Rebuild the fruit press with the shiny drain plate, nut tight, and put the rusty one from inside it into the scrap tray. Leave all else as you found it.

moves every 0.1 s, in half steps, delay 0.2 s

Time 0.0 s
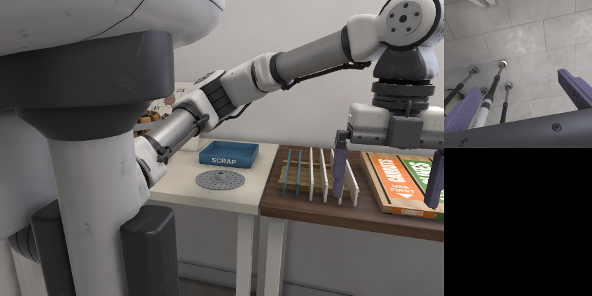C517 R558553348500600501597500476110e497523408

hold
R500496500
R500486500e500486500
R500472500e500472500
R500460500e500460500
R500452500e499454498
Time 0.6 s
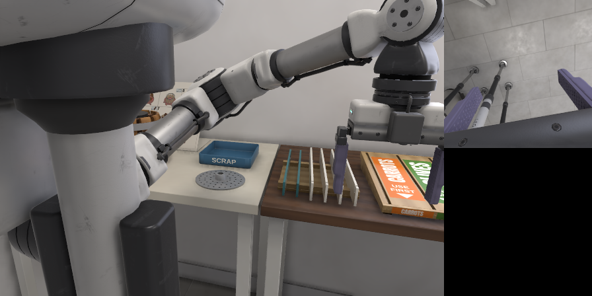C517 R558551348500600501597500476110e497522408

R500452500e499454498
R500456500e500460500
R500460500e500460500
R500460500e500460500
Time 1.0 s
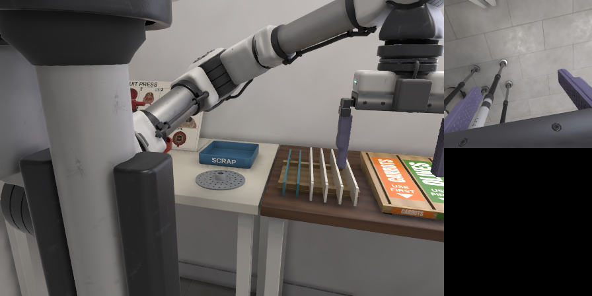C517 R558540348500600501597500476110e496512408

R500460500e500460500
R500460500e500460500
R500462500e500460500
R500462500e500462500
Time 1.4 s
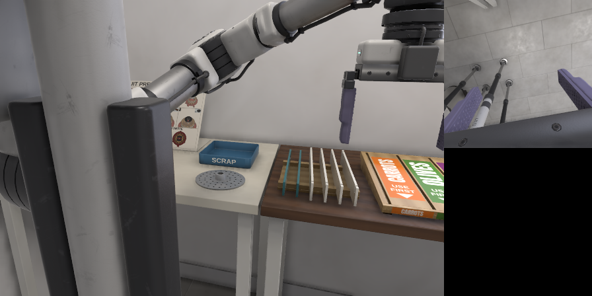C517 R558531348500600501597500476110e497504408

R500464500e501464502
R500460500e500460500
R500460500e500460500
R500468500e501464502
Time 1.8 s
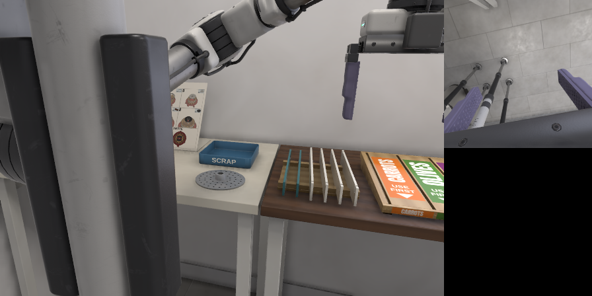C517 R558523348500600501597500476110e497495408

R500480500e499474504
hold
hold
hold
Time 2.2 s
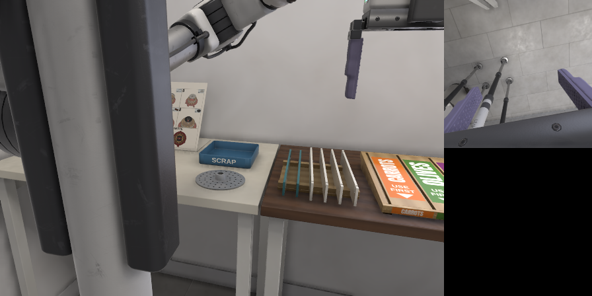C517 R558517348500600501597500476110e497488408

hold
hold
hold
B503504500
B507509499
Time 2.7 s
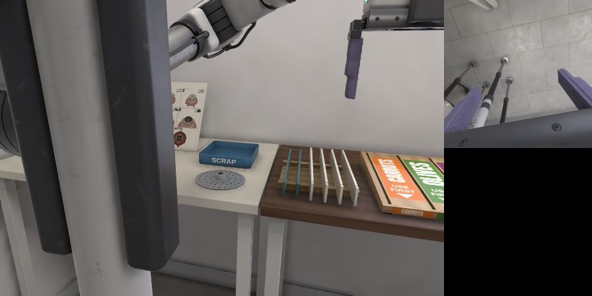C517 R558517348500600501597500476110e497488408

B512515499
B516521498
B521526498
B524530497
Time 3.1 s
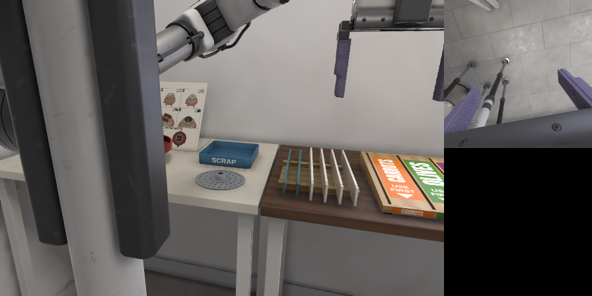C517 R555517352500600501597500476110e494488411

B527534497
B529537497
B531539497
B532541497
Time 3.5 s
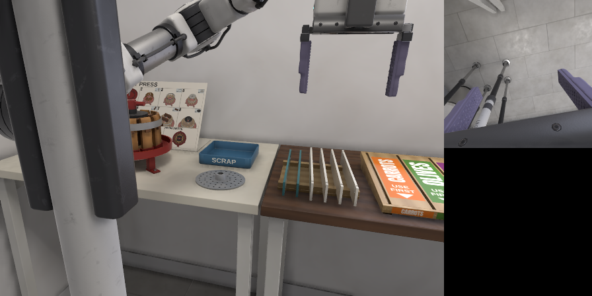C517 R545517365500600501597500475110e485488424

B533542497
B533542496
B533541496
B532540497
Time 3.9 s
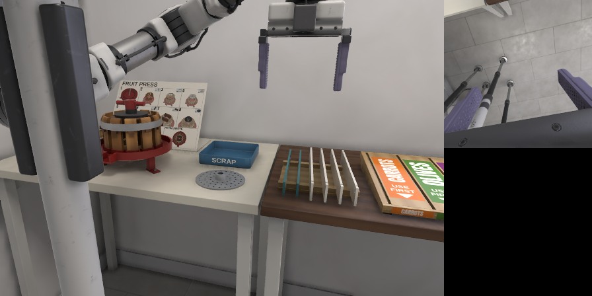C517 R533517380500600501597500475110e473488441

B530538497
B527534497
B524530497
B520526498
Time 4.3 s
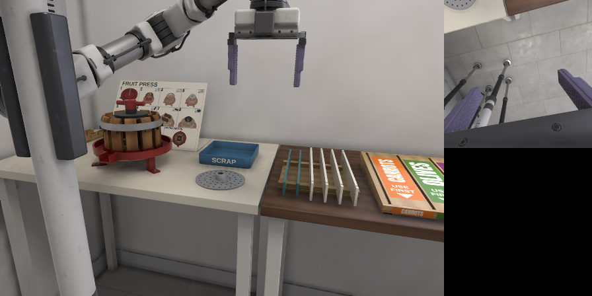C517 R519517399500600500596500473110e461488458

B517522498
B513516499
B508510499
B503505500
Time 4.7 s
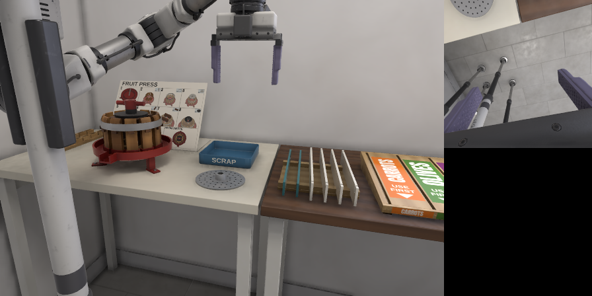C517 R512517409500600500596500473110e453488470

hold
hold
hold
hold
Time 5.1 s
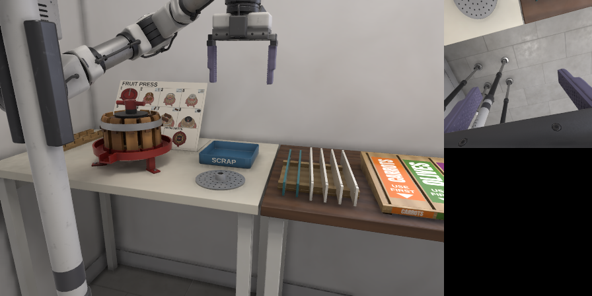C517 R510517411500600501596500473110e451488473

hold
R476504522500494500460
R452506547500490500460
R433508565500486500460e404488546
R425510570500484500500e388484544
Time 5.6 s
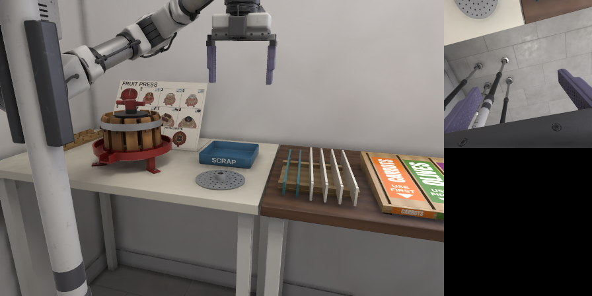C517 R509517412500600501597500474110e449488474

R422512574500482500460
R422512574500482500460
R422510576501484502460e380498523
R422510576501484502460e374494513
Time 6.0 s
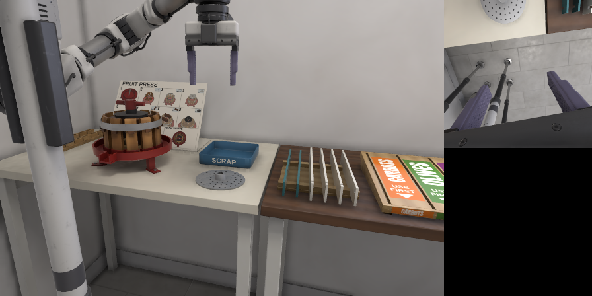C517 R493520427501600500599499486075e428488484

R420510575501482502460e379510509
R422512574500482500469e376504495
R424512575500484500500e377506488
R422510574501484502500e381502476
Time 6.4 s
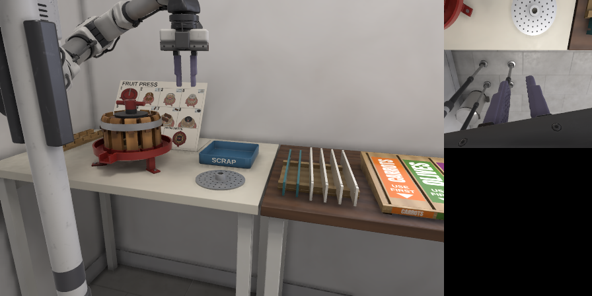C517 R476522443501600501600499499017e401489488

R422510574499482503500e384502468
R422510574501482502500e394508464
R424512575500482500500e398502454
R424512575500482500500e408506452
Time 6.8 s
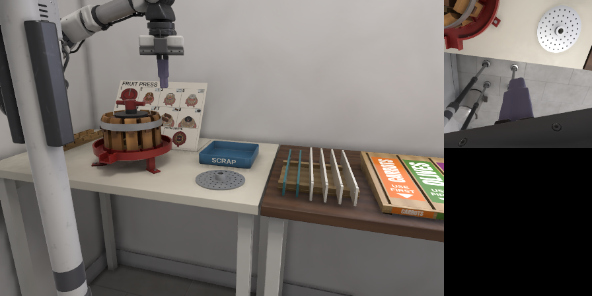C517 R459524460500600500599500511000e375490483

R422510576500484500500e417500447
R422510574501484502500e424494444
R422510574501482502500e436506452
R425510572500482500500e448502454
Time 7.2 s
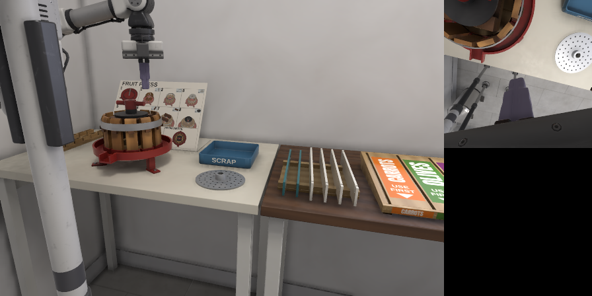C517 R442527476501600500597499524000e354492473

R438510561500486500500e461486455
R453506544503490501500e475488469
R475502525e489498487
R493502509500498500500
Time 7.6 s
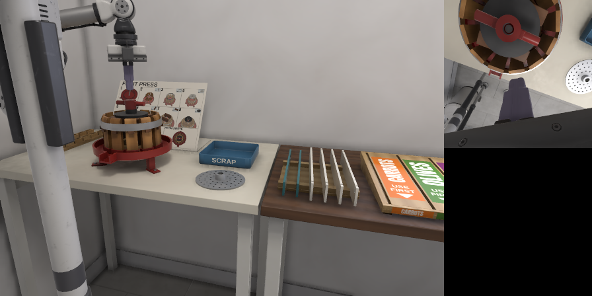C517 R426529491500600499593500536000e343491463

hold
hold
hold
hold
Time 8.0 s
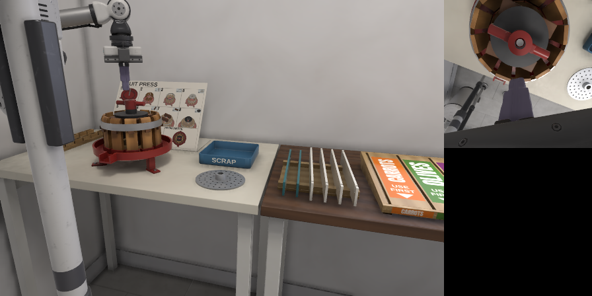C517 R423530494500600500592500538000e341491461

hold
R502498499
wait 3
R501516504
R503532507
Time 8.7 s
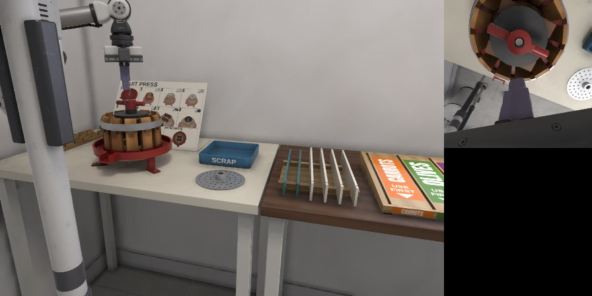C517 R423529494500600500592500538000e341491461

R506538509
R505536507
R501538504
R501540502
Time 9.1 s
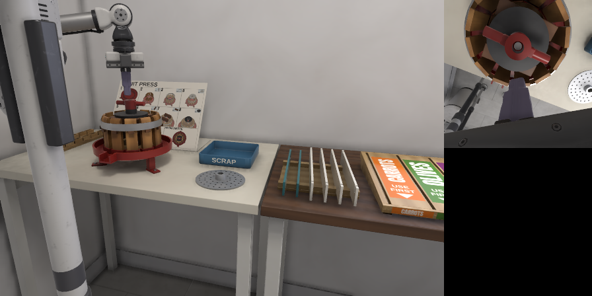C517 R424535495500600500592500538000e341493462

R501538502
R503532501
R516520507
R529506512
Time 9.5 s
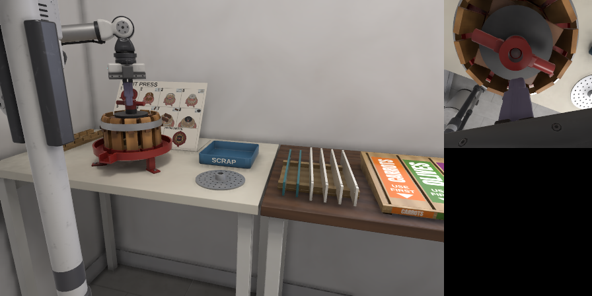C517 R424543496500600500593500538000e341497463

R531500520
R527500524
R522500528
R519498533
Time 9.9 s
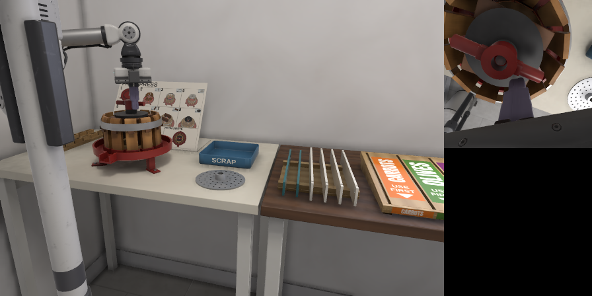C517 R429546498500600500593500538000e345498467

R515498539
R509500539
R503500525
hold
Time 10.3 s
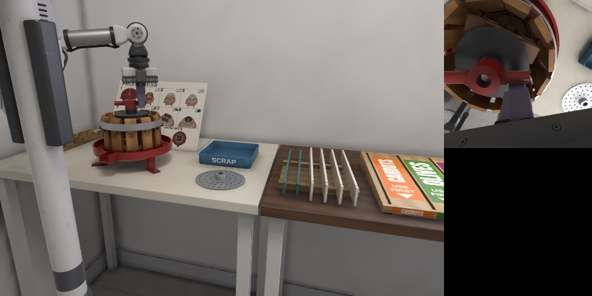C517 R433545505500600500592500538000e349497471

R499500503
hold
R498500505
R490500523
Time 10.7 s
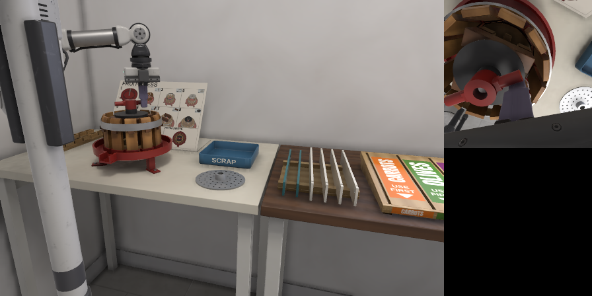C517 R433545508500600500593500538000e350498472

R476498542
R449498546
R427500533
R418500500
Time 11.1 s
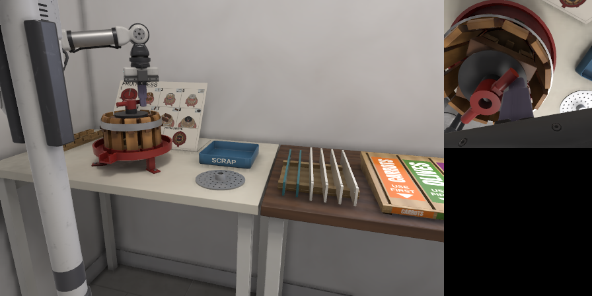C517 R431545513500600500593500538000e350498472

R424498465
R447498437
R479498420
R521498421
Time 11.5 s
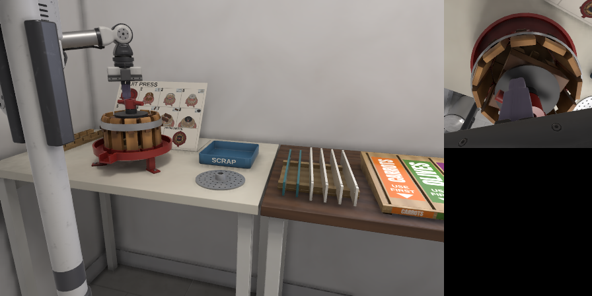C517 R416545515500600500593500538000e340500464

R552498436
R576500468
R584500499
R573498538
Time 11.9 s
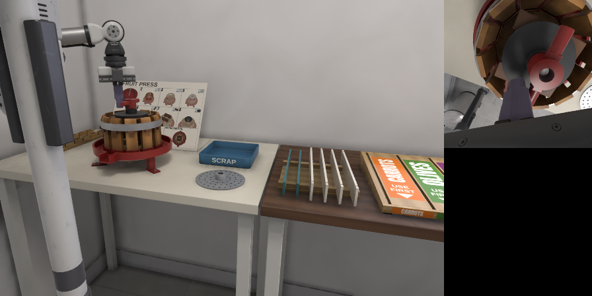C517 R415545499500600500593500538000e336499459

R552498566
R514498580
R478500580
R444500561
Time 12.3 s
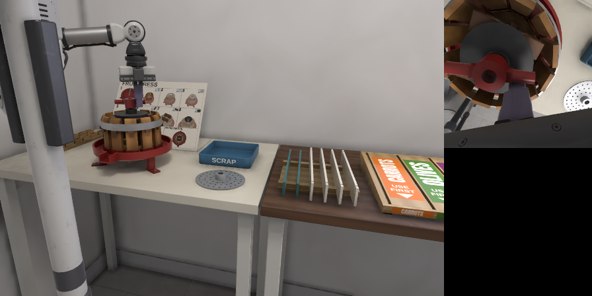C517 R432544504500600500593500538000e348497470

R423498533e462502468
R418498494
R426498458
R455498430
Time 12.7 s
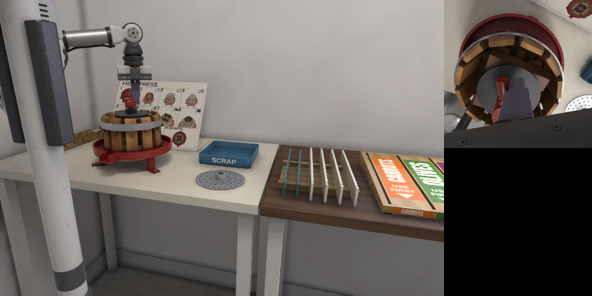C517 R422544517500600500593500538000e346498469

R489498418
R528500424
R558500441
R578498474
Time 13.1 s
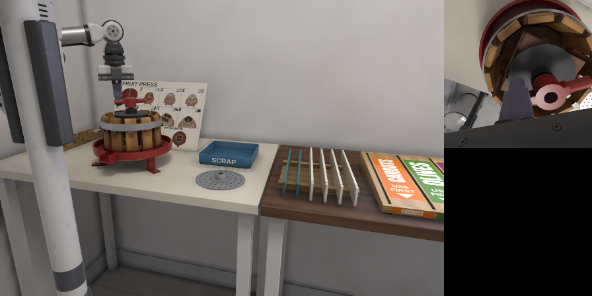C517 R412544504500600501593500538000e335498458

R583498508
R569498544
R545498570
R506498581
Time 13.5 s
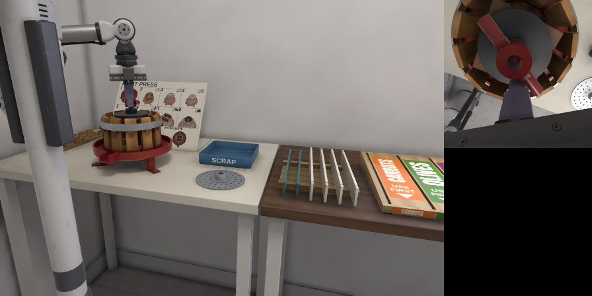C517 R427543498500600500593500538000e343495465

R471500578
R438500555
R420500525
R419498487
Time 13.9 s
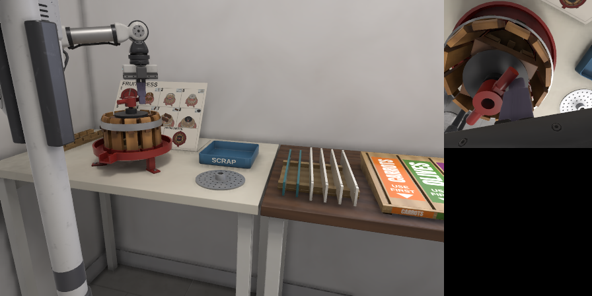C517 R431543512500600500593500538000e350496471

R432498452
R461498427
R496498418
R535498426
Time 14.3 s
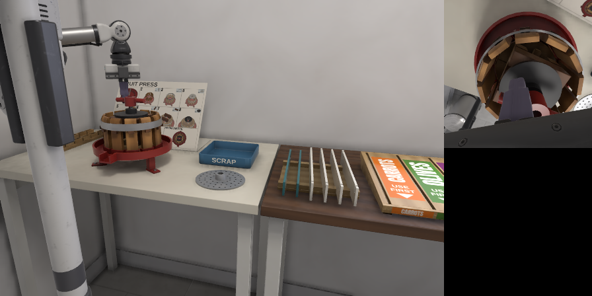C517 R413543512500600500593500538000e339498462

R562500445e524476518
R579500482
R582498517
R565498552
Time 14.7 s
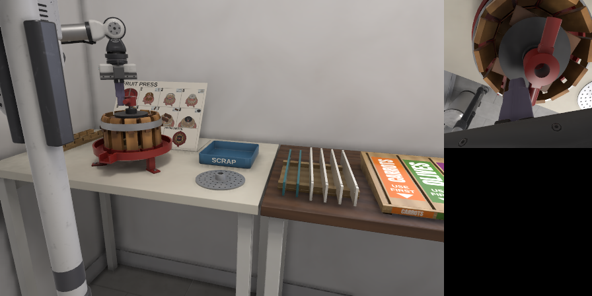C517 R419543497500600500592500538000e337495459

R538498575
R500498582
R465500574
R433500548
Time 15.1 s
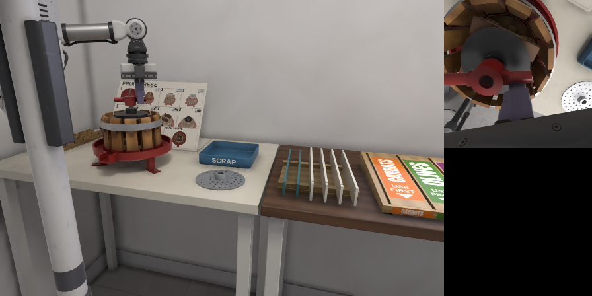C517 R432542506500600500592500538000e349493470

R416498516
R420498478
R436498448
R471498426
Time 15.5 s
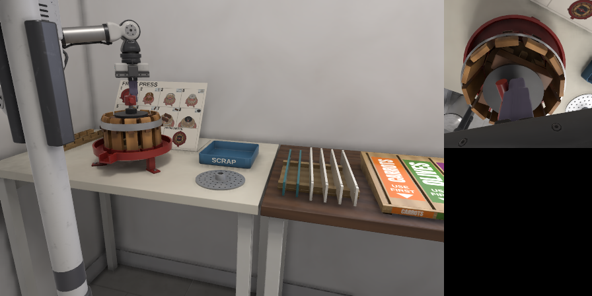C517 R420542517500600500593500538000e345496467

R502498418
R529500431
R542500453
R544500476
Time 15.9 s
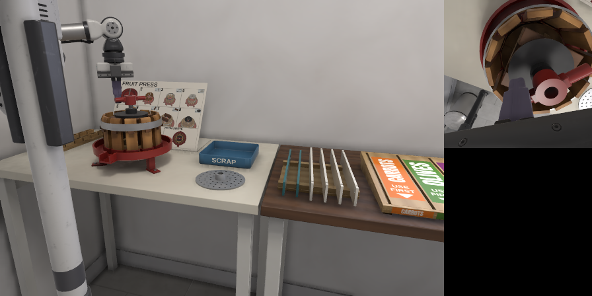C517 R413542503500600500593500538000e335496457

R536496488
R511474496
R490452508
R496456545
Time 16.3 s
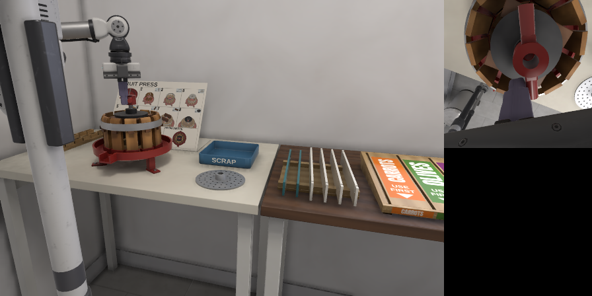C517 R421541496500600500593500538000e339494460

R511474573
R514490557
hold
hold
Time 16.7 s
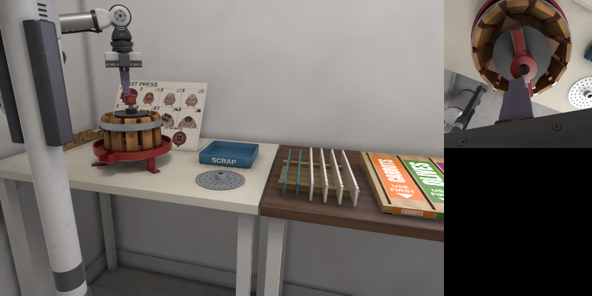C517 R421533504500600500592500538000e342491462

hold
R501502502
hold
hold
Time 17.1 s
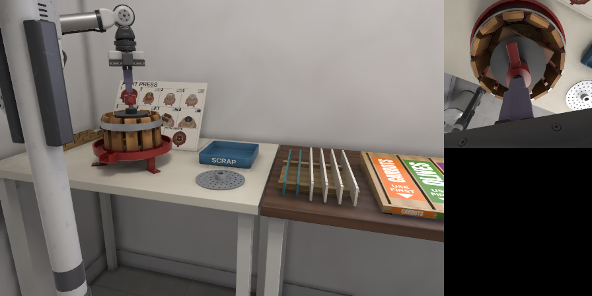C517 R422533507500600500592500538000e344491464

R501500502
Re501494497
hold
hold
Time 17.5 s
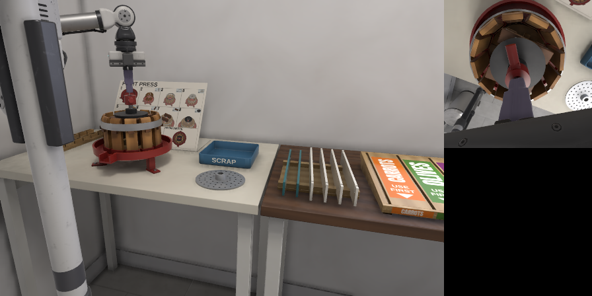C517 R422533507500600500592500538000e344491464

hold
R500502500500500500540
R500502500500500500540
R500500500500500500540
R500500500500500500540
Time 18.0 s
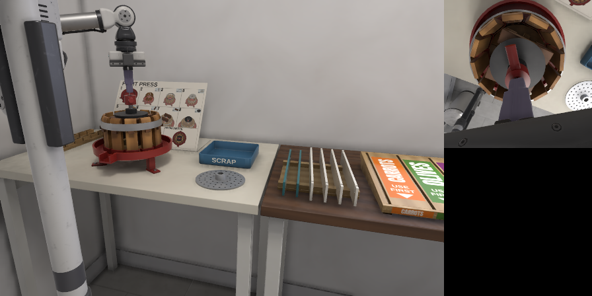C517 R422533507500600500592500538000e344490463

R500500500500500500537
hold
hold
hold
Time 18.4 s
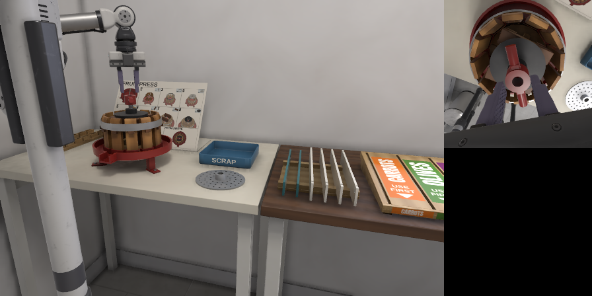C517 R422533507500600500592500538044e344490464

R500510500
R500530500
R498540501
R498536501
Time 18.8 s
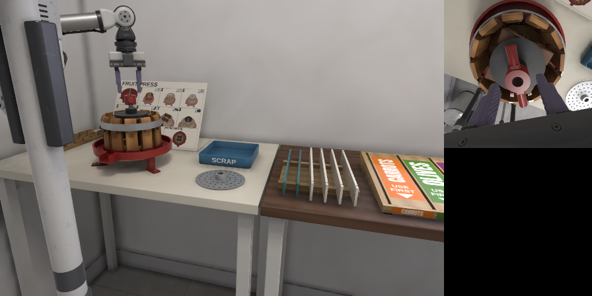C517 R422534507500600500592500538052e344490464

R500524500
hold
hold
hold
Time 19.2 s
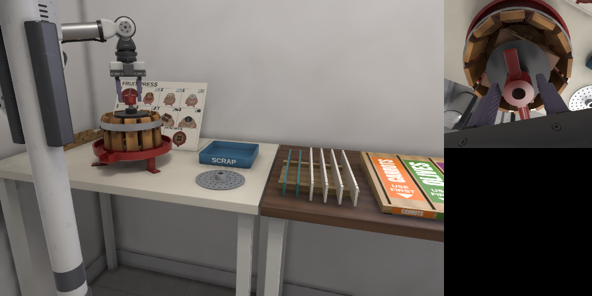C517 R422541507500600500592500538052e343494464

hold
hold
R499498498
hold
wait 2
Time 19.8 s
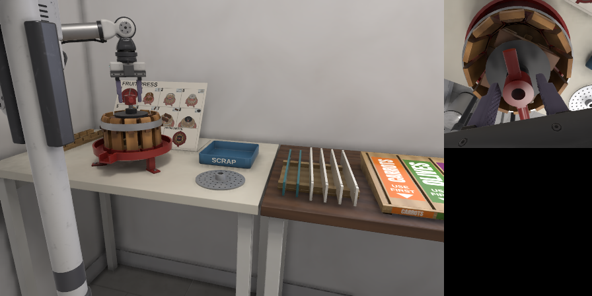C517 R422541507500600500593500538052e343494464

R500500500500500500460
R500500500500500500460
R500500500500500500460
R500500500500500500460
R497500499500500500462
hold
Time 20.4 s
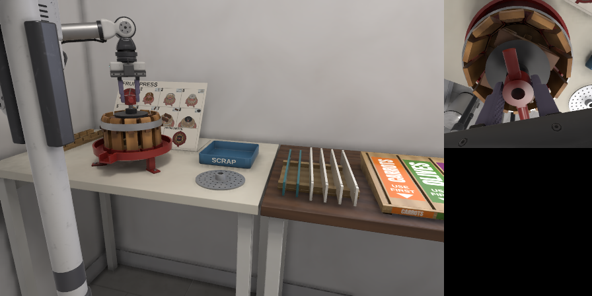C517 R422541507500600500593500538038e343494464

R498498501
R498496501
R497494499500480500500
R497494499500442500500
R499494498498416501500
R500494500498408501500
R498494501498406501500e503488497
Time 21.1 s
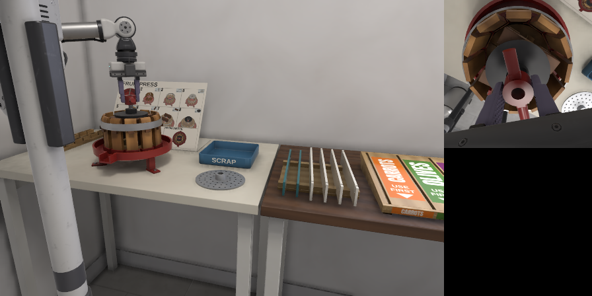C517 R422541507500600500588500548038e343492463

R498494501500406500500
R498496501500406500500e501502502
R500496500498406501500e501504504
R500494500498428501500
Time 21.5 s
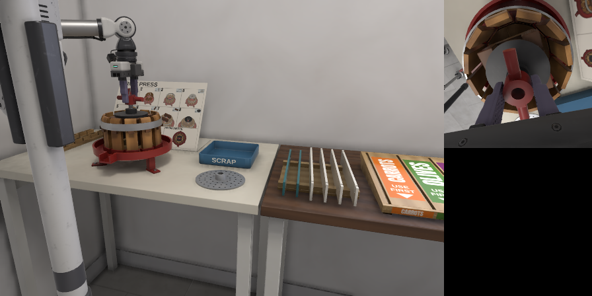C517 R422541507500600500538500593038e343488461

R500490500501466502500
R499490498
R499494498500500500500
hold
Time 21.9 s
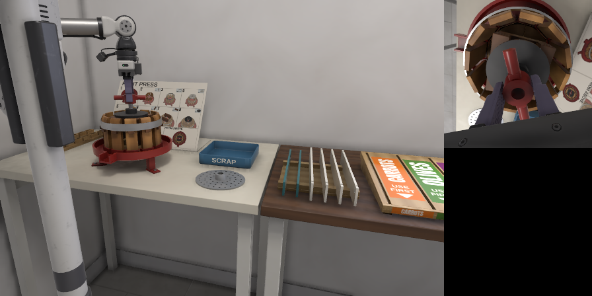C517 R422540507500600500480500598038e344487461

hold
hold
R488478496
R469460493500504500500
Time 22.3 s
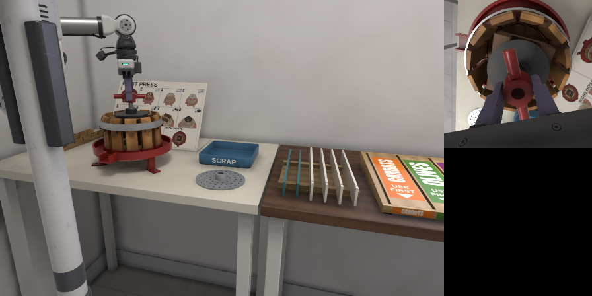C517 R422539507500600500480500598038e344486461

R438462486500512500500
R413478481500520500500
R401500479500524500500
R401518479500526500500
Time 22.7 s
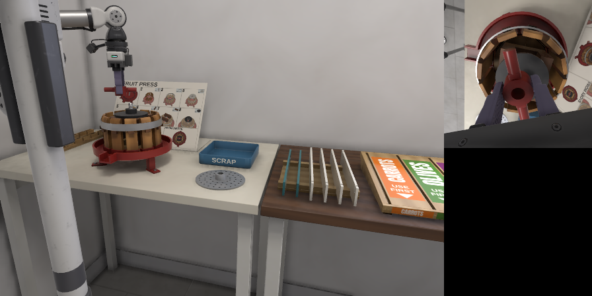C517 R412533505500600500486500599038e339486456

R406536479500528500500
R413550481500528500500
R421564484501526502500
R430574487501526502500
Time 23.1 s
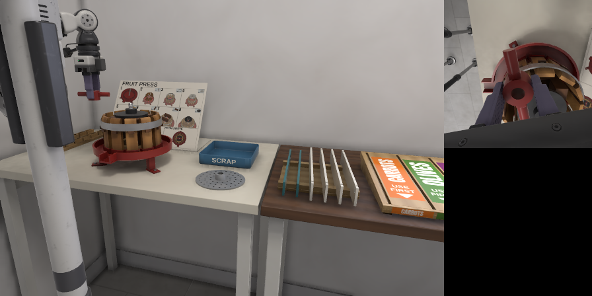C517 R394537501500600500503500600038e326495442

R441582487498526501500
R453588489498526501500
R463594493500526500500
R470598495502526499500
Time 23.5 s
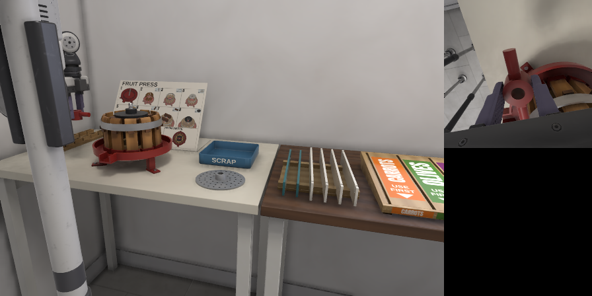C517 R377555497500600500525500597038e319508430

R479600495500526500500
R486598497500522500500
R493592498500516500500
R496580500
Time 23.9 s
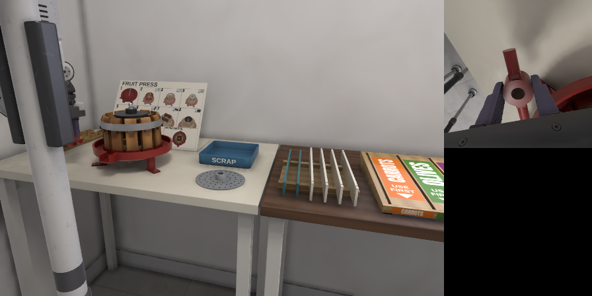C517 R371577496500600499544500590038e316521424

R498558501501502502500
R500536500
R500516500
hold
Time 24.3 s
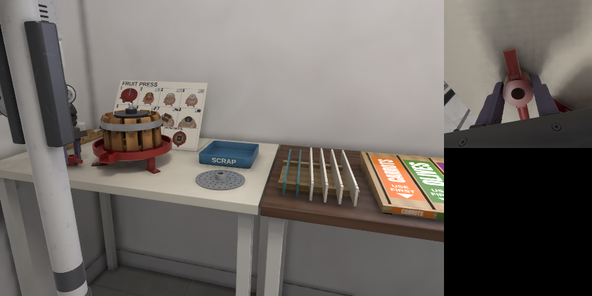C517 R370593496500600500549500587038e316529423

hold
R500504500500500500514
hold
hold
hold
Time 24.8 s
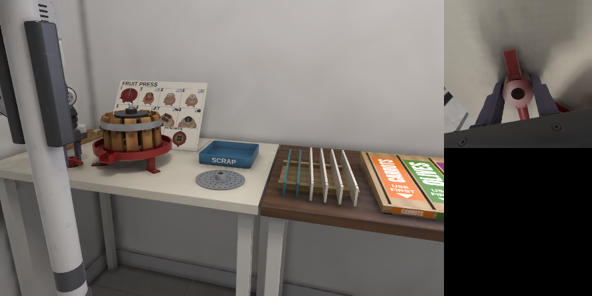C517 R370594496499600500549500587038e316529424

hold
hold
R499480498
R499448498
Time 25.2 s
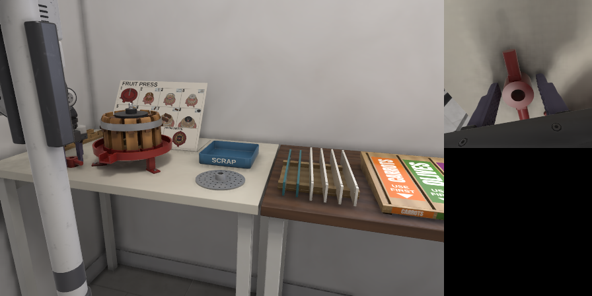C517 R370595496499600500549500587052e316530424

R504418500
R512400502500496500500
R520394503500492500500
R533396507499490498500e510454531
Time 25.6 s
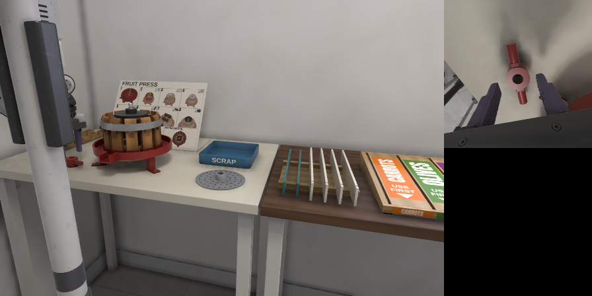C517 R371582496499600500549500587052e316524424

R545400510499490498500e514456542
R556406512500490500500
R568412514500490500500
R575420516498490501500
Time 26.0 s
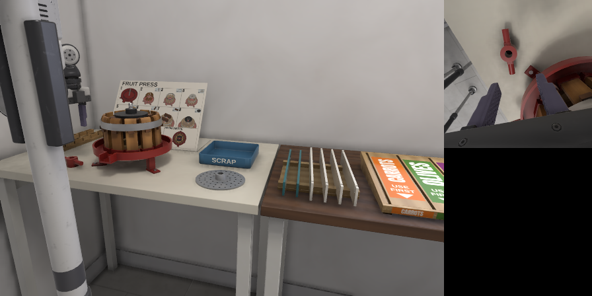C517 R379559497500600500542500591052e318514429

R583430519498490501500
R590438521500490500500
R596448520501488497500
R601460521499488498500
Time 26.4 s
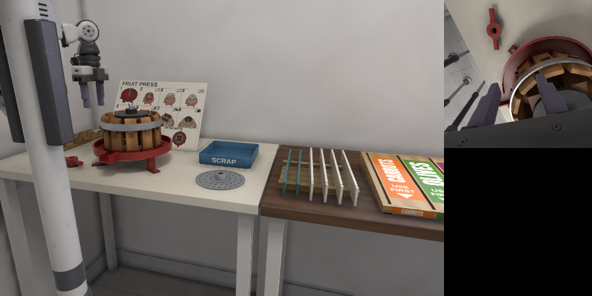C517 R396543501499600500535501594052e325501443

R596482520500492500500
R583510519500494500500
R556536512
R526556507
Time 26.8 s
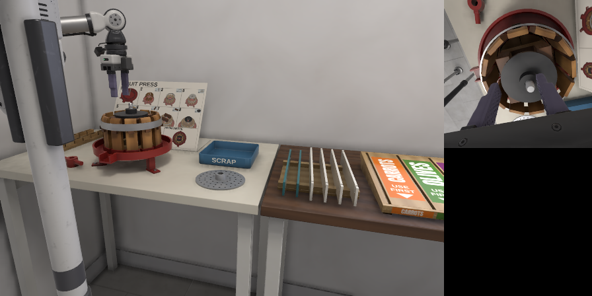C517 R417536506499600500528500596052e338492459

R505560502
R500548500
R500528500
R500512500
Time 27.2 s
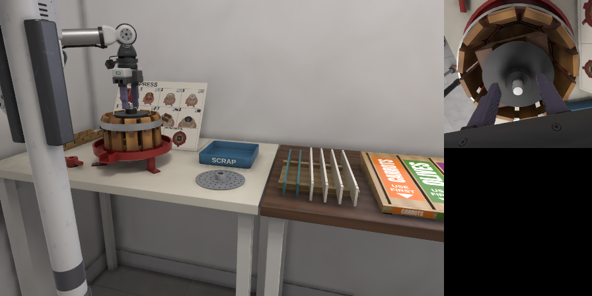C517 R422546507500600500527501596052e342496465

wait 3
R500500500500500500460
R500500500500500500460
R500500500500500500460
hold
hold
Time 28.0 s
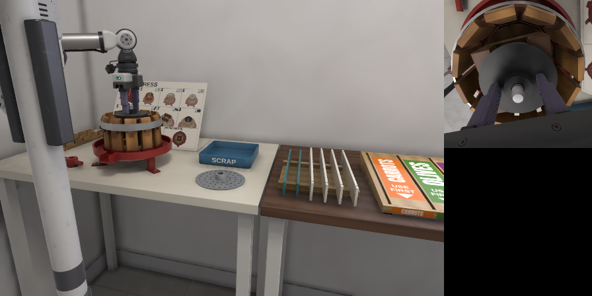C517 R422550507500600500527500596052e342498465

R500500500500500500462
hold
hold
R500482500
R500454500
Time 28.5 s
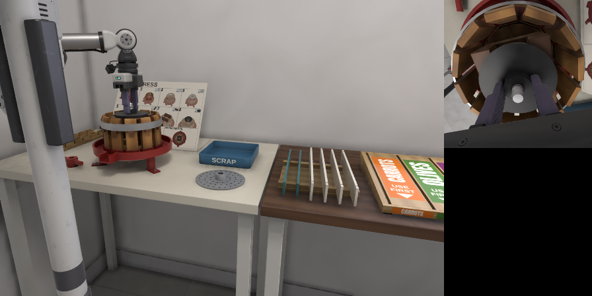C517 R422550507500600500527500596038e342498465

R496426501
R495412504
R478420520500498500500
R455440544500494500500
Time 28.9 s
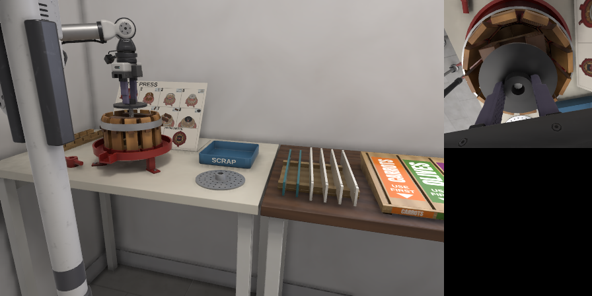C517 R421539507500600499527500596038e342494464

R434468562500492500500
R425494572500490500500
R425520572500490500500
R429538571502490499500
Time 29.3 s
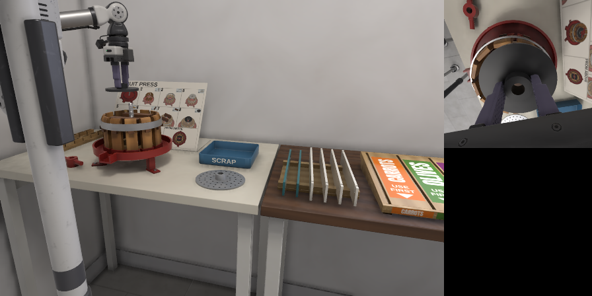C517 R411529517500600499522501597038e342490462

R433556565502490499500
R441570558500490500500
R451580549500490500500
R459588544503490501500
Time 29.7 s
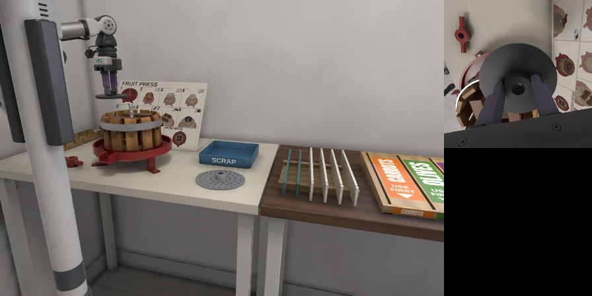C517 R397537531500600500516500599038e340496462

R466596535503490501500
R474602527500490500500
R480604521500490500500
R486606514500490500500
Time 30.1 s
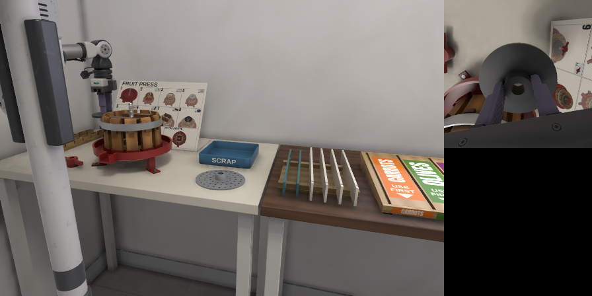C517 R387559541500600500507500600038e339506464

R493602509500492500500
R498596505500494500500
R499576503
R500550500
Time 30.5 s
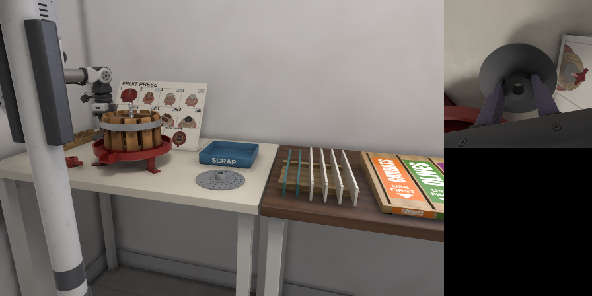C517 R384580544500600500501500600038e338517465

R501526497
hold
hold
R500498500
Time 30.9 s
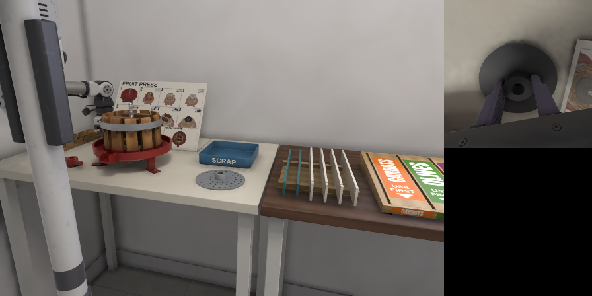C517 R384593544500600500500500600038e339523466

hold
R500502500500500500510
R500502500500500500506
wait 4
R501480497
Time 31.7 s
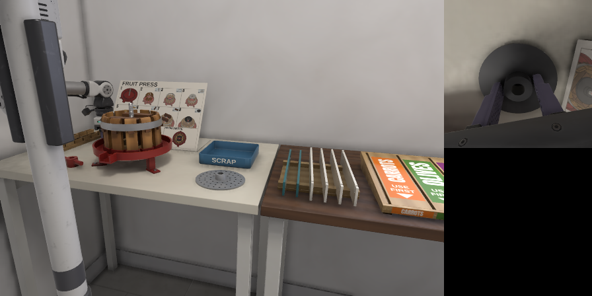C517 R384593544500600500500500600044e339523466

R501448497
R505416496500504500500
R512398493500508500500
R524392484500510500500
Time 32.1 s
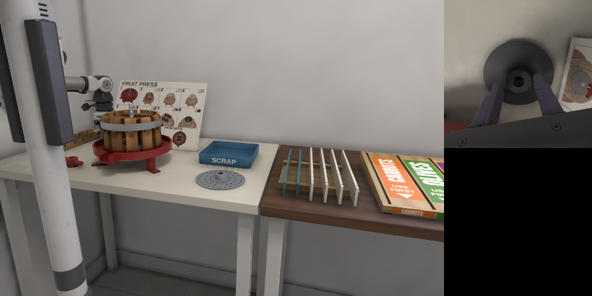C517 R384586543500600500501500600044e338521466

R534394478500510500500
R545400472500512500500
R553408466498512501500
R562416461498512501500
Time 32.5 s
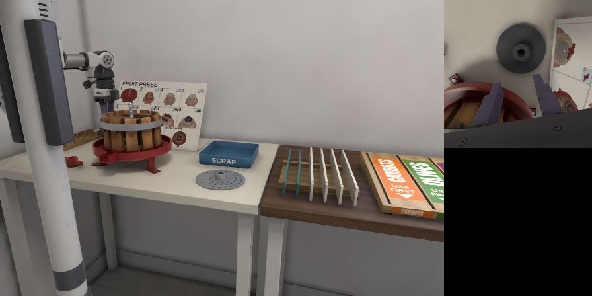C517 R390563540500600501508499600044e339509465

R569422456500510500500
R576430453500510500500
R583440448499512498500
R587452447497512499500
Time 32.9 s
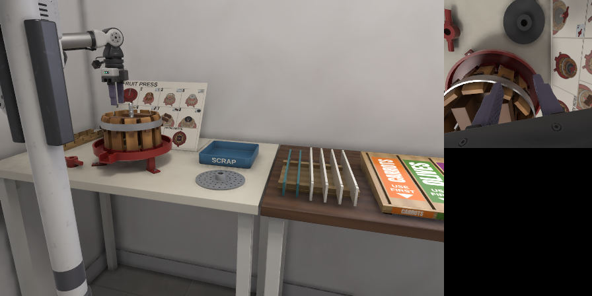C517 R404545531500600501516499599044e342499465

R589468443498512501500
R581492449500510500500e530494522
R562520461
R539548478
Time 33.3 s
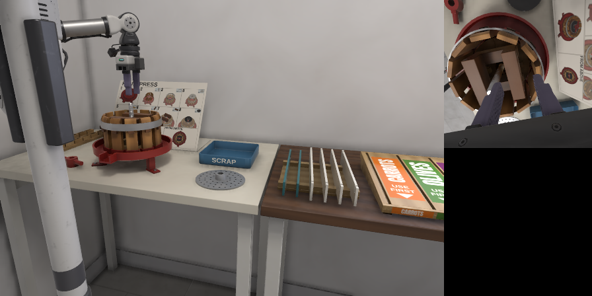C517 R423536519499600500525500597044e348492469

R516570492
R504574499
R498562501
R501546502
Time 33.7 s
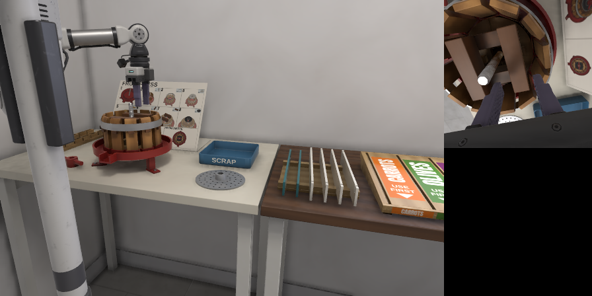C517 R430547515500600500526500597044e351496472

R500534500
R500522500
hold
R500502500
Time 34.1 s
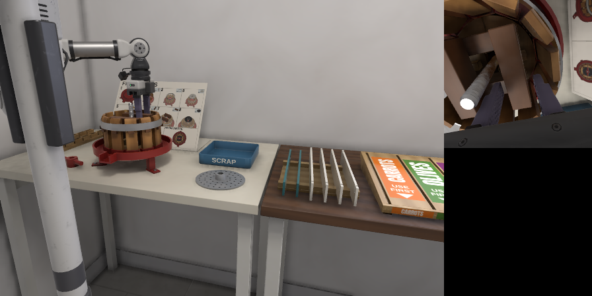C517 R430557515500600500526500597044e350501473

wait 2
R500500500500500500460
R500500500500500500460
R500500500500500500460
R500500500500500500466
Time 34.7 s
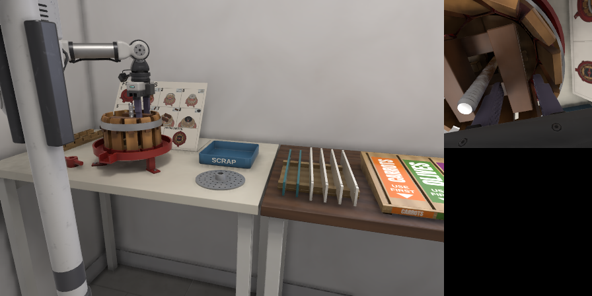C517 R430557515500600500526500597042e349502473

hold
hold
R500482500
R500450500
R500424500
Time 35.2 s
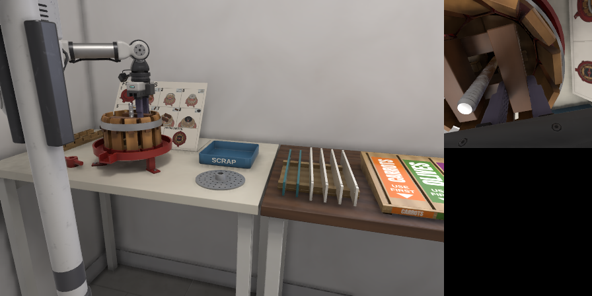C517 R430557515500600500526500597027e349502473

R500414500
R512418502
R533430508
R560448517
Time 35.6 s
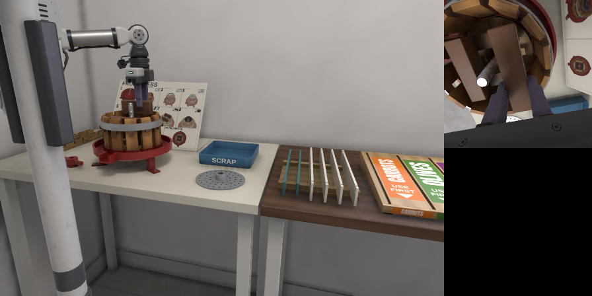C517 R430543515500600500526500597027e351495472

R584466523500502500500
R596490527
R599514528500500500500
R592542526
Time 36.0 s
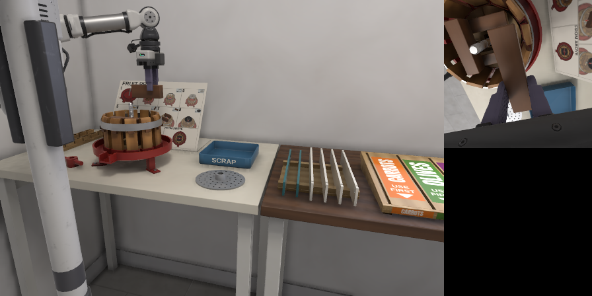C517 R439532518500600500526500597027e363489477

R582564522
R567582519
R553594514
R539600513
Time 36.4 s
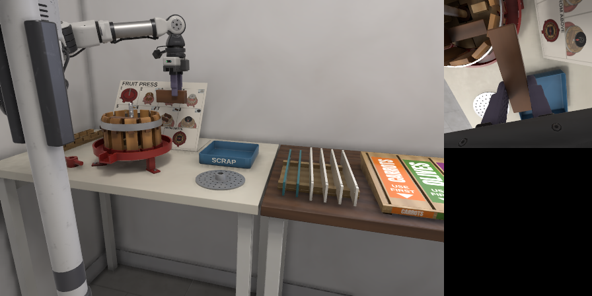C517 R461539524500600500526500597027e380492486

R529604508
R522606506
R515606505
R508602503
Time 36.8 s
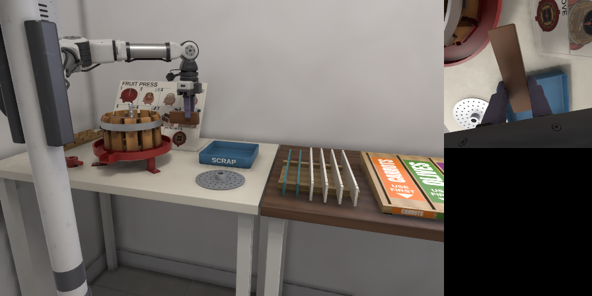C517 R470557526500600500526500596027e388502490

R504594500
R502576499
R500552500
R500528500
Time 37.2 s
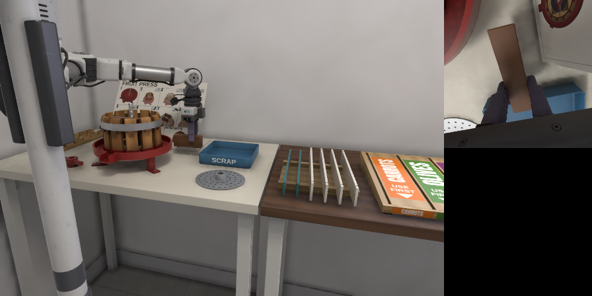C517 R473580527500600500527500596027e390513492

hold
R500504500
hold
hold
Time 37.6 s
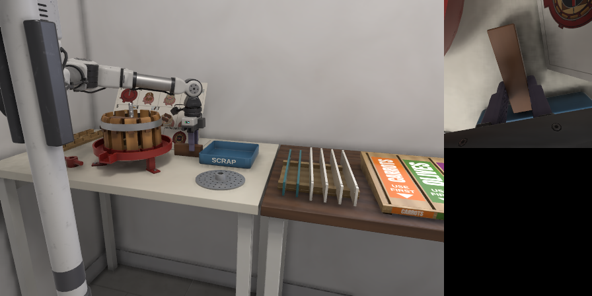C517 R473589527500600501527499596027e390517492

R500504500498500501513
hold
hold
hold
hold
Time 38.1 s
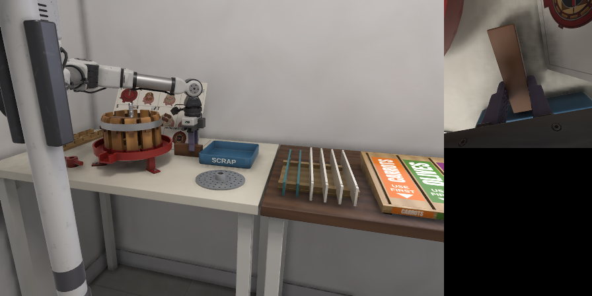C517 R473589527500600500527500596031e391517493

hold
R500480500
R500448500
R494418496
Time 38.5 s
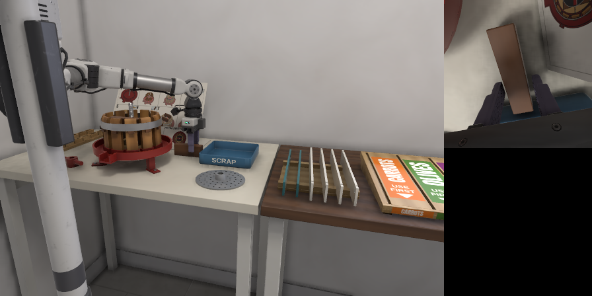C517 R473589527500600500527500596040e391517493

R483400489
R472396483
R460398475
R448406467
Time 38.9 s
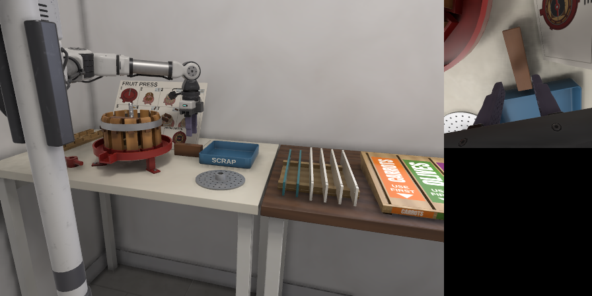C517 R471571526500600500527500596040e388509491

R439416460
R430426454
R423432453500500500500
R418442449
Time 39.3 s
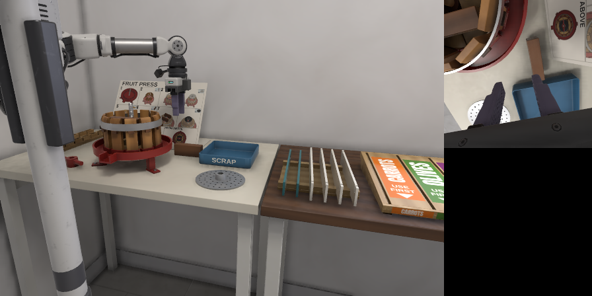C517 R459552518500600500526500596040e377498486

R414450446
R411462443
R408474441
R417492447
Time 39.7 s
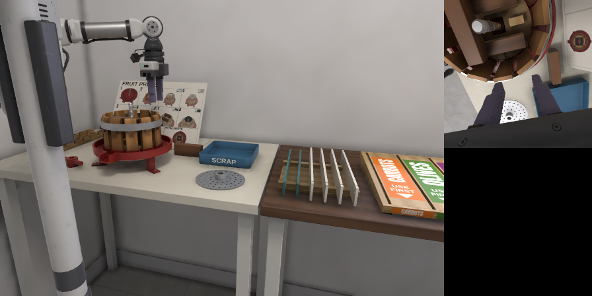C517 R442539507500600500526499596040e359491476

R435514459
R458540476
R481564490
R495570498501500502500
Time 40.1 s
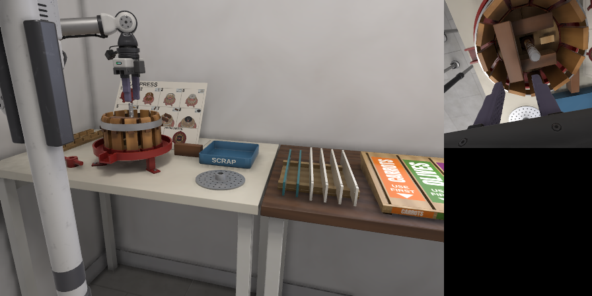C517 R426539497501600500526500597040e343491463

R502562499
R503550501
R501538502
R500522500
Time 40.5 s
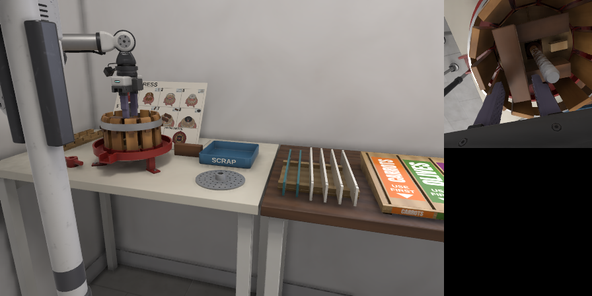C517 R424553496500600500526500596040e340497463

R500510500
hold
hold
hold
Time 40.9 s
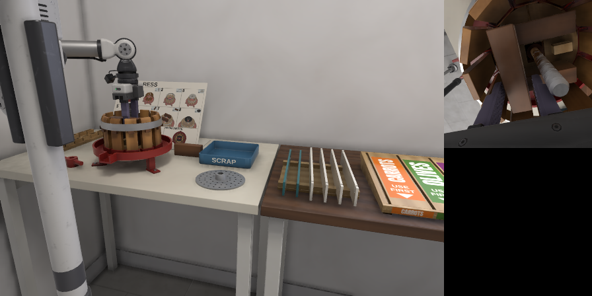C517 R424557496500600500526500596040e340500464

R500498500500500500460
hold
hold
hold
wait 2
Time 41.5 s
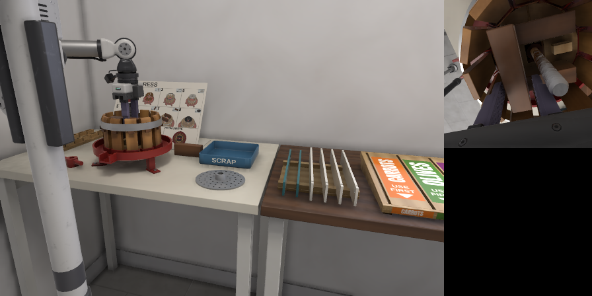C517 R424557496500600500526500596037e340500464

R500484500
R500452500
R499424498
R499414498
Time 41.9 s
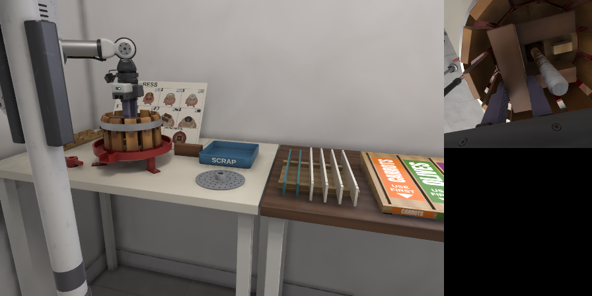C517 R424556496500600500526500596027e340499463

R487420494
R467432487500498500500
R443448475500494500500
R421466464498492501500
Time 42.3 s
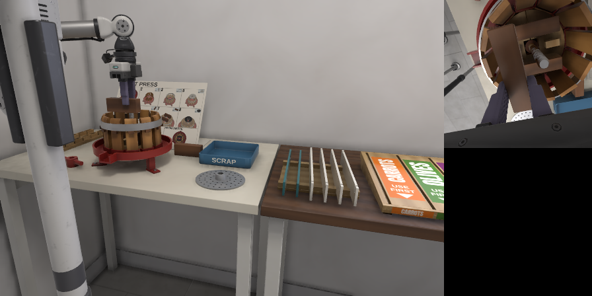C517 R424539495500600500526500596027e340492461

R410492458498490501500
R409518459500490500500
R414542463500490500500e446518401
R425562467498490501500e456514405
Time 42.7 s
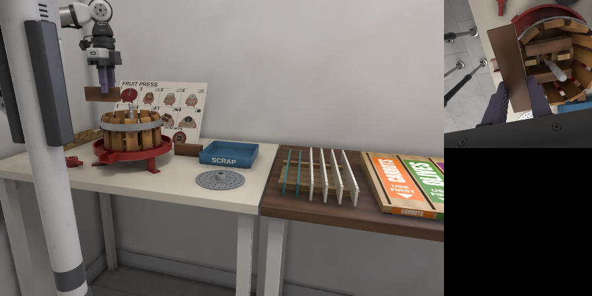C517 R408532489500600500521500598027e330492447

R440578472499488503500
R453590480501488502500
R464596484500490500500
R471600488500490500500
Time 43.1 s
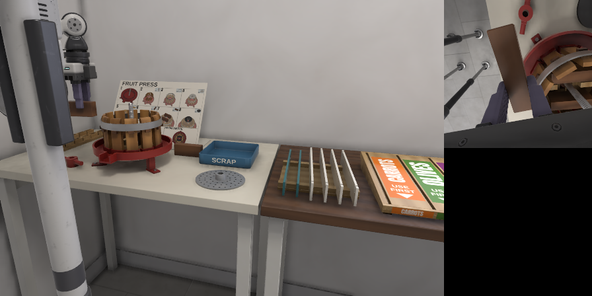C517 R392544481500600500513500599027e320498428

R480602493500490500500
R487604494500490500500
R492600497500490500500
R496590500
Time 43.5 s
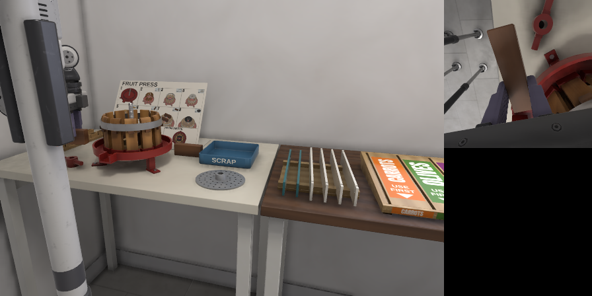C517 R385566478500600500505500600027e316510420

R498572501501498502500
R500550500
R500528500
R500510500
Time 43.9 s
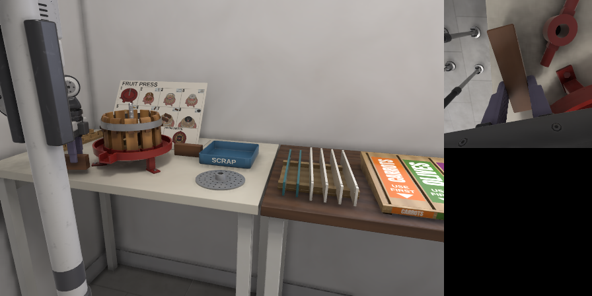C517 R384586478500600499501501600027e315519420

hold
hold
R500506500500500500510
R500506500500500500508
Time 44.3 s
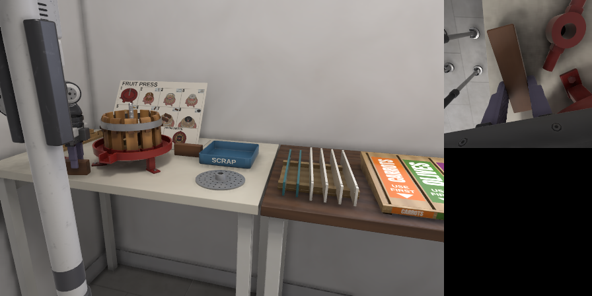C517 R384589478500600500501500600027e315520420

hold
hold
hold
hold
R500480500
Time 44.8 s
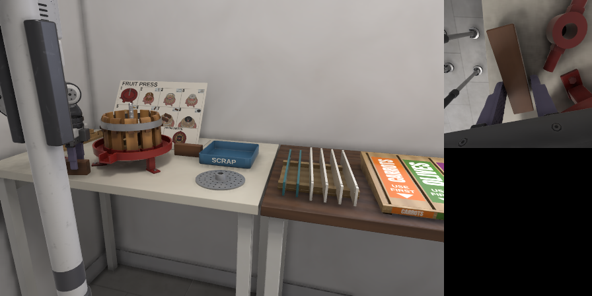C517 R384590478500600500501500600035e315521420

R500448500500498500500
R508418503499490498500
R520402507500478494500
R531396514502466493500
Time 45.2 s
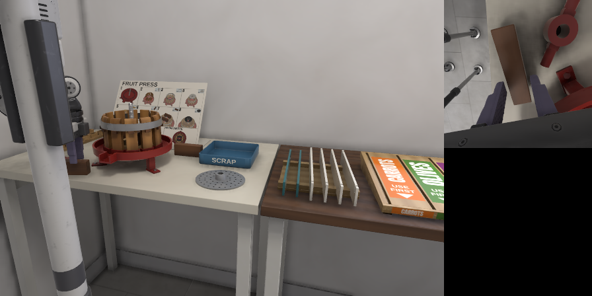C517 R384583478500600500499500600035e315518420

R541398518501456491500
R550400523501450491500
R556402527503450490500
R559406530505450490500
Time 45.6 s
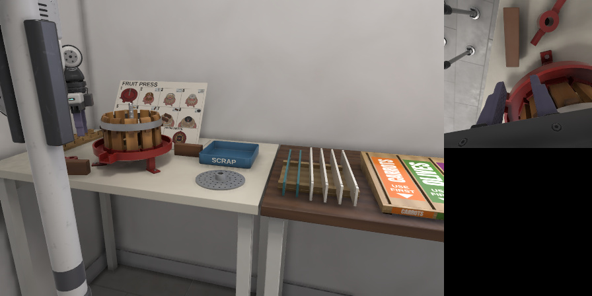C517 R392561481505600501472500596035e317508424

R564410531505450490500
R569414533505450491500
R572420536508450493500e542452557
R577432538508450493500e545474570
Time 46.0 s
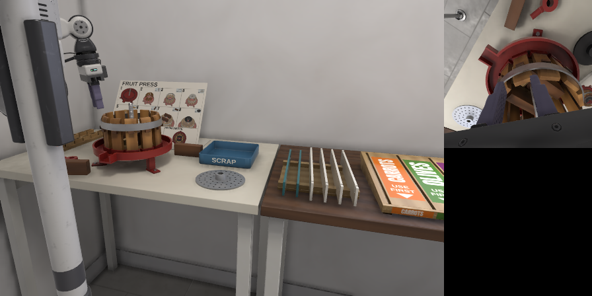C517 R405540488510599508439500579035e322494432

R583448542508452493500e551492587
R579482542509454494500e553510591
R566526536509456494500e545512570
R547566527507462495500
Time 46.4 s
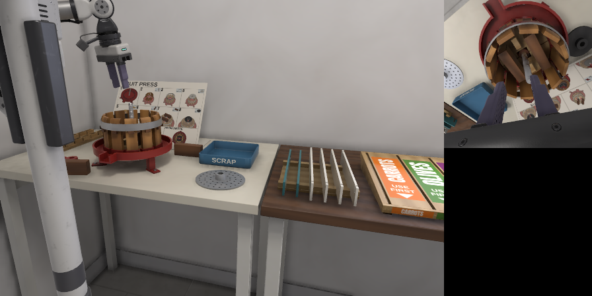C517 R422527496510598517415500552035e333486447

R527594515506470498500
R511604506504480499500
R503602503504490499500
R500586500
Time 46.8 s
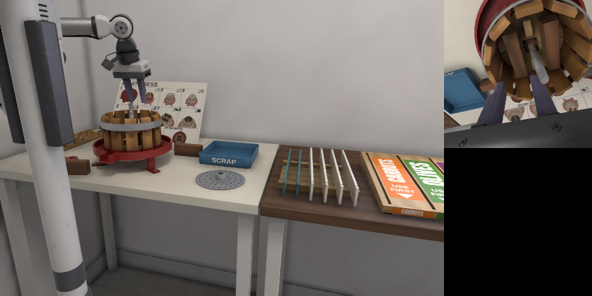C517 R431543501507597524404500529035e340488459

R499566498
R498540501
R498518501
hold
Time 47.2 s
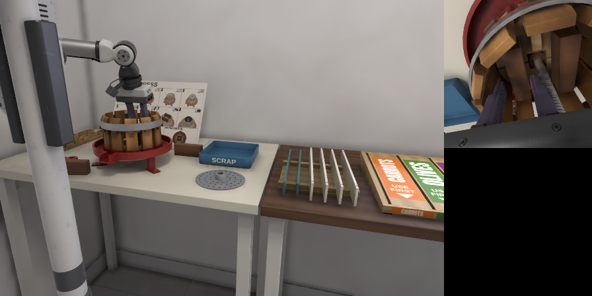C517 R431559501507597525404500526035e340494462

hold
hold
R500514500
R502528499
R502532499
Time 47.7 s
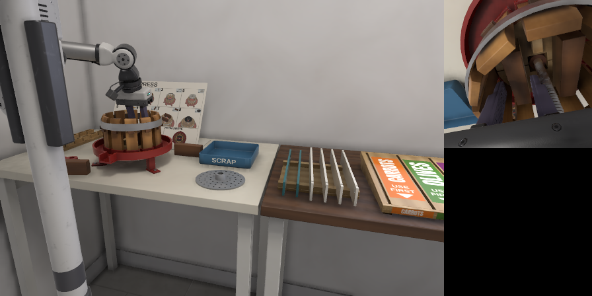C517 R431561501507597525404500526035e340495462

R502526499500502500500
R502514499
hold
R500500500
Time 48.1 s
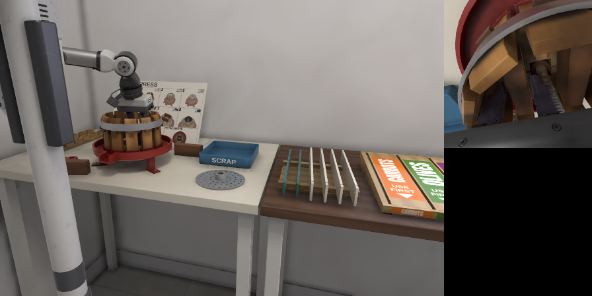C517 R431567501507597525404500527035e340498463

hold
R500500500500500500465
hold
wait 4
R500494500
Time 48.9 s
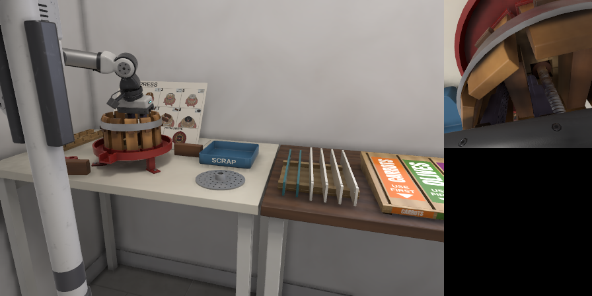C517 R431567501507597525404500527028e340498463

R500468500
R500436500
R499414498
R497406499
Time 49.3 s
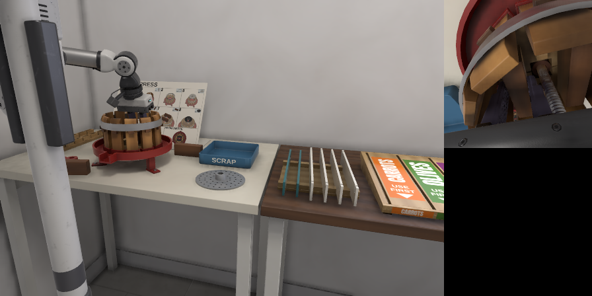C517 R431564501507597525404500527027e340497463

R498408501e504470488
R504416500e507478497
R523436498498498501500e522498524
R545462495500496500500e538504541
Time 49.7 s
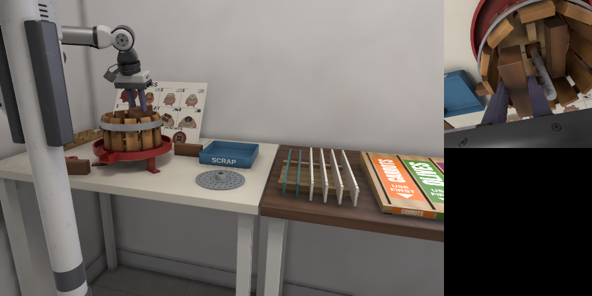C517 R431547501507597525404500527027e340489459

R572492493500492500500e560496554
R591514490500490500500e582508571
R594536489500488500500e586516571
R589554491500488500500e584512560
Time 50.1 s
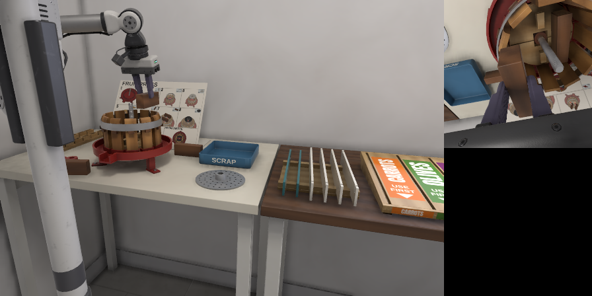C517 R440536500506597525403500524027e348488467

R578568491500488500500e577512547
R567580491502486499500e567518540
R554590494501486497500e559530535
R541596495499488498500e548538530
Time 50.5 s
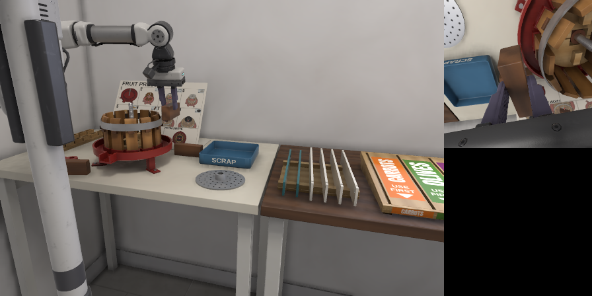C517 R459547498503597525401499515027e367491480

R529600497500488500500e541544527
R521600498500488500500
R512594497500490500500
R506584498
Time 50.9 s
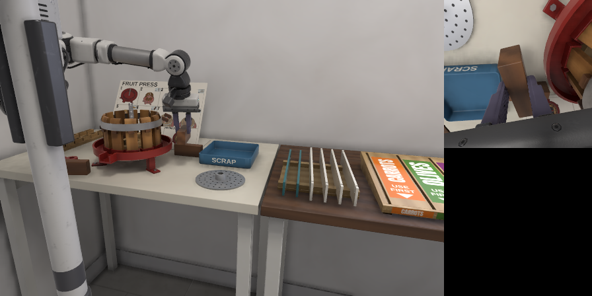C517 R468568497501597526400500505027e378499487

R502562499
R500540500
R500518500
R500504500
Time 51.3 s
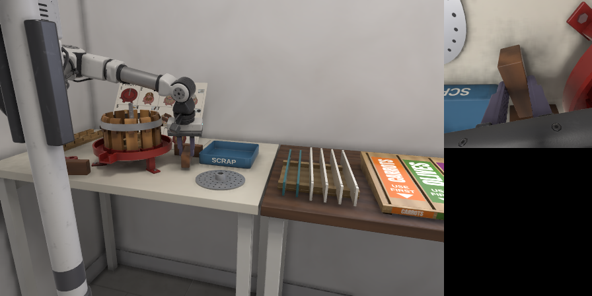C517 R470586497500597526400499501027e383508490

R500502500500498500500
hold
R500502500500500500500
R498504501500500500510
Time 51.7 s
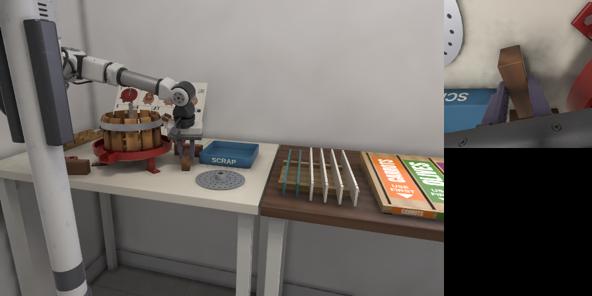C517 R470588497500597526400500501027e383509490

R498504501500500500508
hold
hold
hold
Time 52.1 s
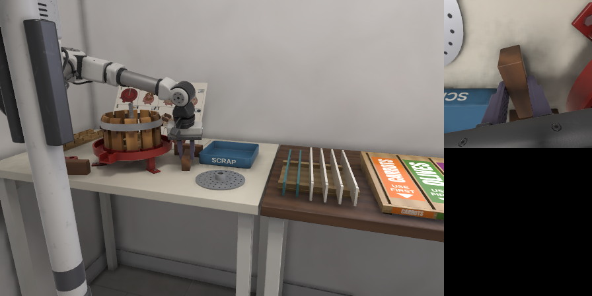C517 R470588497500597526400500500027e383509490

R500500500
R499492498
R500468500
R496438501
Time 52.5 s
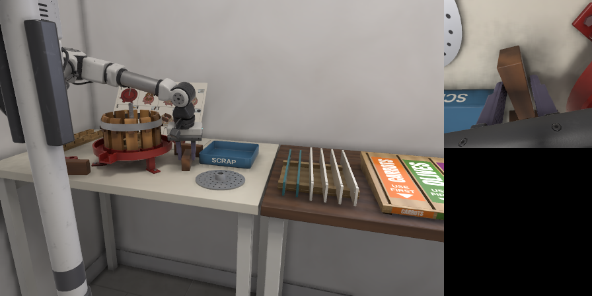C517 R470588497500597526400500500035e383509490

R488414503500504500500
R475404503500506500500
R465402505500508500500
R458406508500508500500
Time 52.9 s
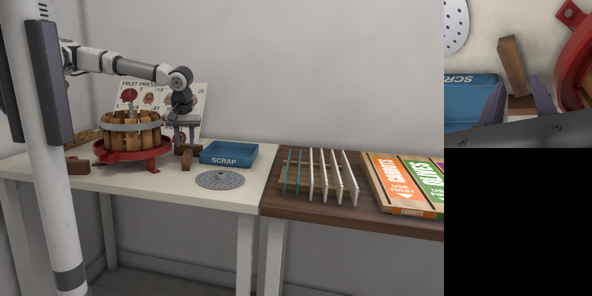C517 R469576497500597526400500501035e380503489

R450410509500508500500
R443412509500508500500
R437416510500510500500
R432422512499510503500
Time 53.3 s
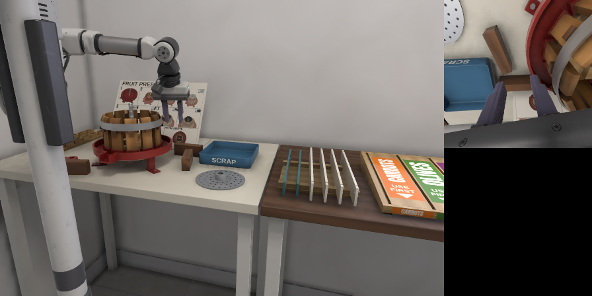C517 R459553499502597526400500508035e368493482

R428428513499508503500
R423432513500508500500
R417438513500508500500e435508450
R412448515500508500500
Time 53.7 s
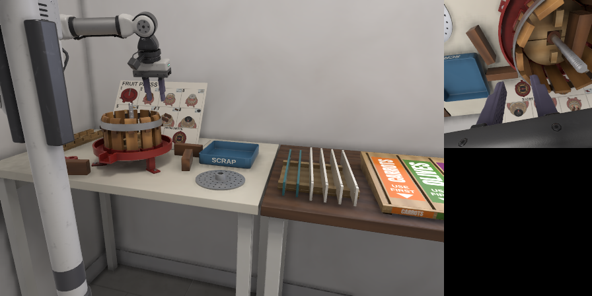C517 R446538501503597525401500514035e355488472

R408466517500508500500
R406486518500508500500
R418522515500508500500
R433558511501508502500
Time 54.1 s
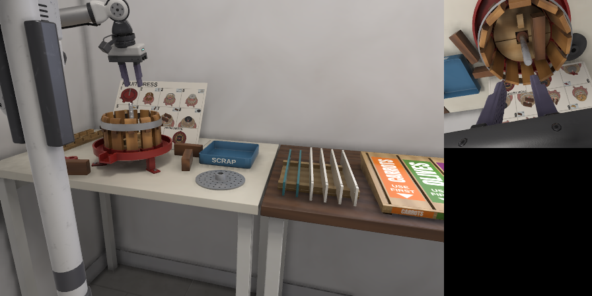C517 R424527504506597525402500521035e340491460

R456584509
R478596504500504500500
R492598501
R498592501
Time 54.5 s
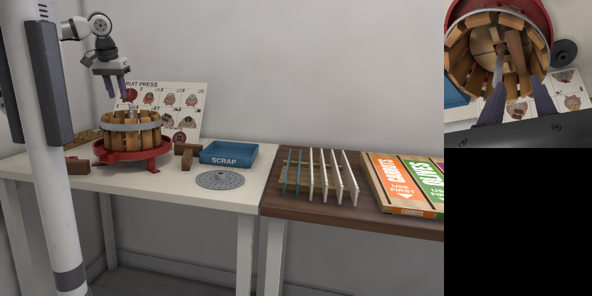C517 R412540507507597525403500526035e330502452

R500574500
R500554500
R500528500
R500510500
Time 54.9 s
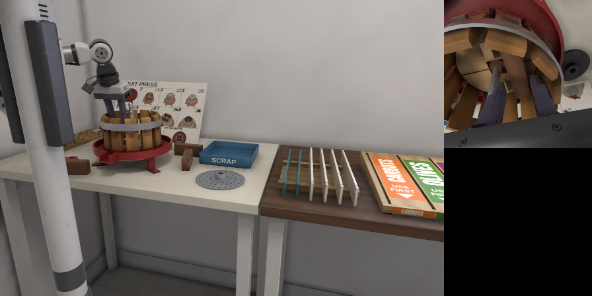C517 R411558507507597525404500527035e327512450

hold
hold
R502506499
R504516499
R504530499
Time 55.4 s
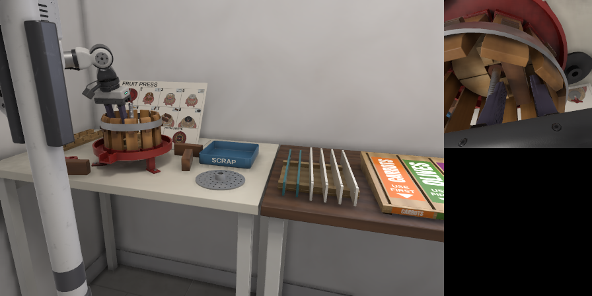C517 R411561507507597525404500527035e327514450

R502536499e501520502
R500524500e503518503
R500508500
hold
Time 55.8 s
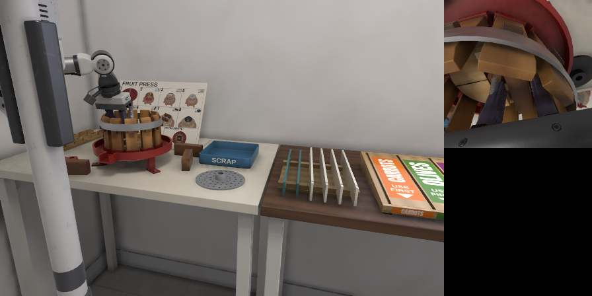C517 R412566506507597525404500527035e327516451

hold
R500500500500500500465
hold
hold
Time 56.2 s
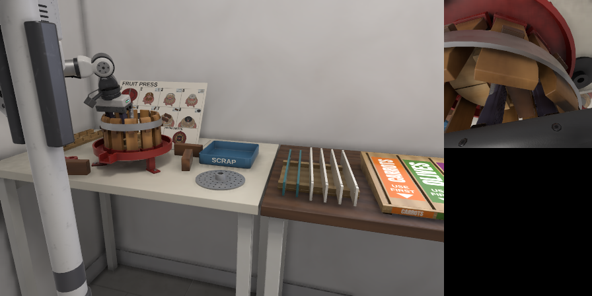C517 R412567506507597525404500527035e327518451

hold
hold
hold
R500482500
R500450500
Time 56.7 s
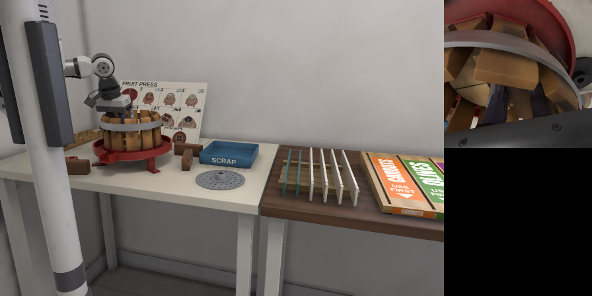C517 R412567506507597525404500527027e327518451

R500422500
R500408500
R500406500
R500410500
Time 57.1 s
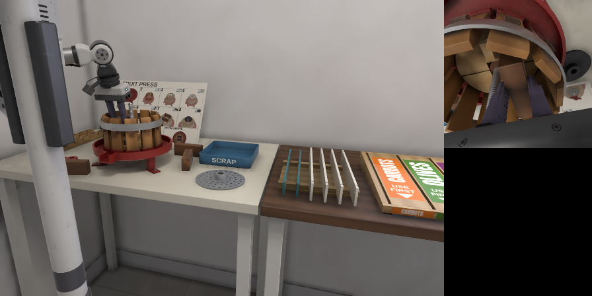C517 R412555506507597525404500527027e327513451

R489426504498498501500
R468446512500494500500
R440472523500484500500
R416498533501472502500
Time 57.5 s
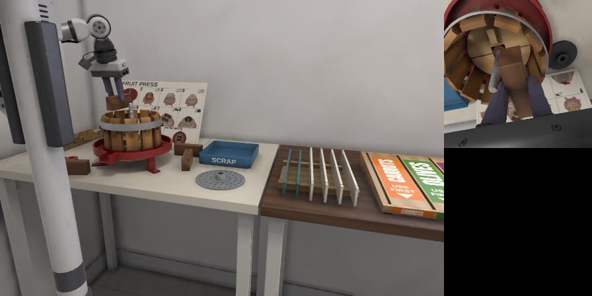C517 R411539507507597524403500526027e329503451

R407524537501464502500e475518463
R409546536500462500500
R416562533500462500500
R427574529501462502500
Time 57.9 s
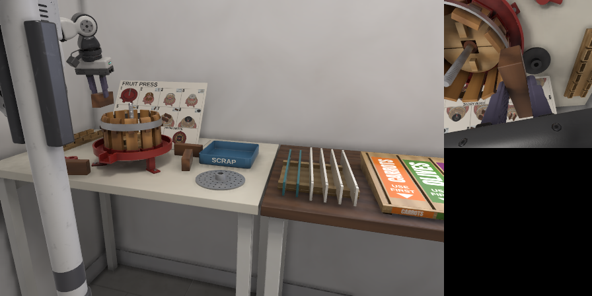C517 R392539514501597525400500504027e325504444

R440584523501462502500
R453594516500462500500
R464600512500462500500
R474602510503462501500
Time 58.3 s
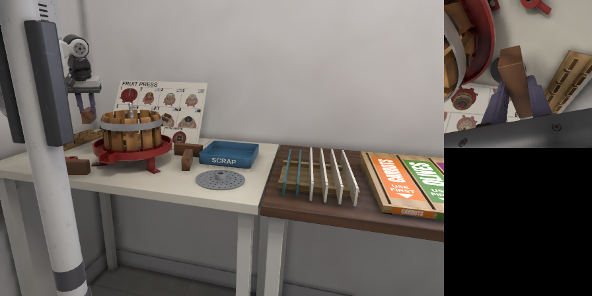C517 R377556520493597524403499476027e321510439

R483600507503470501500e500552504
R490594502500480500500
R496576501500488500500
R500550500
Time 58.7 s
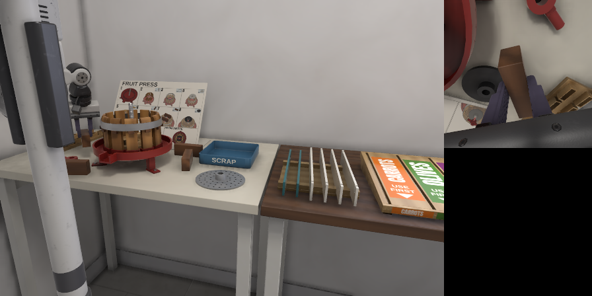C517 R372578521487597523412500453027e321520439

R500528500
R500510500
hold
hold
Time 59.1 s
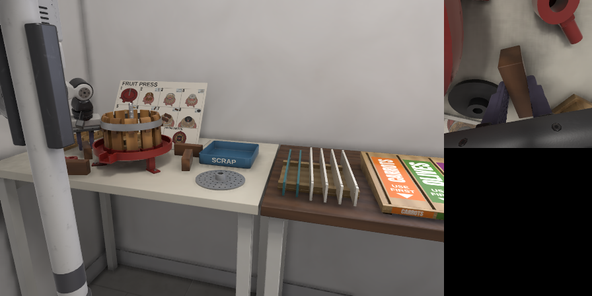C517 R372588521487597522413500450027e321527439

R500502500500500500510
R500502500500500500508
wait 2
R500482500
R499452498500502500500
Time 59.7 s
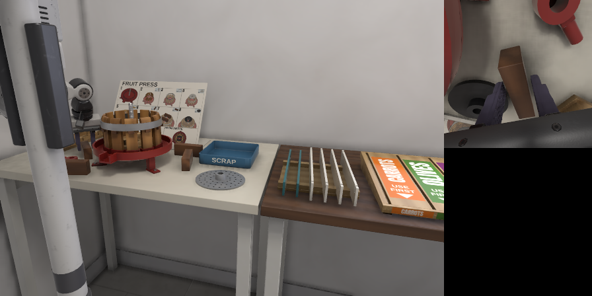C517 R372588521487597522413500450036e321527439

R505424496497510499500
R510406494492520497500
R520398492490528495500
R531398486490532495500
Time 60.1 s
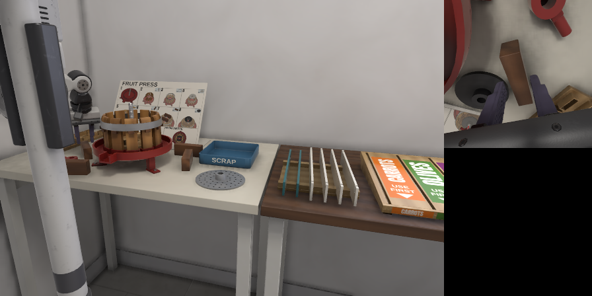C517 R372581521487597522413500451035e321522439

R543406479490534497500
R553412475490534497500
R563422469488534498500
R574434464488534498500
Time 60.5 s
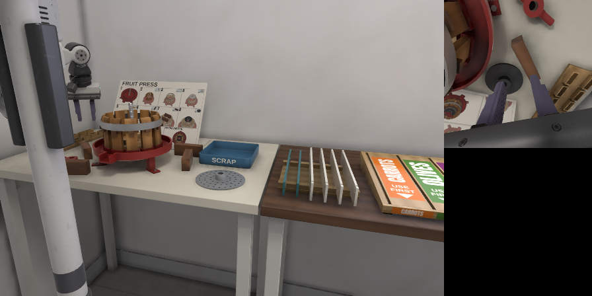C517 R379557518495598517404499474035e322511441

R583448459487534499500e528446532
R590462456487534499500e534446536
R594478455487532501500
R596496454489532500500
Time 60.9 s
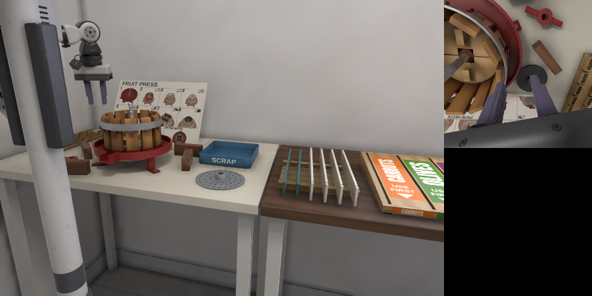C517 R392544512499599511400500496035e327501447

R585512458492528501500
R567532467494518500500
R541552479496508500500
R517572493
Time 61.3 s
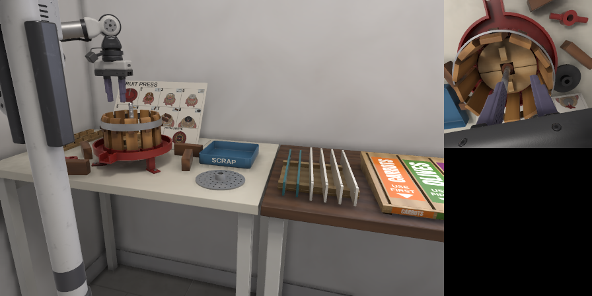C517 R412540502500600502402500520035e336496457

R504576500
R500568500
R500546500
R500520500
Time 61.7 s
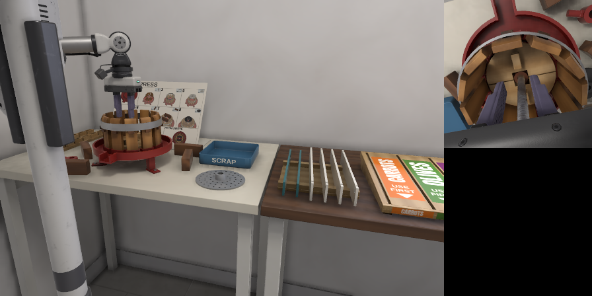C517 R419555498500600499403500526035e337502461

hold
hold
R498522501
R500546500500502500500
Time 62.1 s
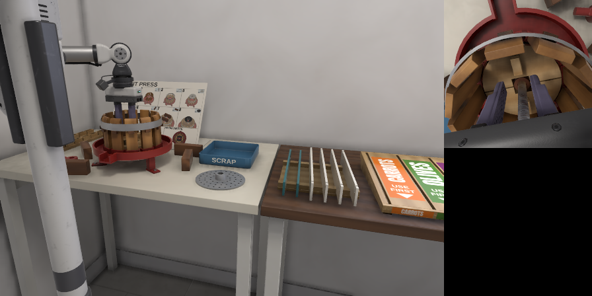C517 R420561498500600500403500526035e337505462

R500550500e497528503
R500542500e500528504
R500534500
R502528499
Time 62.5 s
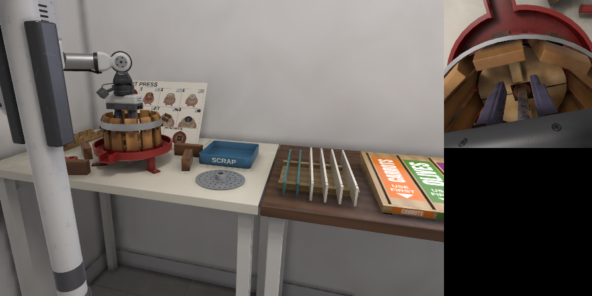C517 R419568498500600499404500527035e336508462

R500516500
hold
hold
hold
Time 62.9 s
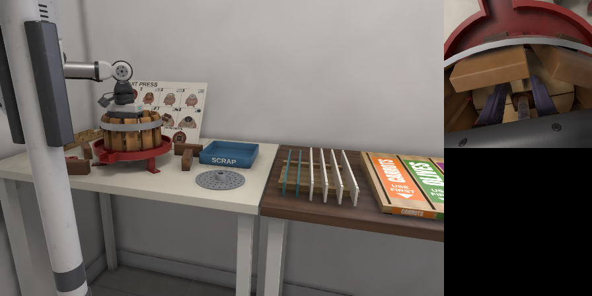C517 R420574498500600500404500527035e336512463

R500500500500500500465
hold
hold
hold
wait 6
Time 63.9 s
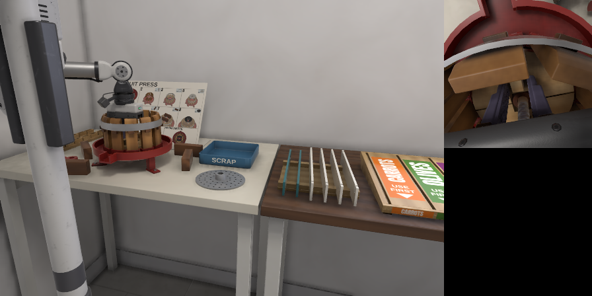C517 R419574498500600500404500527020e336512463

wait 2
R500480500
R499448498
R499420498
R500406500
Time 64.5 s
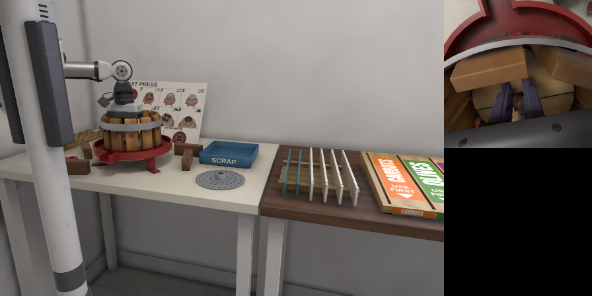C517 R419572498500600500404500527016e336511462

R500400500
R500400500
R499402498
R500404500
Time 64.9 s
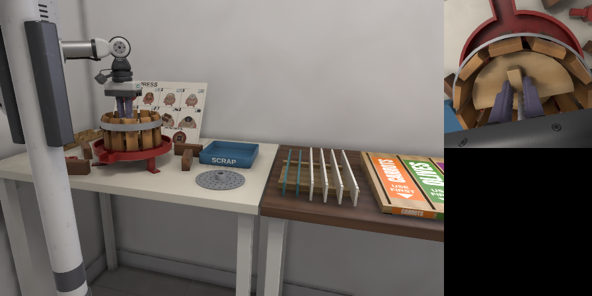C517 R419553498500600500404500527016e337501461

R490418502500504500500e506470493
R467442504500510500500e489490483
R439470509500522500500e473496463
R411496514500538500500e457504444
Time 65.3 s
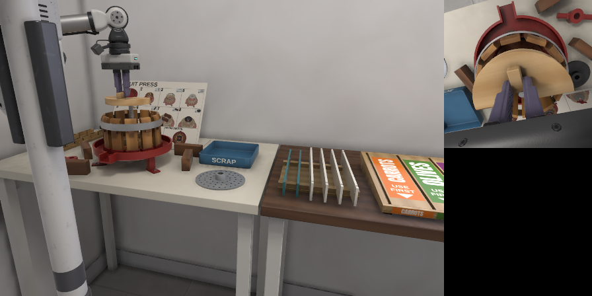C517 R419533498500600500404500528016e339492459

R397516517500550500500e450510434
R393530518500554500500e454514432
R397540517501556502500e461508434
R399546516501556502500e465524443
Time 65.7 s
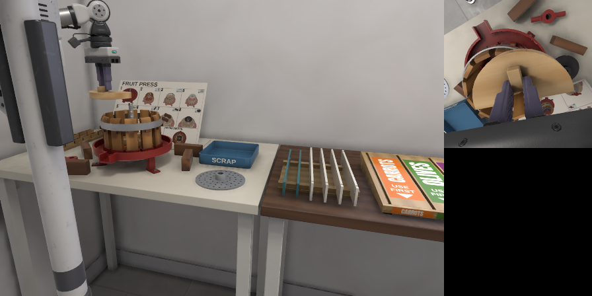C517 R401531501500600500414500551016e330493448

R403550516500556500500e469526448
R407558515500558500500e475522452
R409562514502558499500e477532458
R413568515502556499500e479550469
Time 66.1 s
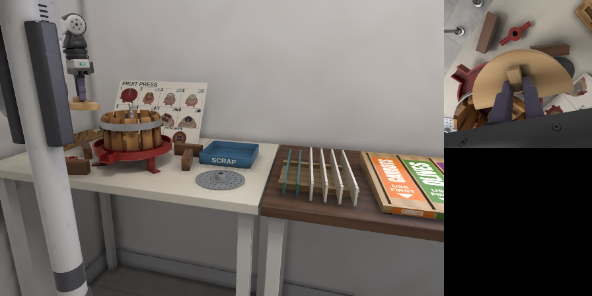C517 R382539504500600500438500578016e323498436

R420574514500556500500e482558477
R428582513501558502500
R437588510501556502500
R447594508500554500500
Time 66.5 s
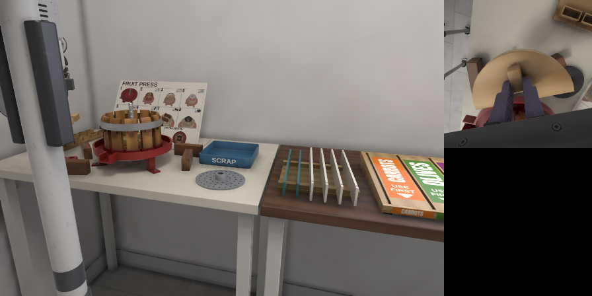C517 R360556508500600500481500598016e318508428

R460598507500546500500
R476596505500530500500
R490580502503514501500
R496554501
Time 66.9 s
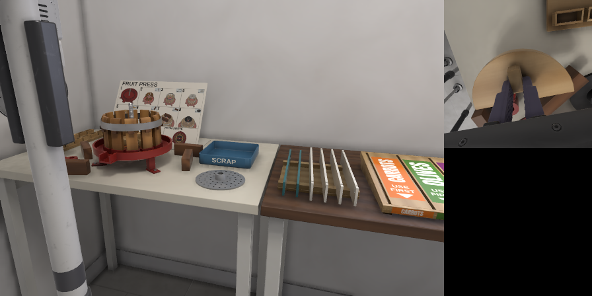C517 R349576509500600499520501598016e316520425

R500528500500502500500
R500510500
R500502500
hold
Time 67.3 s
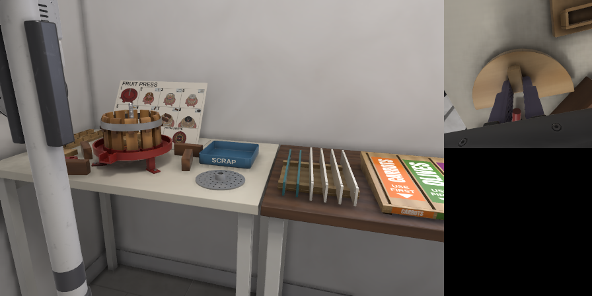C517 R347589509500600500527500596016e316526425

hold
R500502500500498500520
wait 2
R500502500499500498500
hold
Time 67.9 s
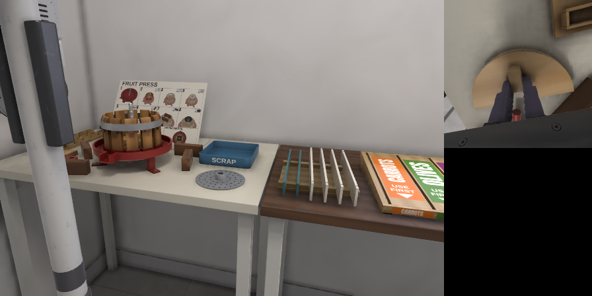C517 R347589509499600500526500596016e316526425

hold
R502480499
R504450500500502500500
R520424501500514500500
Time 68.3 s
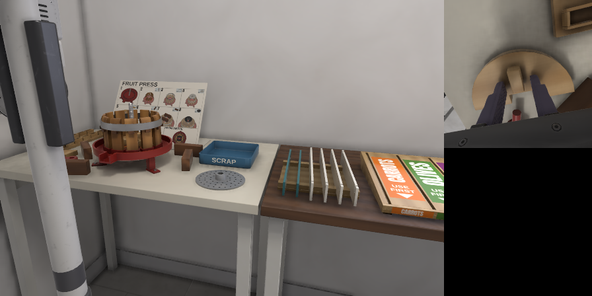C517 R347590509500600500526500596036e316526425

R544412502500532500500
R563412503500548500500
R575418505500556500500e513466538
R584426506500558500500
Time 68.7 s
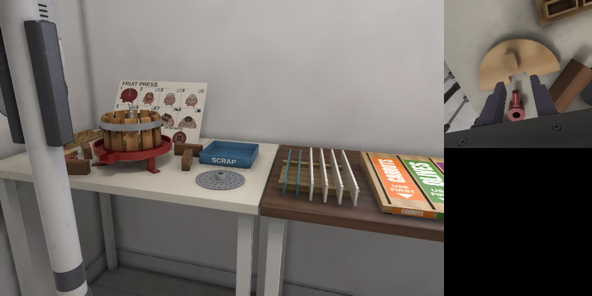C517 R352575510500600500537500593036e317518426

R588432506500558500500
R593438507500560500500
R595440508500560500500
R597446507500558500500e536446554
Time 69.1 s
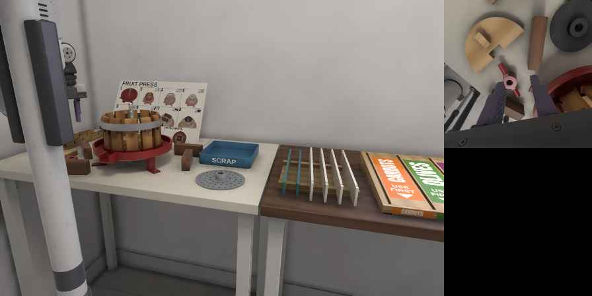C517 R369559511499600500572500569036e320511436

R600450508499558498500e544444558
R602454507499558498500
R604460508500558500500
R606470508500558500500
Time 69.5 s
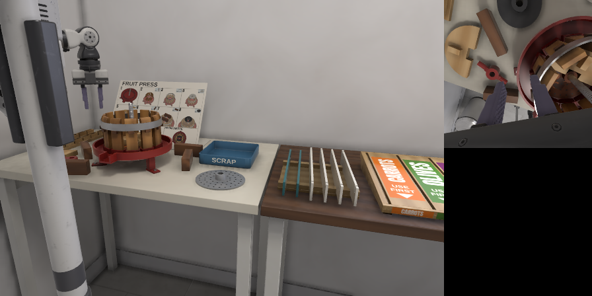C517 R391547513499600500595500531036e328501449

R608480507499558498500
R595502508499546498500
R571530506500528500500
R543558505500514500500
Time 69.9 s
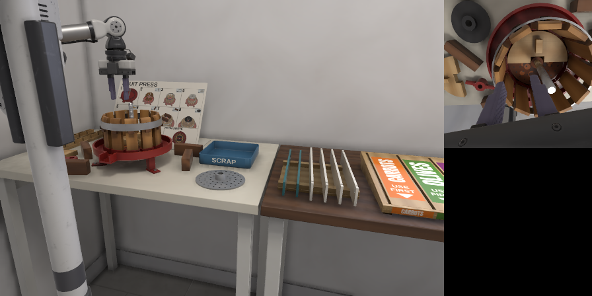C517 R414540514500600500599500487036e341498464

R518580502
R503582501
R498566501
R500540500502500499500
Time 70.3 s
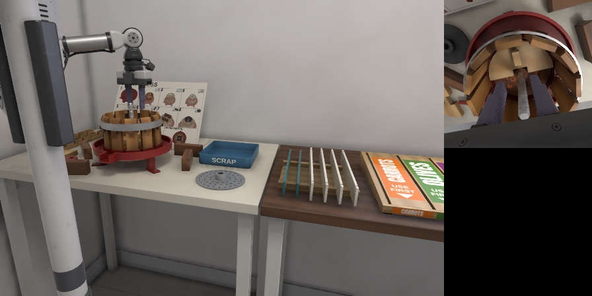C517 R424551515499600499596500473036e347503471

R500518500
hold
hold
hold
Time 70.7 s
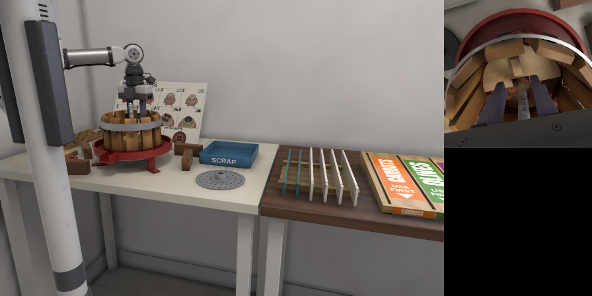C517 R424561515500600500596500473036e346508471

R498522501
R498544501
R498550501
R498542501
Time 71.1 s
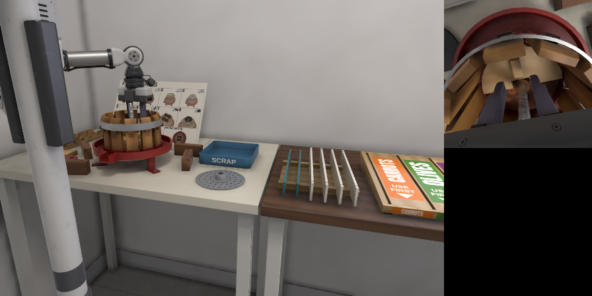C517 R424564515500600500596500473036e345509471

R499534498
R500526500
R500516500
hold
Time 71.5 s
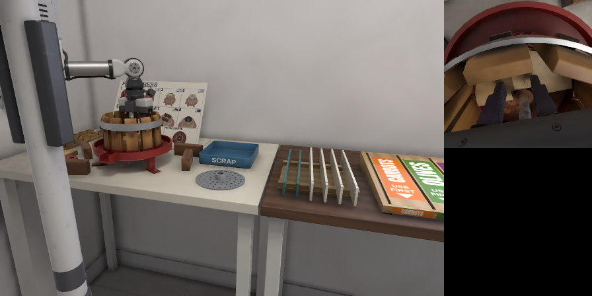C517 R424572515500600500596500473036e345514471

hold
hold
R500500500500500500465
hold
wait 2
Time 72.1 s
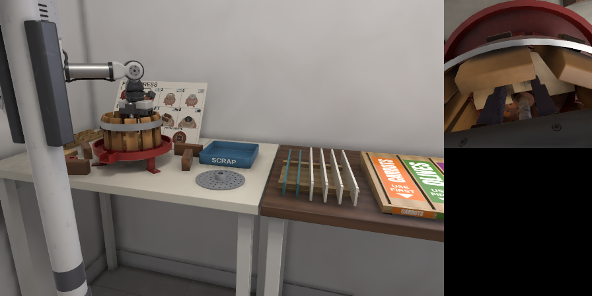C517 R424574515500600500596500473036e345515471

hold
hold
R500486500
R500460500
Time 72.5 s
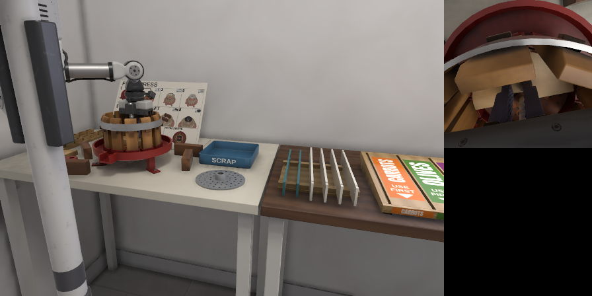C517 R424574515500600500596500473016e345515471

R500436500
R500424500
R500420500
R500420500
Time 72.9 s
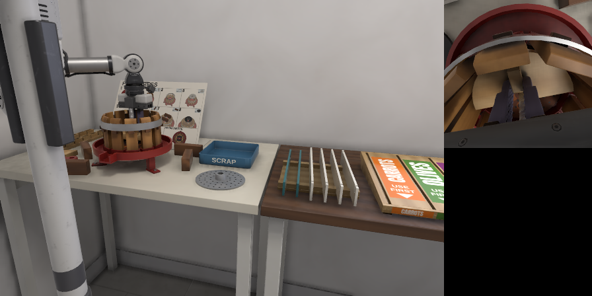C517 R424566515500600500596500473016e345511471

R500420500
R500420500
R500422500500502500500
R500424500
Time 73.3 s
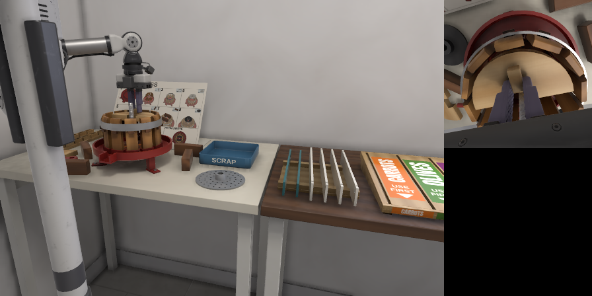C517 R424549515500600500596500474016e346502470

R508430486
R519436467
R535448441
R547464422
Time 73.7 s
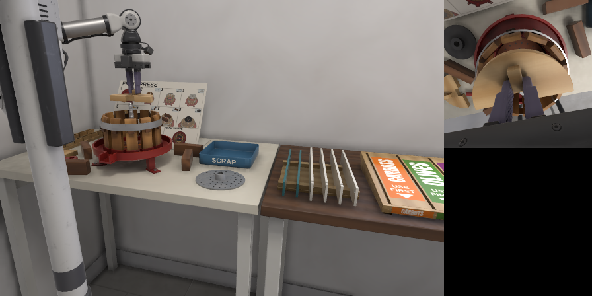C517 R424533514500600500596500473016e348495470

R555484410
R557504405
R555524405e519482505
R553540410
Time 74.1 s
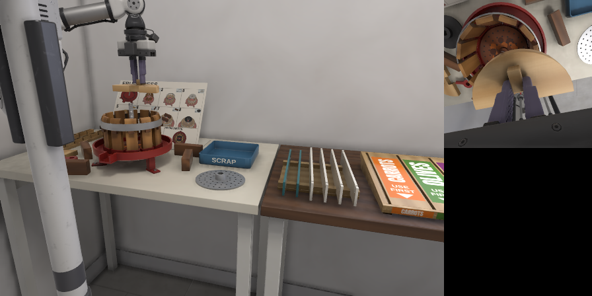C517 R432525502500600501596500473016e351488469

R550556418
R544572427
R538586438
R533594448
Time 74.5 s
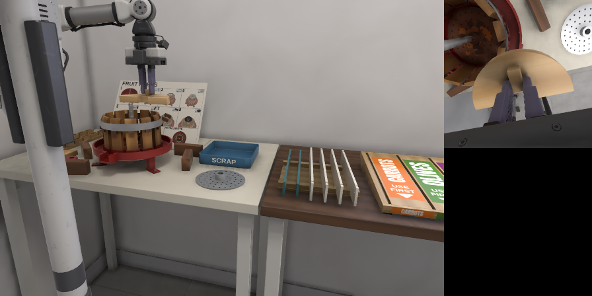C517 R445533480500600501596500473016e356486471

R526600457
R521604466500498500500
R516606476
R511608483
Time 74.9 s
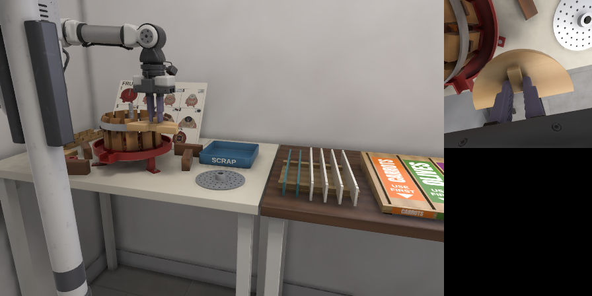C517 R452553468500600500596500473016e362490477

R506606489
R504600494
R503580497
R502554499
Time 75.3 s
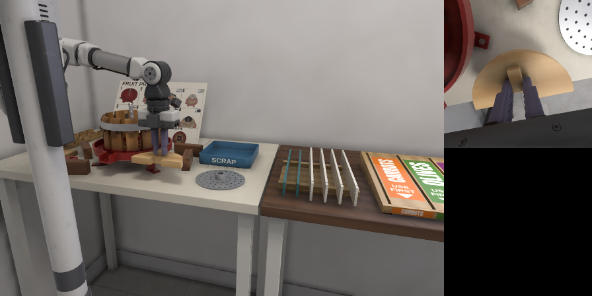C517 R455573464500600500596500474016e369499483

R500530500
hold
hold
R500504500500500500531
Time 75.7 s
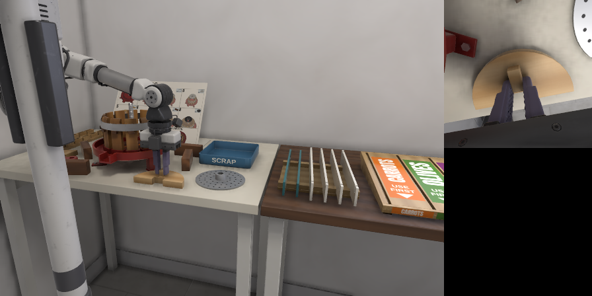C517 R455589463500600500596500473016e371505486

hold
hold
hold
hold
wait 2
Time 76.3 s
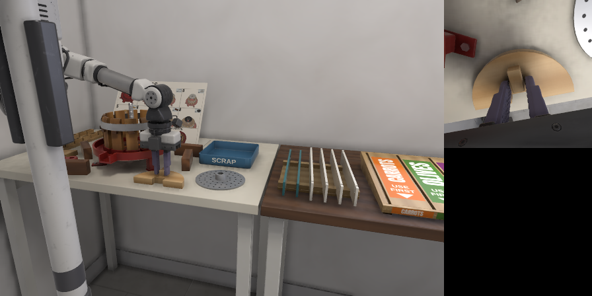C517 R455590463500600500596500473029e371505486

hold
R498494501
R498470501
R497442503498496501500
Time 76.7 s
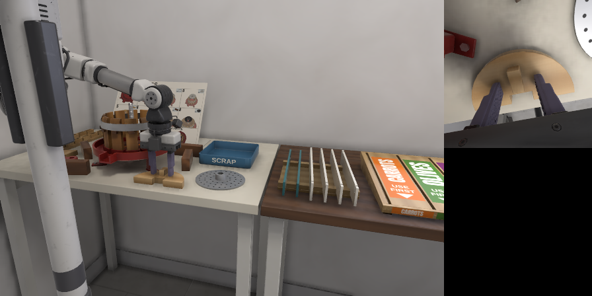C517 R455590463500600500596500473047e371505486

R493418509496484501500
R483408517492472501500
R474408527490466502500
R468412538490462502500
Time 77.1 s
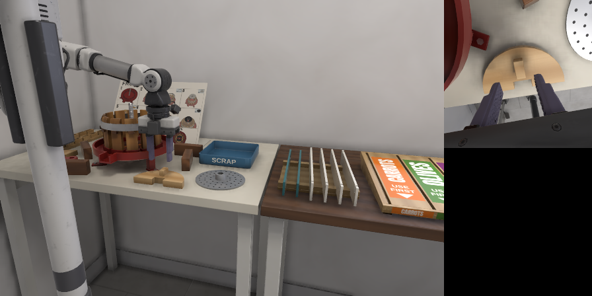C517 R454576465500600498598500481047e368499484

R462418545489458500500
R458424551489458500500
R455430556488458498500
R453436561488458498500
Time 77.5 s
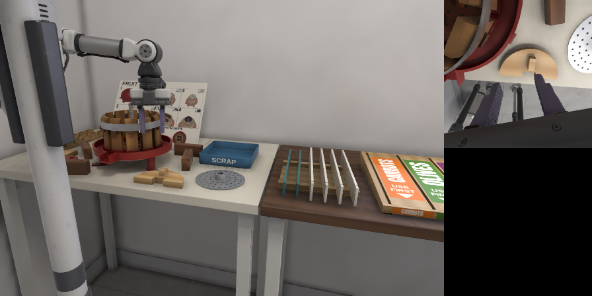C517 R447557473501600491599500510047e357492475

R450442565490458497500
R451446567490460497500e469484465
R450450569490460495500
R447456572491460495500
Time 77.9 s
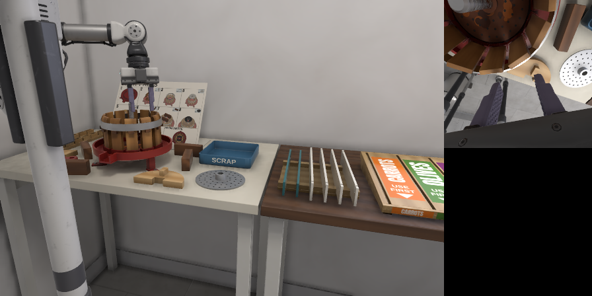C517 R436544487507598484591500541047e348490467

R445466573493462494500
R448478570494466496500
R461500554495478498500
R475516535
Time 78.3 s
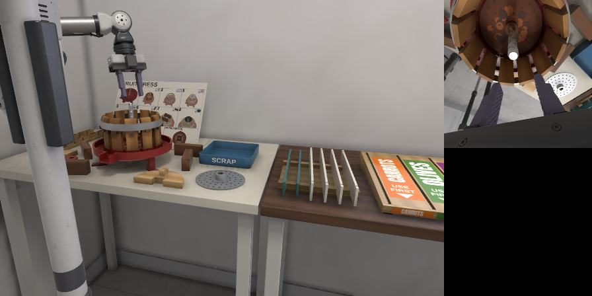C517 R425535502516597482576500565047e342489461

R487514516
hold
R500500500
hold
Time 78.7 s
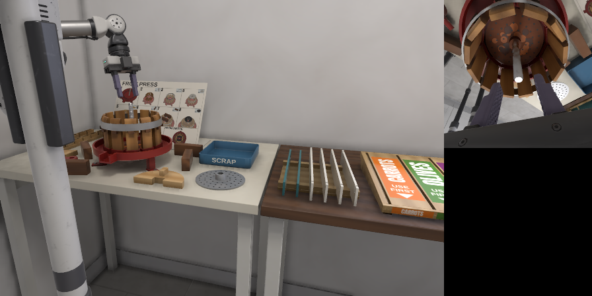C517 R420537509518596481571500570047e341491461

R502506499
R502530499500498500500
R500558500
R501578502e491528504
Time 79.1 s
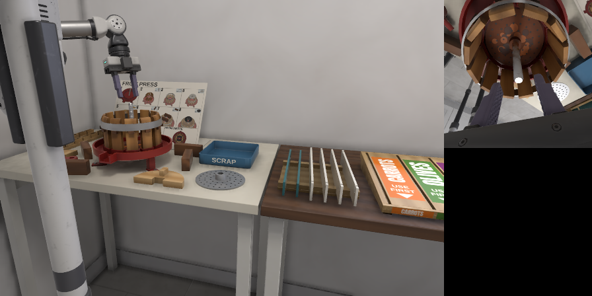C517 R420538509518597481572500570047e341491461

R501584502
R500576500
R500560500
R500534500
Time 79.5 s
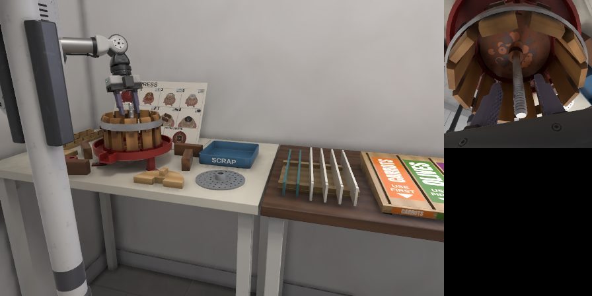C517 R420554509518596481571501570047e340497462

R500512500
hold
hold
R500506500
R497516499
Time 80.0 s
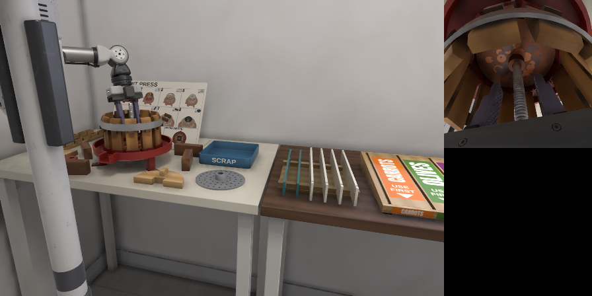C517 R420561509518597481571500570047e339501463

R497538499
R498554501
R502560499
R500556500
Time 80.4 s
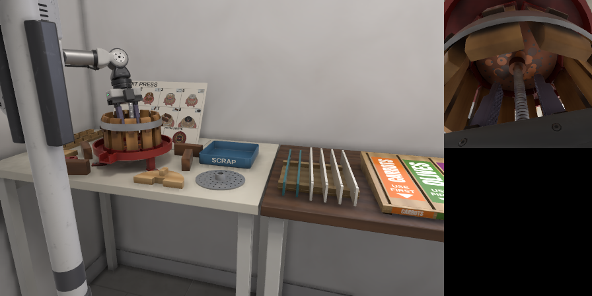C517 R420565509518597481571500570047e338503463

R500544500
R500530500
R500516500
hold
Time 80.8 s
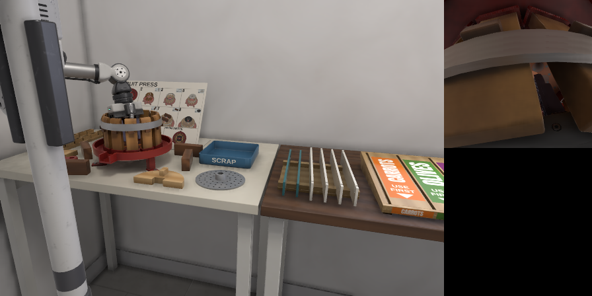C517 R420576508518596481571500570047e338509464

hold
hold
R500500500502500499460
R500500500502500499460
R500500500500500500460
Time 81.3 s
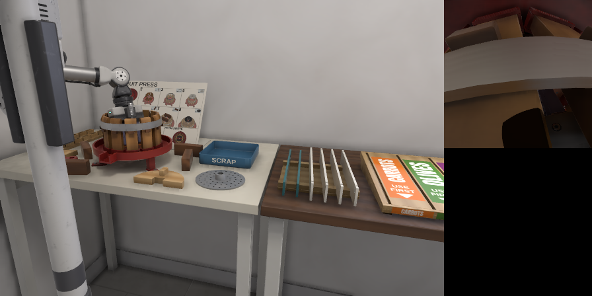C517 R420579508518597481571500570047e338510464

hold
R500500500500500500467
hold
R500484500
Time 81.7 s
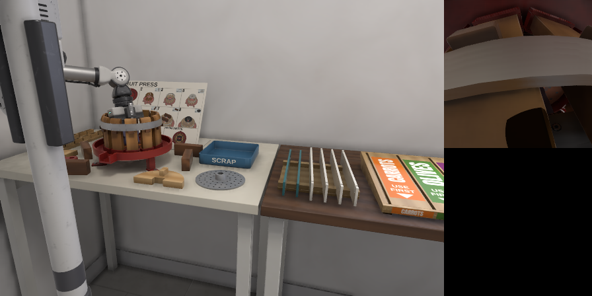C517 R420579508518597482571500570030e338510464

R500456500
R500432500
R500420500
R500418500
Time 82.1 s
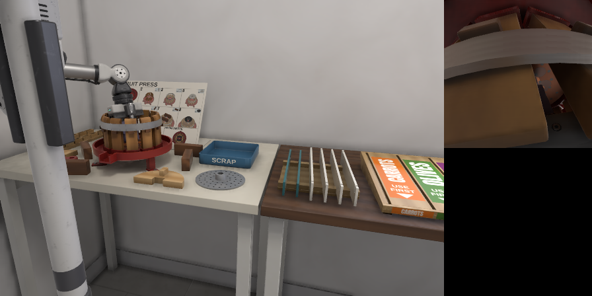C517 R420575509518597482571500570030e338508464

R500418500
R499420498
R499420498e508458493
R500420500e510458494
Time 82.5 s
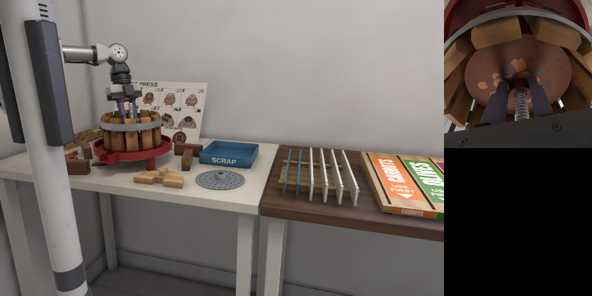C517 R420557509518597482571500570030e339500462

R500422500e513460495
R513436501
R534456504
R559478509
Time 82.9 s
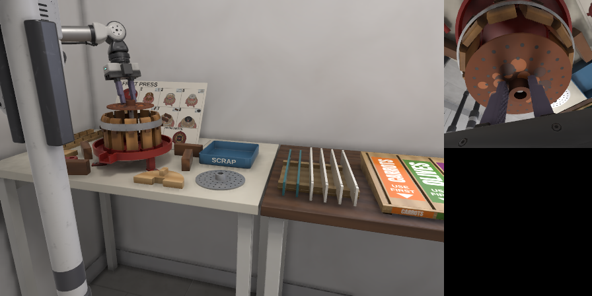C517 R420540509518597482571500571030e340491461

R587494513
R603508516
R605518517
R604522517500500500500
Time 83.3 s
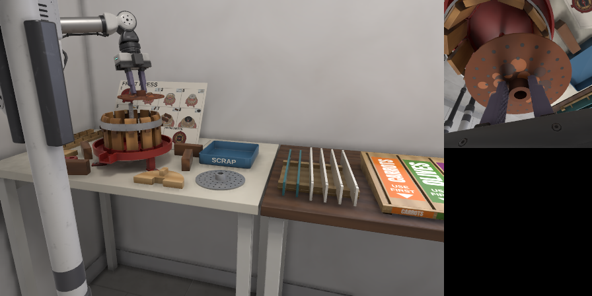C517 R432534510518597482571500571030e349488467

R603526515
R603530516
R601536516
R599540517
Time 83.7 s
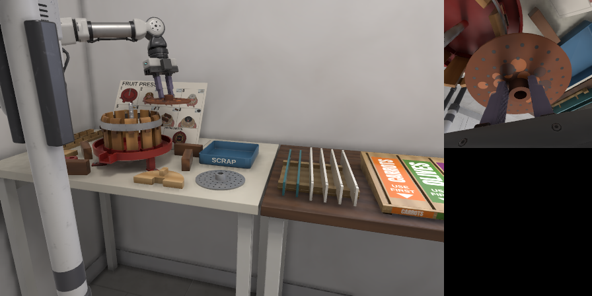C517 R455539514517597482571501570030e366489479

R596542516e585520531
R594546515499500498500e586524527
R594552515e586530522
R589560514
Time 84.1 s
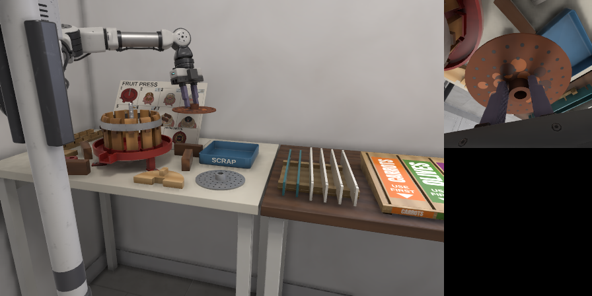C517 R476547517517597482571500570030e385493487

R585566514
R576572513
R565582513
R549582509
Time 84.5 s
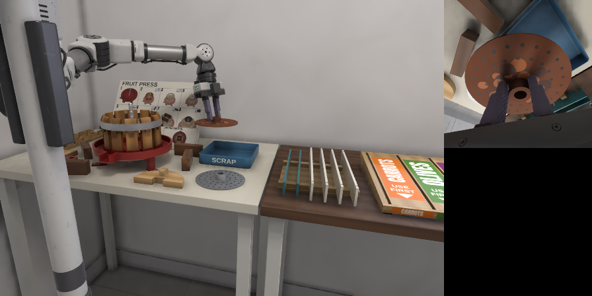C517 R496560520518597481571500570030e404501491

R526572505
R510548503
R503520501
hold
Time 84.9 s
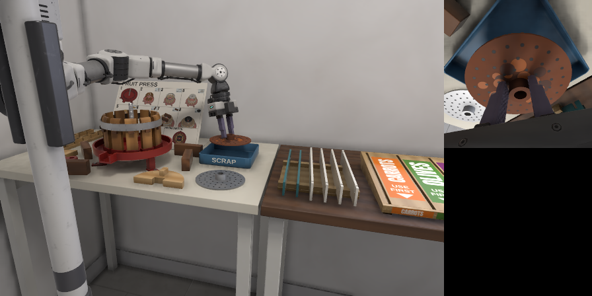C517 R506576522518597482571500570030e415511492

hold
R498520501
R498544501
R498552501
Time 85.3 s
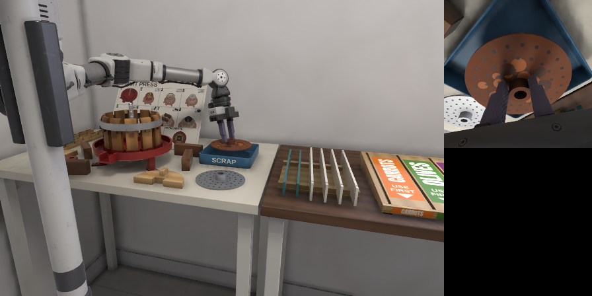C517 R507579522518597482571500570030e416512492

R500542500
R499532498
R499526498
R498514501500498500500
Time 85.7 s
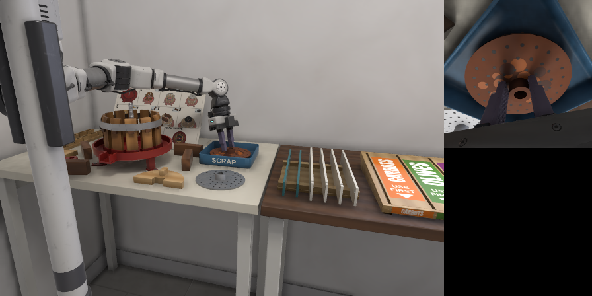C517 R507589522518597482571500570030e416518493

hold
hold
R498504501500500500516
hold
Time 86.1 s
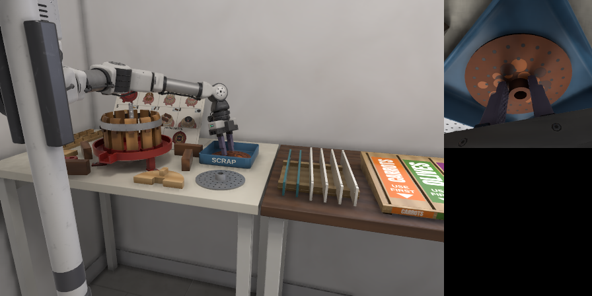C517 R507592522519597482571499571030e416519493

hold
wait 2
R500500500
R500494500
R500472500
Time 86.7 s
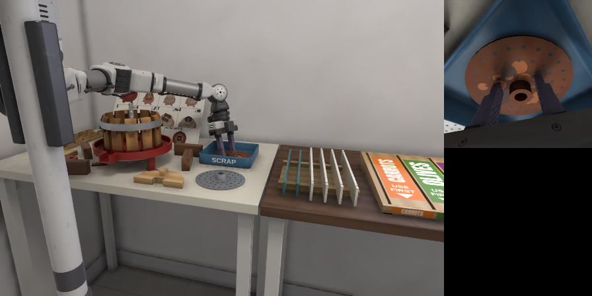C517 R506592522519597482571500571046e416520493

R501446497
R498438484
R494448462
R487462434
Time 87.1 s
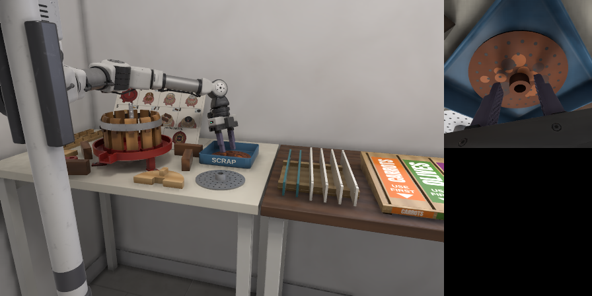C517 R506587522519597482571499571046e415516493

R484476410
R481488398e458464497
R482498393e466468496
R482506393499502503500
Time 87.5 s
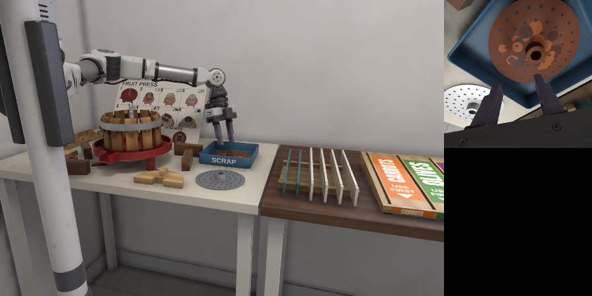C517 R504578509519597482571499571046e407509493

R481512396
R481522398500500500500
R484530405
R489536427
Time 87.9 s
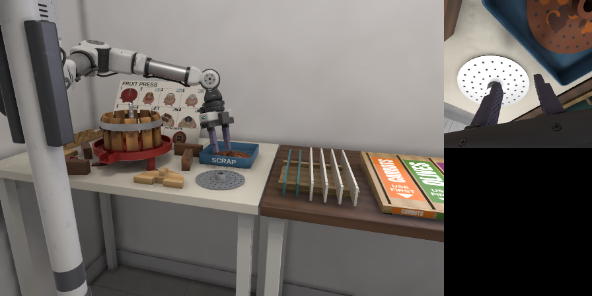C517 R500579486518597482571500570046e401503492

R492538454
R496524478
hold
R500500500
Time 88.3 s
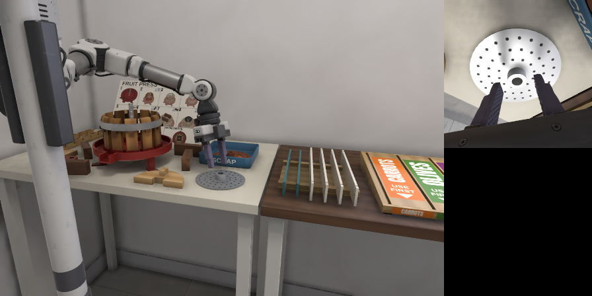C517 R497586470519597482571499570046e401503492

hold
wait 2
R501508502500496500500
R501516504500490500500
R501526504
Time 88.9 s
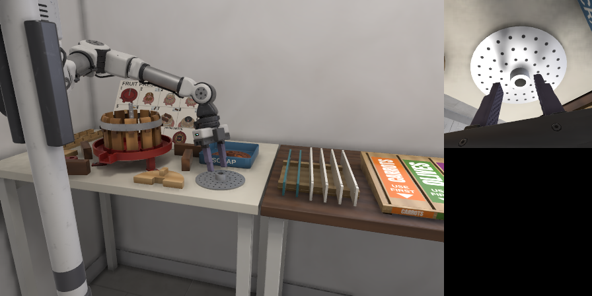C517 R497587469518597482571500570046e401504492

R501530502
R500522500
hold
R500500500
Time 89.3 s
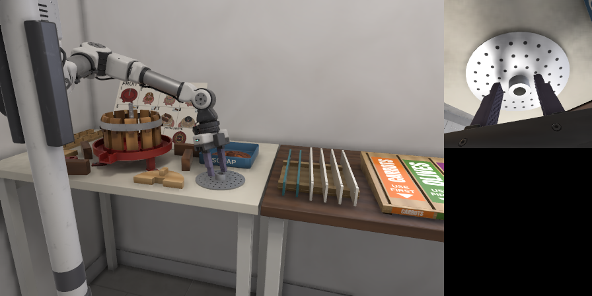C517 R497592470519597483568500573046e401506492

hold
R500500500500500500460
R500500500500500500460
R500500500500500500460
hold
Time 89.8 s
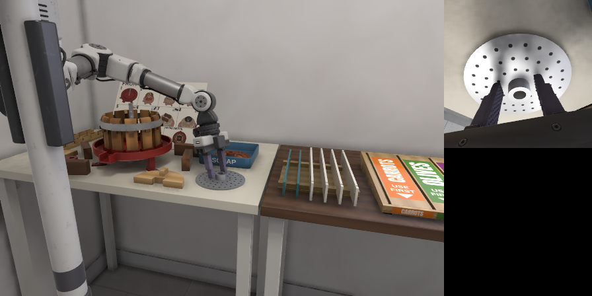C517 R497593470519597483568500573046e402506492

R500500500500500500467
hold
R500494500
R498468501
R494436502
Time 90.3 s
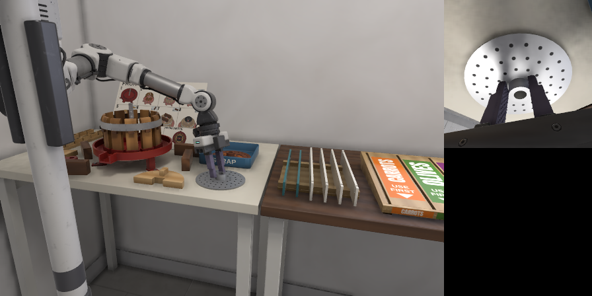C517 R497593470519597483568500573030e402506492

R486412508
R475402512
R462402519498502501500
R451408523
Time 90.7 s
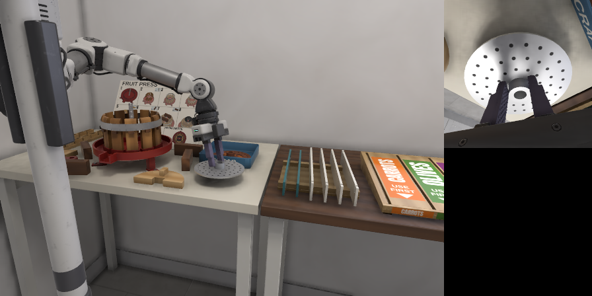C517 R496581470519597483568500573029e398500491

R441416530500502500500
R433422533
R428430537500502500500e426508482
R425436538e428516481
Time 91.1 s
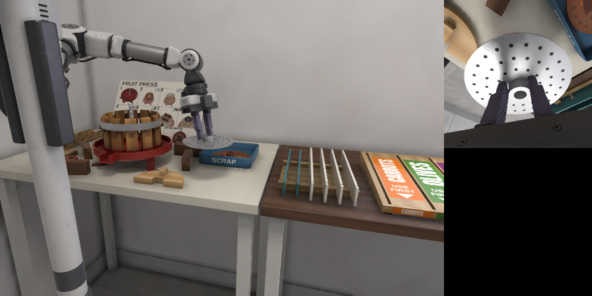C517 R486562475519597482569500573029e385492487

R420444542
R416448544500502500500
R414452544
R412458545
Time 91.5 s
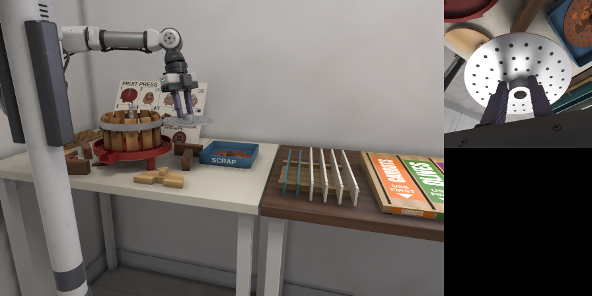C517 R470548483519597482569500572029e369492482

R411464546
R409468547500502500500
R409474547
R407478547e456504466
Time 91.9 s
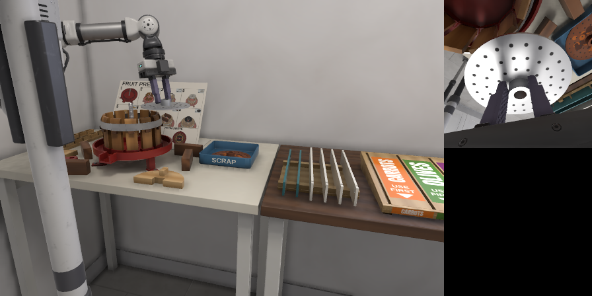C517 R451538493519597482570500572029e355493474

R407488547e459492460
R411496546e465494464
R431510533500502500500e473506476
R455522522
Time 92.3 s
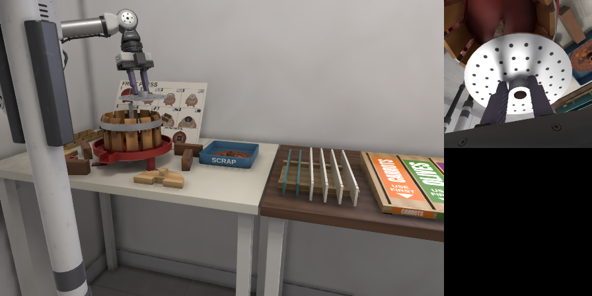C517 R431534503519597482571500571029e345494466

R479518512
hold
hold
hold
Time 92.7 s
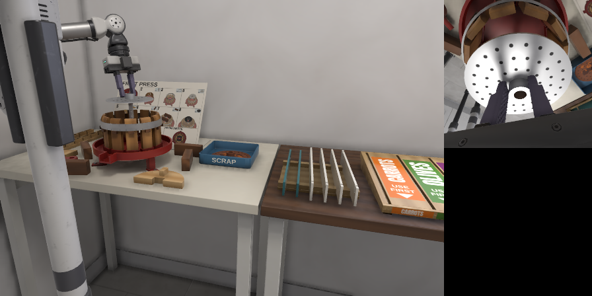C517 R420537509518597482571500570029e340496462

hold
hold
R500512500
R500530500
R500550500
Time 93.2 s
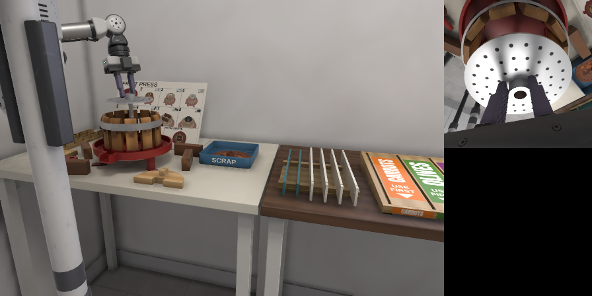C517 R420537509518597482571500570029e340496463

R500564500
R499574498
R499578498
R500578500
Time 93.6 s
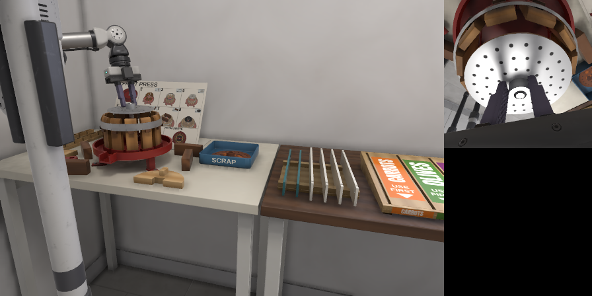C517 R420547509518597482571500570029e339501463

R500578500500498500500
R500578500
R498576501
R498560501
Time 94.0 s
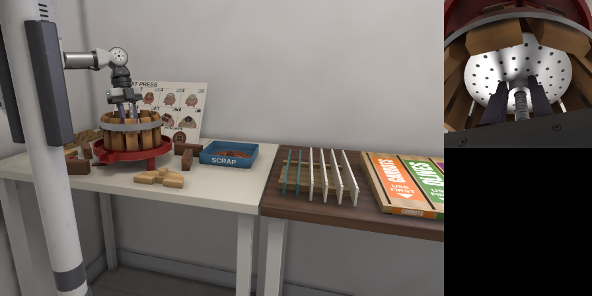C517 R420565508518597482571500570029e338509464

R500542500
R500520500
hold
hold
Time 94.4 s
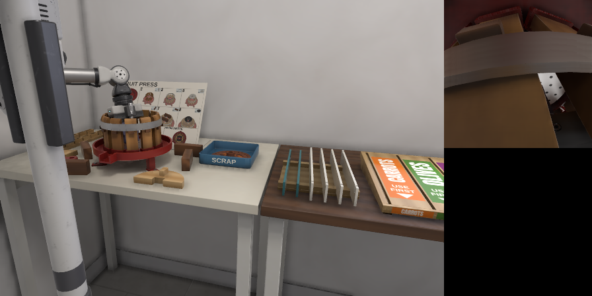C517 R420578508518597482571500571029e337516464

R500502500500500500517
hold
hold
hold
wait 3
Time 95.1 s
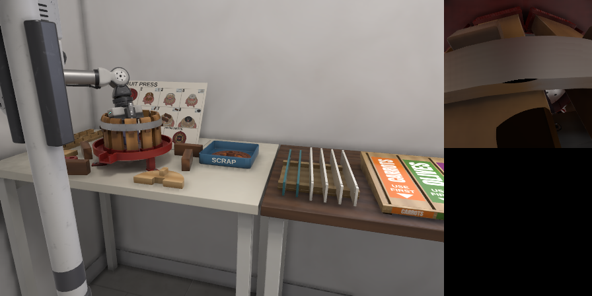C517 R420579508518597482571500571039e337517464

hold
R500484500
R500456500
R500428500
R500410500
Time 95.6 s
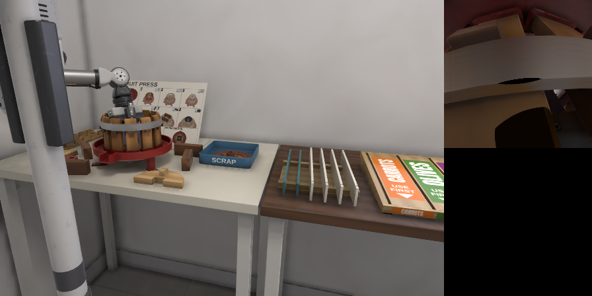C517 R420578508518597482571500571047e337516464

R500400500
R500398500e509444496
R502402499
R502410499
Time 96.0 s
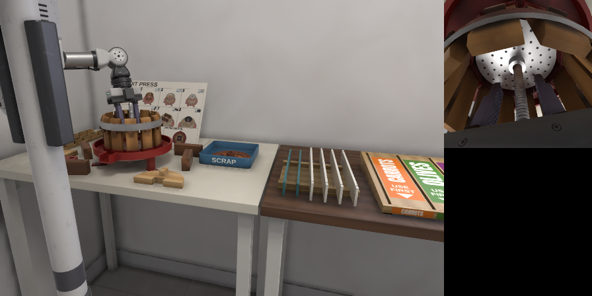C517 R420562508518597482571500571047e338507463

R507426491500504500500
R519448473501508502500
R537474451503518503500
R551498433507532506500
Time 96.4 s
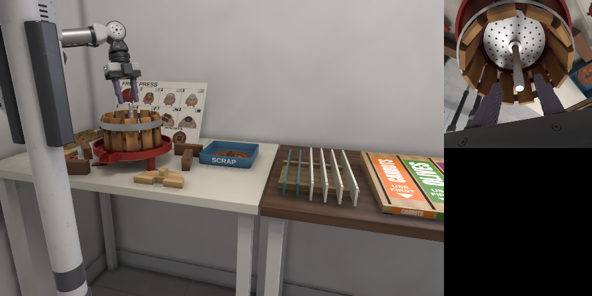C517 R421540508518597482571500570047e340497463

R559518421507540506500
R560532418509544505500
R558540423510544505500e533498530
R557548426510544505500e539498534
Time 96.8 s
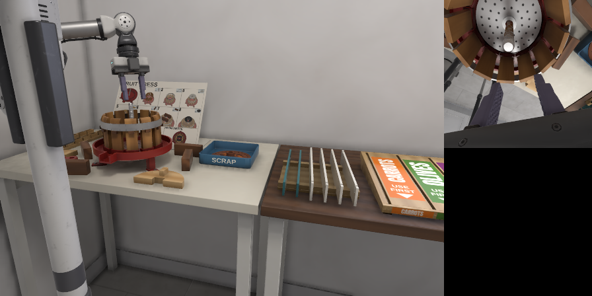C517 R431538494511598483584500554047e344494465

R555558431510544503500e544504536
R552566435509544501500e548516539
R548574441509544501500
R544582448511544500500
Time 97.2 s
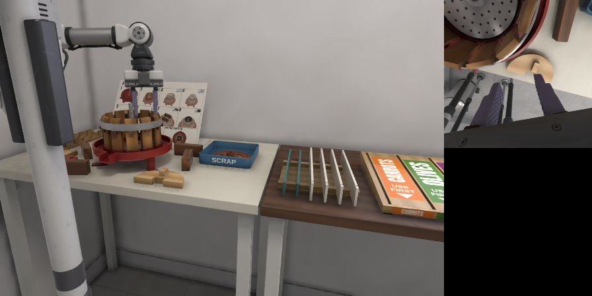C517 R443549478502599488597500523047e352494472

R537590458511542500500
R528596467510542498500
R518590480507534497500
R511574489506520498500
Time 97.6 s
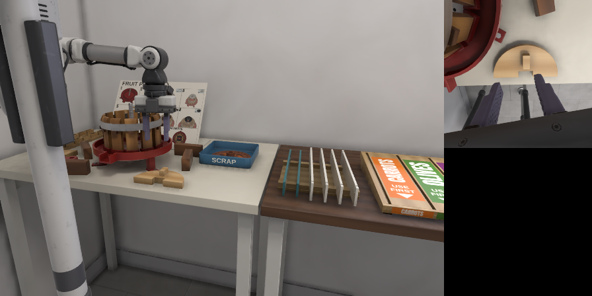C517 R452564468499600495600501494047e364500482

R505550496
R501522497
hold
hold
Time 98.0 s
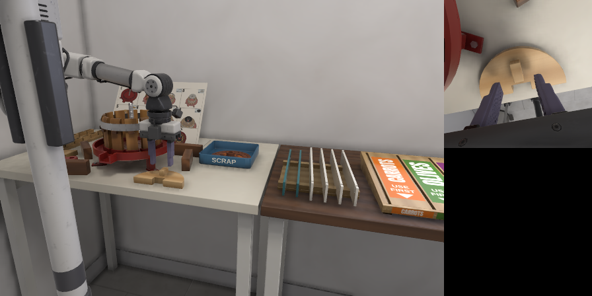C517 R455583463499600500596501473047e369507486

hold
R499514503
R499528503
R500528500
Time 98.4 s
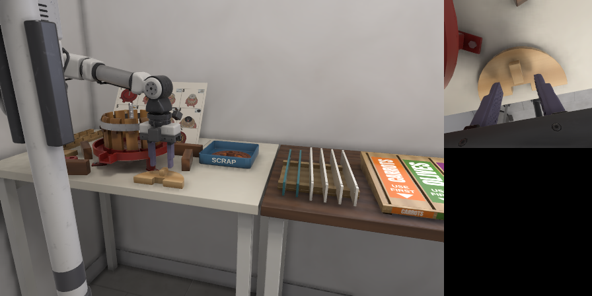C517 R455583463500600500596500473047e369507486

R500522500
R500512500
hold
hold
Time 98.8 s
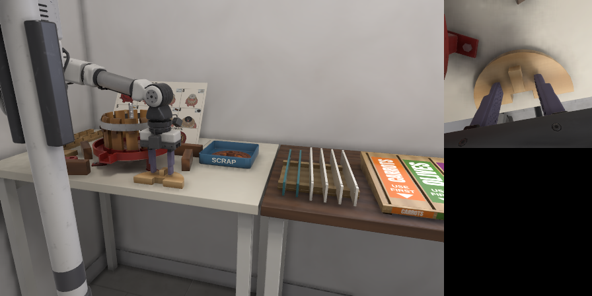C517 R455589464500600500596500474047e370510486

R502500499500502500460
R502500499500502500460
R500500500500500500460
hold
R499500498500500500465
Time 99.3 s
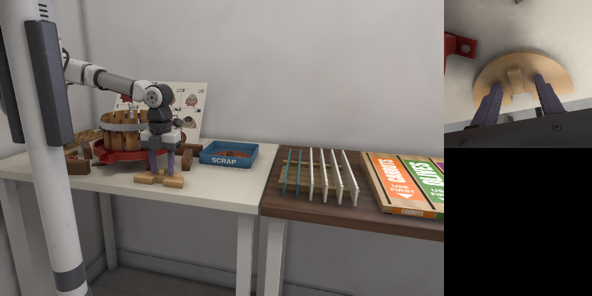C517 R455589463500600500596500473043e370510486

hold
R500500500
hold
R500494500
R500468500
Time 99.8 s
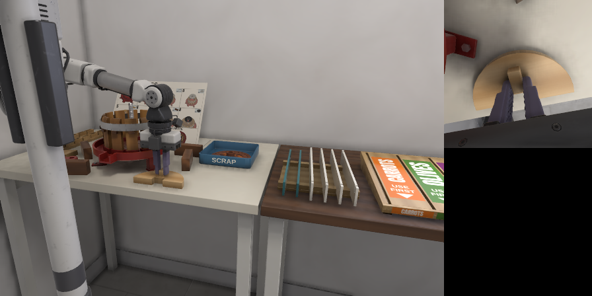C517 R455589463500600500596500473016e370510486

R499436503
R495408504
R494396507
R491394514
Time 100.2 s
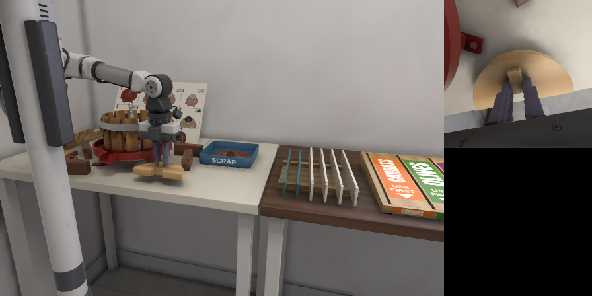C517 R455580464500600500596500473016e369507485

R488394520
R484396526
R479400534
R474406544
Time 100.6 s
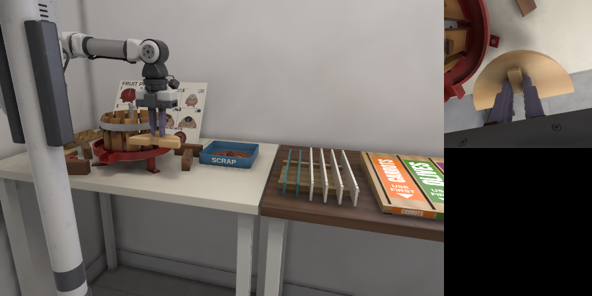C517 R453560466500600500596500473016e364496481

R469412553
R464422561500500500500
R459432570
R453446578
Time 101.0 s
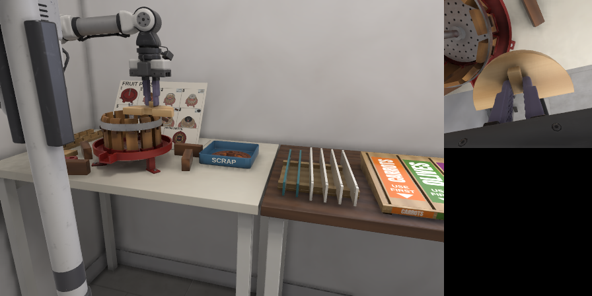C517 R447537477500600500596500473016e358491475

R449458584500500500500
R447476590
R446492592e484508491
R448512591e485490484
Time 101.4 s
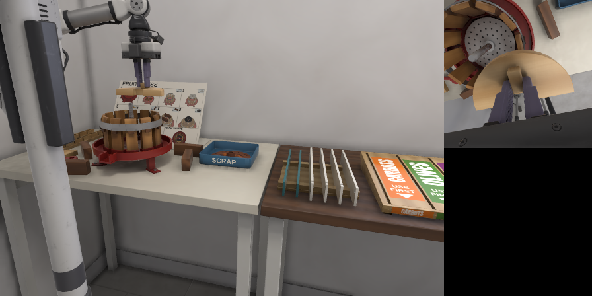C517 R438527492500600499596500473016e353491472

R452530585e486494486
R466546561e490514497
R481560533e488530503
R494564513e491530504
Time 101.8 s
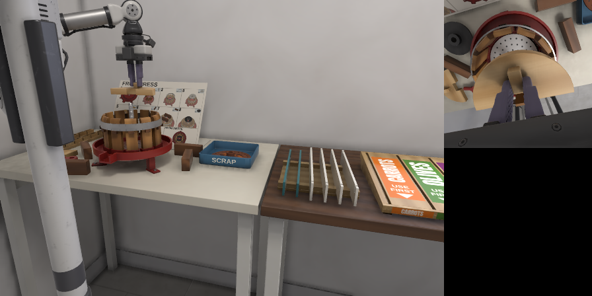C517 R426529513500600499596500473016e350491469

R499556503
R502534499
hold
hold
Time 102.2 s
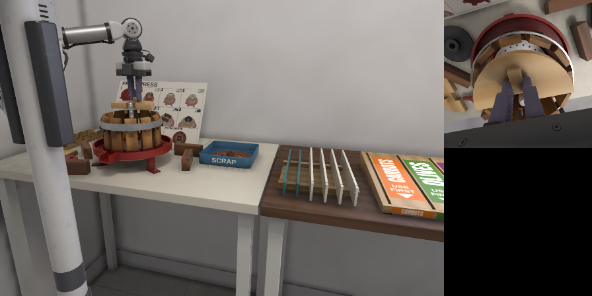C517 R424542516500600500596500473016e348497470

hold
hold
R500530500
R500564500
R500586500
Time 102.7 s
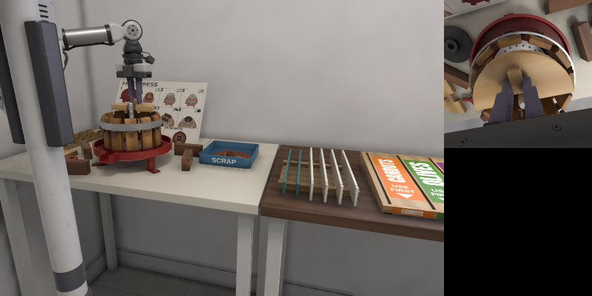C517 R424542516500600500596500473016e347498470

R500590500
R499578498
R500556500
R500528500
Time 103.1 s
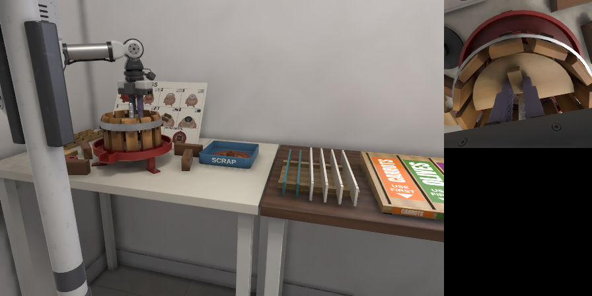C517 R424557516500600500596500473016e346506471

hold
R500500500
hold
hold
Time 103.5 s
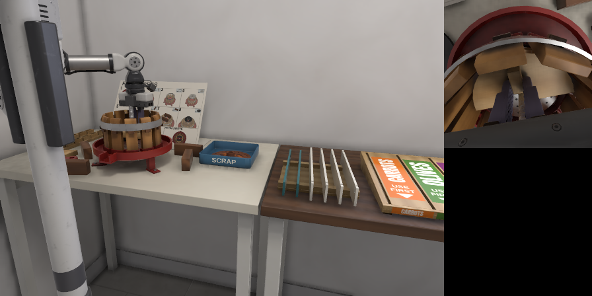C517 R424567516500600500596500473016e345510471

R500500500
R497506499
R498516501
R500526500
R500530500
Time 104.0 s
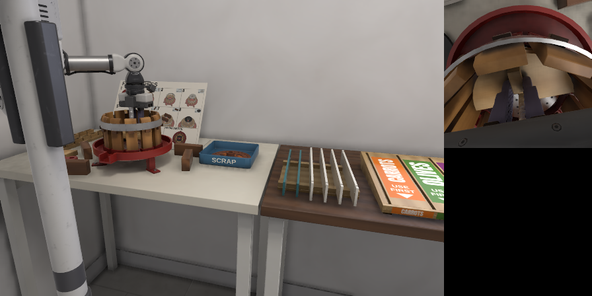C517 R424568515500600500596500473016e345510471

R500528500
R500516500
hold
hold
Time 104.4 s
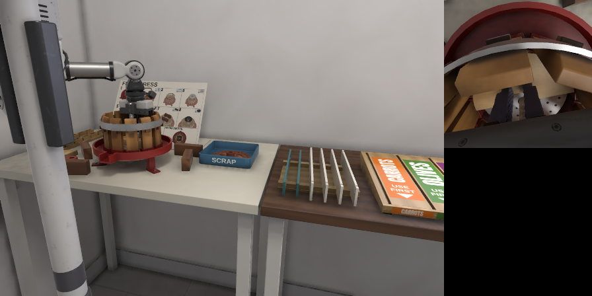C517 R424574516500600500596500473016e345513471

R500504500499500498525
hold
R500504500500500500500
hold
hold
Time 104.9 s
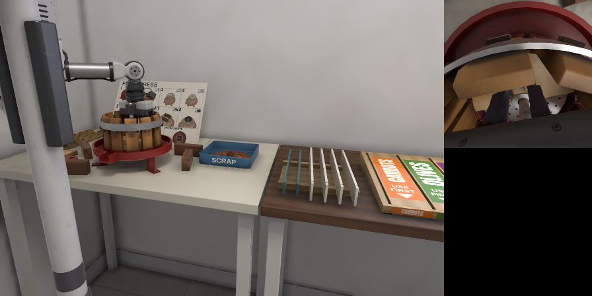C517 R424574516500600500596500473032e345514471

hold
R500484500
R500456500
R500428500
R500410500
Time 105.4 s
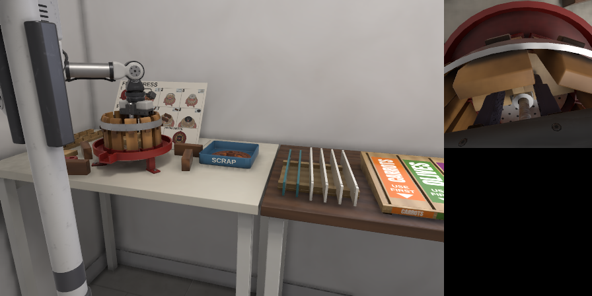C517 R424573516500600500596500473041e345513471

R500402500
R500400500
R491412499500498500500
R471430496500490500500
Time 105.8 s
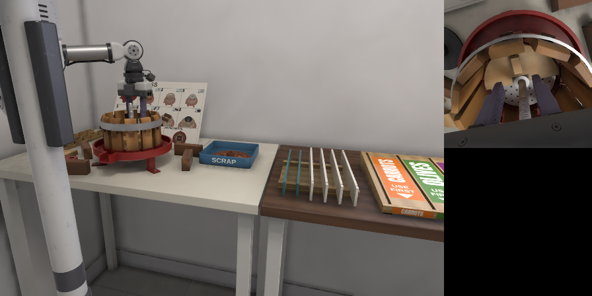C517 R424555516500600500596500473041e346504470

R442456495500476500500
R415484492500460500500
R398508493498448501500
R394522492498442501500
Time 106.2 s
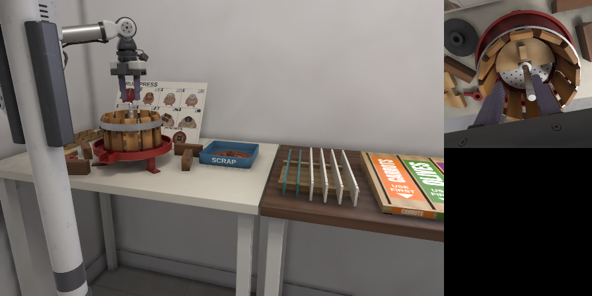C517 R420540515500600500598500478041e343497466

R398534491500442500500
R400540492500444500500
R401546494500444500500
R405550492498442501500
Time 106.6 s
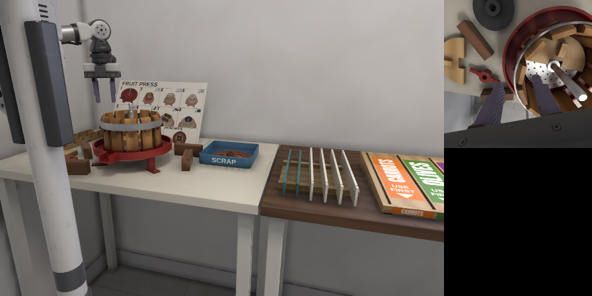C517 R396544513500600500597500523041e331498451

R406554492498442501500
R407556493500442500500
R410562495501444502500
R414566493501444502500
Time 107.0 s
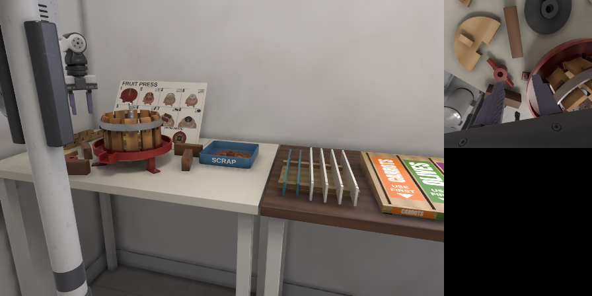C517 R377553512501600499582500557041e322503438

R421572495500444500500
R428578496500446500500
R445578496498458501500
R464568497500476500500
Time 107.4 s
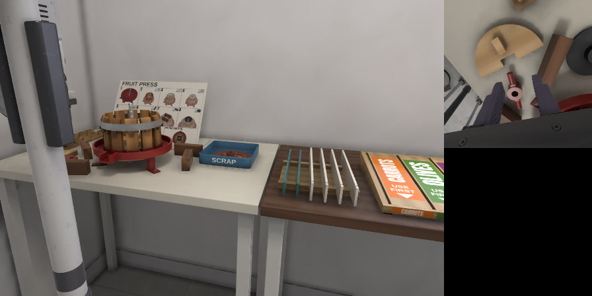C517 R356569510500600500547500589041e318509428

R482546498
R494520500501498502500
hold
hold
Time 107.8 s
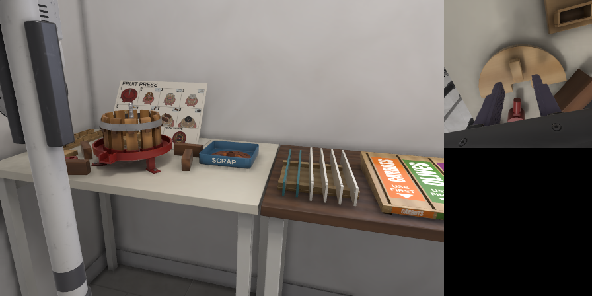C517 R347583509501600500527500596041e316516424

hold
R500514500
R500528500
R500530500
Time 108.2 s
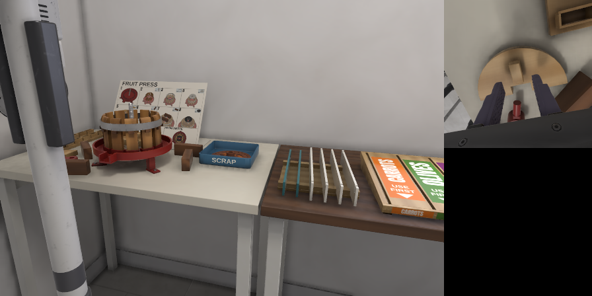C517 R347583509500600500527500596041e316516425

R500522500
R500512500
hold
hold
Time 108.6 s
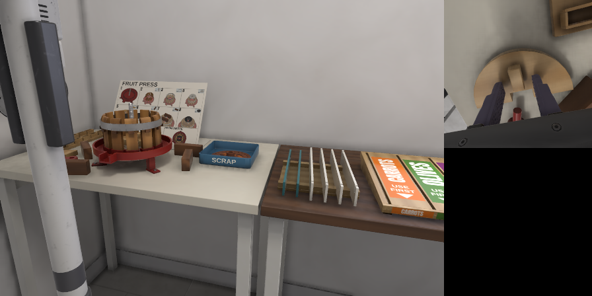C517 R347589509500600500527500596041e316519425

R500500500500498500460
hold
R500500500500500500500
hold
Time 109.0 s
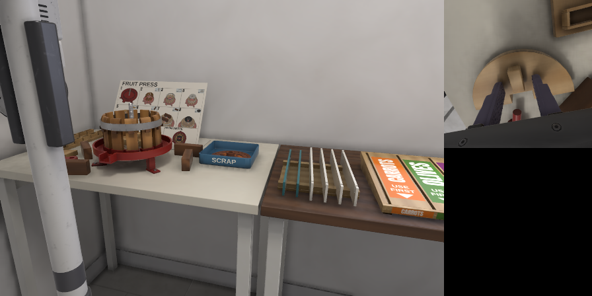C517 R347589509500600500526500596040e316519425

hold
hold
R500494500
R502468499500498500500
R506436498500492500500
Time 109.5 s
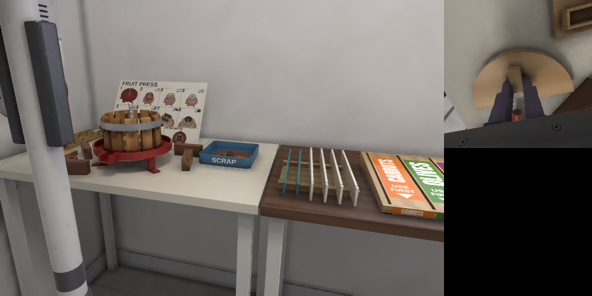C517 R347589509500600500527500596016e316519425

R517412495500476500500
R530400495500460500500
R545400493500452500500
R557408491497448499500
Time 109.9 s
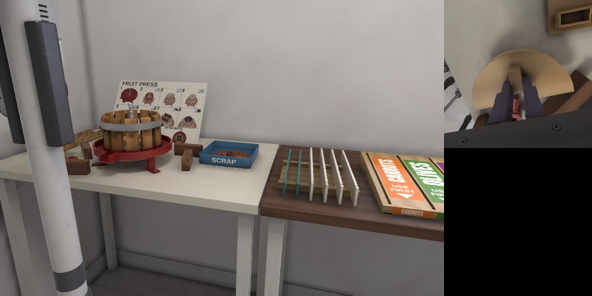C517 R349578509500600500518500598016e316513424

R567416489497446499500
R573420489500446500500
R578426486500446500500
R583432487500446500500
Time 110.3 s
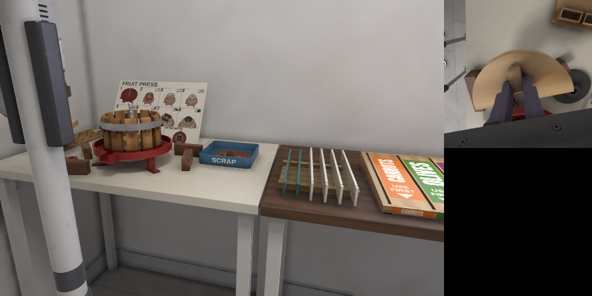C517 R360557507500600500480500598016e319500427

R587438487500446500500e526460533
R592442488499446498500e524476540
R593448485497446499500e525484548
R595454484498446501500e531480550
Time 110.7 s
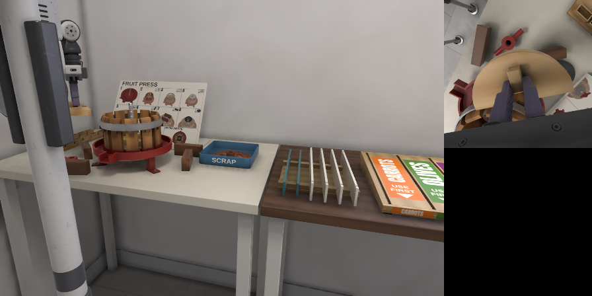C517 R378542505500600500443499582016e324489432

R597460485500446500500e535484555
R602468486500448500500e539490560
R599480485500454500500e542502567
R593496485500462500500e543498560
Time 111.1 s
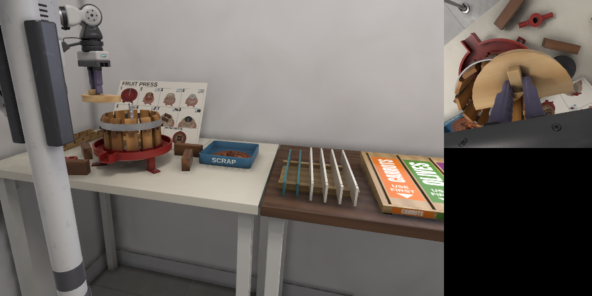C517 R399532502500600500415500553016e331484443

R567522491500476500500
R536544494500490500500
R512556497499496498500
R502556499
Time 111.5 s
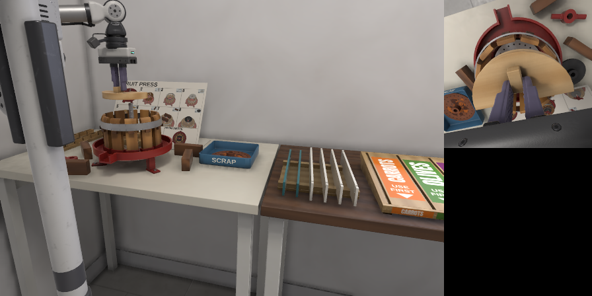C517 R418532499499600500404499528016e340484455

R500534500
R500510500
hold
hold
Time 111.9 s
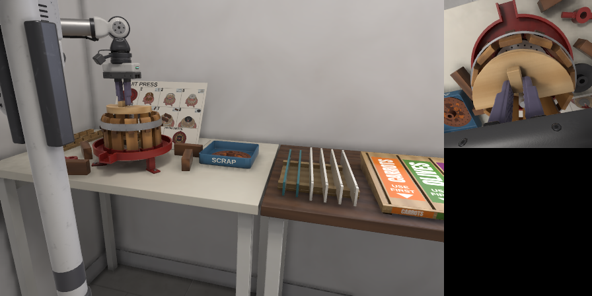C517 R420542498500600499404500527016e339487457

R498532501
R498564501
R500586500
R500590500
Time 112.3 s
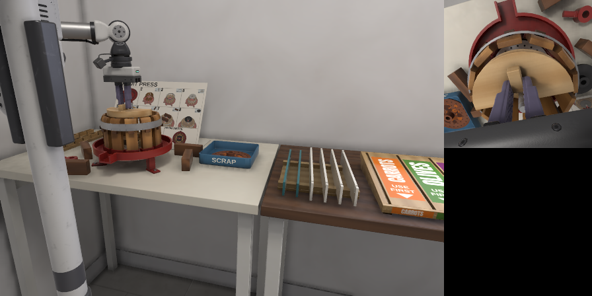C517 R419547498500600499404500527016e339488457

R500576500
R500556500
R500530500
hold
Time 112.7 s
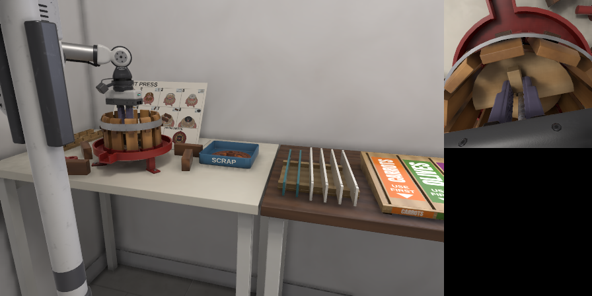C517 R419564498500600499404500527016e338496460

hold
hold
R499502498
R497506499
R498516501
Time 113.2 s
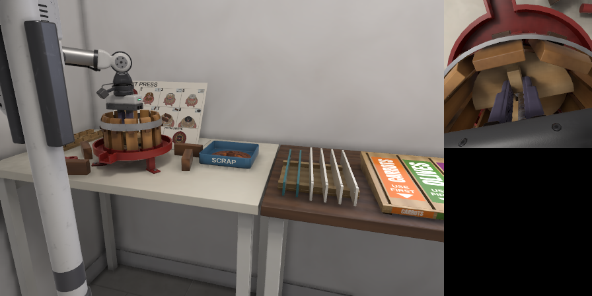C517 R419567498500600500404500527016e338498460

R500526500
R502530499
R500528500
R500516500503500501500
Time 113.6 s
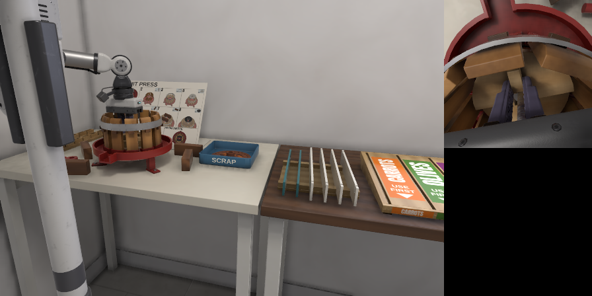C517 R419570498500600499404500527016e338499461

hold
hold
hold
R500504500500500500525
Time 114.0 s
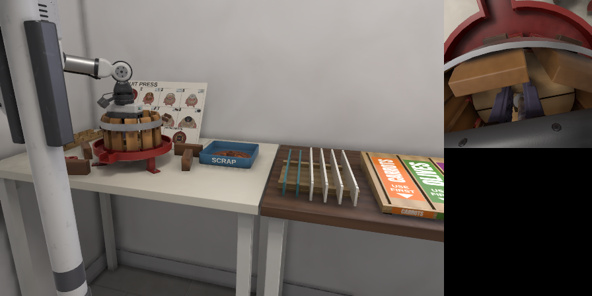C517 R419574498500600500404500527016e338500461

hold
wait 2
R501502502
hold
R500484500
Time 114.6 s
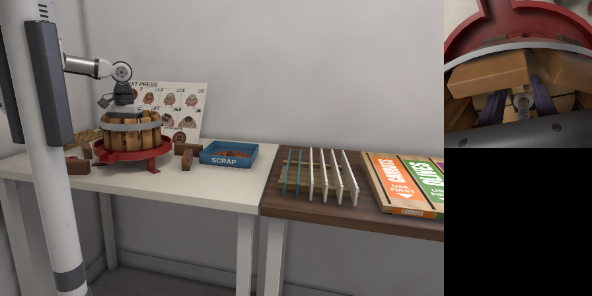C517 R419574498500600500404500527040e338501461

R500454500
R500424500
R500404500e501464487
R499400498
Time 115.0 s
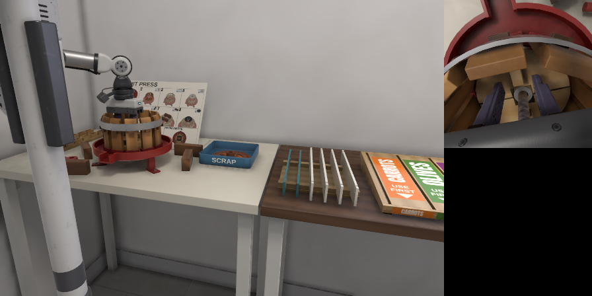C517 R419568498500600501404500527041e338498461

R500406500
R489418504500498500500
R471438514500494500500
R446458526504484499500
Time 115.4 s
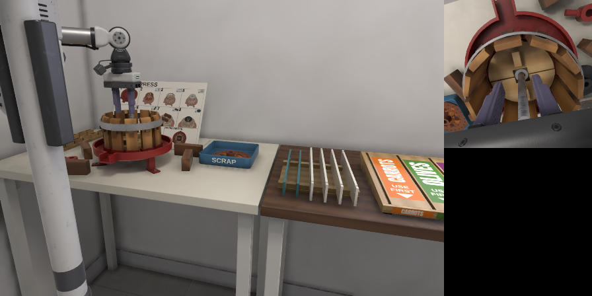C517 R419547498500600501404500527041e338490457

R425476538508474499500
R412494543510470498500
R408510545510468498500
R412528543511466500500
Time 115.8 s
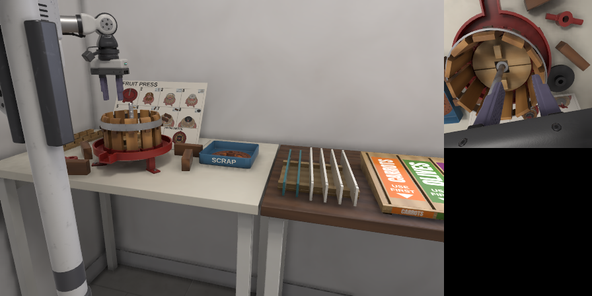C517 R406539505500600505401500513041e334487450

R415542542512466502500
R423554539512466502500
R430566536512466502500
R439578530512468502500
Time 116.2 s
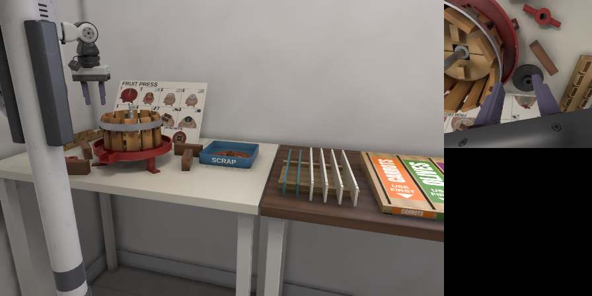C517 R389544513499599512400500491041e327490441

R451586523510468505500
R464592518510468505500e491538504
R475596514510468505500e493542509
R484590508508474503500
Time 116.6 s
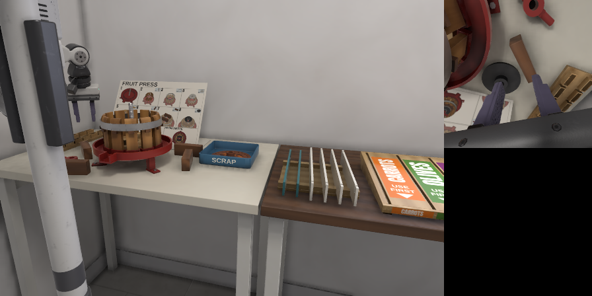C517 R376561519494598518406500467041e324496437

R491572506505486502500
R496544501503494501500
R500518500
hold
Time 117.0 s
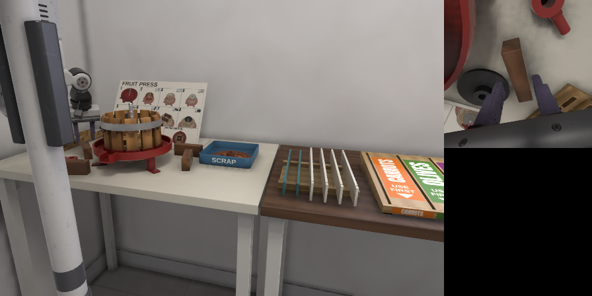C517 R372581521488597522413500450041e323505440

hold
hold
R498514501
R498530501
R500532500
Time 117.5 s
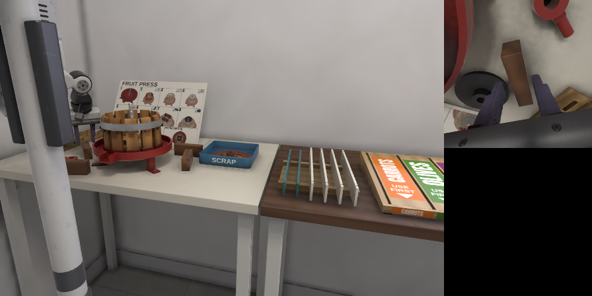C517 R372582521487597522413500450041e323506440

R499524498
R499512498
hold
hold
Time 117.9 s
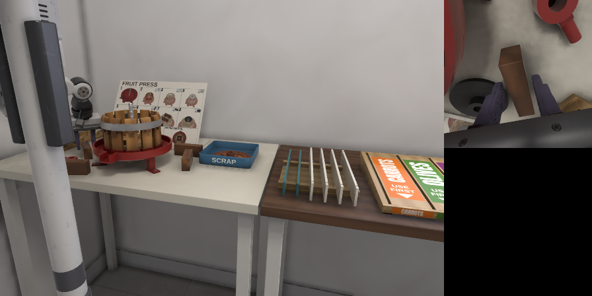C517 R372587521487597522413500450041e323509441

R500500500501500502460
hold
hold
hold
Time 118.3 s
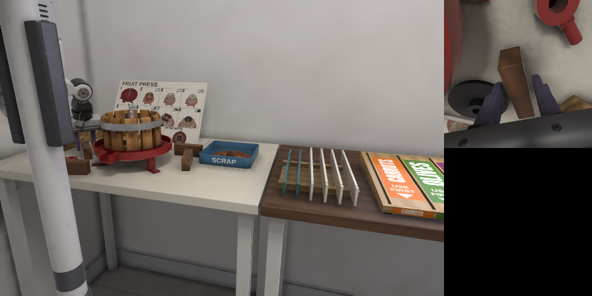C517 R372588521487596523413500450041e323509441

hold
hold
R500494500
R500466500499504498500
R504432499500510500500
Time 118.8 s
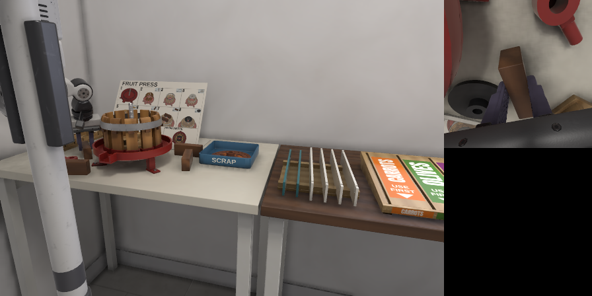C517 R372588521486596523413500450027e323509441

R509404496500520500500
R517392493500532500500
R527390492500538500500
R536394488500538500500
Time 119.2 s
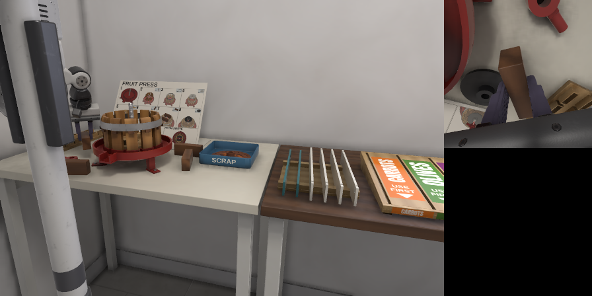C517 R373575521489597524410500457027e323502438

R548400481500538500500
R561408476500538500500
R573418473500538500500
R585434469500540500500
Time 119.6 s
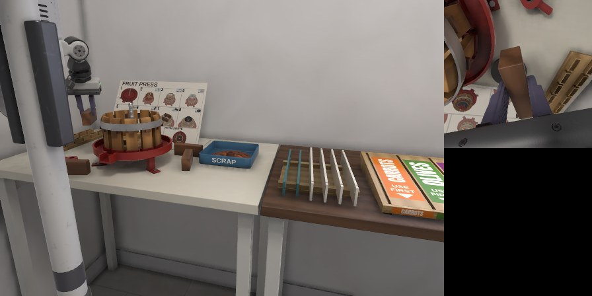C517 R380552518496597526401500484027e324493434

R595454463500540500500
R599476461500536500500
R583510470500526500500
R560538478499516498500
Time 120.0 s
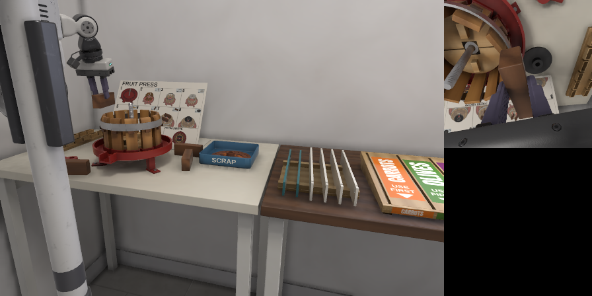C517 R398538511503596526401499513027e327487438

R531560490499508498500
R509572496
R500578500e492536514
R498576501e492538512
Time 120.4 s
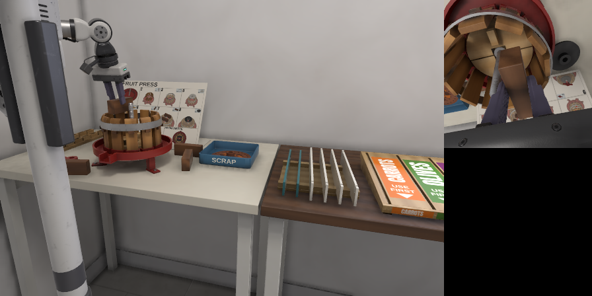C517 R412544507507597525404500527027e330488445

R500570500
R500558500
R500544500
R499530498
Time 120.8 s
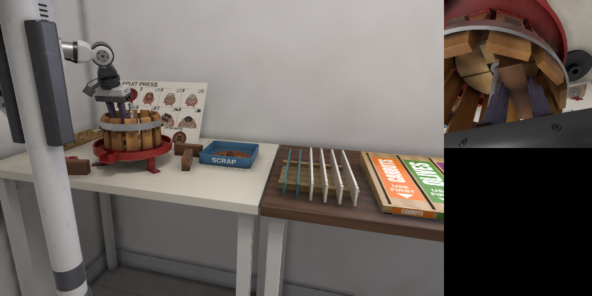C517 R412561506507597525404500527027e329496447

R499516498
hold
hold
R500502500500498500510
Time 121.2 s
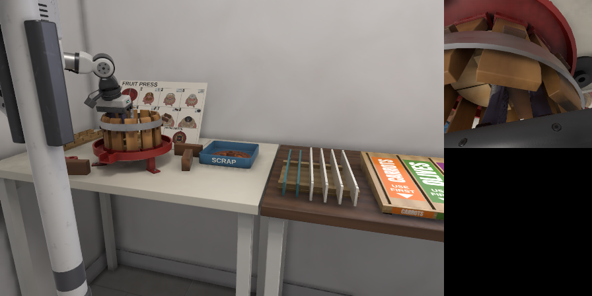C517 R412568506507597525404500528027e329499449

R500502500500498500508
R500502500500500500500
hold
hold
hold
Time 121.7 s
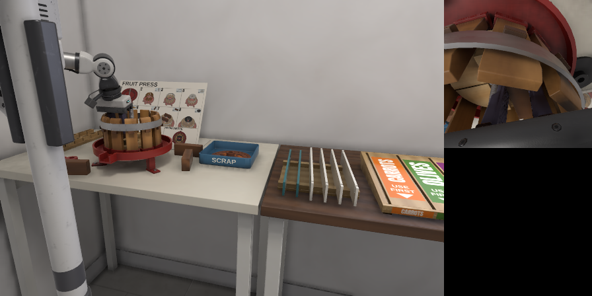C517 R412568506507597525404500527027e329499449

R498488501
R498468501
R500448500
R502432499
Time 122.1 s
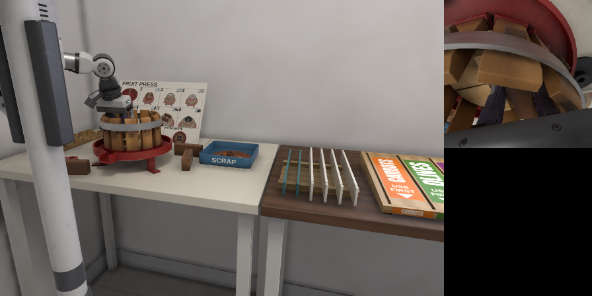C517 R412567506507597525404500527035e329498448

R502424499
R500422500
R504414499e509472494
R510400498500498500500e511490511
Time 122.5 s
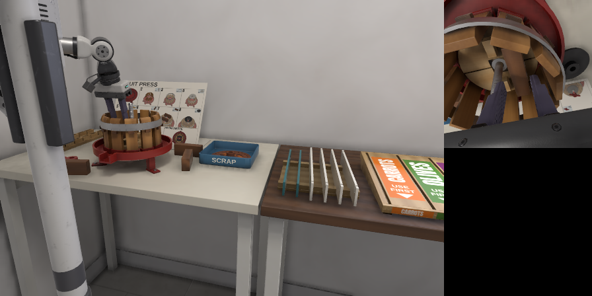C517 R412553506507596525404500527035e329492446

R528402495498494501500e522490530
R552420490498492501500e538492552
R577452487500492500500e552484561
R595490484500490500500e563492574
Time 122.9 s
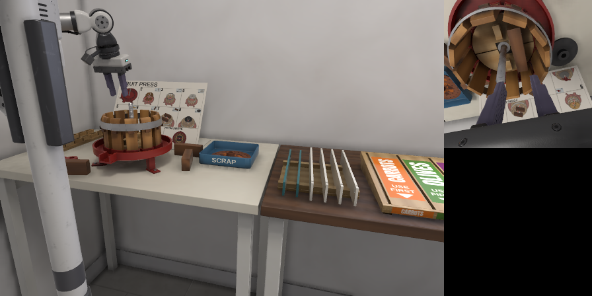C517 R415533506506597525403500525035e332488448

R600524482500490500500e570506580
R599548483500490500500e572506573
R591562486500490500500
R585570486500490500500e570522563
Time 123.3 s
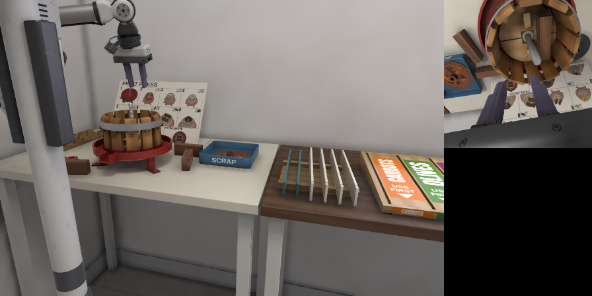C517 R434529502504597526402499518035e345487463

R578578486499490498500e569548565
R575586488499490498500e568544557
R568590488502492499500e568532546
R560592489502492499500e565534539
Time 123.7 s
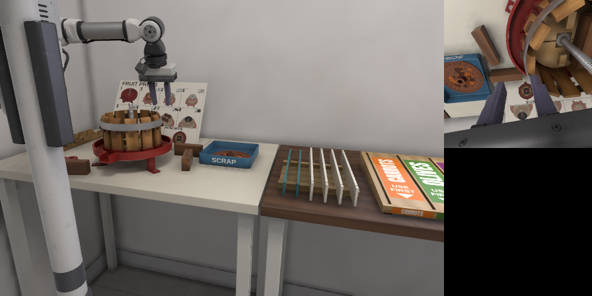C517 R452544499502597525401499510035e361492477

R552598490500490500500
R545602493500490500500
R533594496499494498500
R518578497499496498500
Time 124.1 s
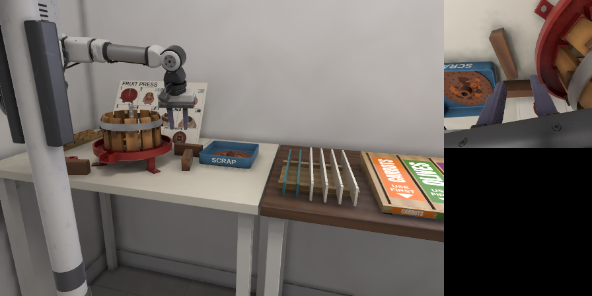C517 R465565497500597526400499503035e375499486

R506552498
R502522499
R500504500
hold
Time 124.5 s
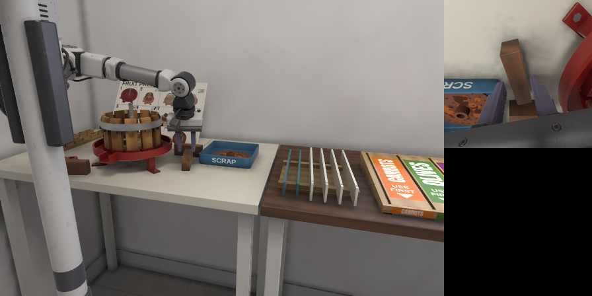C517 R470581496500597526400500500035e382507490

hold
R500514500
R500528500
R501530502
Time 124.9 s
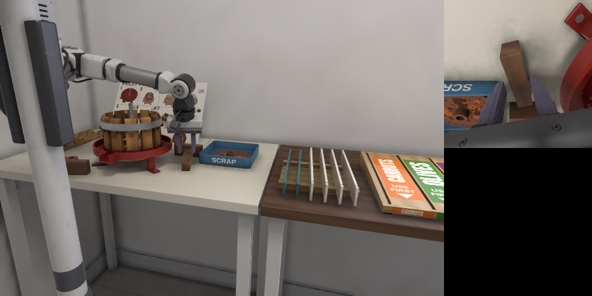C517 R470582496500597526400500500035e382508490

R501522502
R500512500
hold
R500500500
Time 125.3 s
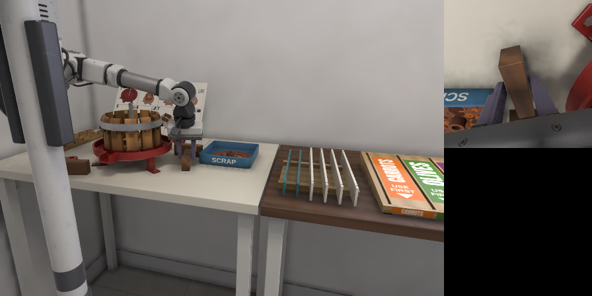C517 R470588496500597526400500500035e383511491

hold
R500500500500500500465
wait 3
R500494500
R498466501500502500500
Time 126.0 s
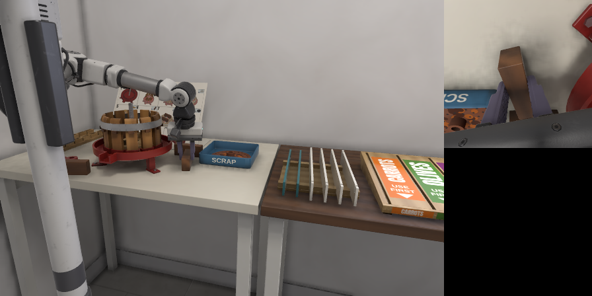C517 R470588496500597526400500500028e383511491

R496432500500504500500
R491404499502508499500
R486392501500512500500
R475390503500512500500
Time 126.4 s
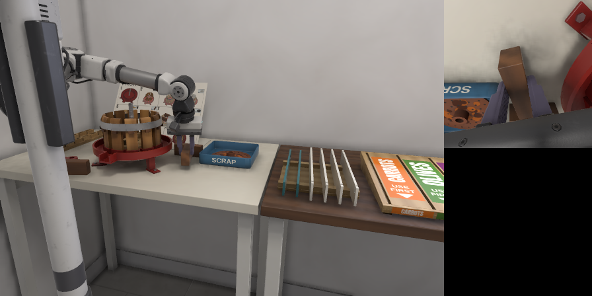C517 R470581496500597526400500501027e381507490

R465392503500512500500
R450398505500514500500
R438406507500514500500e435474461
R428418509500512500500e427486458
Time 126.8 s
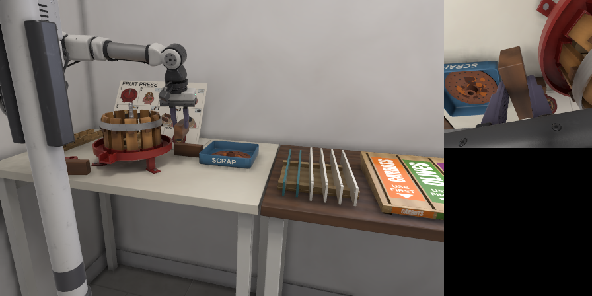C517 R465557497503597526401500510027e373496484

R416430511501512502500e421494452
R404450512501514502500
R400474513500512500500
R416512511500508500500
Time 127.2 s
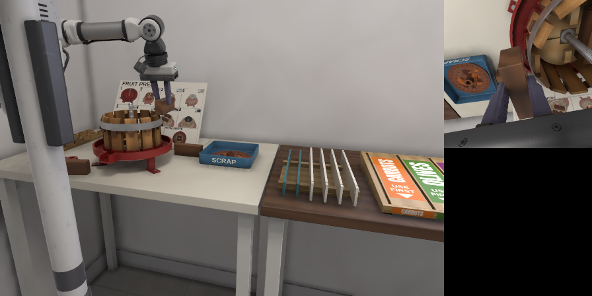C517 R450539499505597526402500520027e357492475

R443544507500506500500
R472566505
R492576501
R500580500
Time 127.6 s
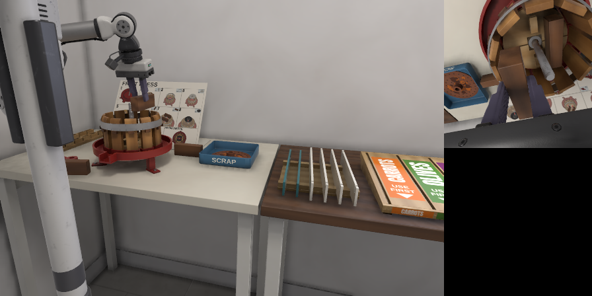C517 R433539501507596525404500526027e341499464

R501578502
R500568500
R500558500
R500544500
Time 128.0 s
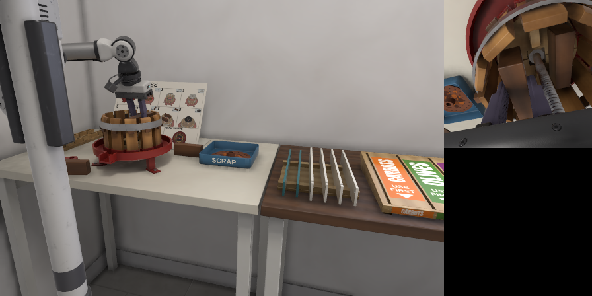C517 R431557501507597525404500527027e339506464

R500530500
R499516498
hold
hold
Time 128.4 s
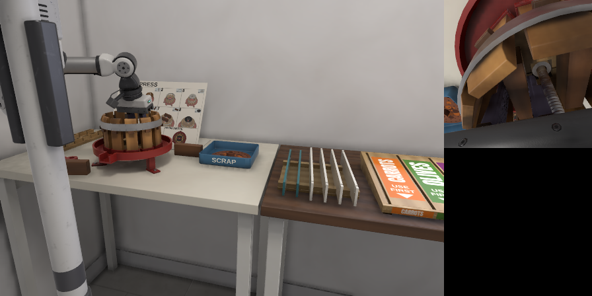C517 R431567501507597525404500528027e338511465

R500502500500500500510
R500502500500500500508
hold
hold
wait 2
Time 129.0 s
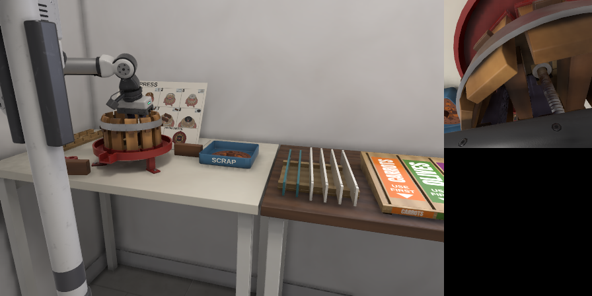C517 R431568501507597525404500528027e338511465

R500488500
R500468500
R500448500
R500432500e504474499
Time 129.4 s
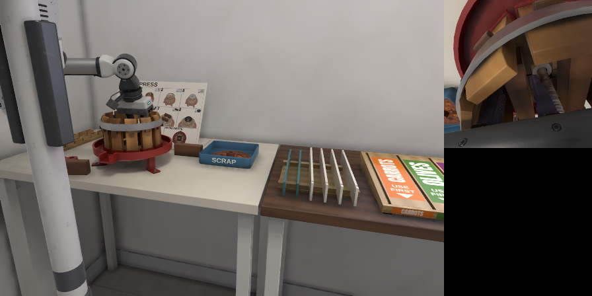C517 R431567501507597525404500528035e338511465

R502422499
R502420499
R492418497498506501500
R480416488496516501500
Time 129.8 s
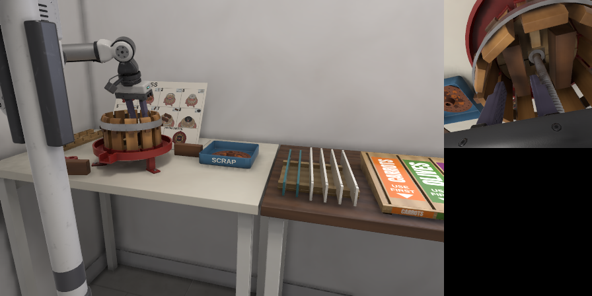C517 R431553501507596525404500527035e339505464

R460432479494528502500
R436462467493540505500
R419496459491548506500
R414524456490552506500e442546428
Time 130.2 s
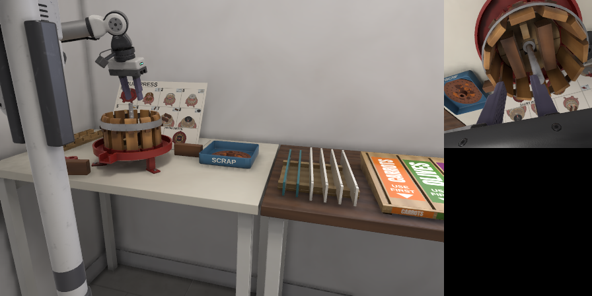C517 R427536499509597522408500538035e337500460

R414546456490554508500e444542419
R417558459493554509500e450542416
R425566463493554509500e460530419
R430574465493552509500e468532424
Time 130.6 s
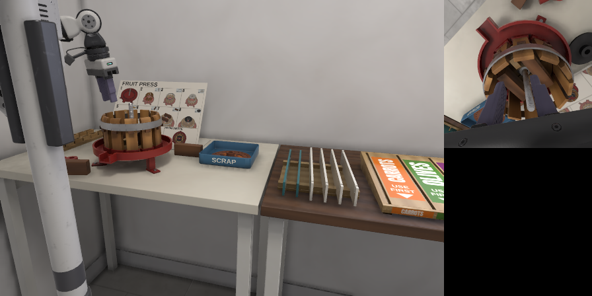C517 R411538491511598513425500566035e324509445

R436580469495552510500
R444584473495554510500e482534443
R453590478496552512500e487512451
R461596483498550512500
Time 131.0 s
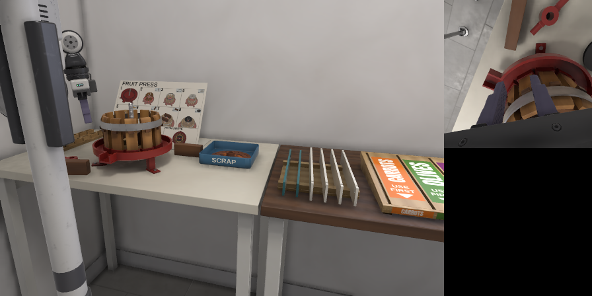C517 R393555482508600504461499592035e317518428

R472590489499540509500
R485572495500524504500
R495546498501510502500
R499520498
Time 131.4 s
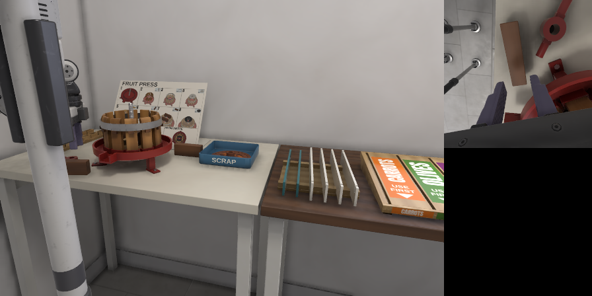C517 R385575478501600500495500600035e315523420

R500504500
hold
hold
R500518500
R500538500
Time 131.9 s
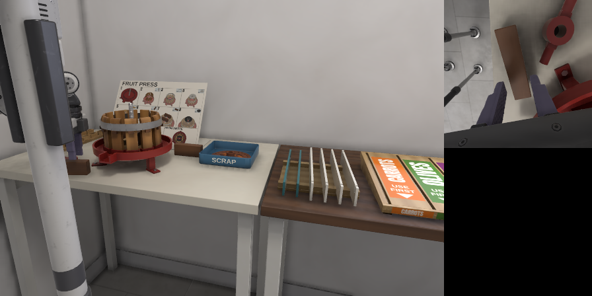C517 R384582477500600501500499600035e315526419

R499540503
R499530503498502501500
R500516500
R500504500500500500500
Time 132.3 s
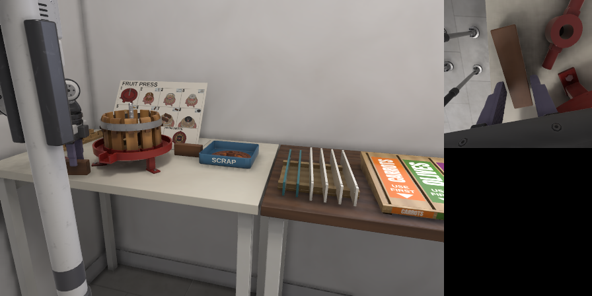C517 R384588478500600500500500600035e315529418

hold
hold
R500500500500500500465
hold
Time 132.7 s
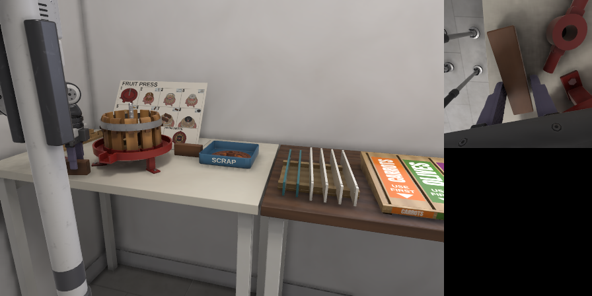C517 R384590478500600500500500600035e315530419

hold
hold
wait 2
R500496500
R502468499
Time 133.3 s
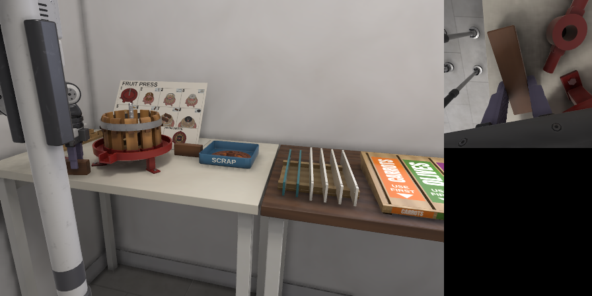C517 R384590478500600500500500600027e315530419

R502434499500502500500
R504410500500506500500
R508398503500510500500
R513392506500512500500
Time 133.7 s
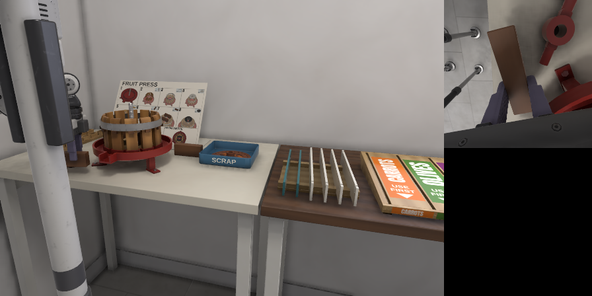C517 R384580478500600500501500600027e315526419

R518392508500512500500
R528396511500510500500e516416530
R536400516500510500500e524410538
R549408521500512500500e529428553
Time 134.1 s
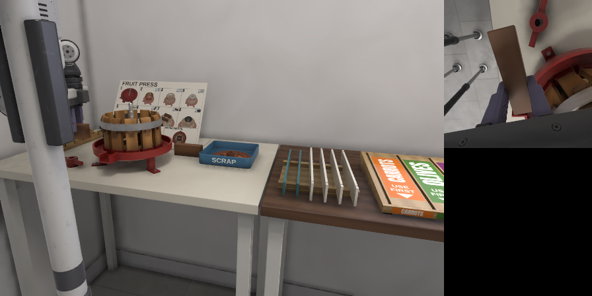C517 R387560479500600500509500600027e316514424

R560418526500512500500e540442570
R575436533500512500500e547450581
R588456538500510500500e557456589
R594484543499510498500e564468591
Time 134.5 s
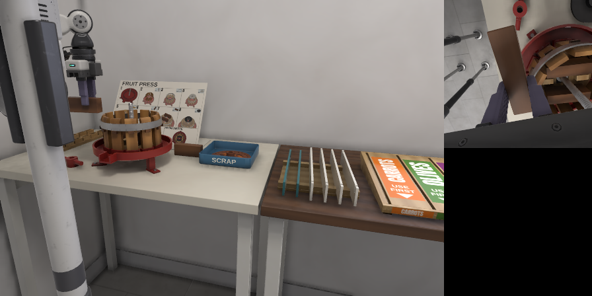C517 R399538484500600500518500598027e322497435

R594510543499510498500
R579534536500508500500
R558552527502506499500
R531564514
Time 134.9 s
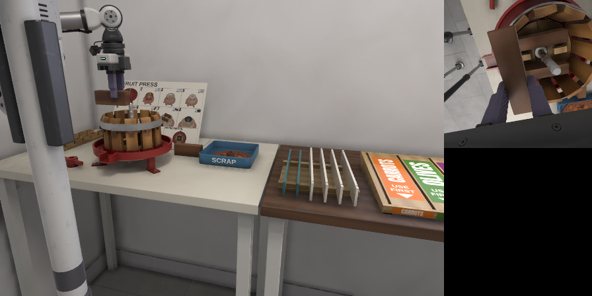C517 R419536493500600499525501597027e336490454

R508566503
R498560501
R497554499
R500542500
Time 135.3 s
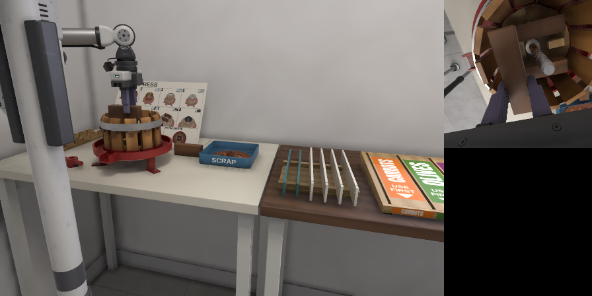C517 R424549496500600500527500596027e340494462

R500528500
R500514500
hold
hold
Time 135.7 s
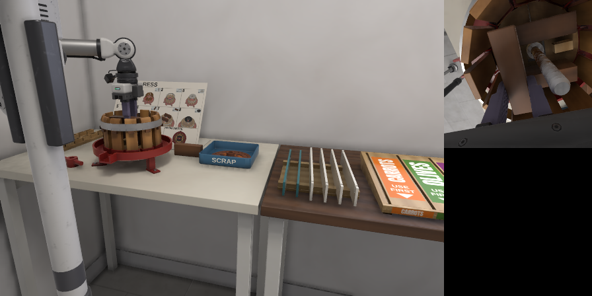C517 R424558495500600500527500596027e340498463

hold
R499500498500500500513
hold
R500500500
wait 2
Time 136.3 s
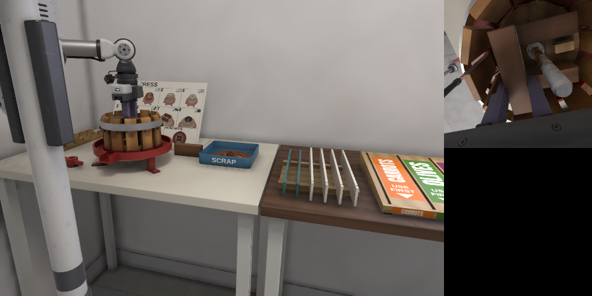C517 R424558495500600500527500596027e340498463

hold
R500482500
R500450500
R503432501
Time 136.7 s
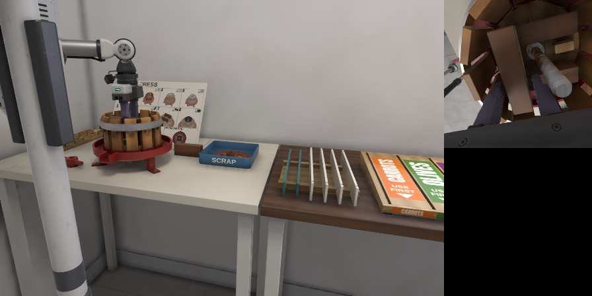C517 R424558495500600500527500596040e340498463

R508432503
R529448519
R558468538498500501500
R581490552
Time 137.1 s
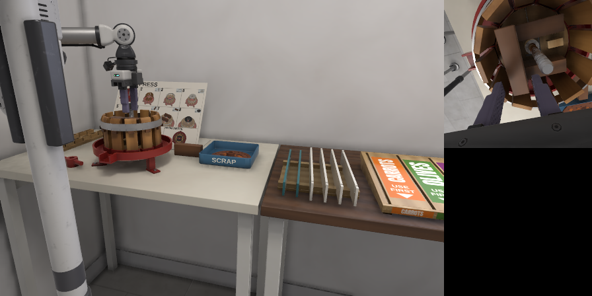C517 R425545496500600500527499596040e341493462

R589510557
R590524559
R589536557
R587548556
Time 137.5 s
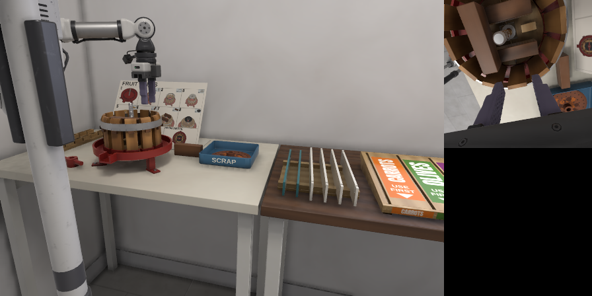C517 R440542506500600499527501596040e356490474

R581558552
R573568549
R565580545
R555592536
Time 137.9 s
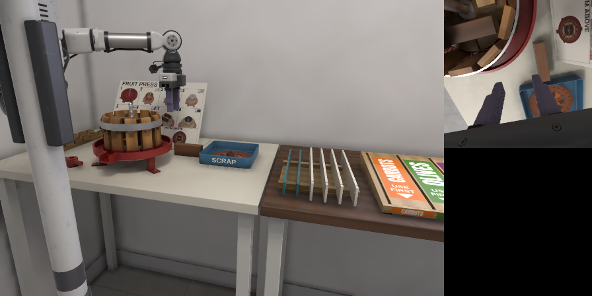C517 R459551518499600499527501596040e375495485

R543600528
R529596519
R514580509
R504554505
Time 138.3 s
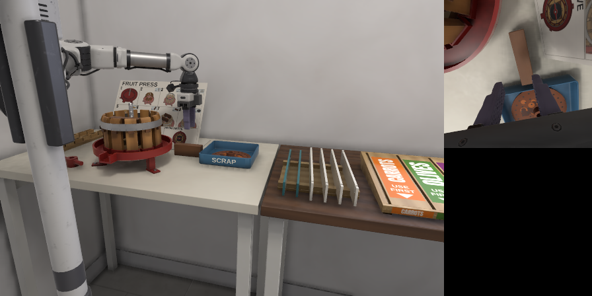C517 R471570526499600500527500596040e388505491

R501524502
hold
hold
hold
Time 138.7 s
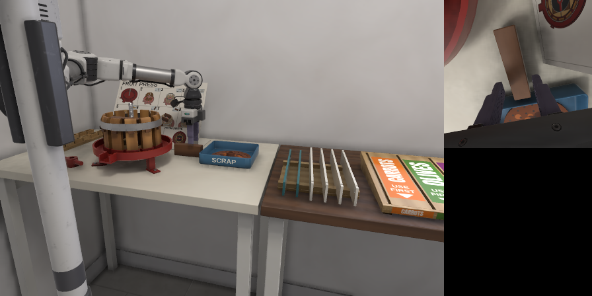C517 R473582527500600500527500596040e390511492

R500518500
R500536500
R501538502
R501528502499498498500
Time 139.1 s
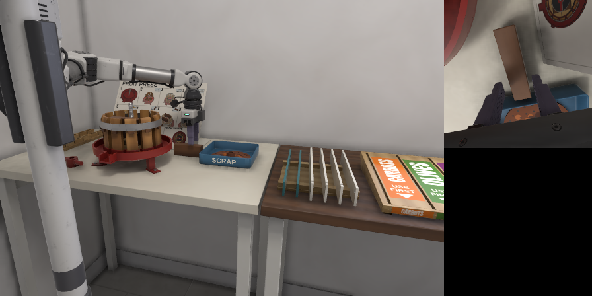C517 R473582527500600501527500596040e390512492

R500516500
R498506501500500500500
hold
hold
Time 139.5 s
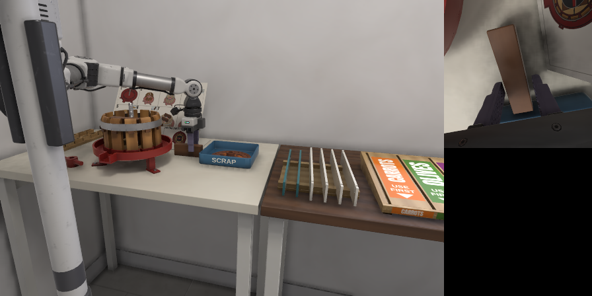C517 R473590527500600500527500596040e390515492

R500498500500500500460
hold
hold
hold
hold
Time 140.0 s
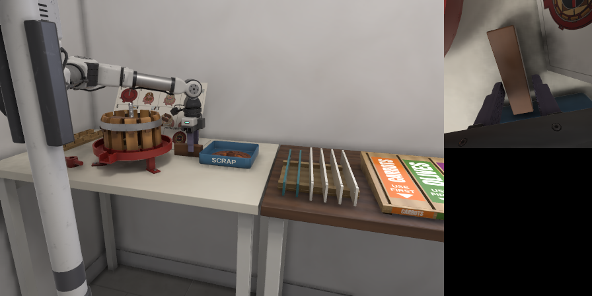C517 R473589527500600500527500596040e390515492

hold
R500494500
R500468500
R497434499
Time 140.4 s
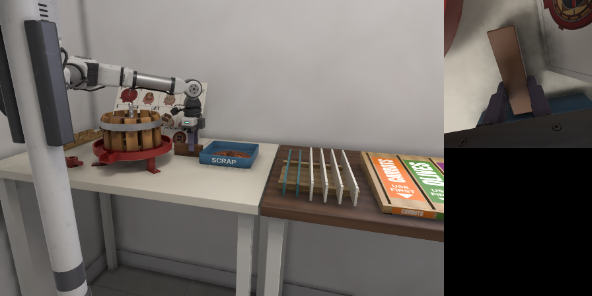C517 R473589527500600500527500596027e390515492

R495408498
R492394497
R487392494
R478392494
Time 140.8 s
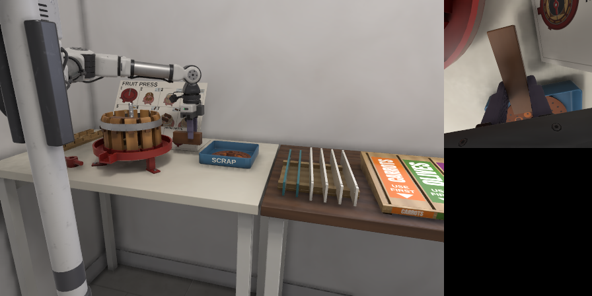C517 R472574527500600500527500596027e389509492

R469394493
R461398489
R447408484
R434418481
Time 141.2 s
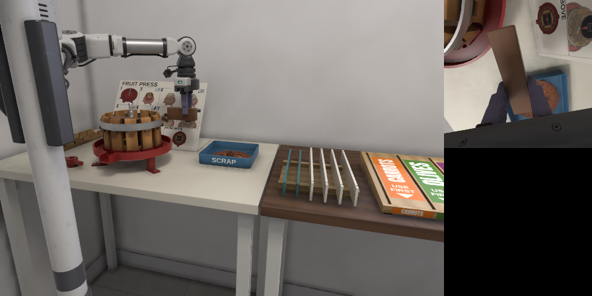C517 R467551526500600500527500596027e385497488

R420436476
R408456474
R399486473
R399510473
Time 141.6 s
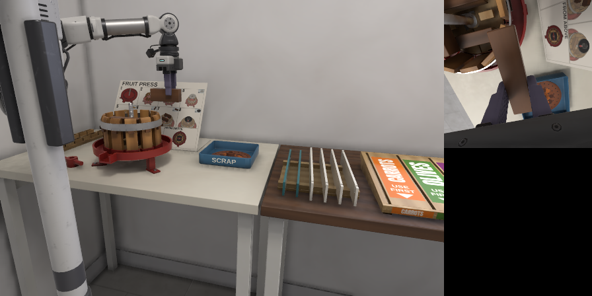C517 R452535521500600500527500596027e373488482

R416536477
R439554481
R468564491
R488566498
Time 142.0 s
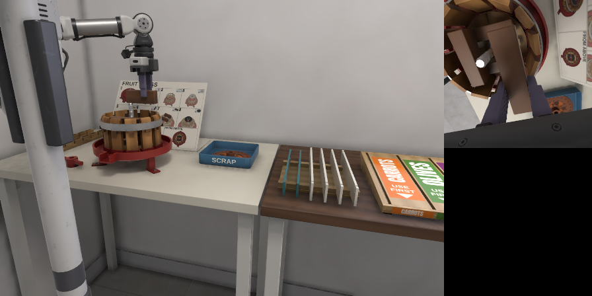C517 R432539516501600500527500596027e355489473

R498562501
R502554499
R502542499
R500530500
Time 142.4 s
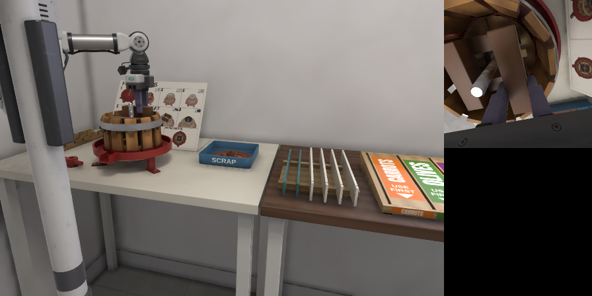C517 R430552515500600499527501596027e350496472

R500516500
R500504500
hold
hold
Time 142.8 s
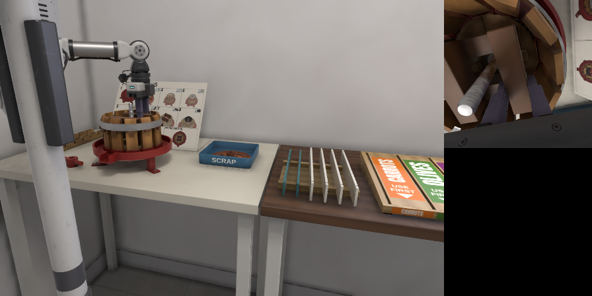C517 R430558515500600499527501596027e350499472

R500500500500500500519
hold
hold
hold
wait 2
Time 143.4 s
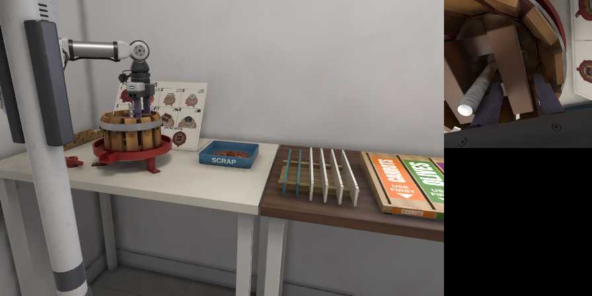C517 R430558515500600500527500596046e350499472

R500482500
R500450500
R498418501
R498398501
R493390505500498500500
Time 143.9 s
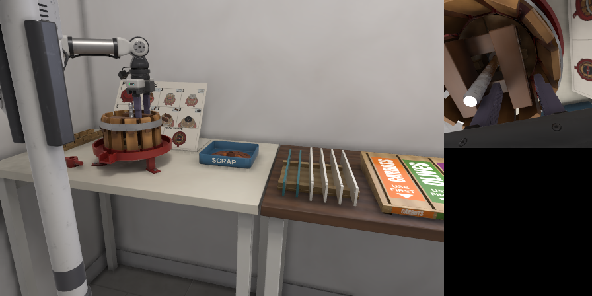C517 R430553515500600500527500596046e350497472

R486390508501494502500
R470408516501492502500
R453438529500492500500
R438482539499492498500
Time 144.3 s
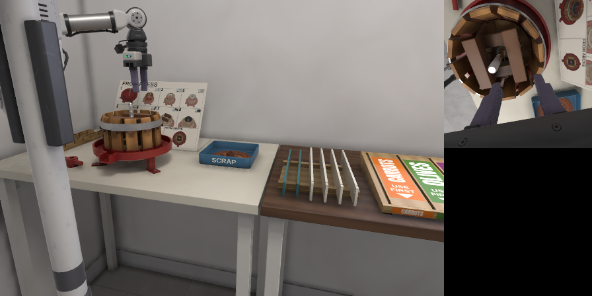C517 R428530516500600500524500597046e352486469

R428526546500492500500
R428560547500492500500
R433578543500490500500
R438588539500490500500
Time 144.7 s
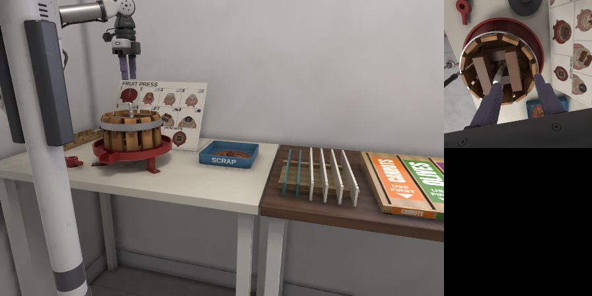C517 R416525524500600500519500598046e348486466

R444592537501490502500
R447594534501492502500
R449594533500492500500
R452596532500490500500
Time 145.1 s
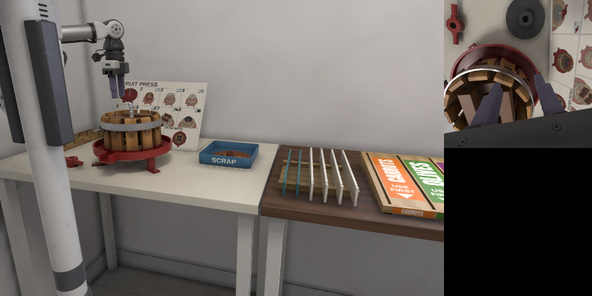C517 R402543532500600500512500599046e343496465

R453600529500490500500
R457602528502490499500
R460602524502492499500
R469594519500494500500
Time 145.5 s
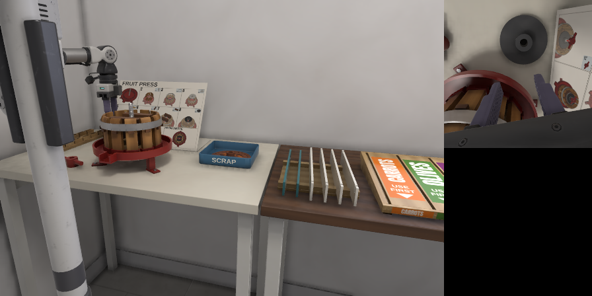C517 R391564539500600499505501600046e339507465

R479578512
R488550509501498502500
R495522504
hold
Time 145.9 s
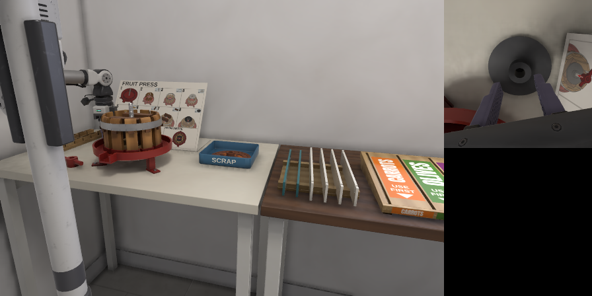C517 R384584543500600499501501600046e339517466

hold
hold
R500514500
R500528500
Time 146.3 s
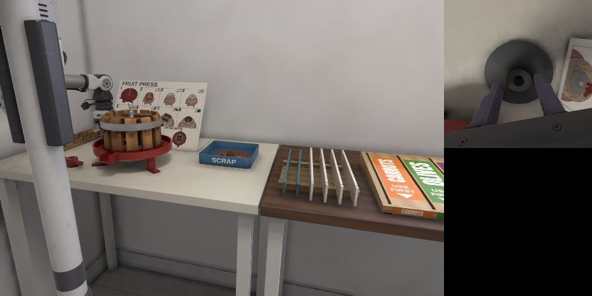C517 R384587544500600500500500600046e339518466

R500530500
R501522502
R501512502
hold
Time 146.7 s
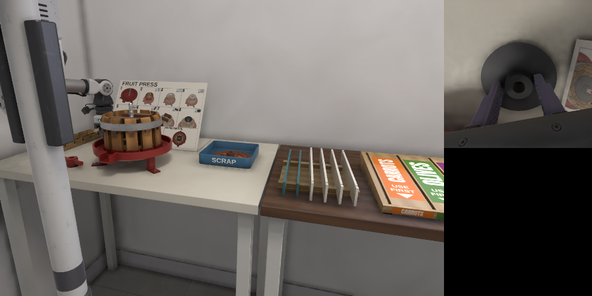C517 R383592544500600500500500600046e339521466

hold
hold
R499500498500500500460
R500500500500500500460
R500500500500500500460
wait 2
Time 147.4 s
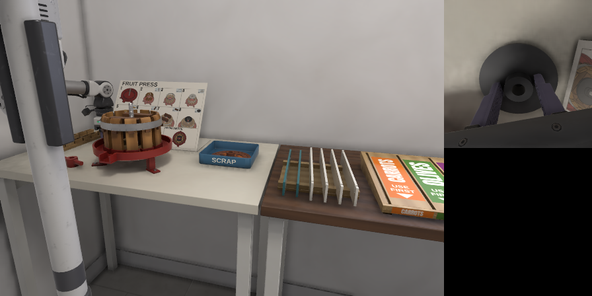C517 R384593544500600500500500600046e339521466

R500500500500500500462
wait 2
R500484500
R500454500
R501418497502502499500
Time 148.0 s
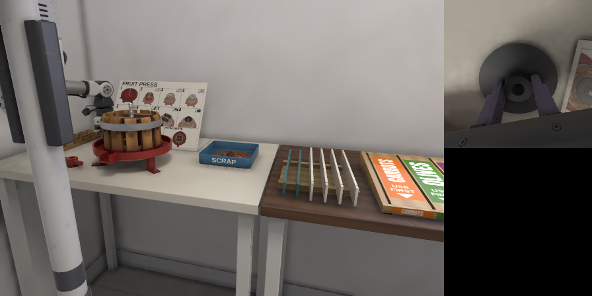C517 R384593544500600500500500600038e339521466

R504392494502506499500
R509388490500508500500
R514390486500510500500
R519394482500510500500
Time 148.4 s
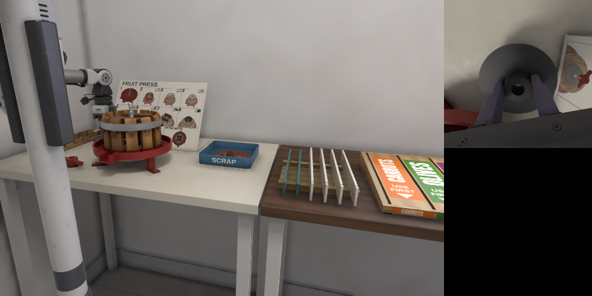C517 R384579543500600500502500600038e338514465

R523394476500508500500
R530398471500508500500
R536402466500510500500
R542408460500510500500
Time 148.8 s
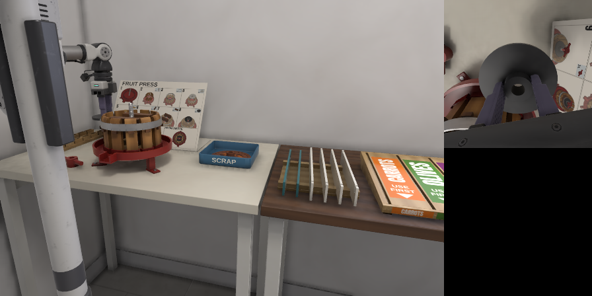C517 R388556539500600500509500600038e339502463

R546414454500510500500
R552424447500508500500
R558434441500508500500
R565448436500510500500
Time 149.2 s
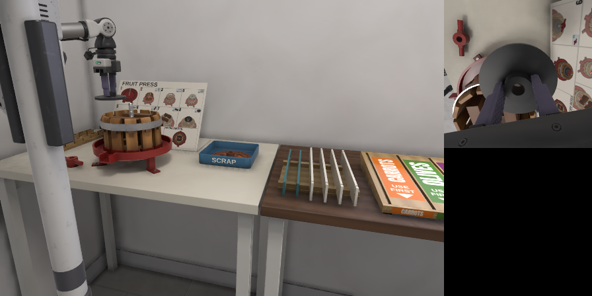C517 R397537531500600500516500599038e341492461

R570464432500510500500
R570492432500508500500
R566522438499506498500
R550544452499506498500
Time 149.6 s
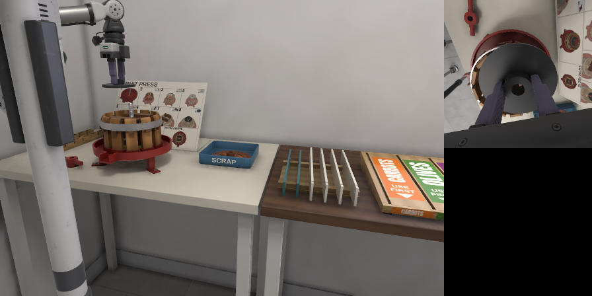C517 R411526517500600500523500597038e343485460

R528552472
R511540489
R503518497
hold
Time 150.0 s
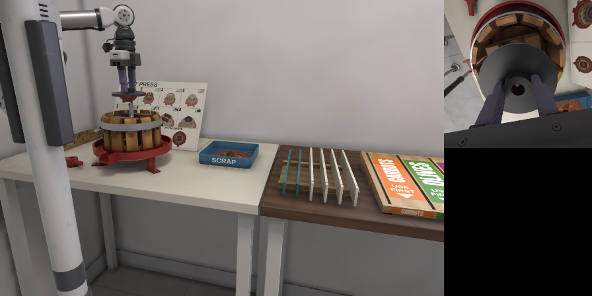C517 R421534507500600500527500596038e344487462

hold
hold
R501510502
R501528502
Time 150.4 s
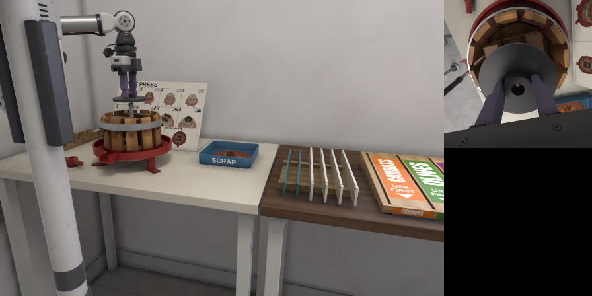C517 R422537507500600500526500596038e343488462

R501544502
R500550500
R499542498
R499530498
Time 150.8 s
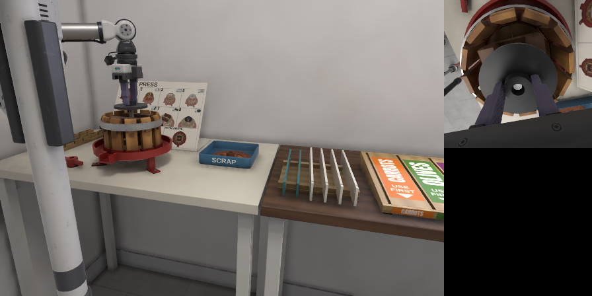C517 R422544507500600500526500596038e343491463

R500514500
hold
hold
R500504500500500500514
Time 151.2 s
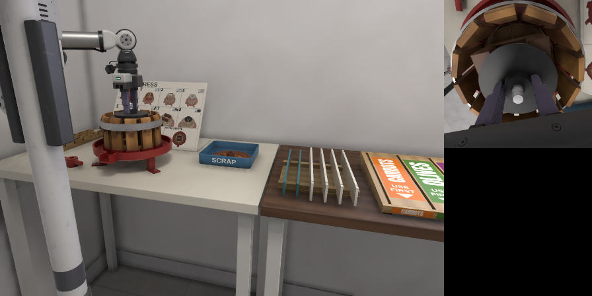C517 R422550507500600500526500596038e342494464

hold
hold
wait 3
R500482500
R500452500
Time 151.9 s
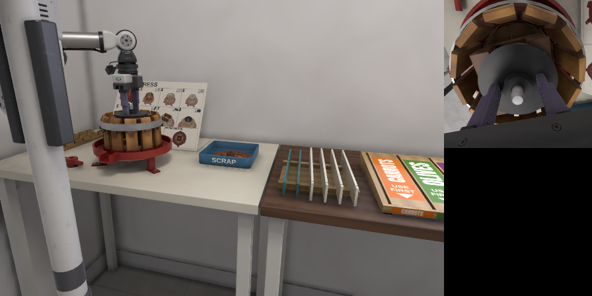C517 R422551507500600500526500596052e342494464

R495436498
R485442495
R460462492500504500500
R428486485500508500500
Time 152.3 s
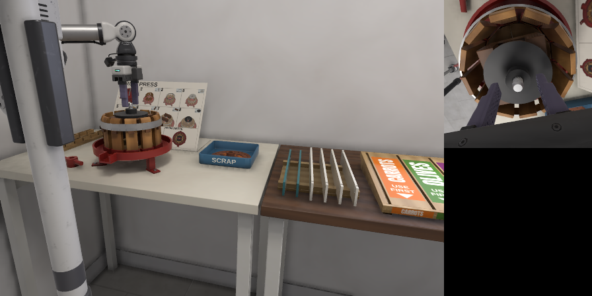C517 R421542507500600500526500596052e342491462

R406508479500510500500
R399528477500510500500
R404542480500510500500
R408552480501512502500
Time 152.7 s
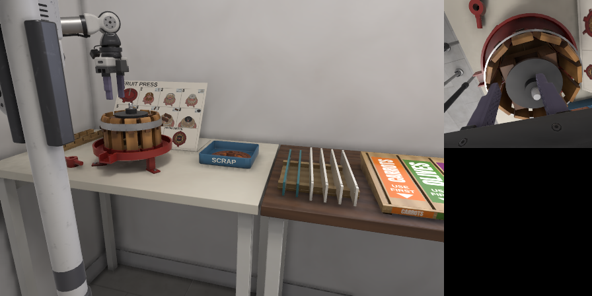C517 R408538504500600500531500595052e334492452

R413562481501512502500
R420572482498512501500
R430580485498512501500
R439588487500510500500
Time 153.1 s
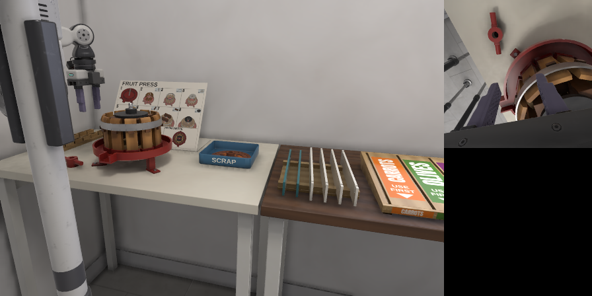C517 R388549499500600501539499592052e322502437

R451594489500510500500
R463600493501510502500
R475594497501508502500
R487576499500506500500
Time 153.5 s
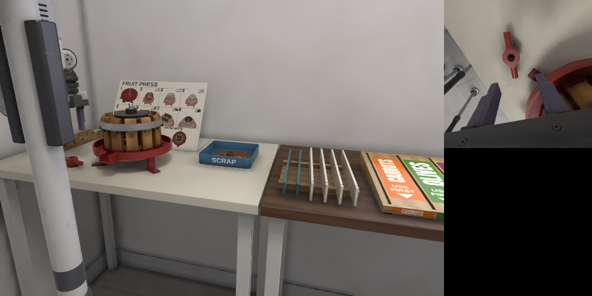C517 R375565496501600500546500589052e317514426

R494548500
R500522500
R500504500
hold
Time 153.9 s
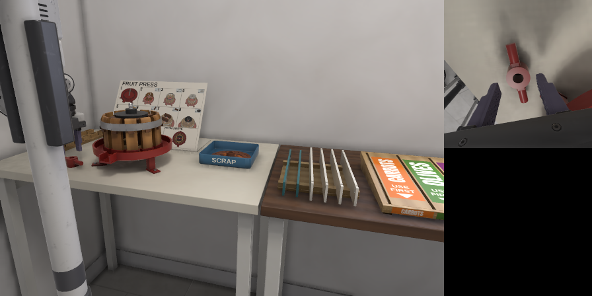C517 R370585496500600500551500586052e316522423

hold
R500522500
R500542500
R500544500
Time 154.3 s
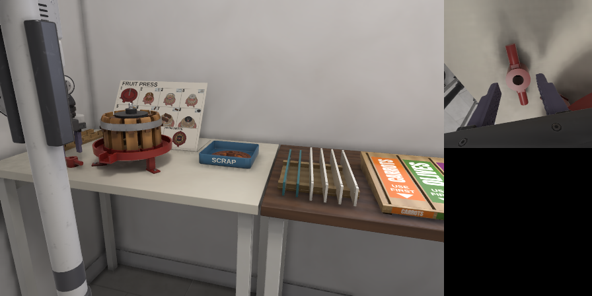C517 R370585496500600500551500586052e316523423

R499532503
R498518501
hold
hold
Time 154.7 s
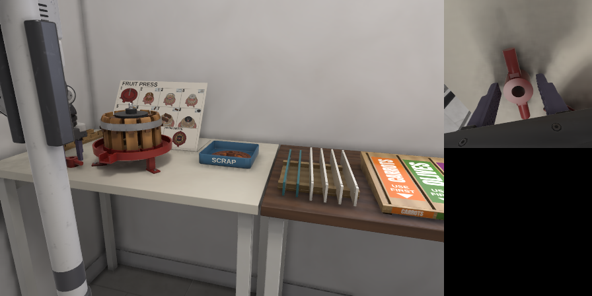C517 R370593496500600500551500586052e316526424

hold
R500500500500500500460
R500500500500500500460
R500500500500500500460
hold
R500500500500500500462
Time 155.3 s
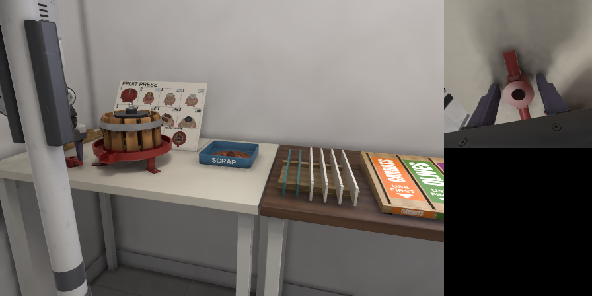C517 R370594496500600500551500586052e316527423

hold
R502482499500498500500
R502452499
R503420501500494500500
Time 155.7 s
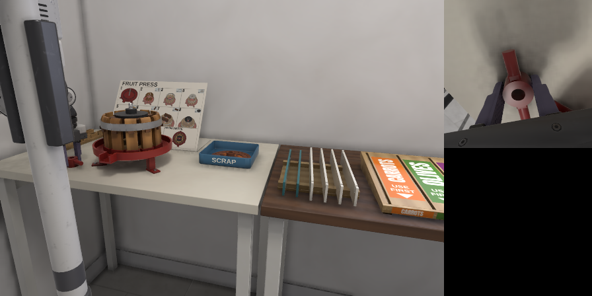C517 R370594496500600500551500586038e316527423

R507400502500488500500
R513394501500484500500e505456513
R520394503500482500500e507454517
R530396505500482500500
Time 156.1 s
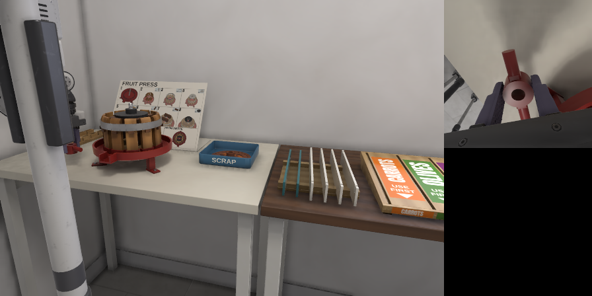C517 R371579496500600500546500589038e316519424

R538398509500482500500
R547406510500482500500
R556412512500482500500
R569420516500482500500
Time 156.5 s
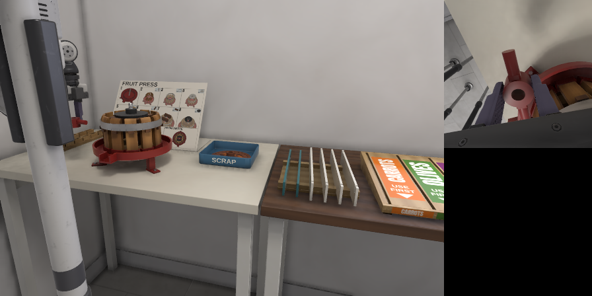C517 R377557497500600500534500594038e318508429

R579428516500482500500
R586442518500482500500
R594456521500482500500
R599474523500482500500
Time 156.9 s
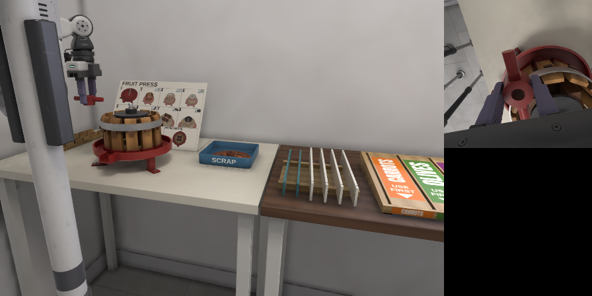C517 R392539500500600500520500598038e325495440

R603492522499482498500
R587510519499486498500
R562526515502492499500
R533528508
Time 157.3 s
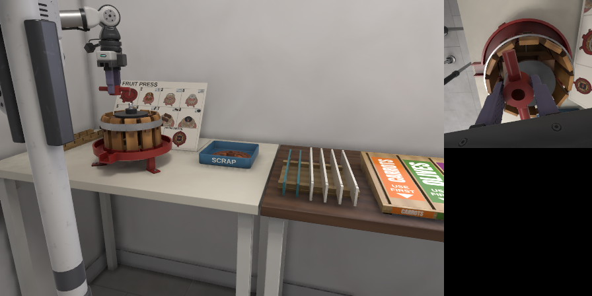C517 R413533505500600500507500600038e338486455

R513514501
R502502499
hold
hold
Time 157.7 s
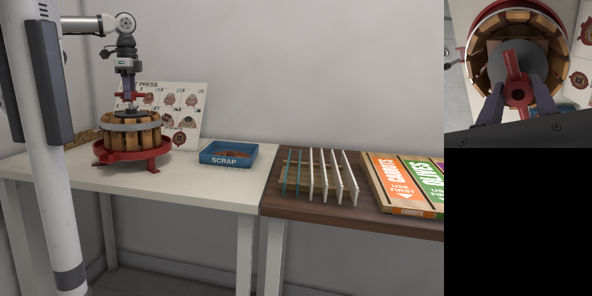C517 R422538507500600500503500600038e344487462

R498514501
R498526501498506501500
R498518501500544500500
R498504501501586497500
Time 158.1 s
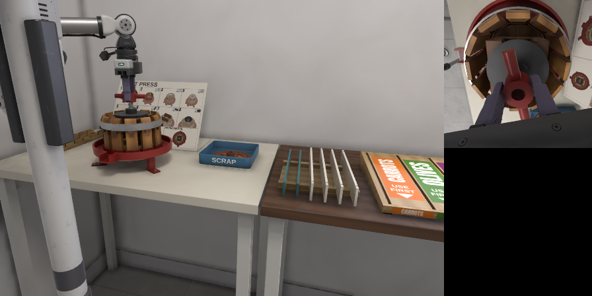C517 R422540507500600500504500600038e343487462

R498504501499606498500
R498504501500610500500
R498504501500610500500
R498502501500602500500e500518506
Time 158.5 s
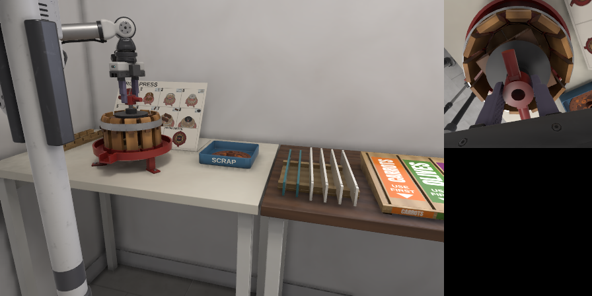C517 R422541507500600500561500579038e343494464

R497496499500564500500e500486494
R497492499500524500500e498478490
R497490499e499482492
hold
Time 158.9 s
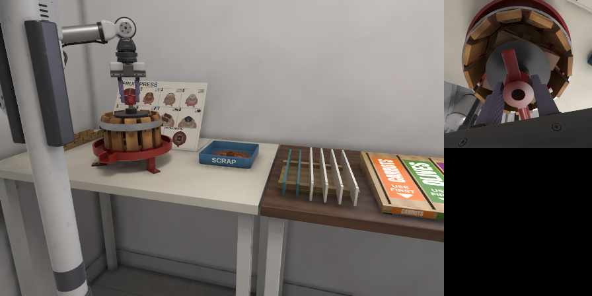C517 R422541507500600500595500532038e343497466

hold
hold
R497492499500500500514
hold
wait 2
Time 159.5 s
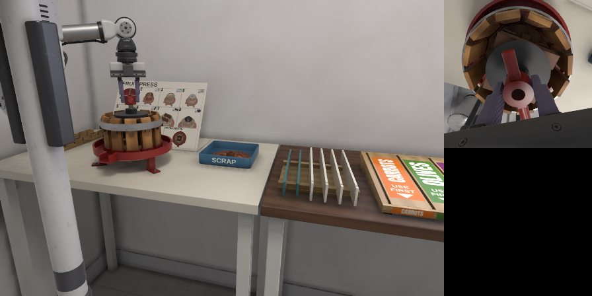C517 R422541507500600500595500532038e343495465

hold
hold
R500488500
R502466499
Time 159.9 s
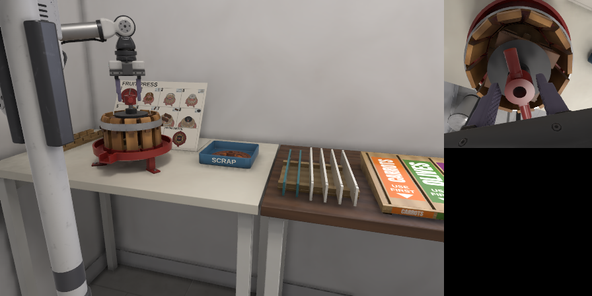C517 R421540507500600500595500532052e343495465

R514460497
R532472494
R546488491
R550496491
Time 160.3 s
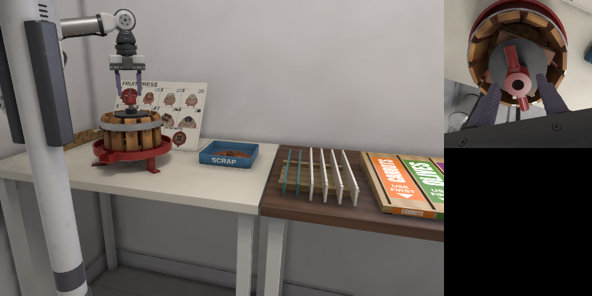C517 R422536507500600500595500532052e344492465

R539500491
hold
R504500499
hold
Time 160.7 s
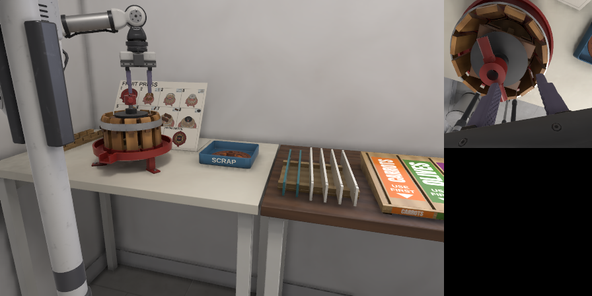C517 R432533505499600500595501532052e350490469

hold
R500500500500500500460
R500500500500500500460
R500500500500500500460
hold
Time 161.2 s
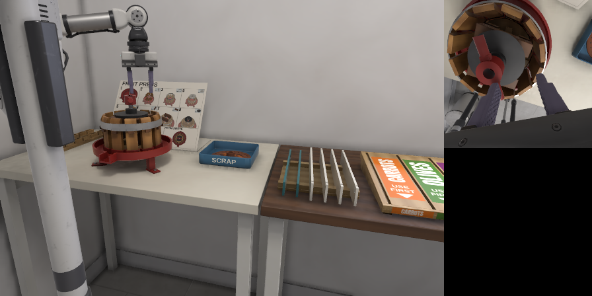C517 R433533505500600500595500532052e351490469

R500500500500500500460
R500500500500500500472
hold
hold
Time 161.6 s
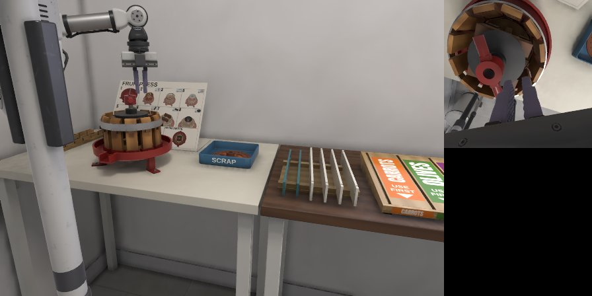C517 R433533505500600500595500532006e351490469

R500510500
R501528502
R501538502
R501538502
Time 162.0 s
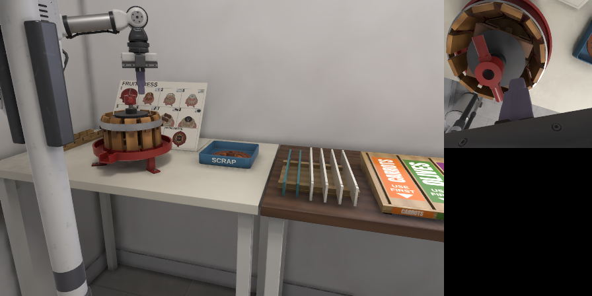C517 R433535505500600500595500532000e351490470

R494526490
R482512466
R461502455
R437500460
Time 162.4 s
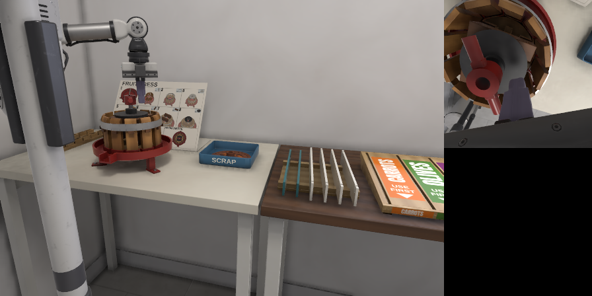C517 R432542503500600500595500532000e349494470

R421500486
R419500519
R438502550e476510477
R465502574500500500500
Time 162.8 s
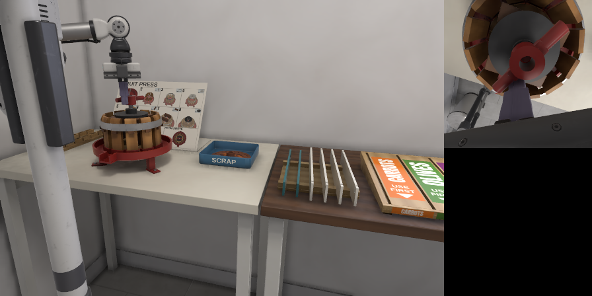C517 R418542498500600500595500532000e338496460

R500502582
R536502574500500500500
R565502550
R580502518
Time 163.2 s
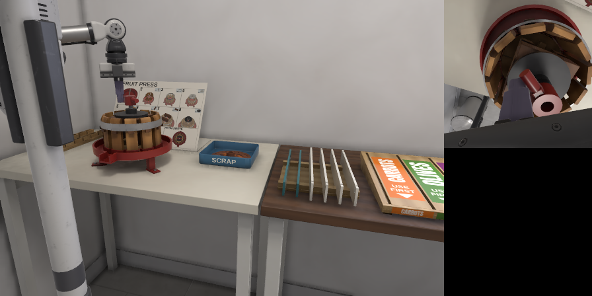C517 R413542513500600500595500532000e338498461

R579500482
R564500449
R536500428
R502502418
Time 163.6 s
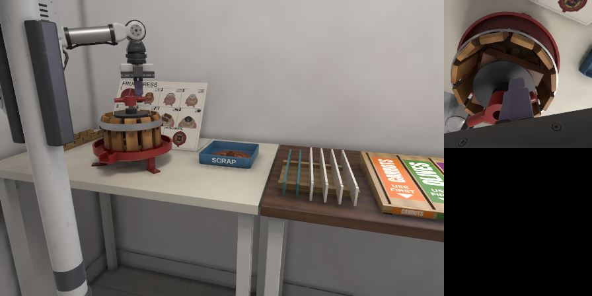C517 R429542514500600500595500532000e349496471

R465502428
R435502448
R422500481
R420500516
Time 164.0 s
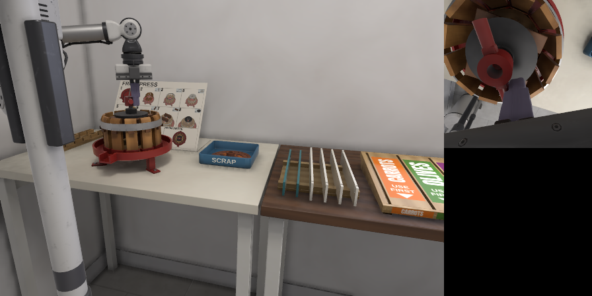C517 R429543500500600500595500532000e345495467

R435502549
R462502573
R500502582
R536502574
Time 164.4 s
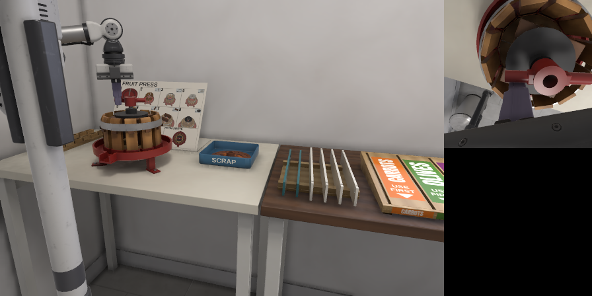C517 R412543504501600500595500532000e335499458

R563502551
R581502520
R580502484
R565500451
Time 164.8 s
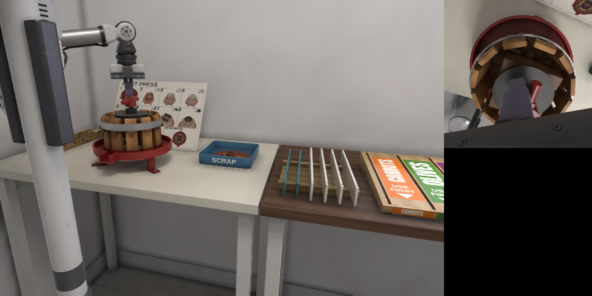C517 R421543517500600499595500531000e344499467

R534500429
R502500418
R467500427
R436502448
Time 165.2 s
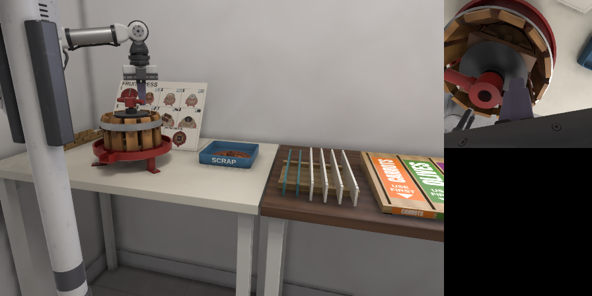C517 R432544506500600500595500532000e350497472

R422502481
R419502517e452510450
R435502549e477508475
R462502573
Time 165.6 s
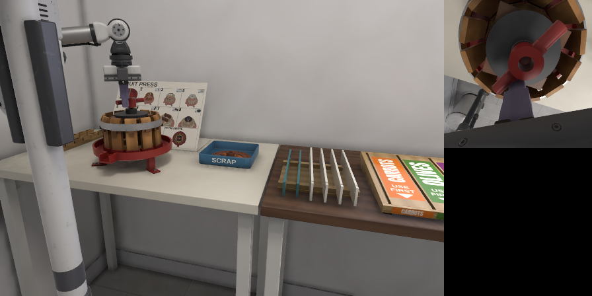C517 R421544497501600500595499532000e338499461

R499502580
R534502575
R561500551
R581500520
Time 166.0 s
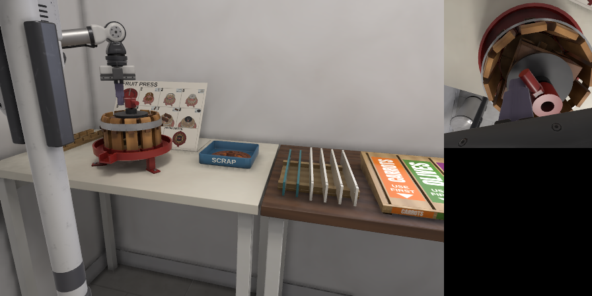C517 R413544512500600499595500532000e338500461

R580502486
R566502450
R536502428
R502500418
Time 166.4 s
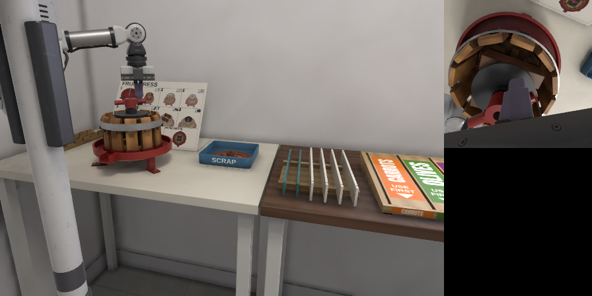C517 R427544516500600500595500531000e349499472

R467500427
R436502448
R421502479
R420502514
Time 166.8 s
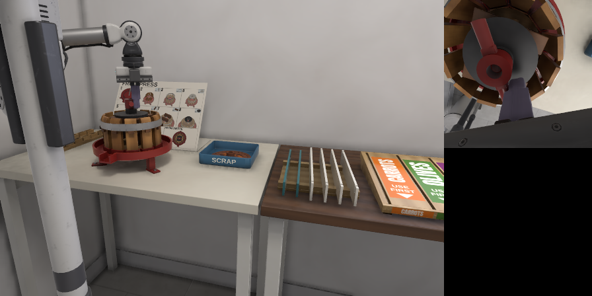C517 R427545499500600501595500531000e345498468

R437500548
R462502573
R489502577
R517502566
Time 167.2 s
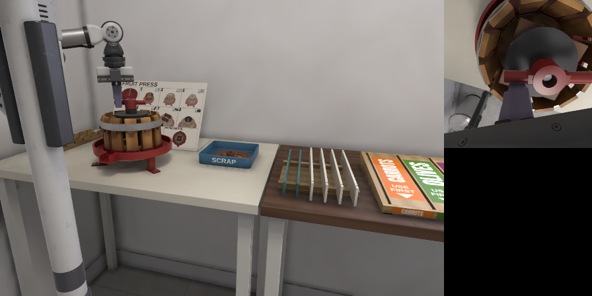C517 R413545504501600500595499531000e335501458

R524500544
R514500520
hold
hold
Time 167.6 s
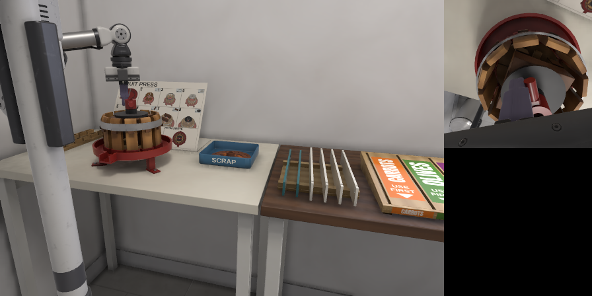C517 R415545516500600500595500531000e341502465

R520500507
R542500514
R551500510
R551500499
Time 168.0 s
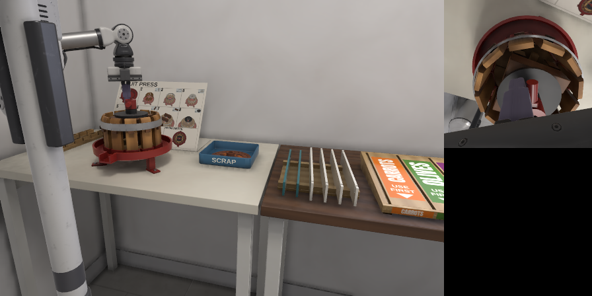C517 R417545517500600500595500532000e342501466

R548500485
R544502476
R533502470
R524500467
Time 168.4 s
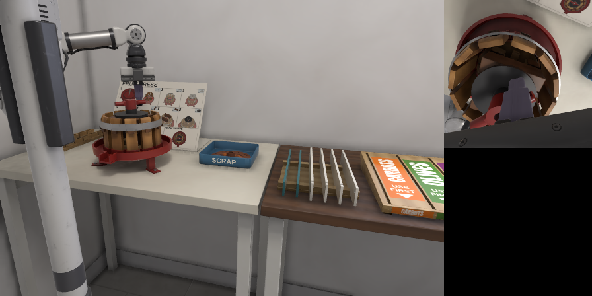C517 R427545516500600500595500532000e349500472

R512500471
R506500478
R503500486
hold
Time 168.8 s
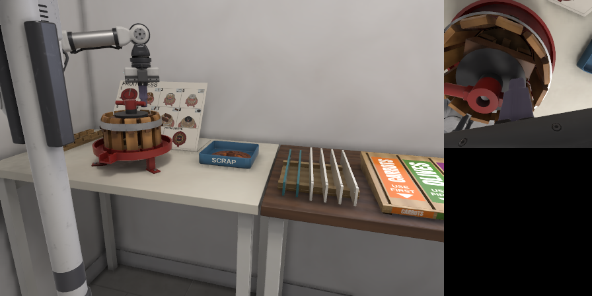C517 R432546510500600500595500532000e351499473

hold
hold
R503500490
R503500481
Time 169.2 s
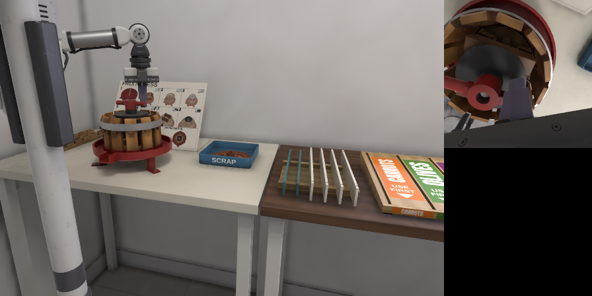C517 R432546509500600501595500532000e350499473

R504500477
R503500475
hold
hold
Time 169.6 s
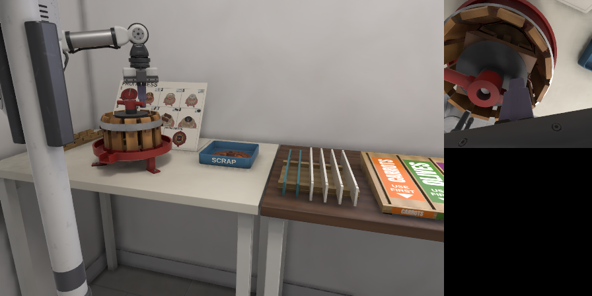C517 R432546507500600501595500532000e349499472

R502500484
hold
R501500487
R500498500
R500494515
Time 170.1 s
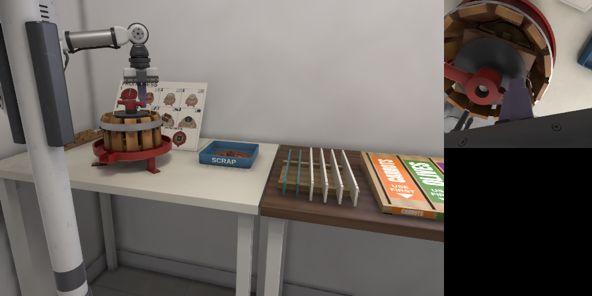C517 R433546507500600502595499532000e349499472

R500474517
R499456509
R499454503
R499458503
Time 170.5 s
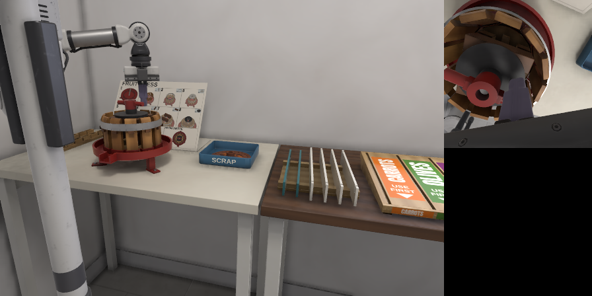C517 R433545509500600500595500531000e351498473

R498476501
R500492500
hold
hold
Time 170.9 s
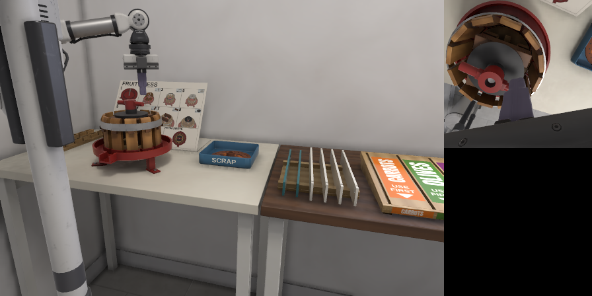C517 R433535509500600500595500532000e352494472

R497480486500500500540
R492458473500500500540
R488444464500500500540
R488442459500500500540
R490448463500500500540
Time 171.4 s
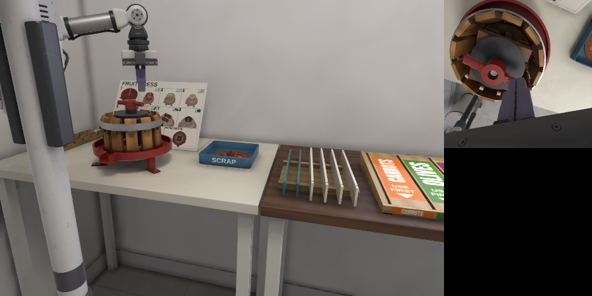C517 R432530507500600500595500532008e351492471

R492460473498500501534
R497478486
hold
R500500500
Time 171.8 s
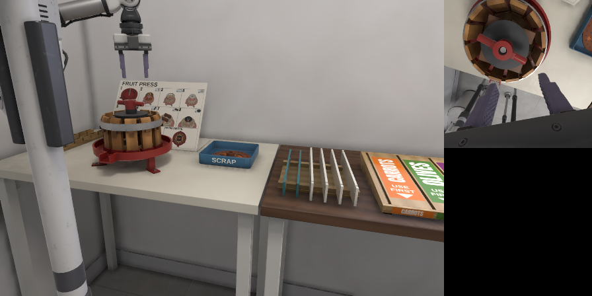C517 R430519499500600500595500532065e349487467

hold
hold
hold
hold
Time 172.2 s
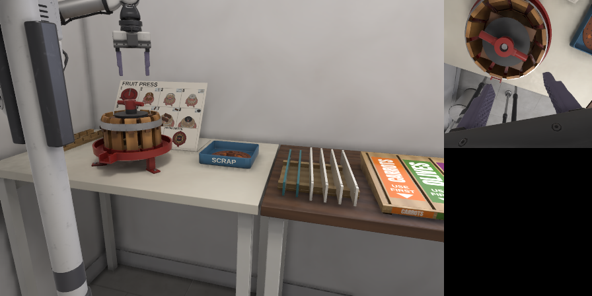C517 R430519499500600500595500532070e349487467

hold
hold
hold
hold
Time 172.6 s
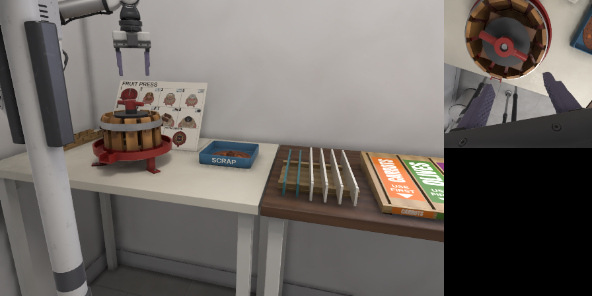C517 R430519499500600500595500532070e349487467

done
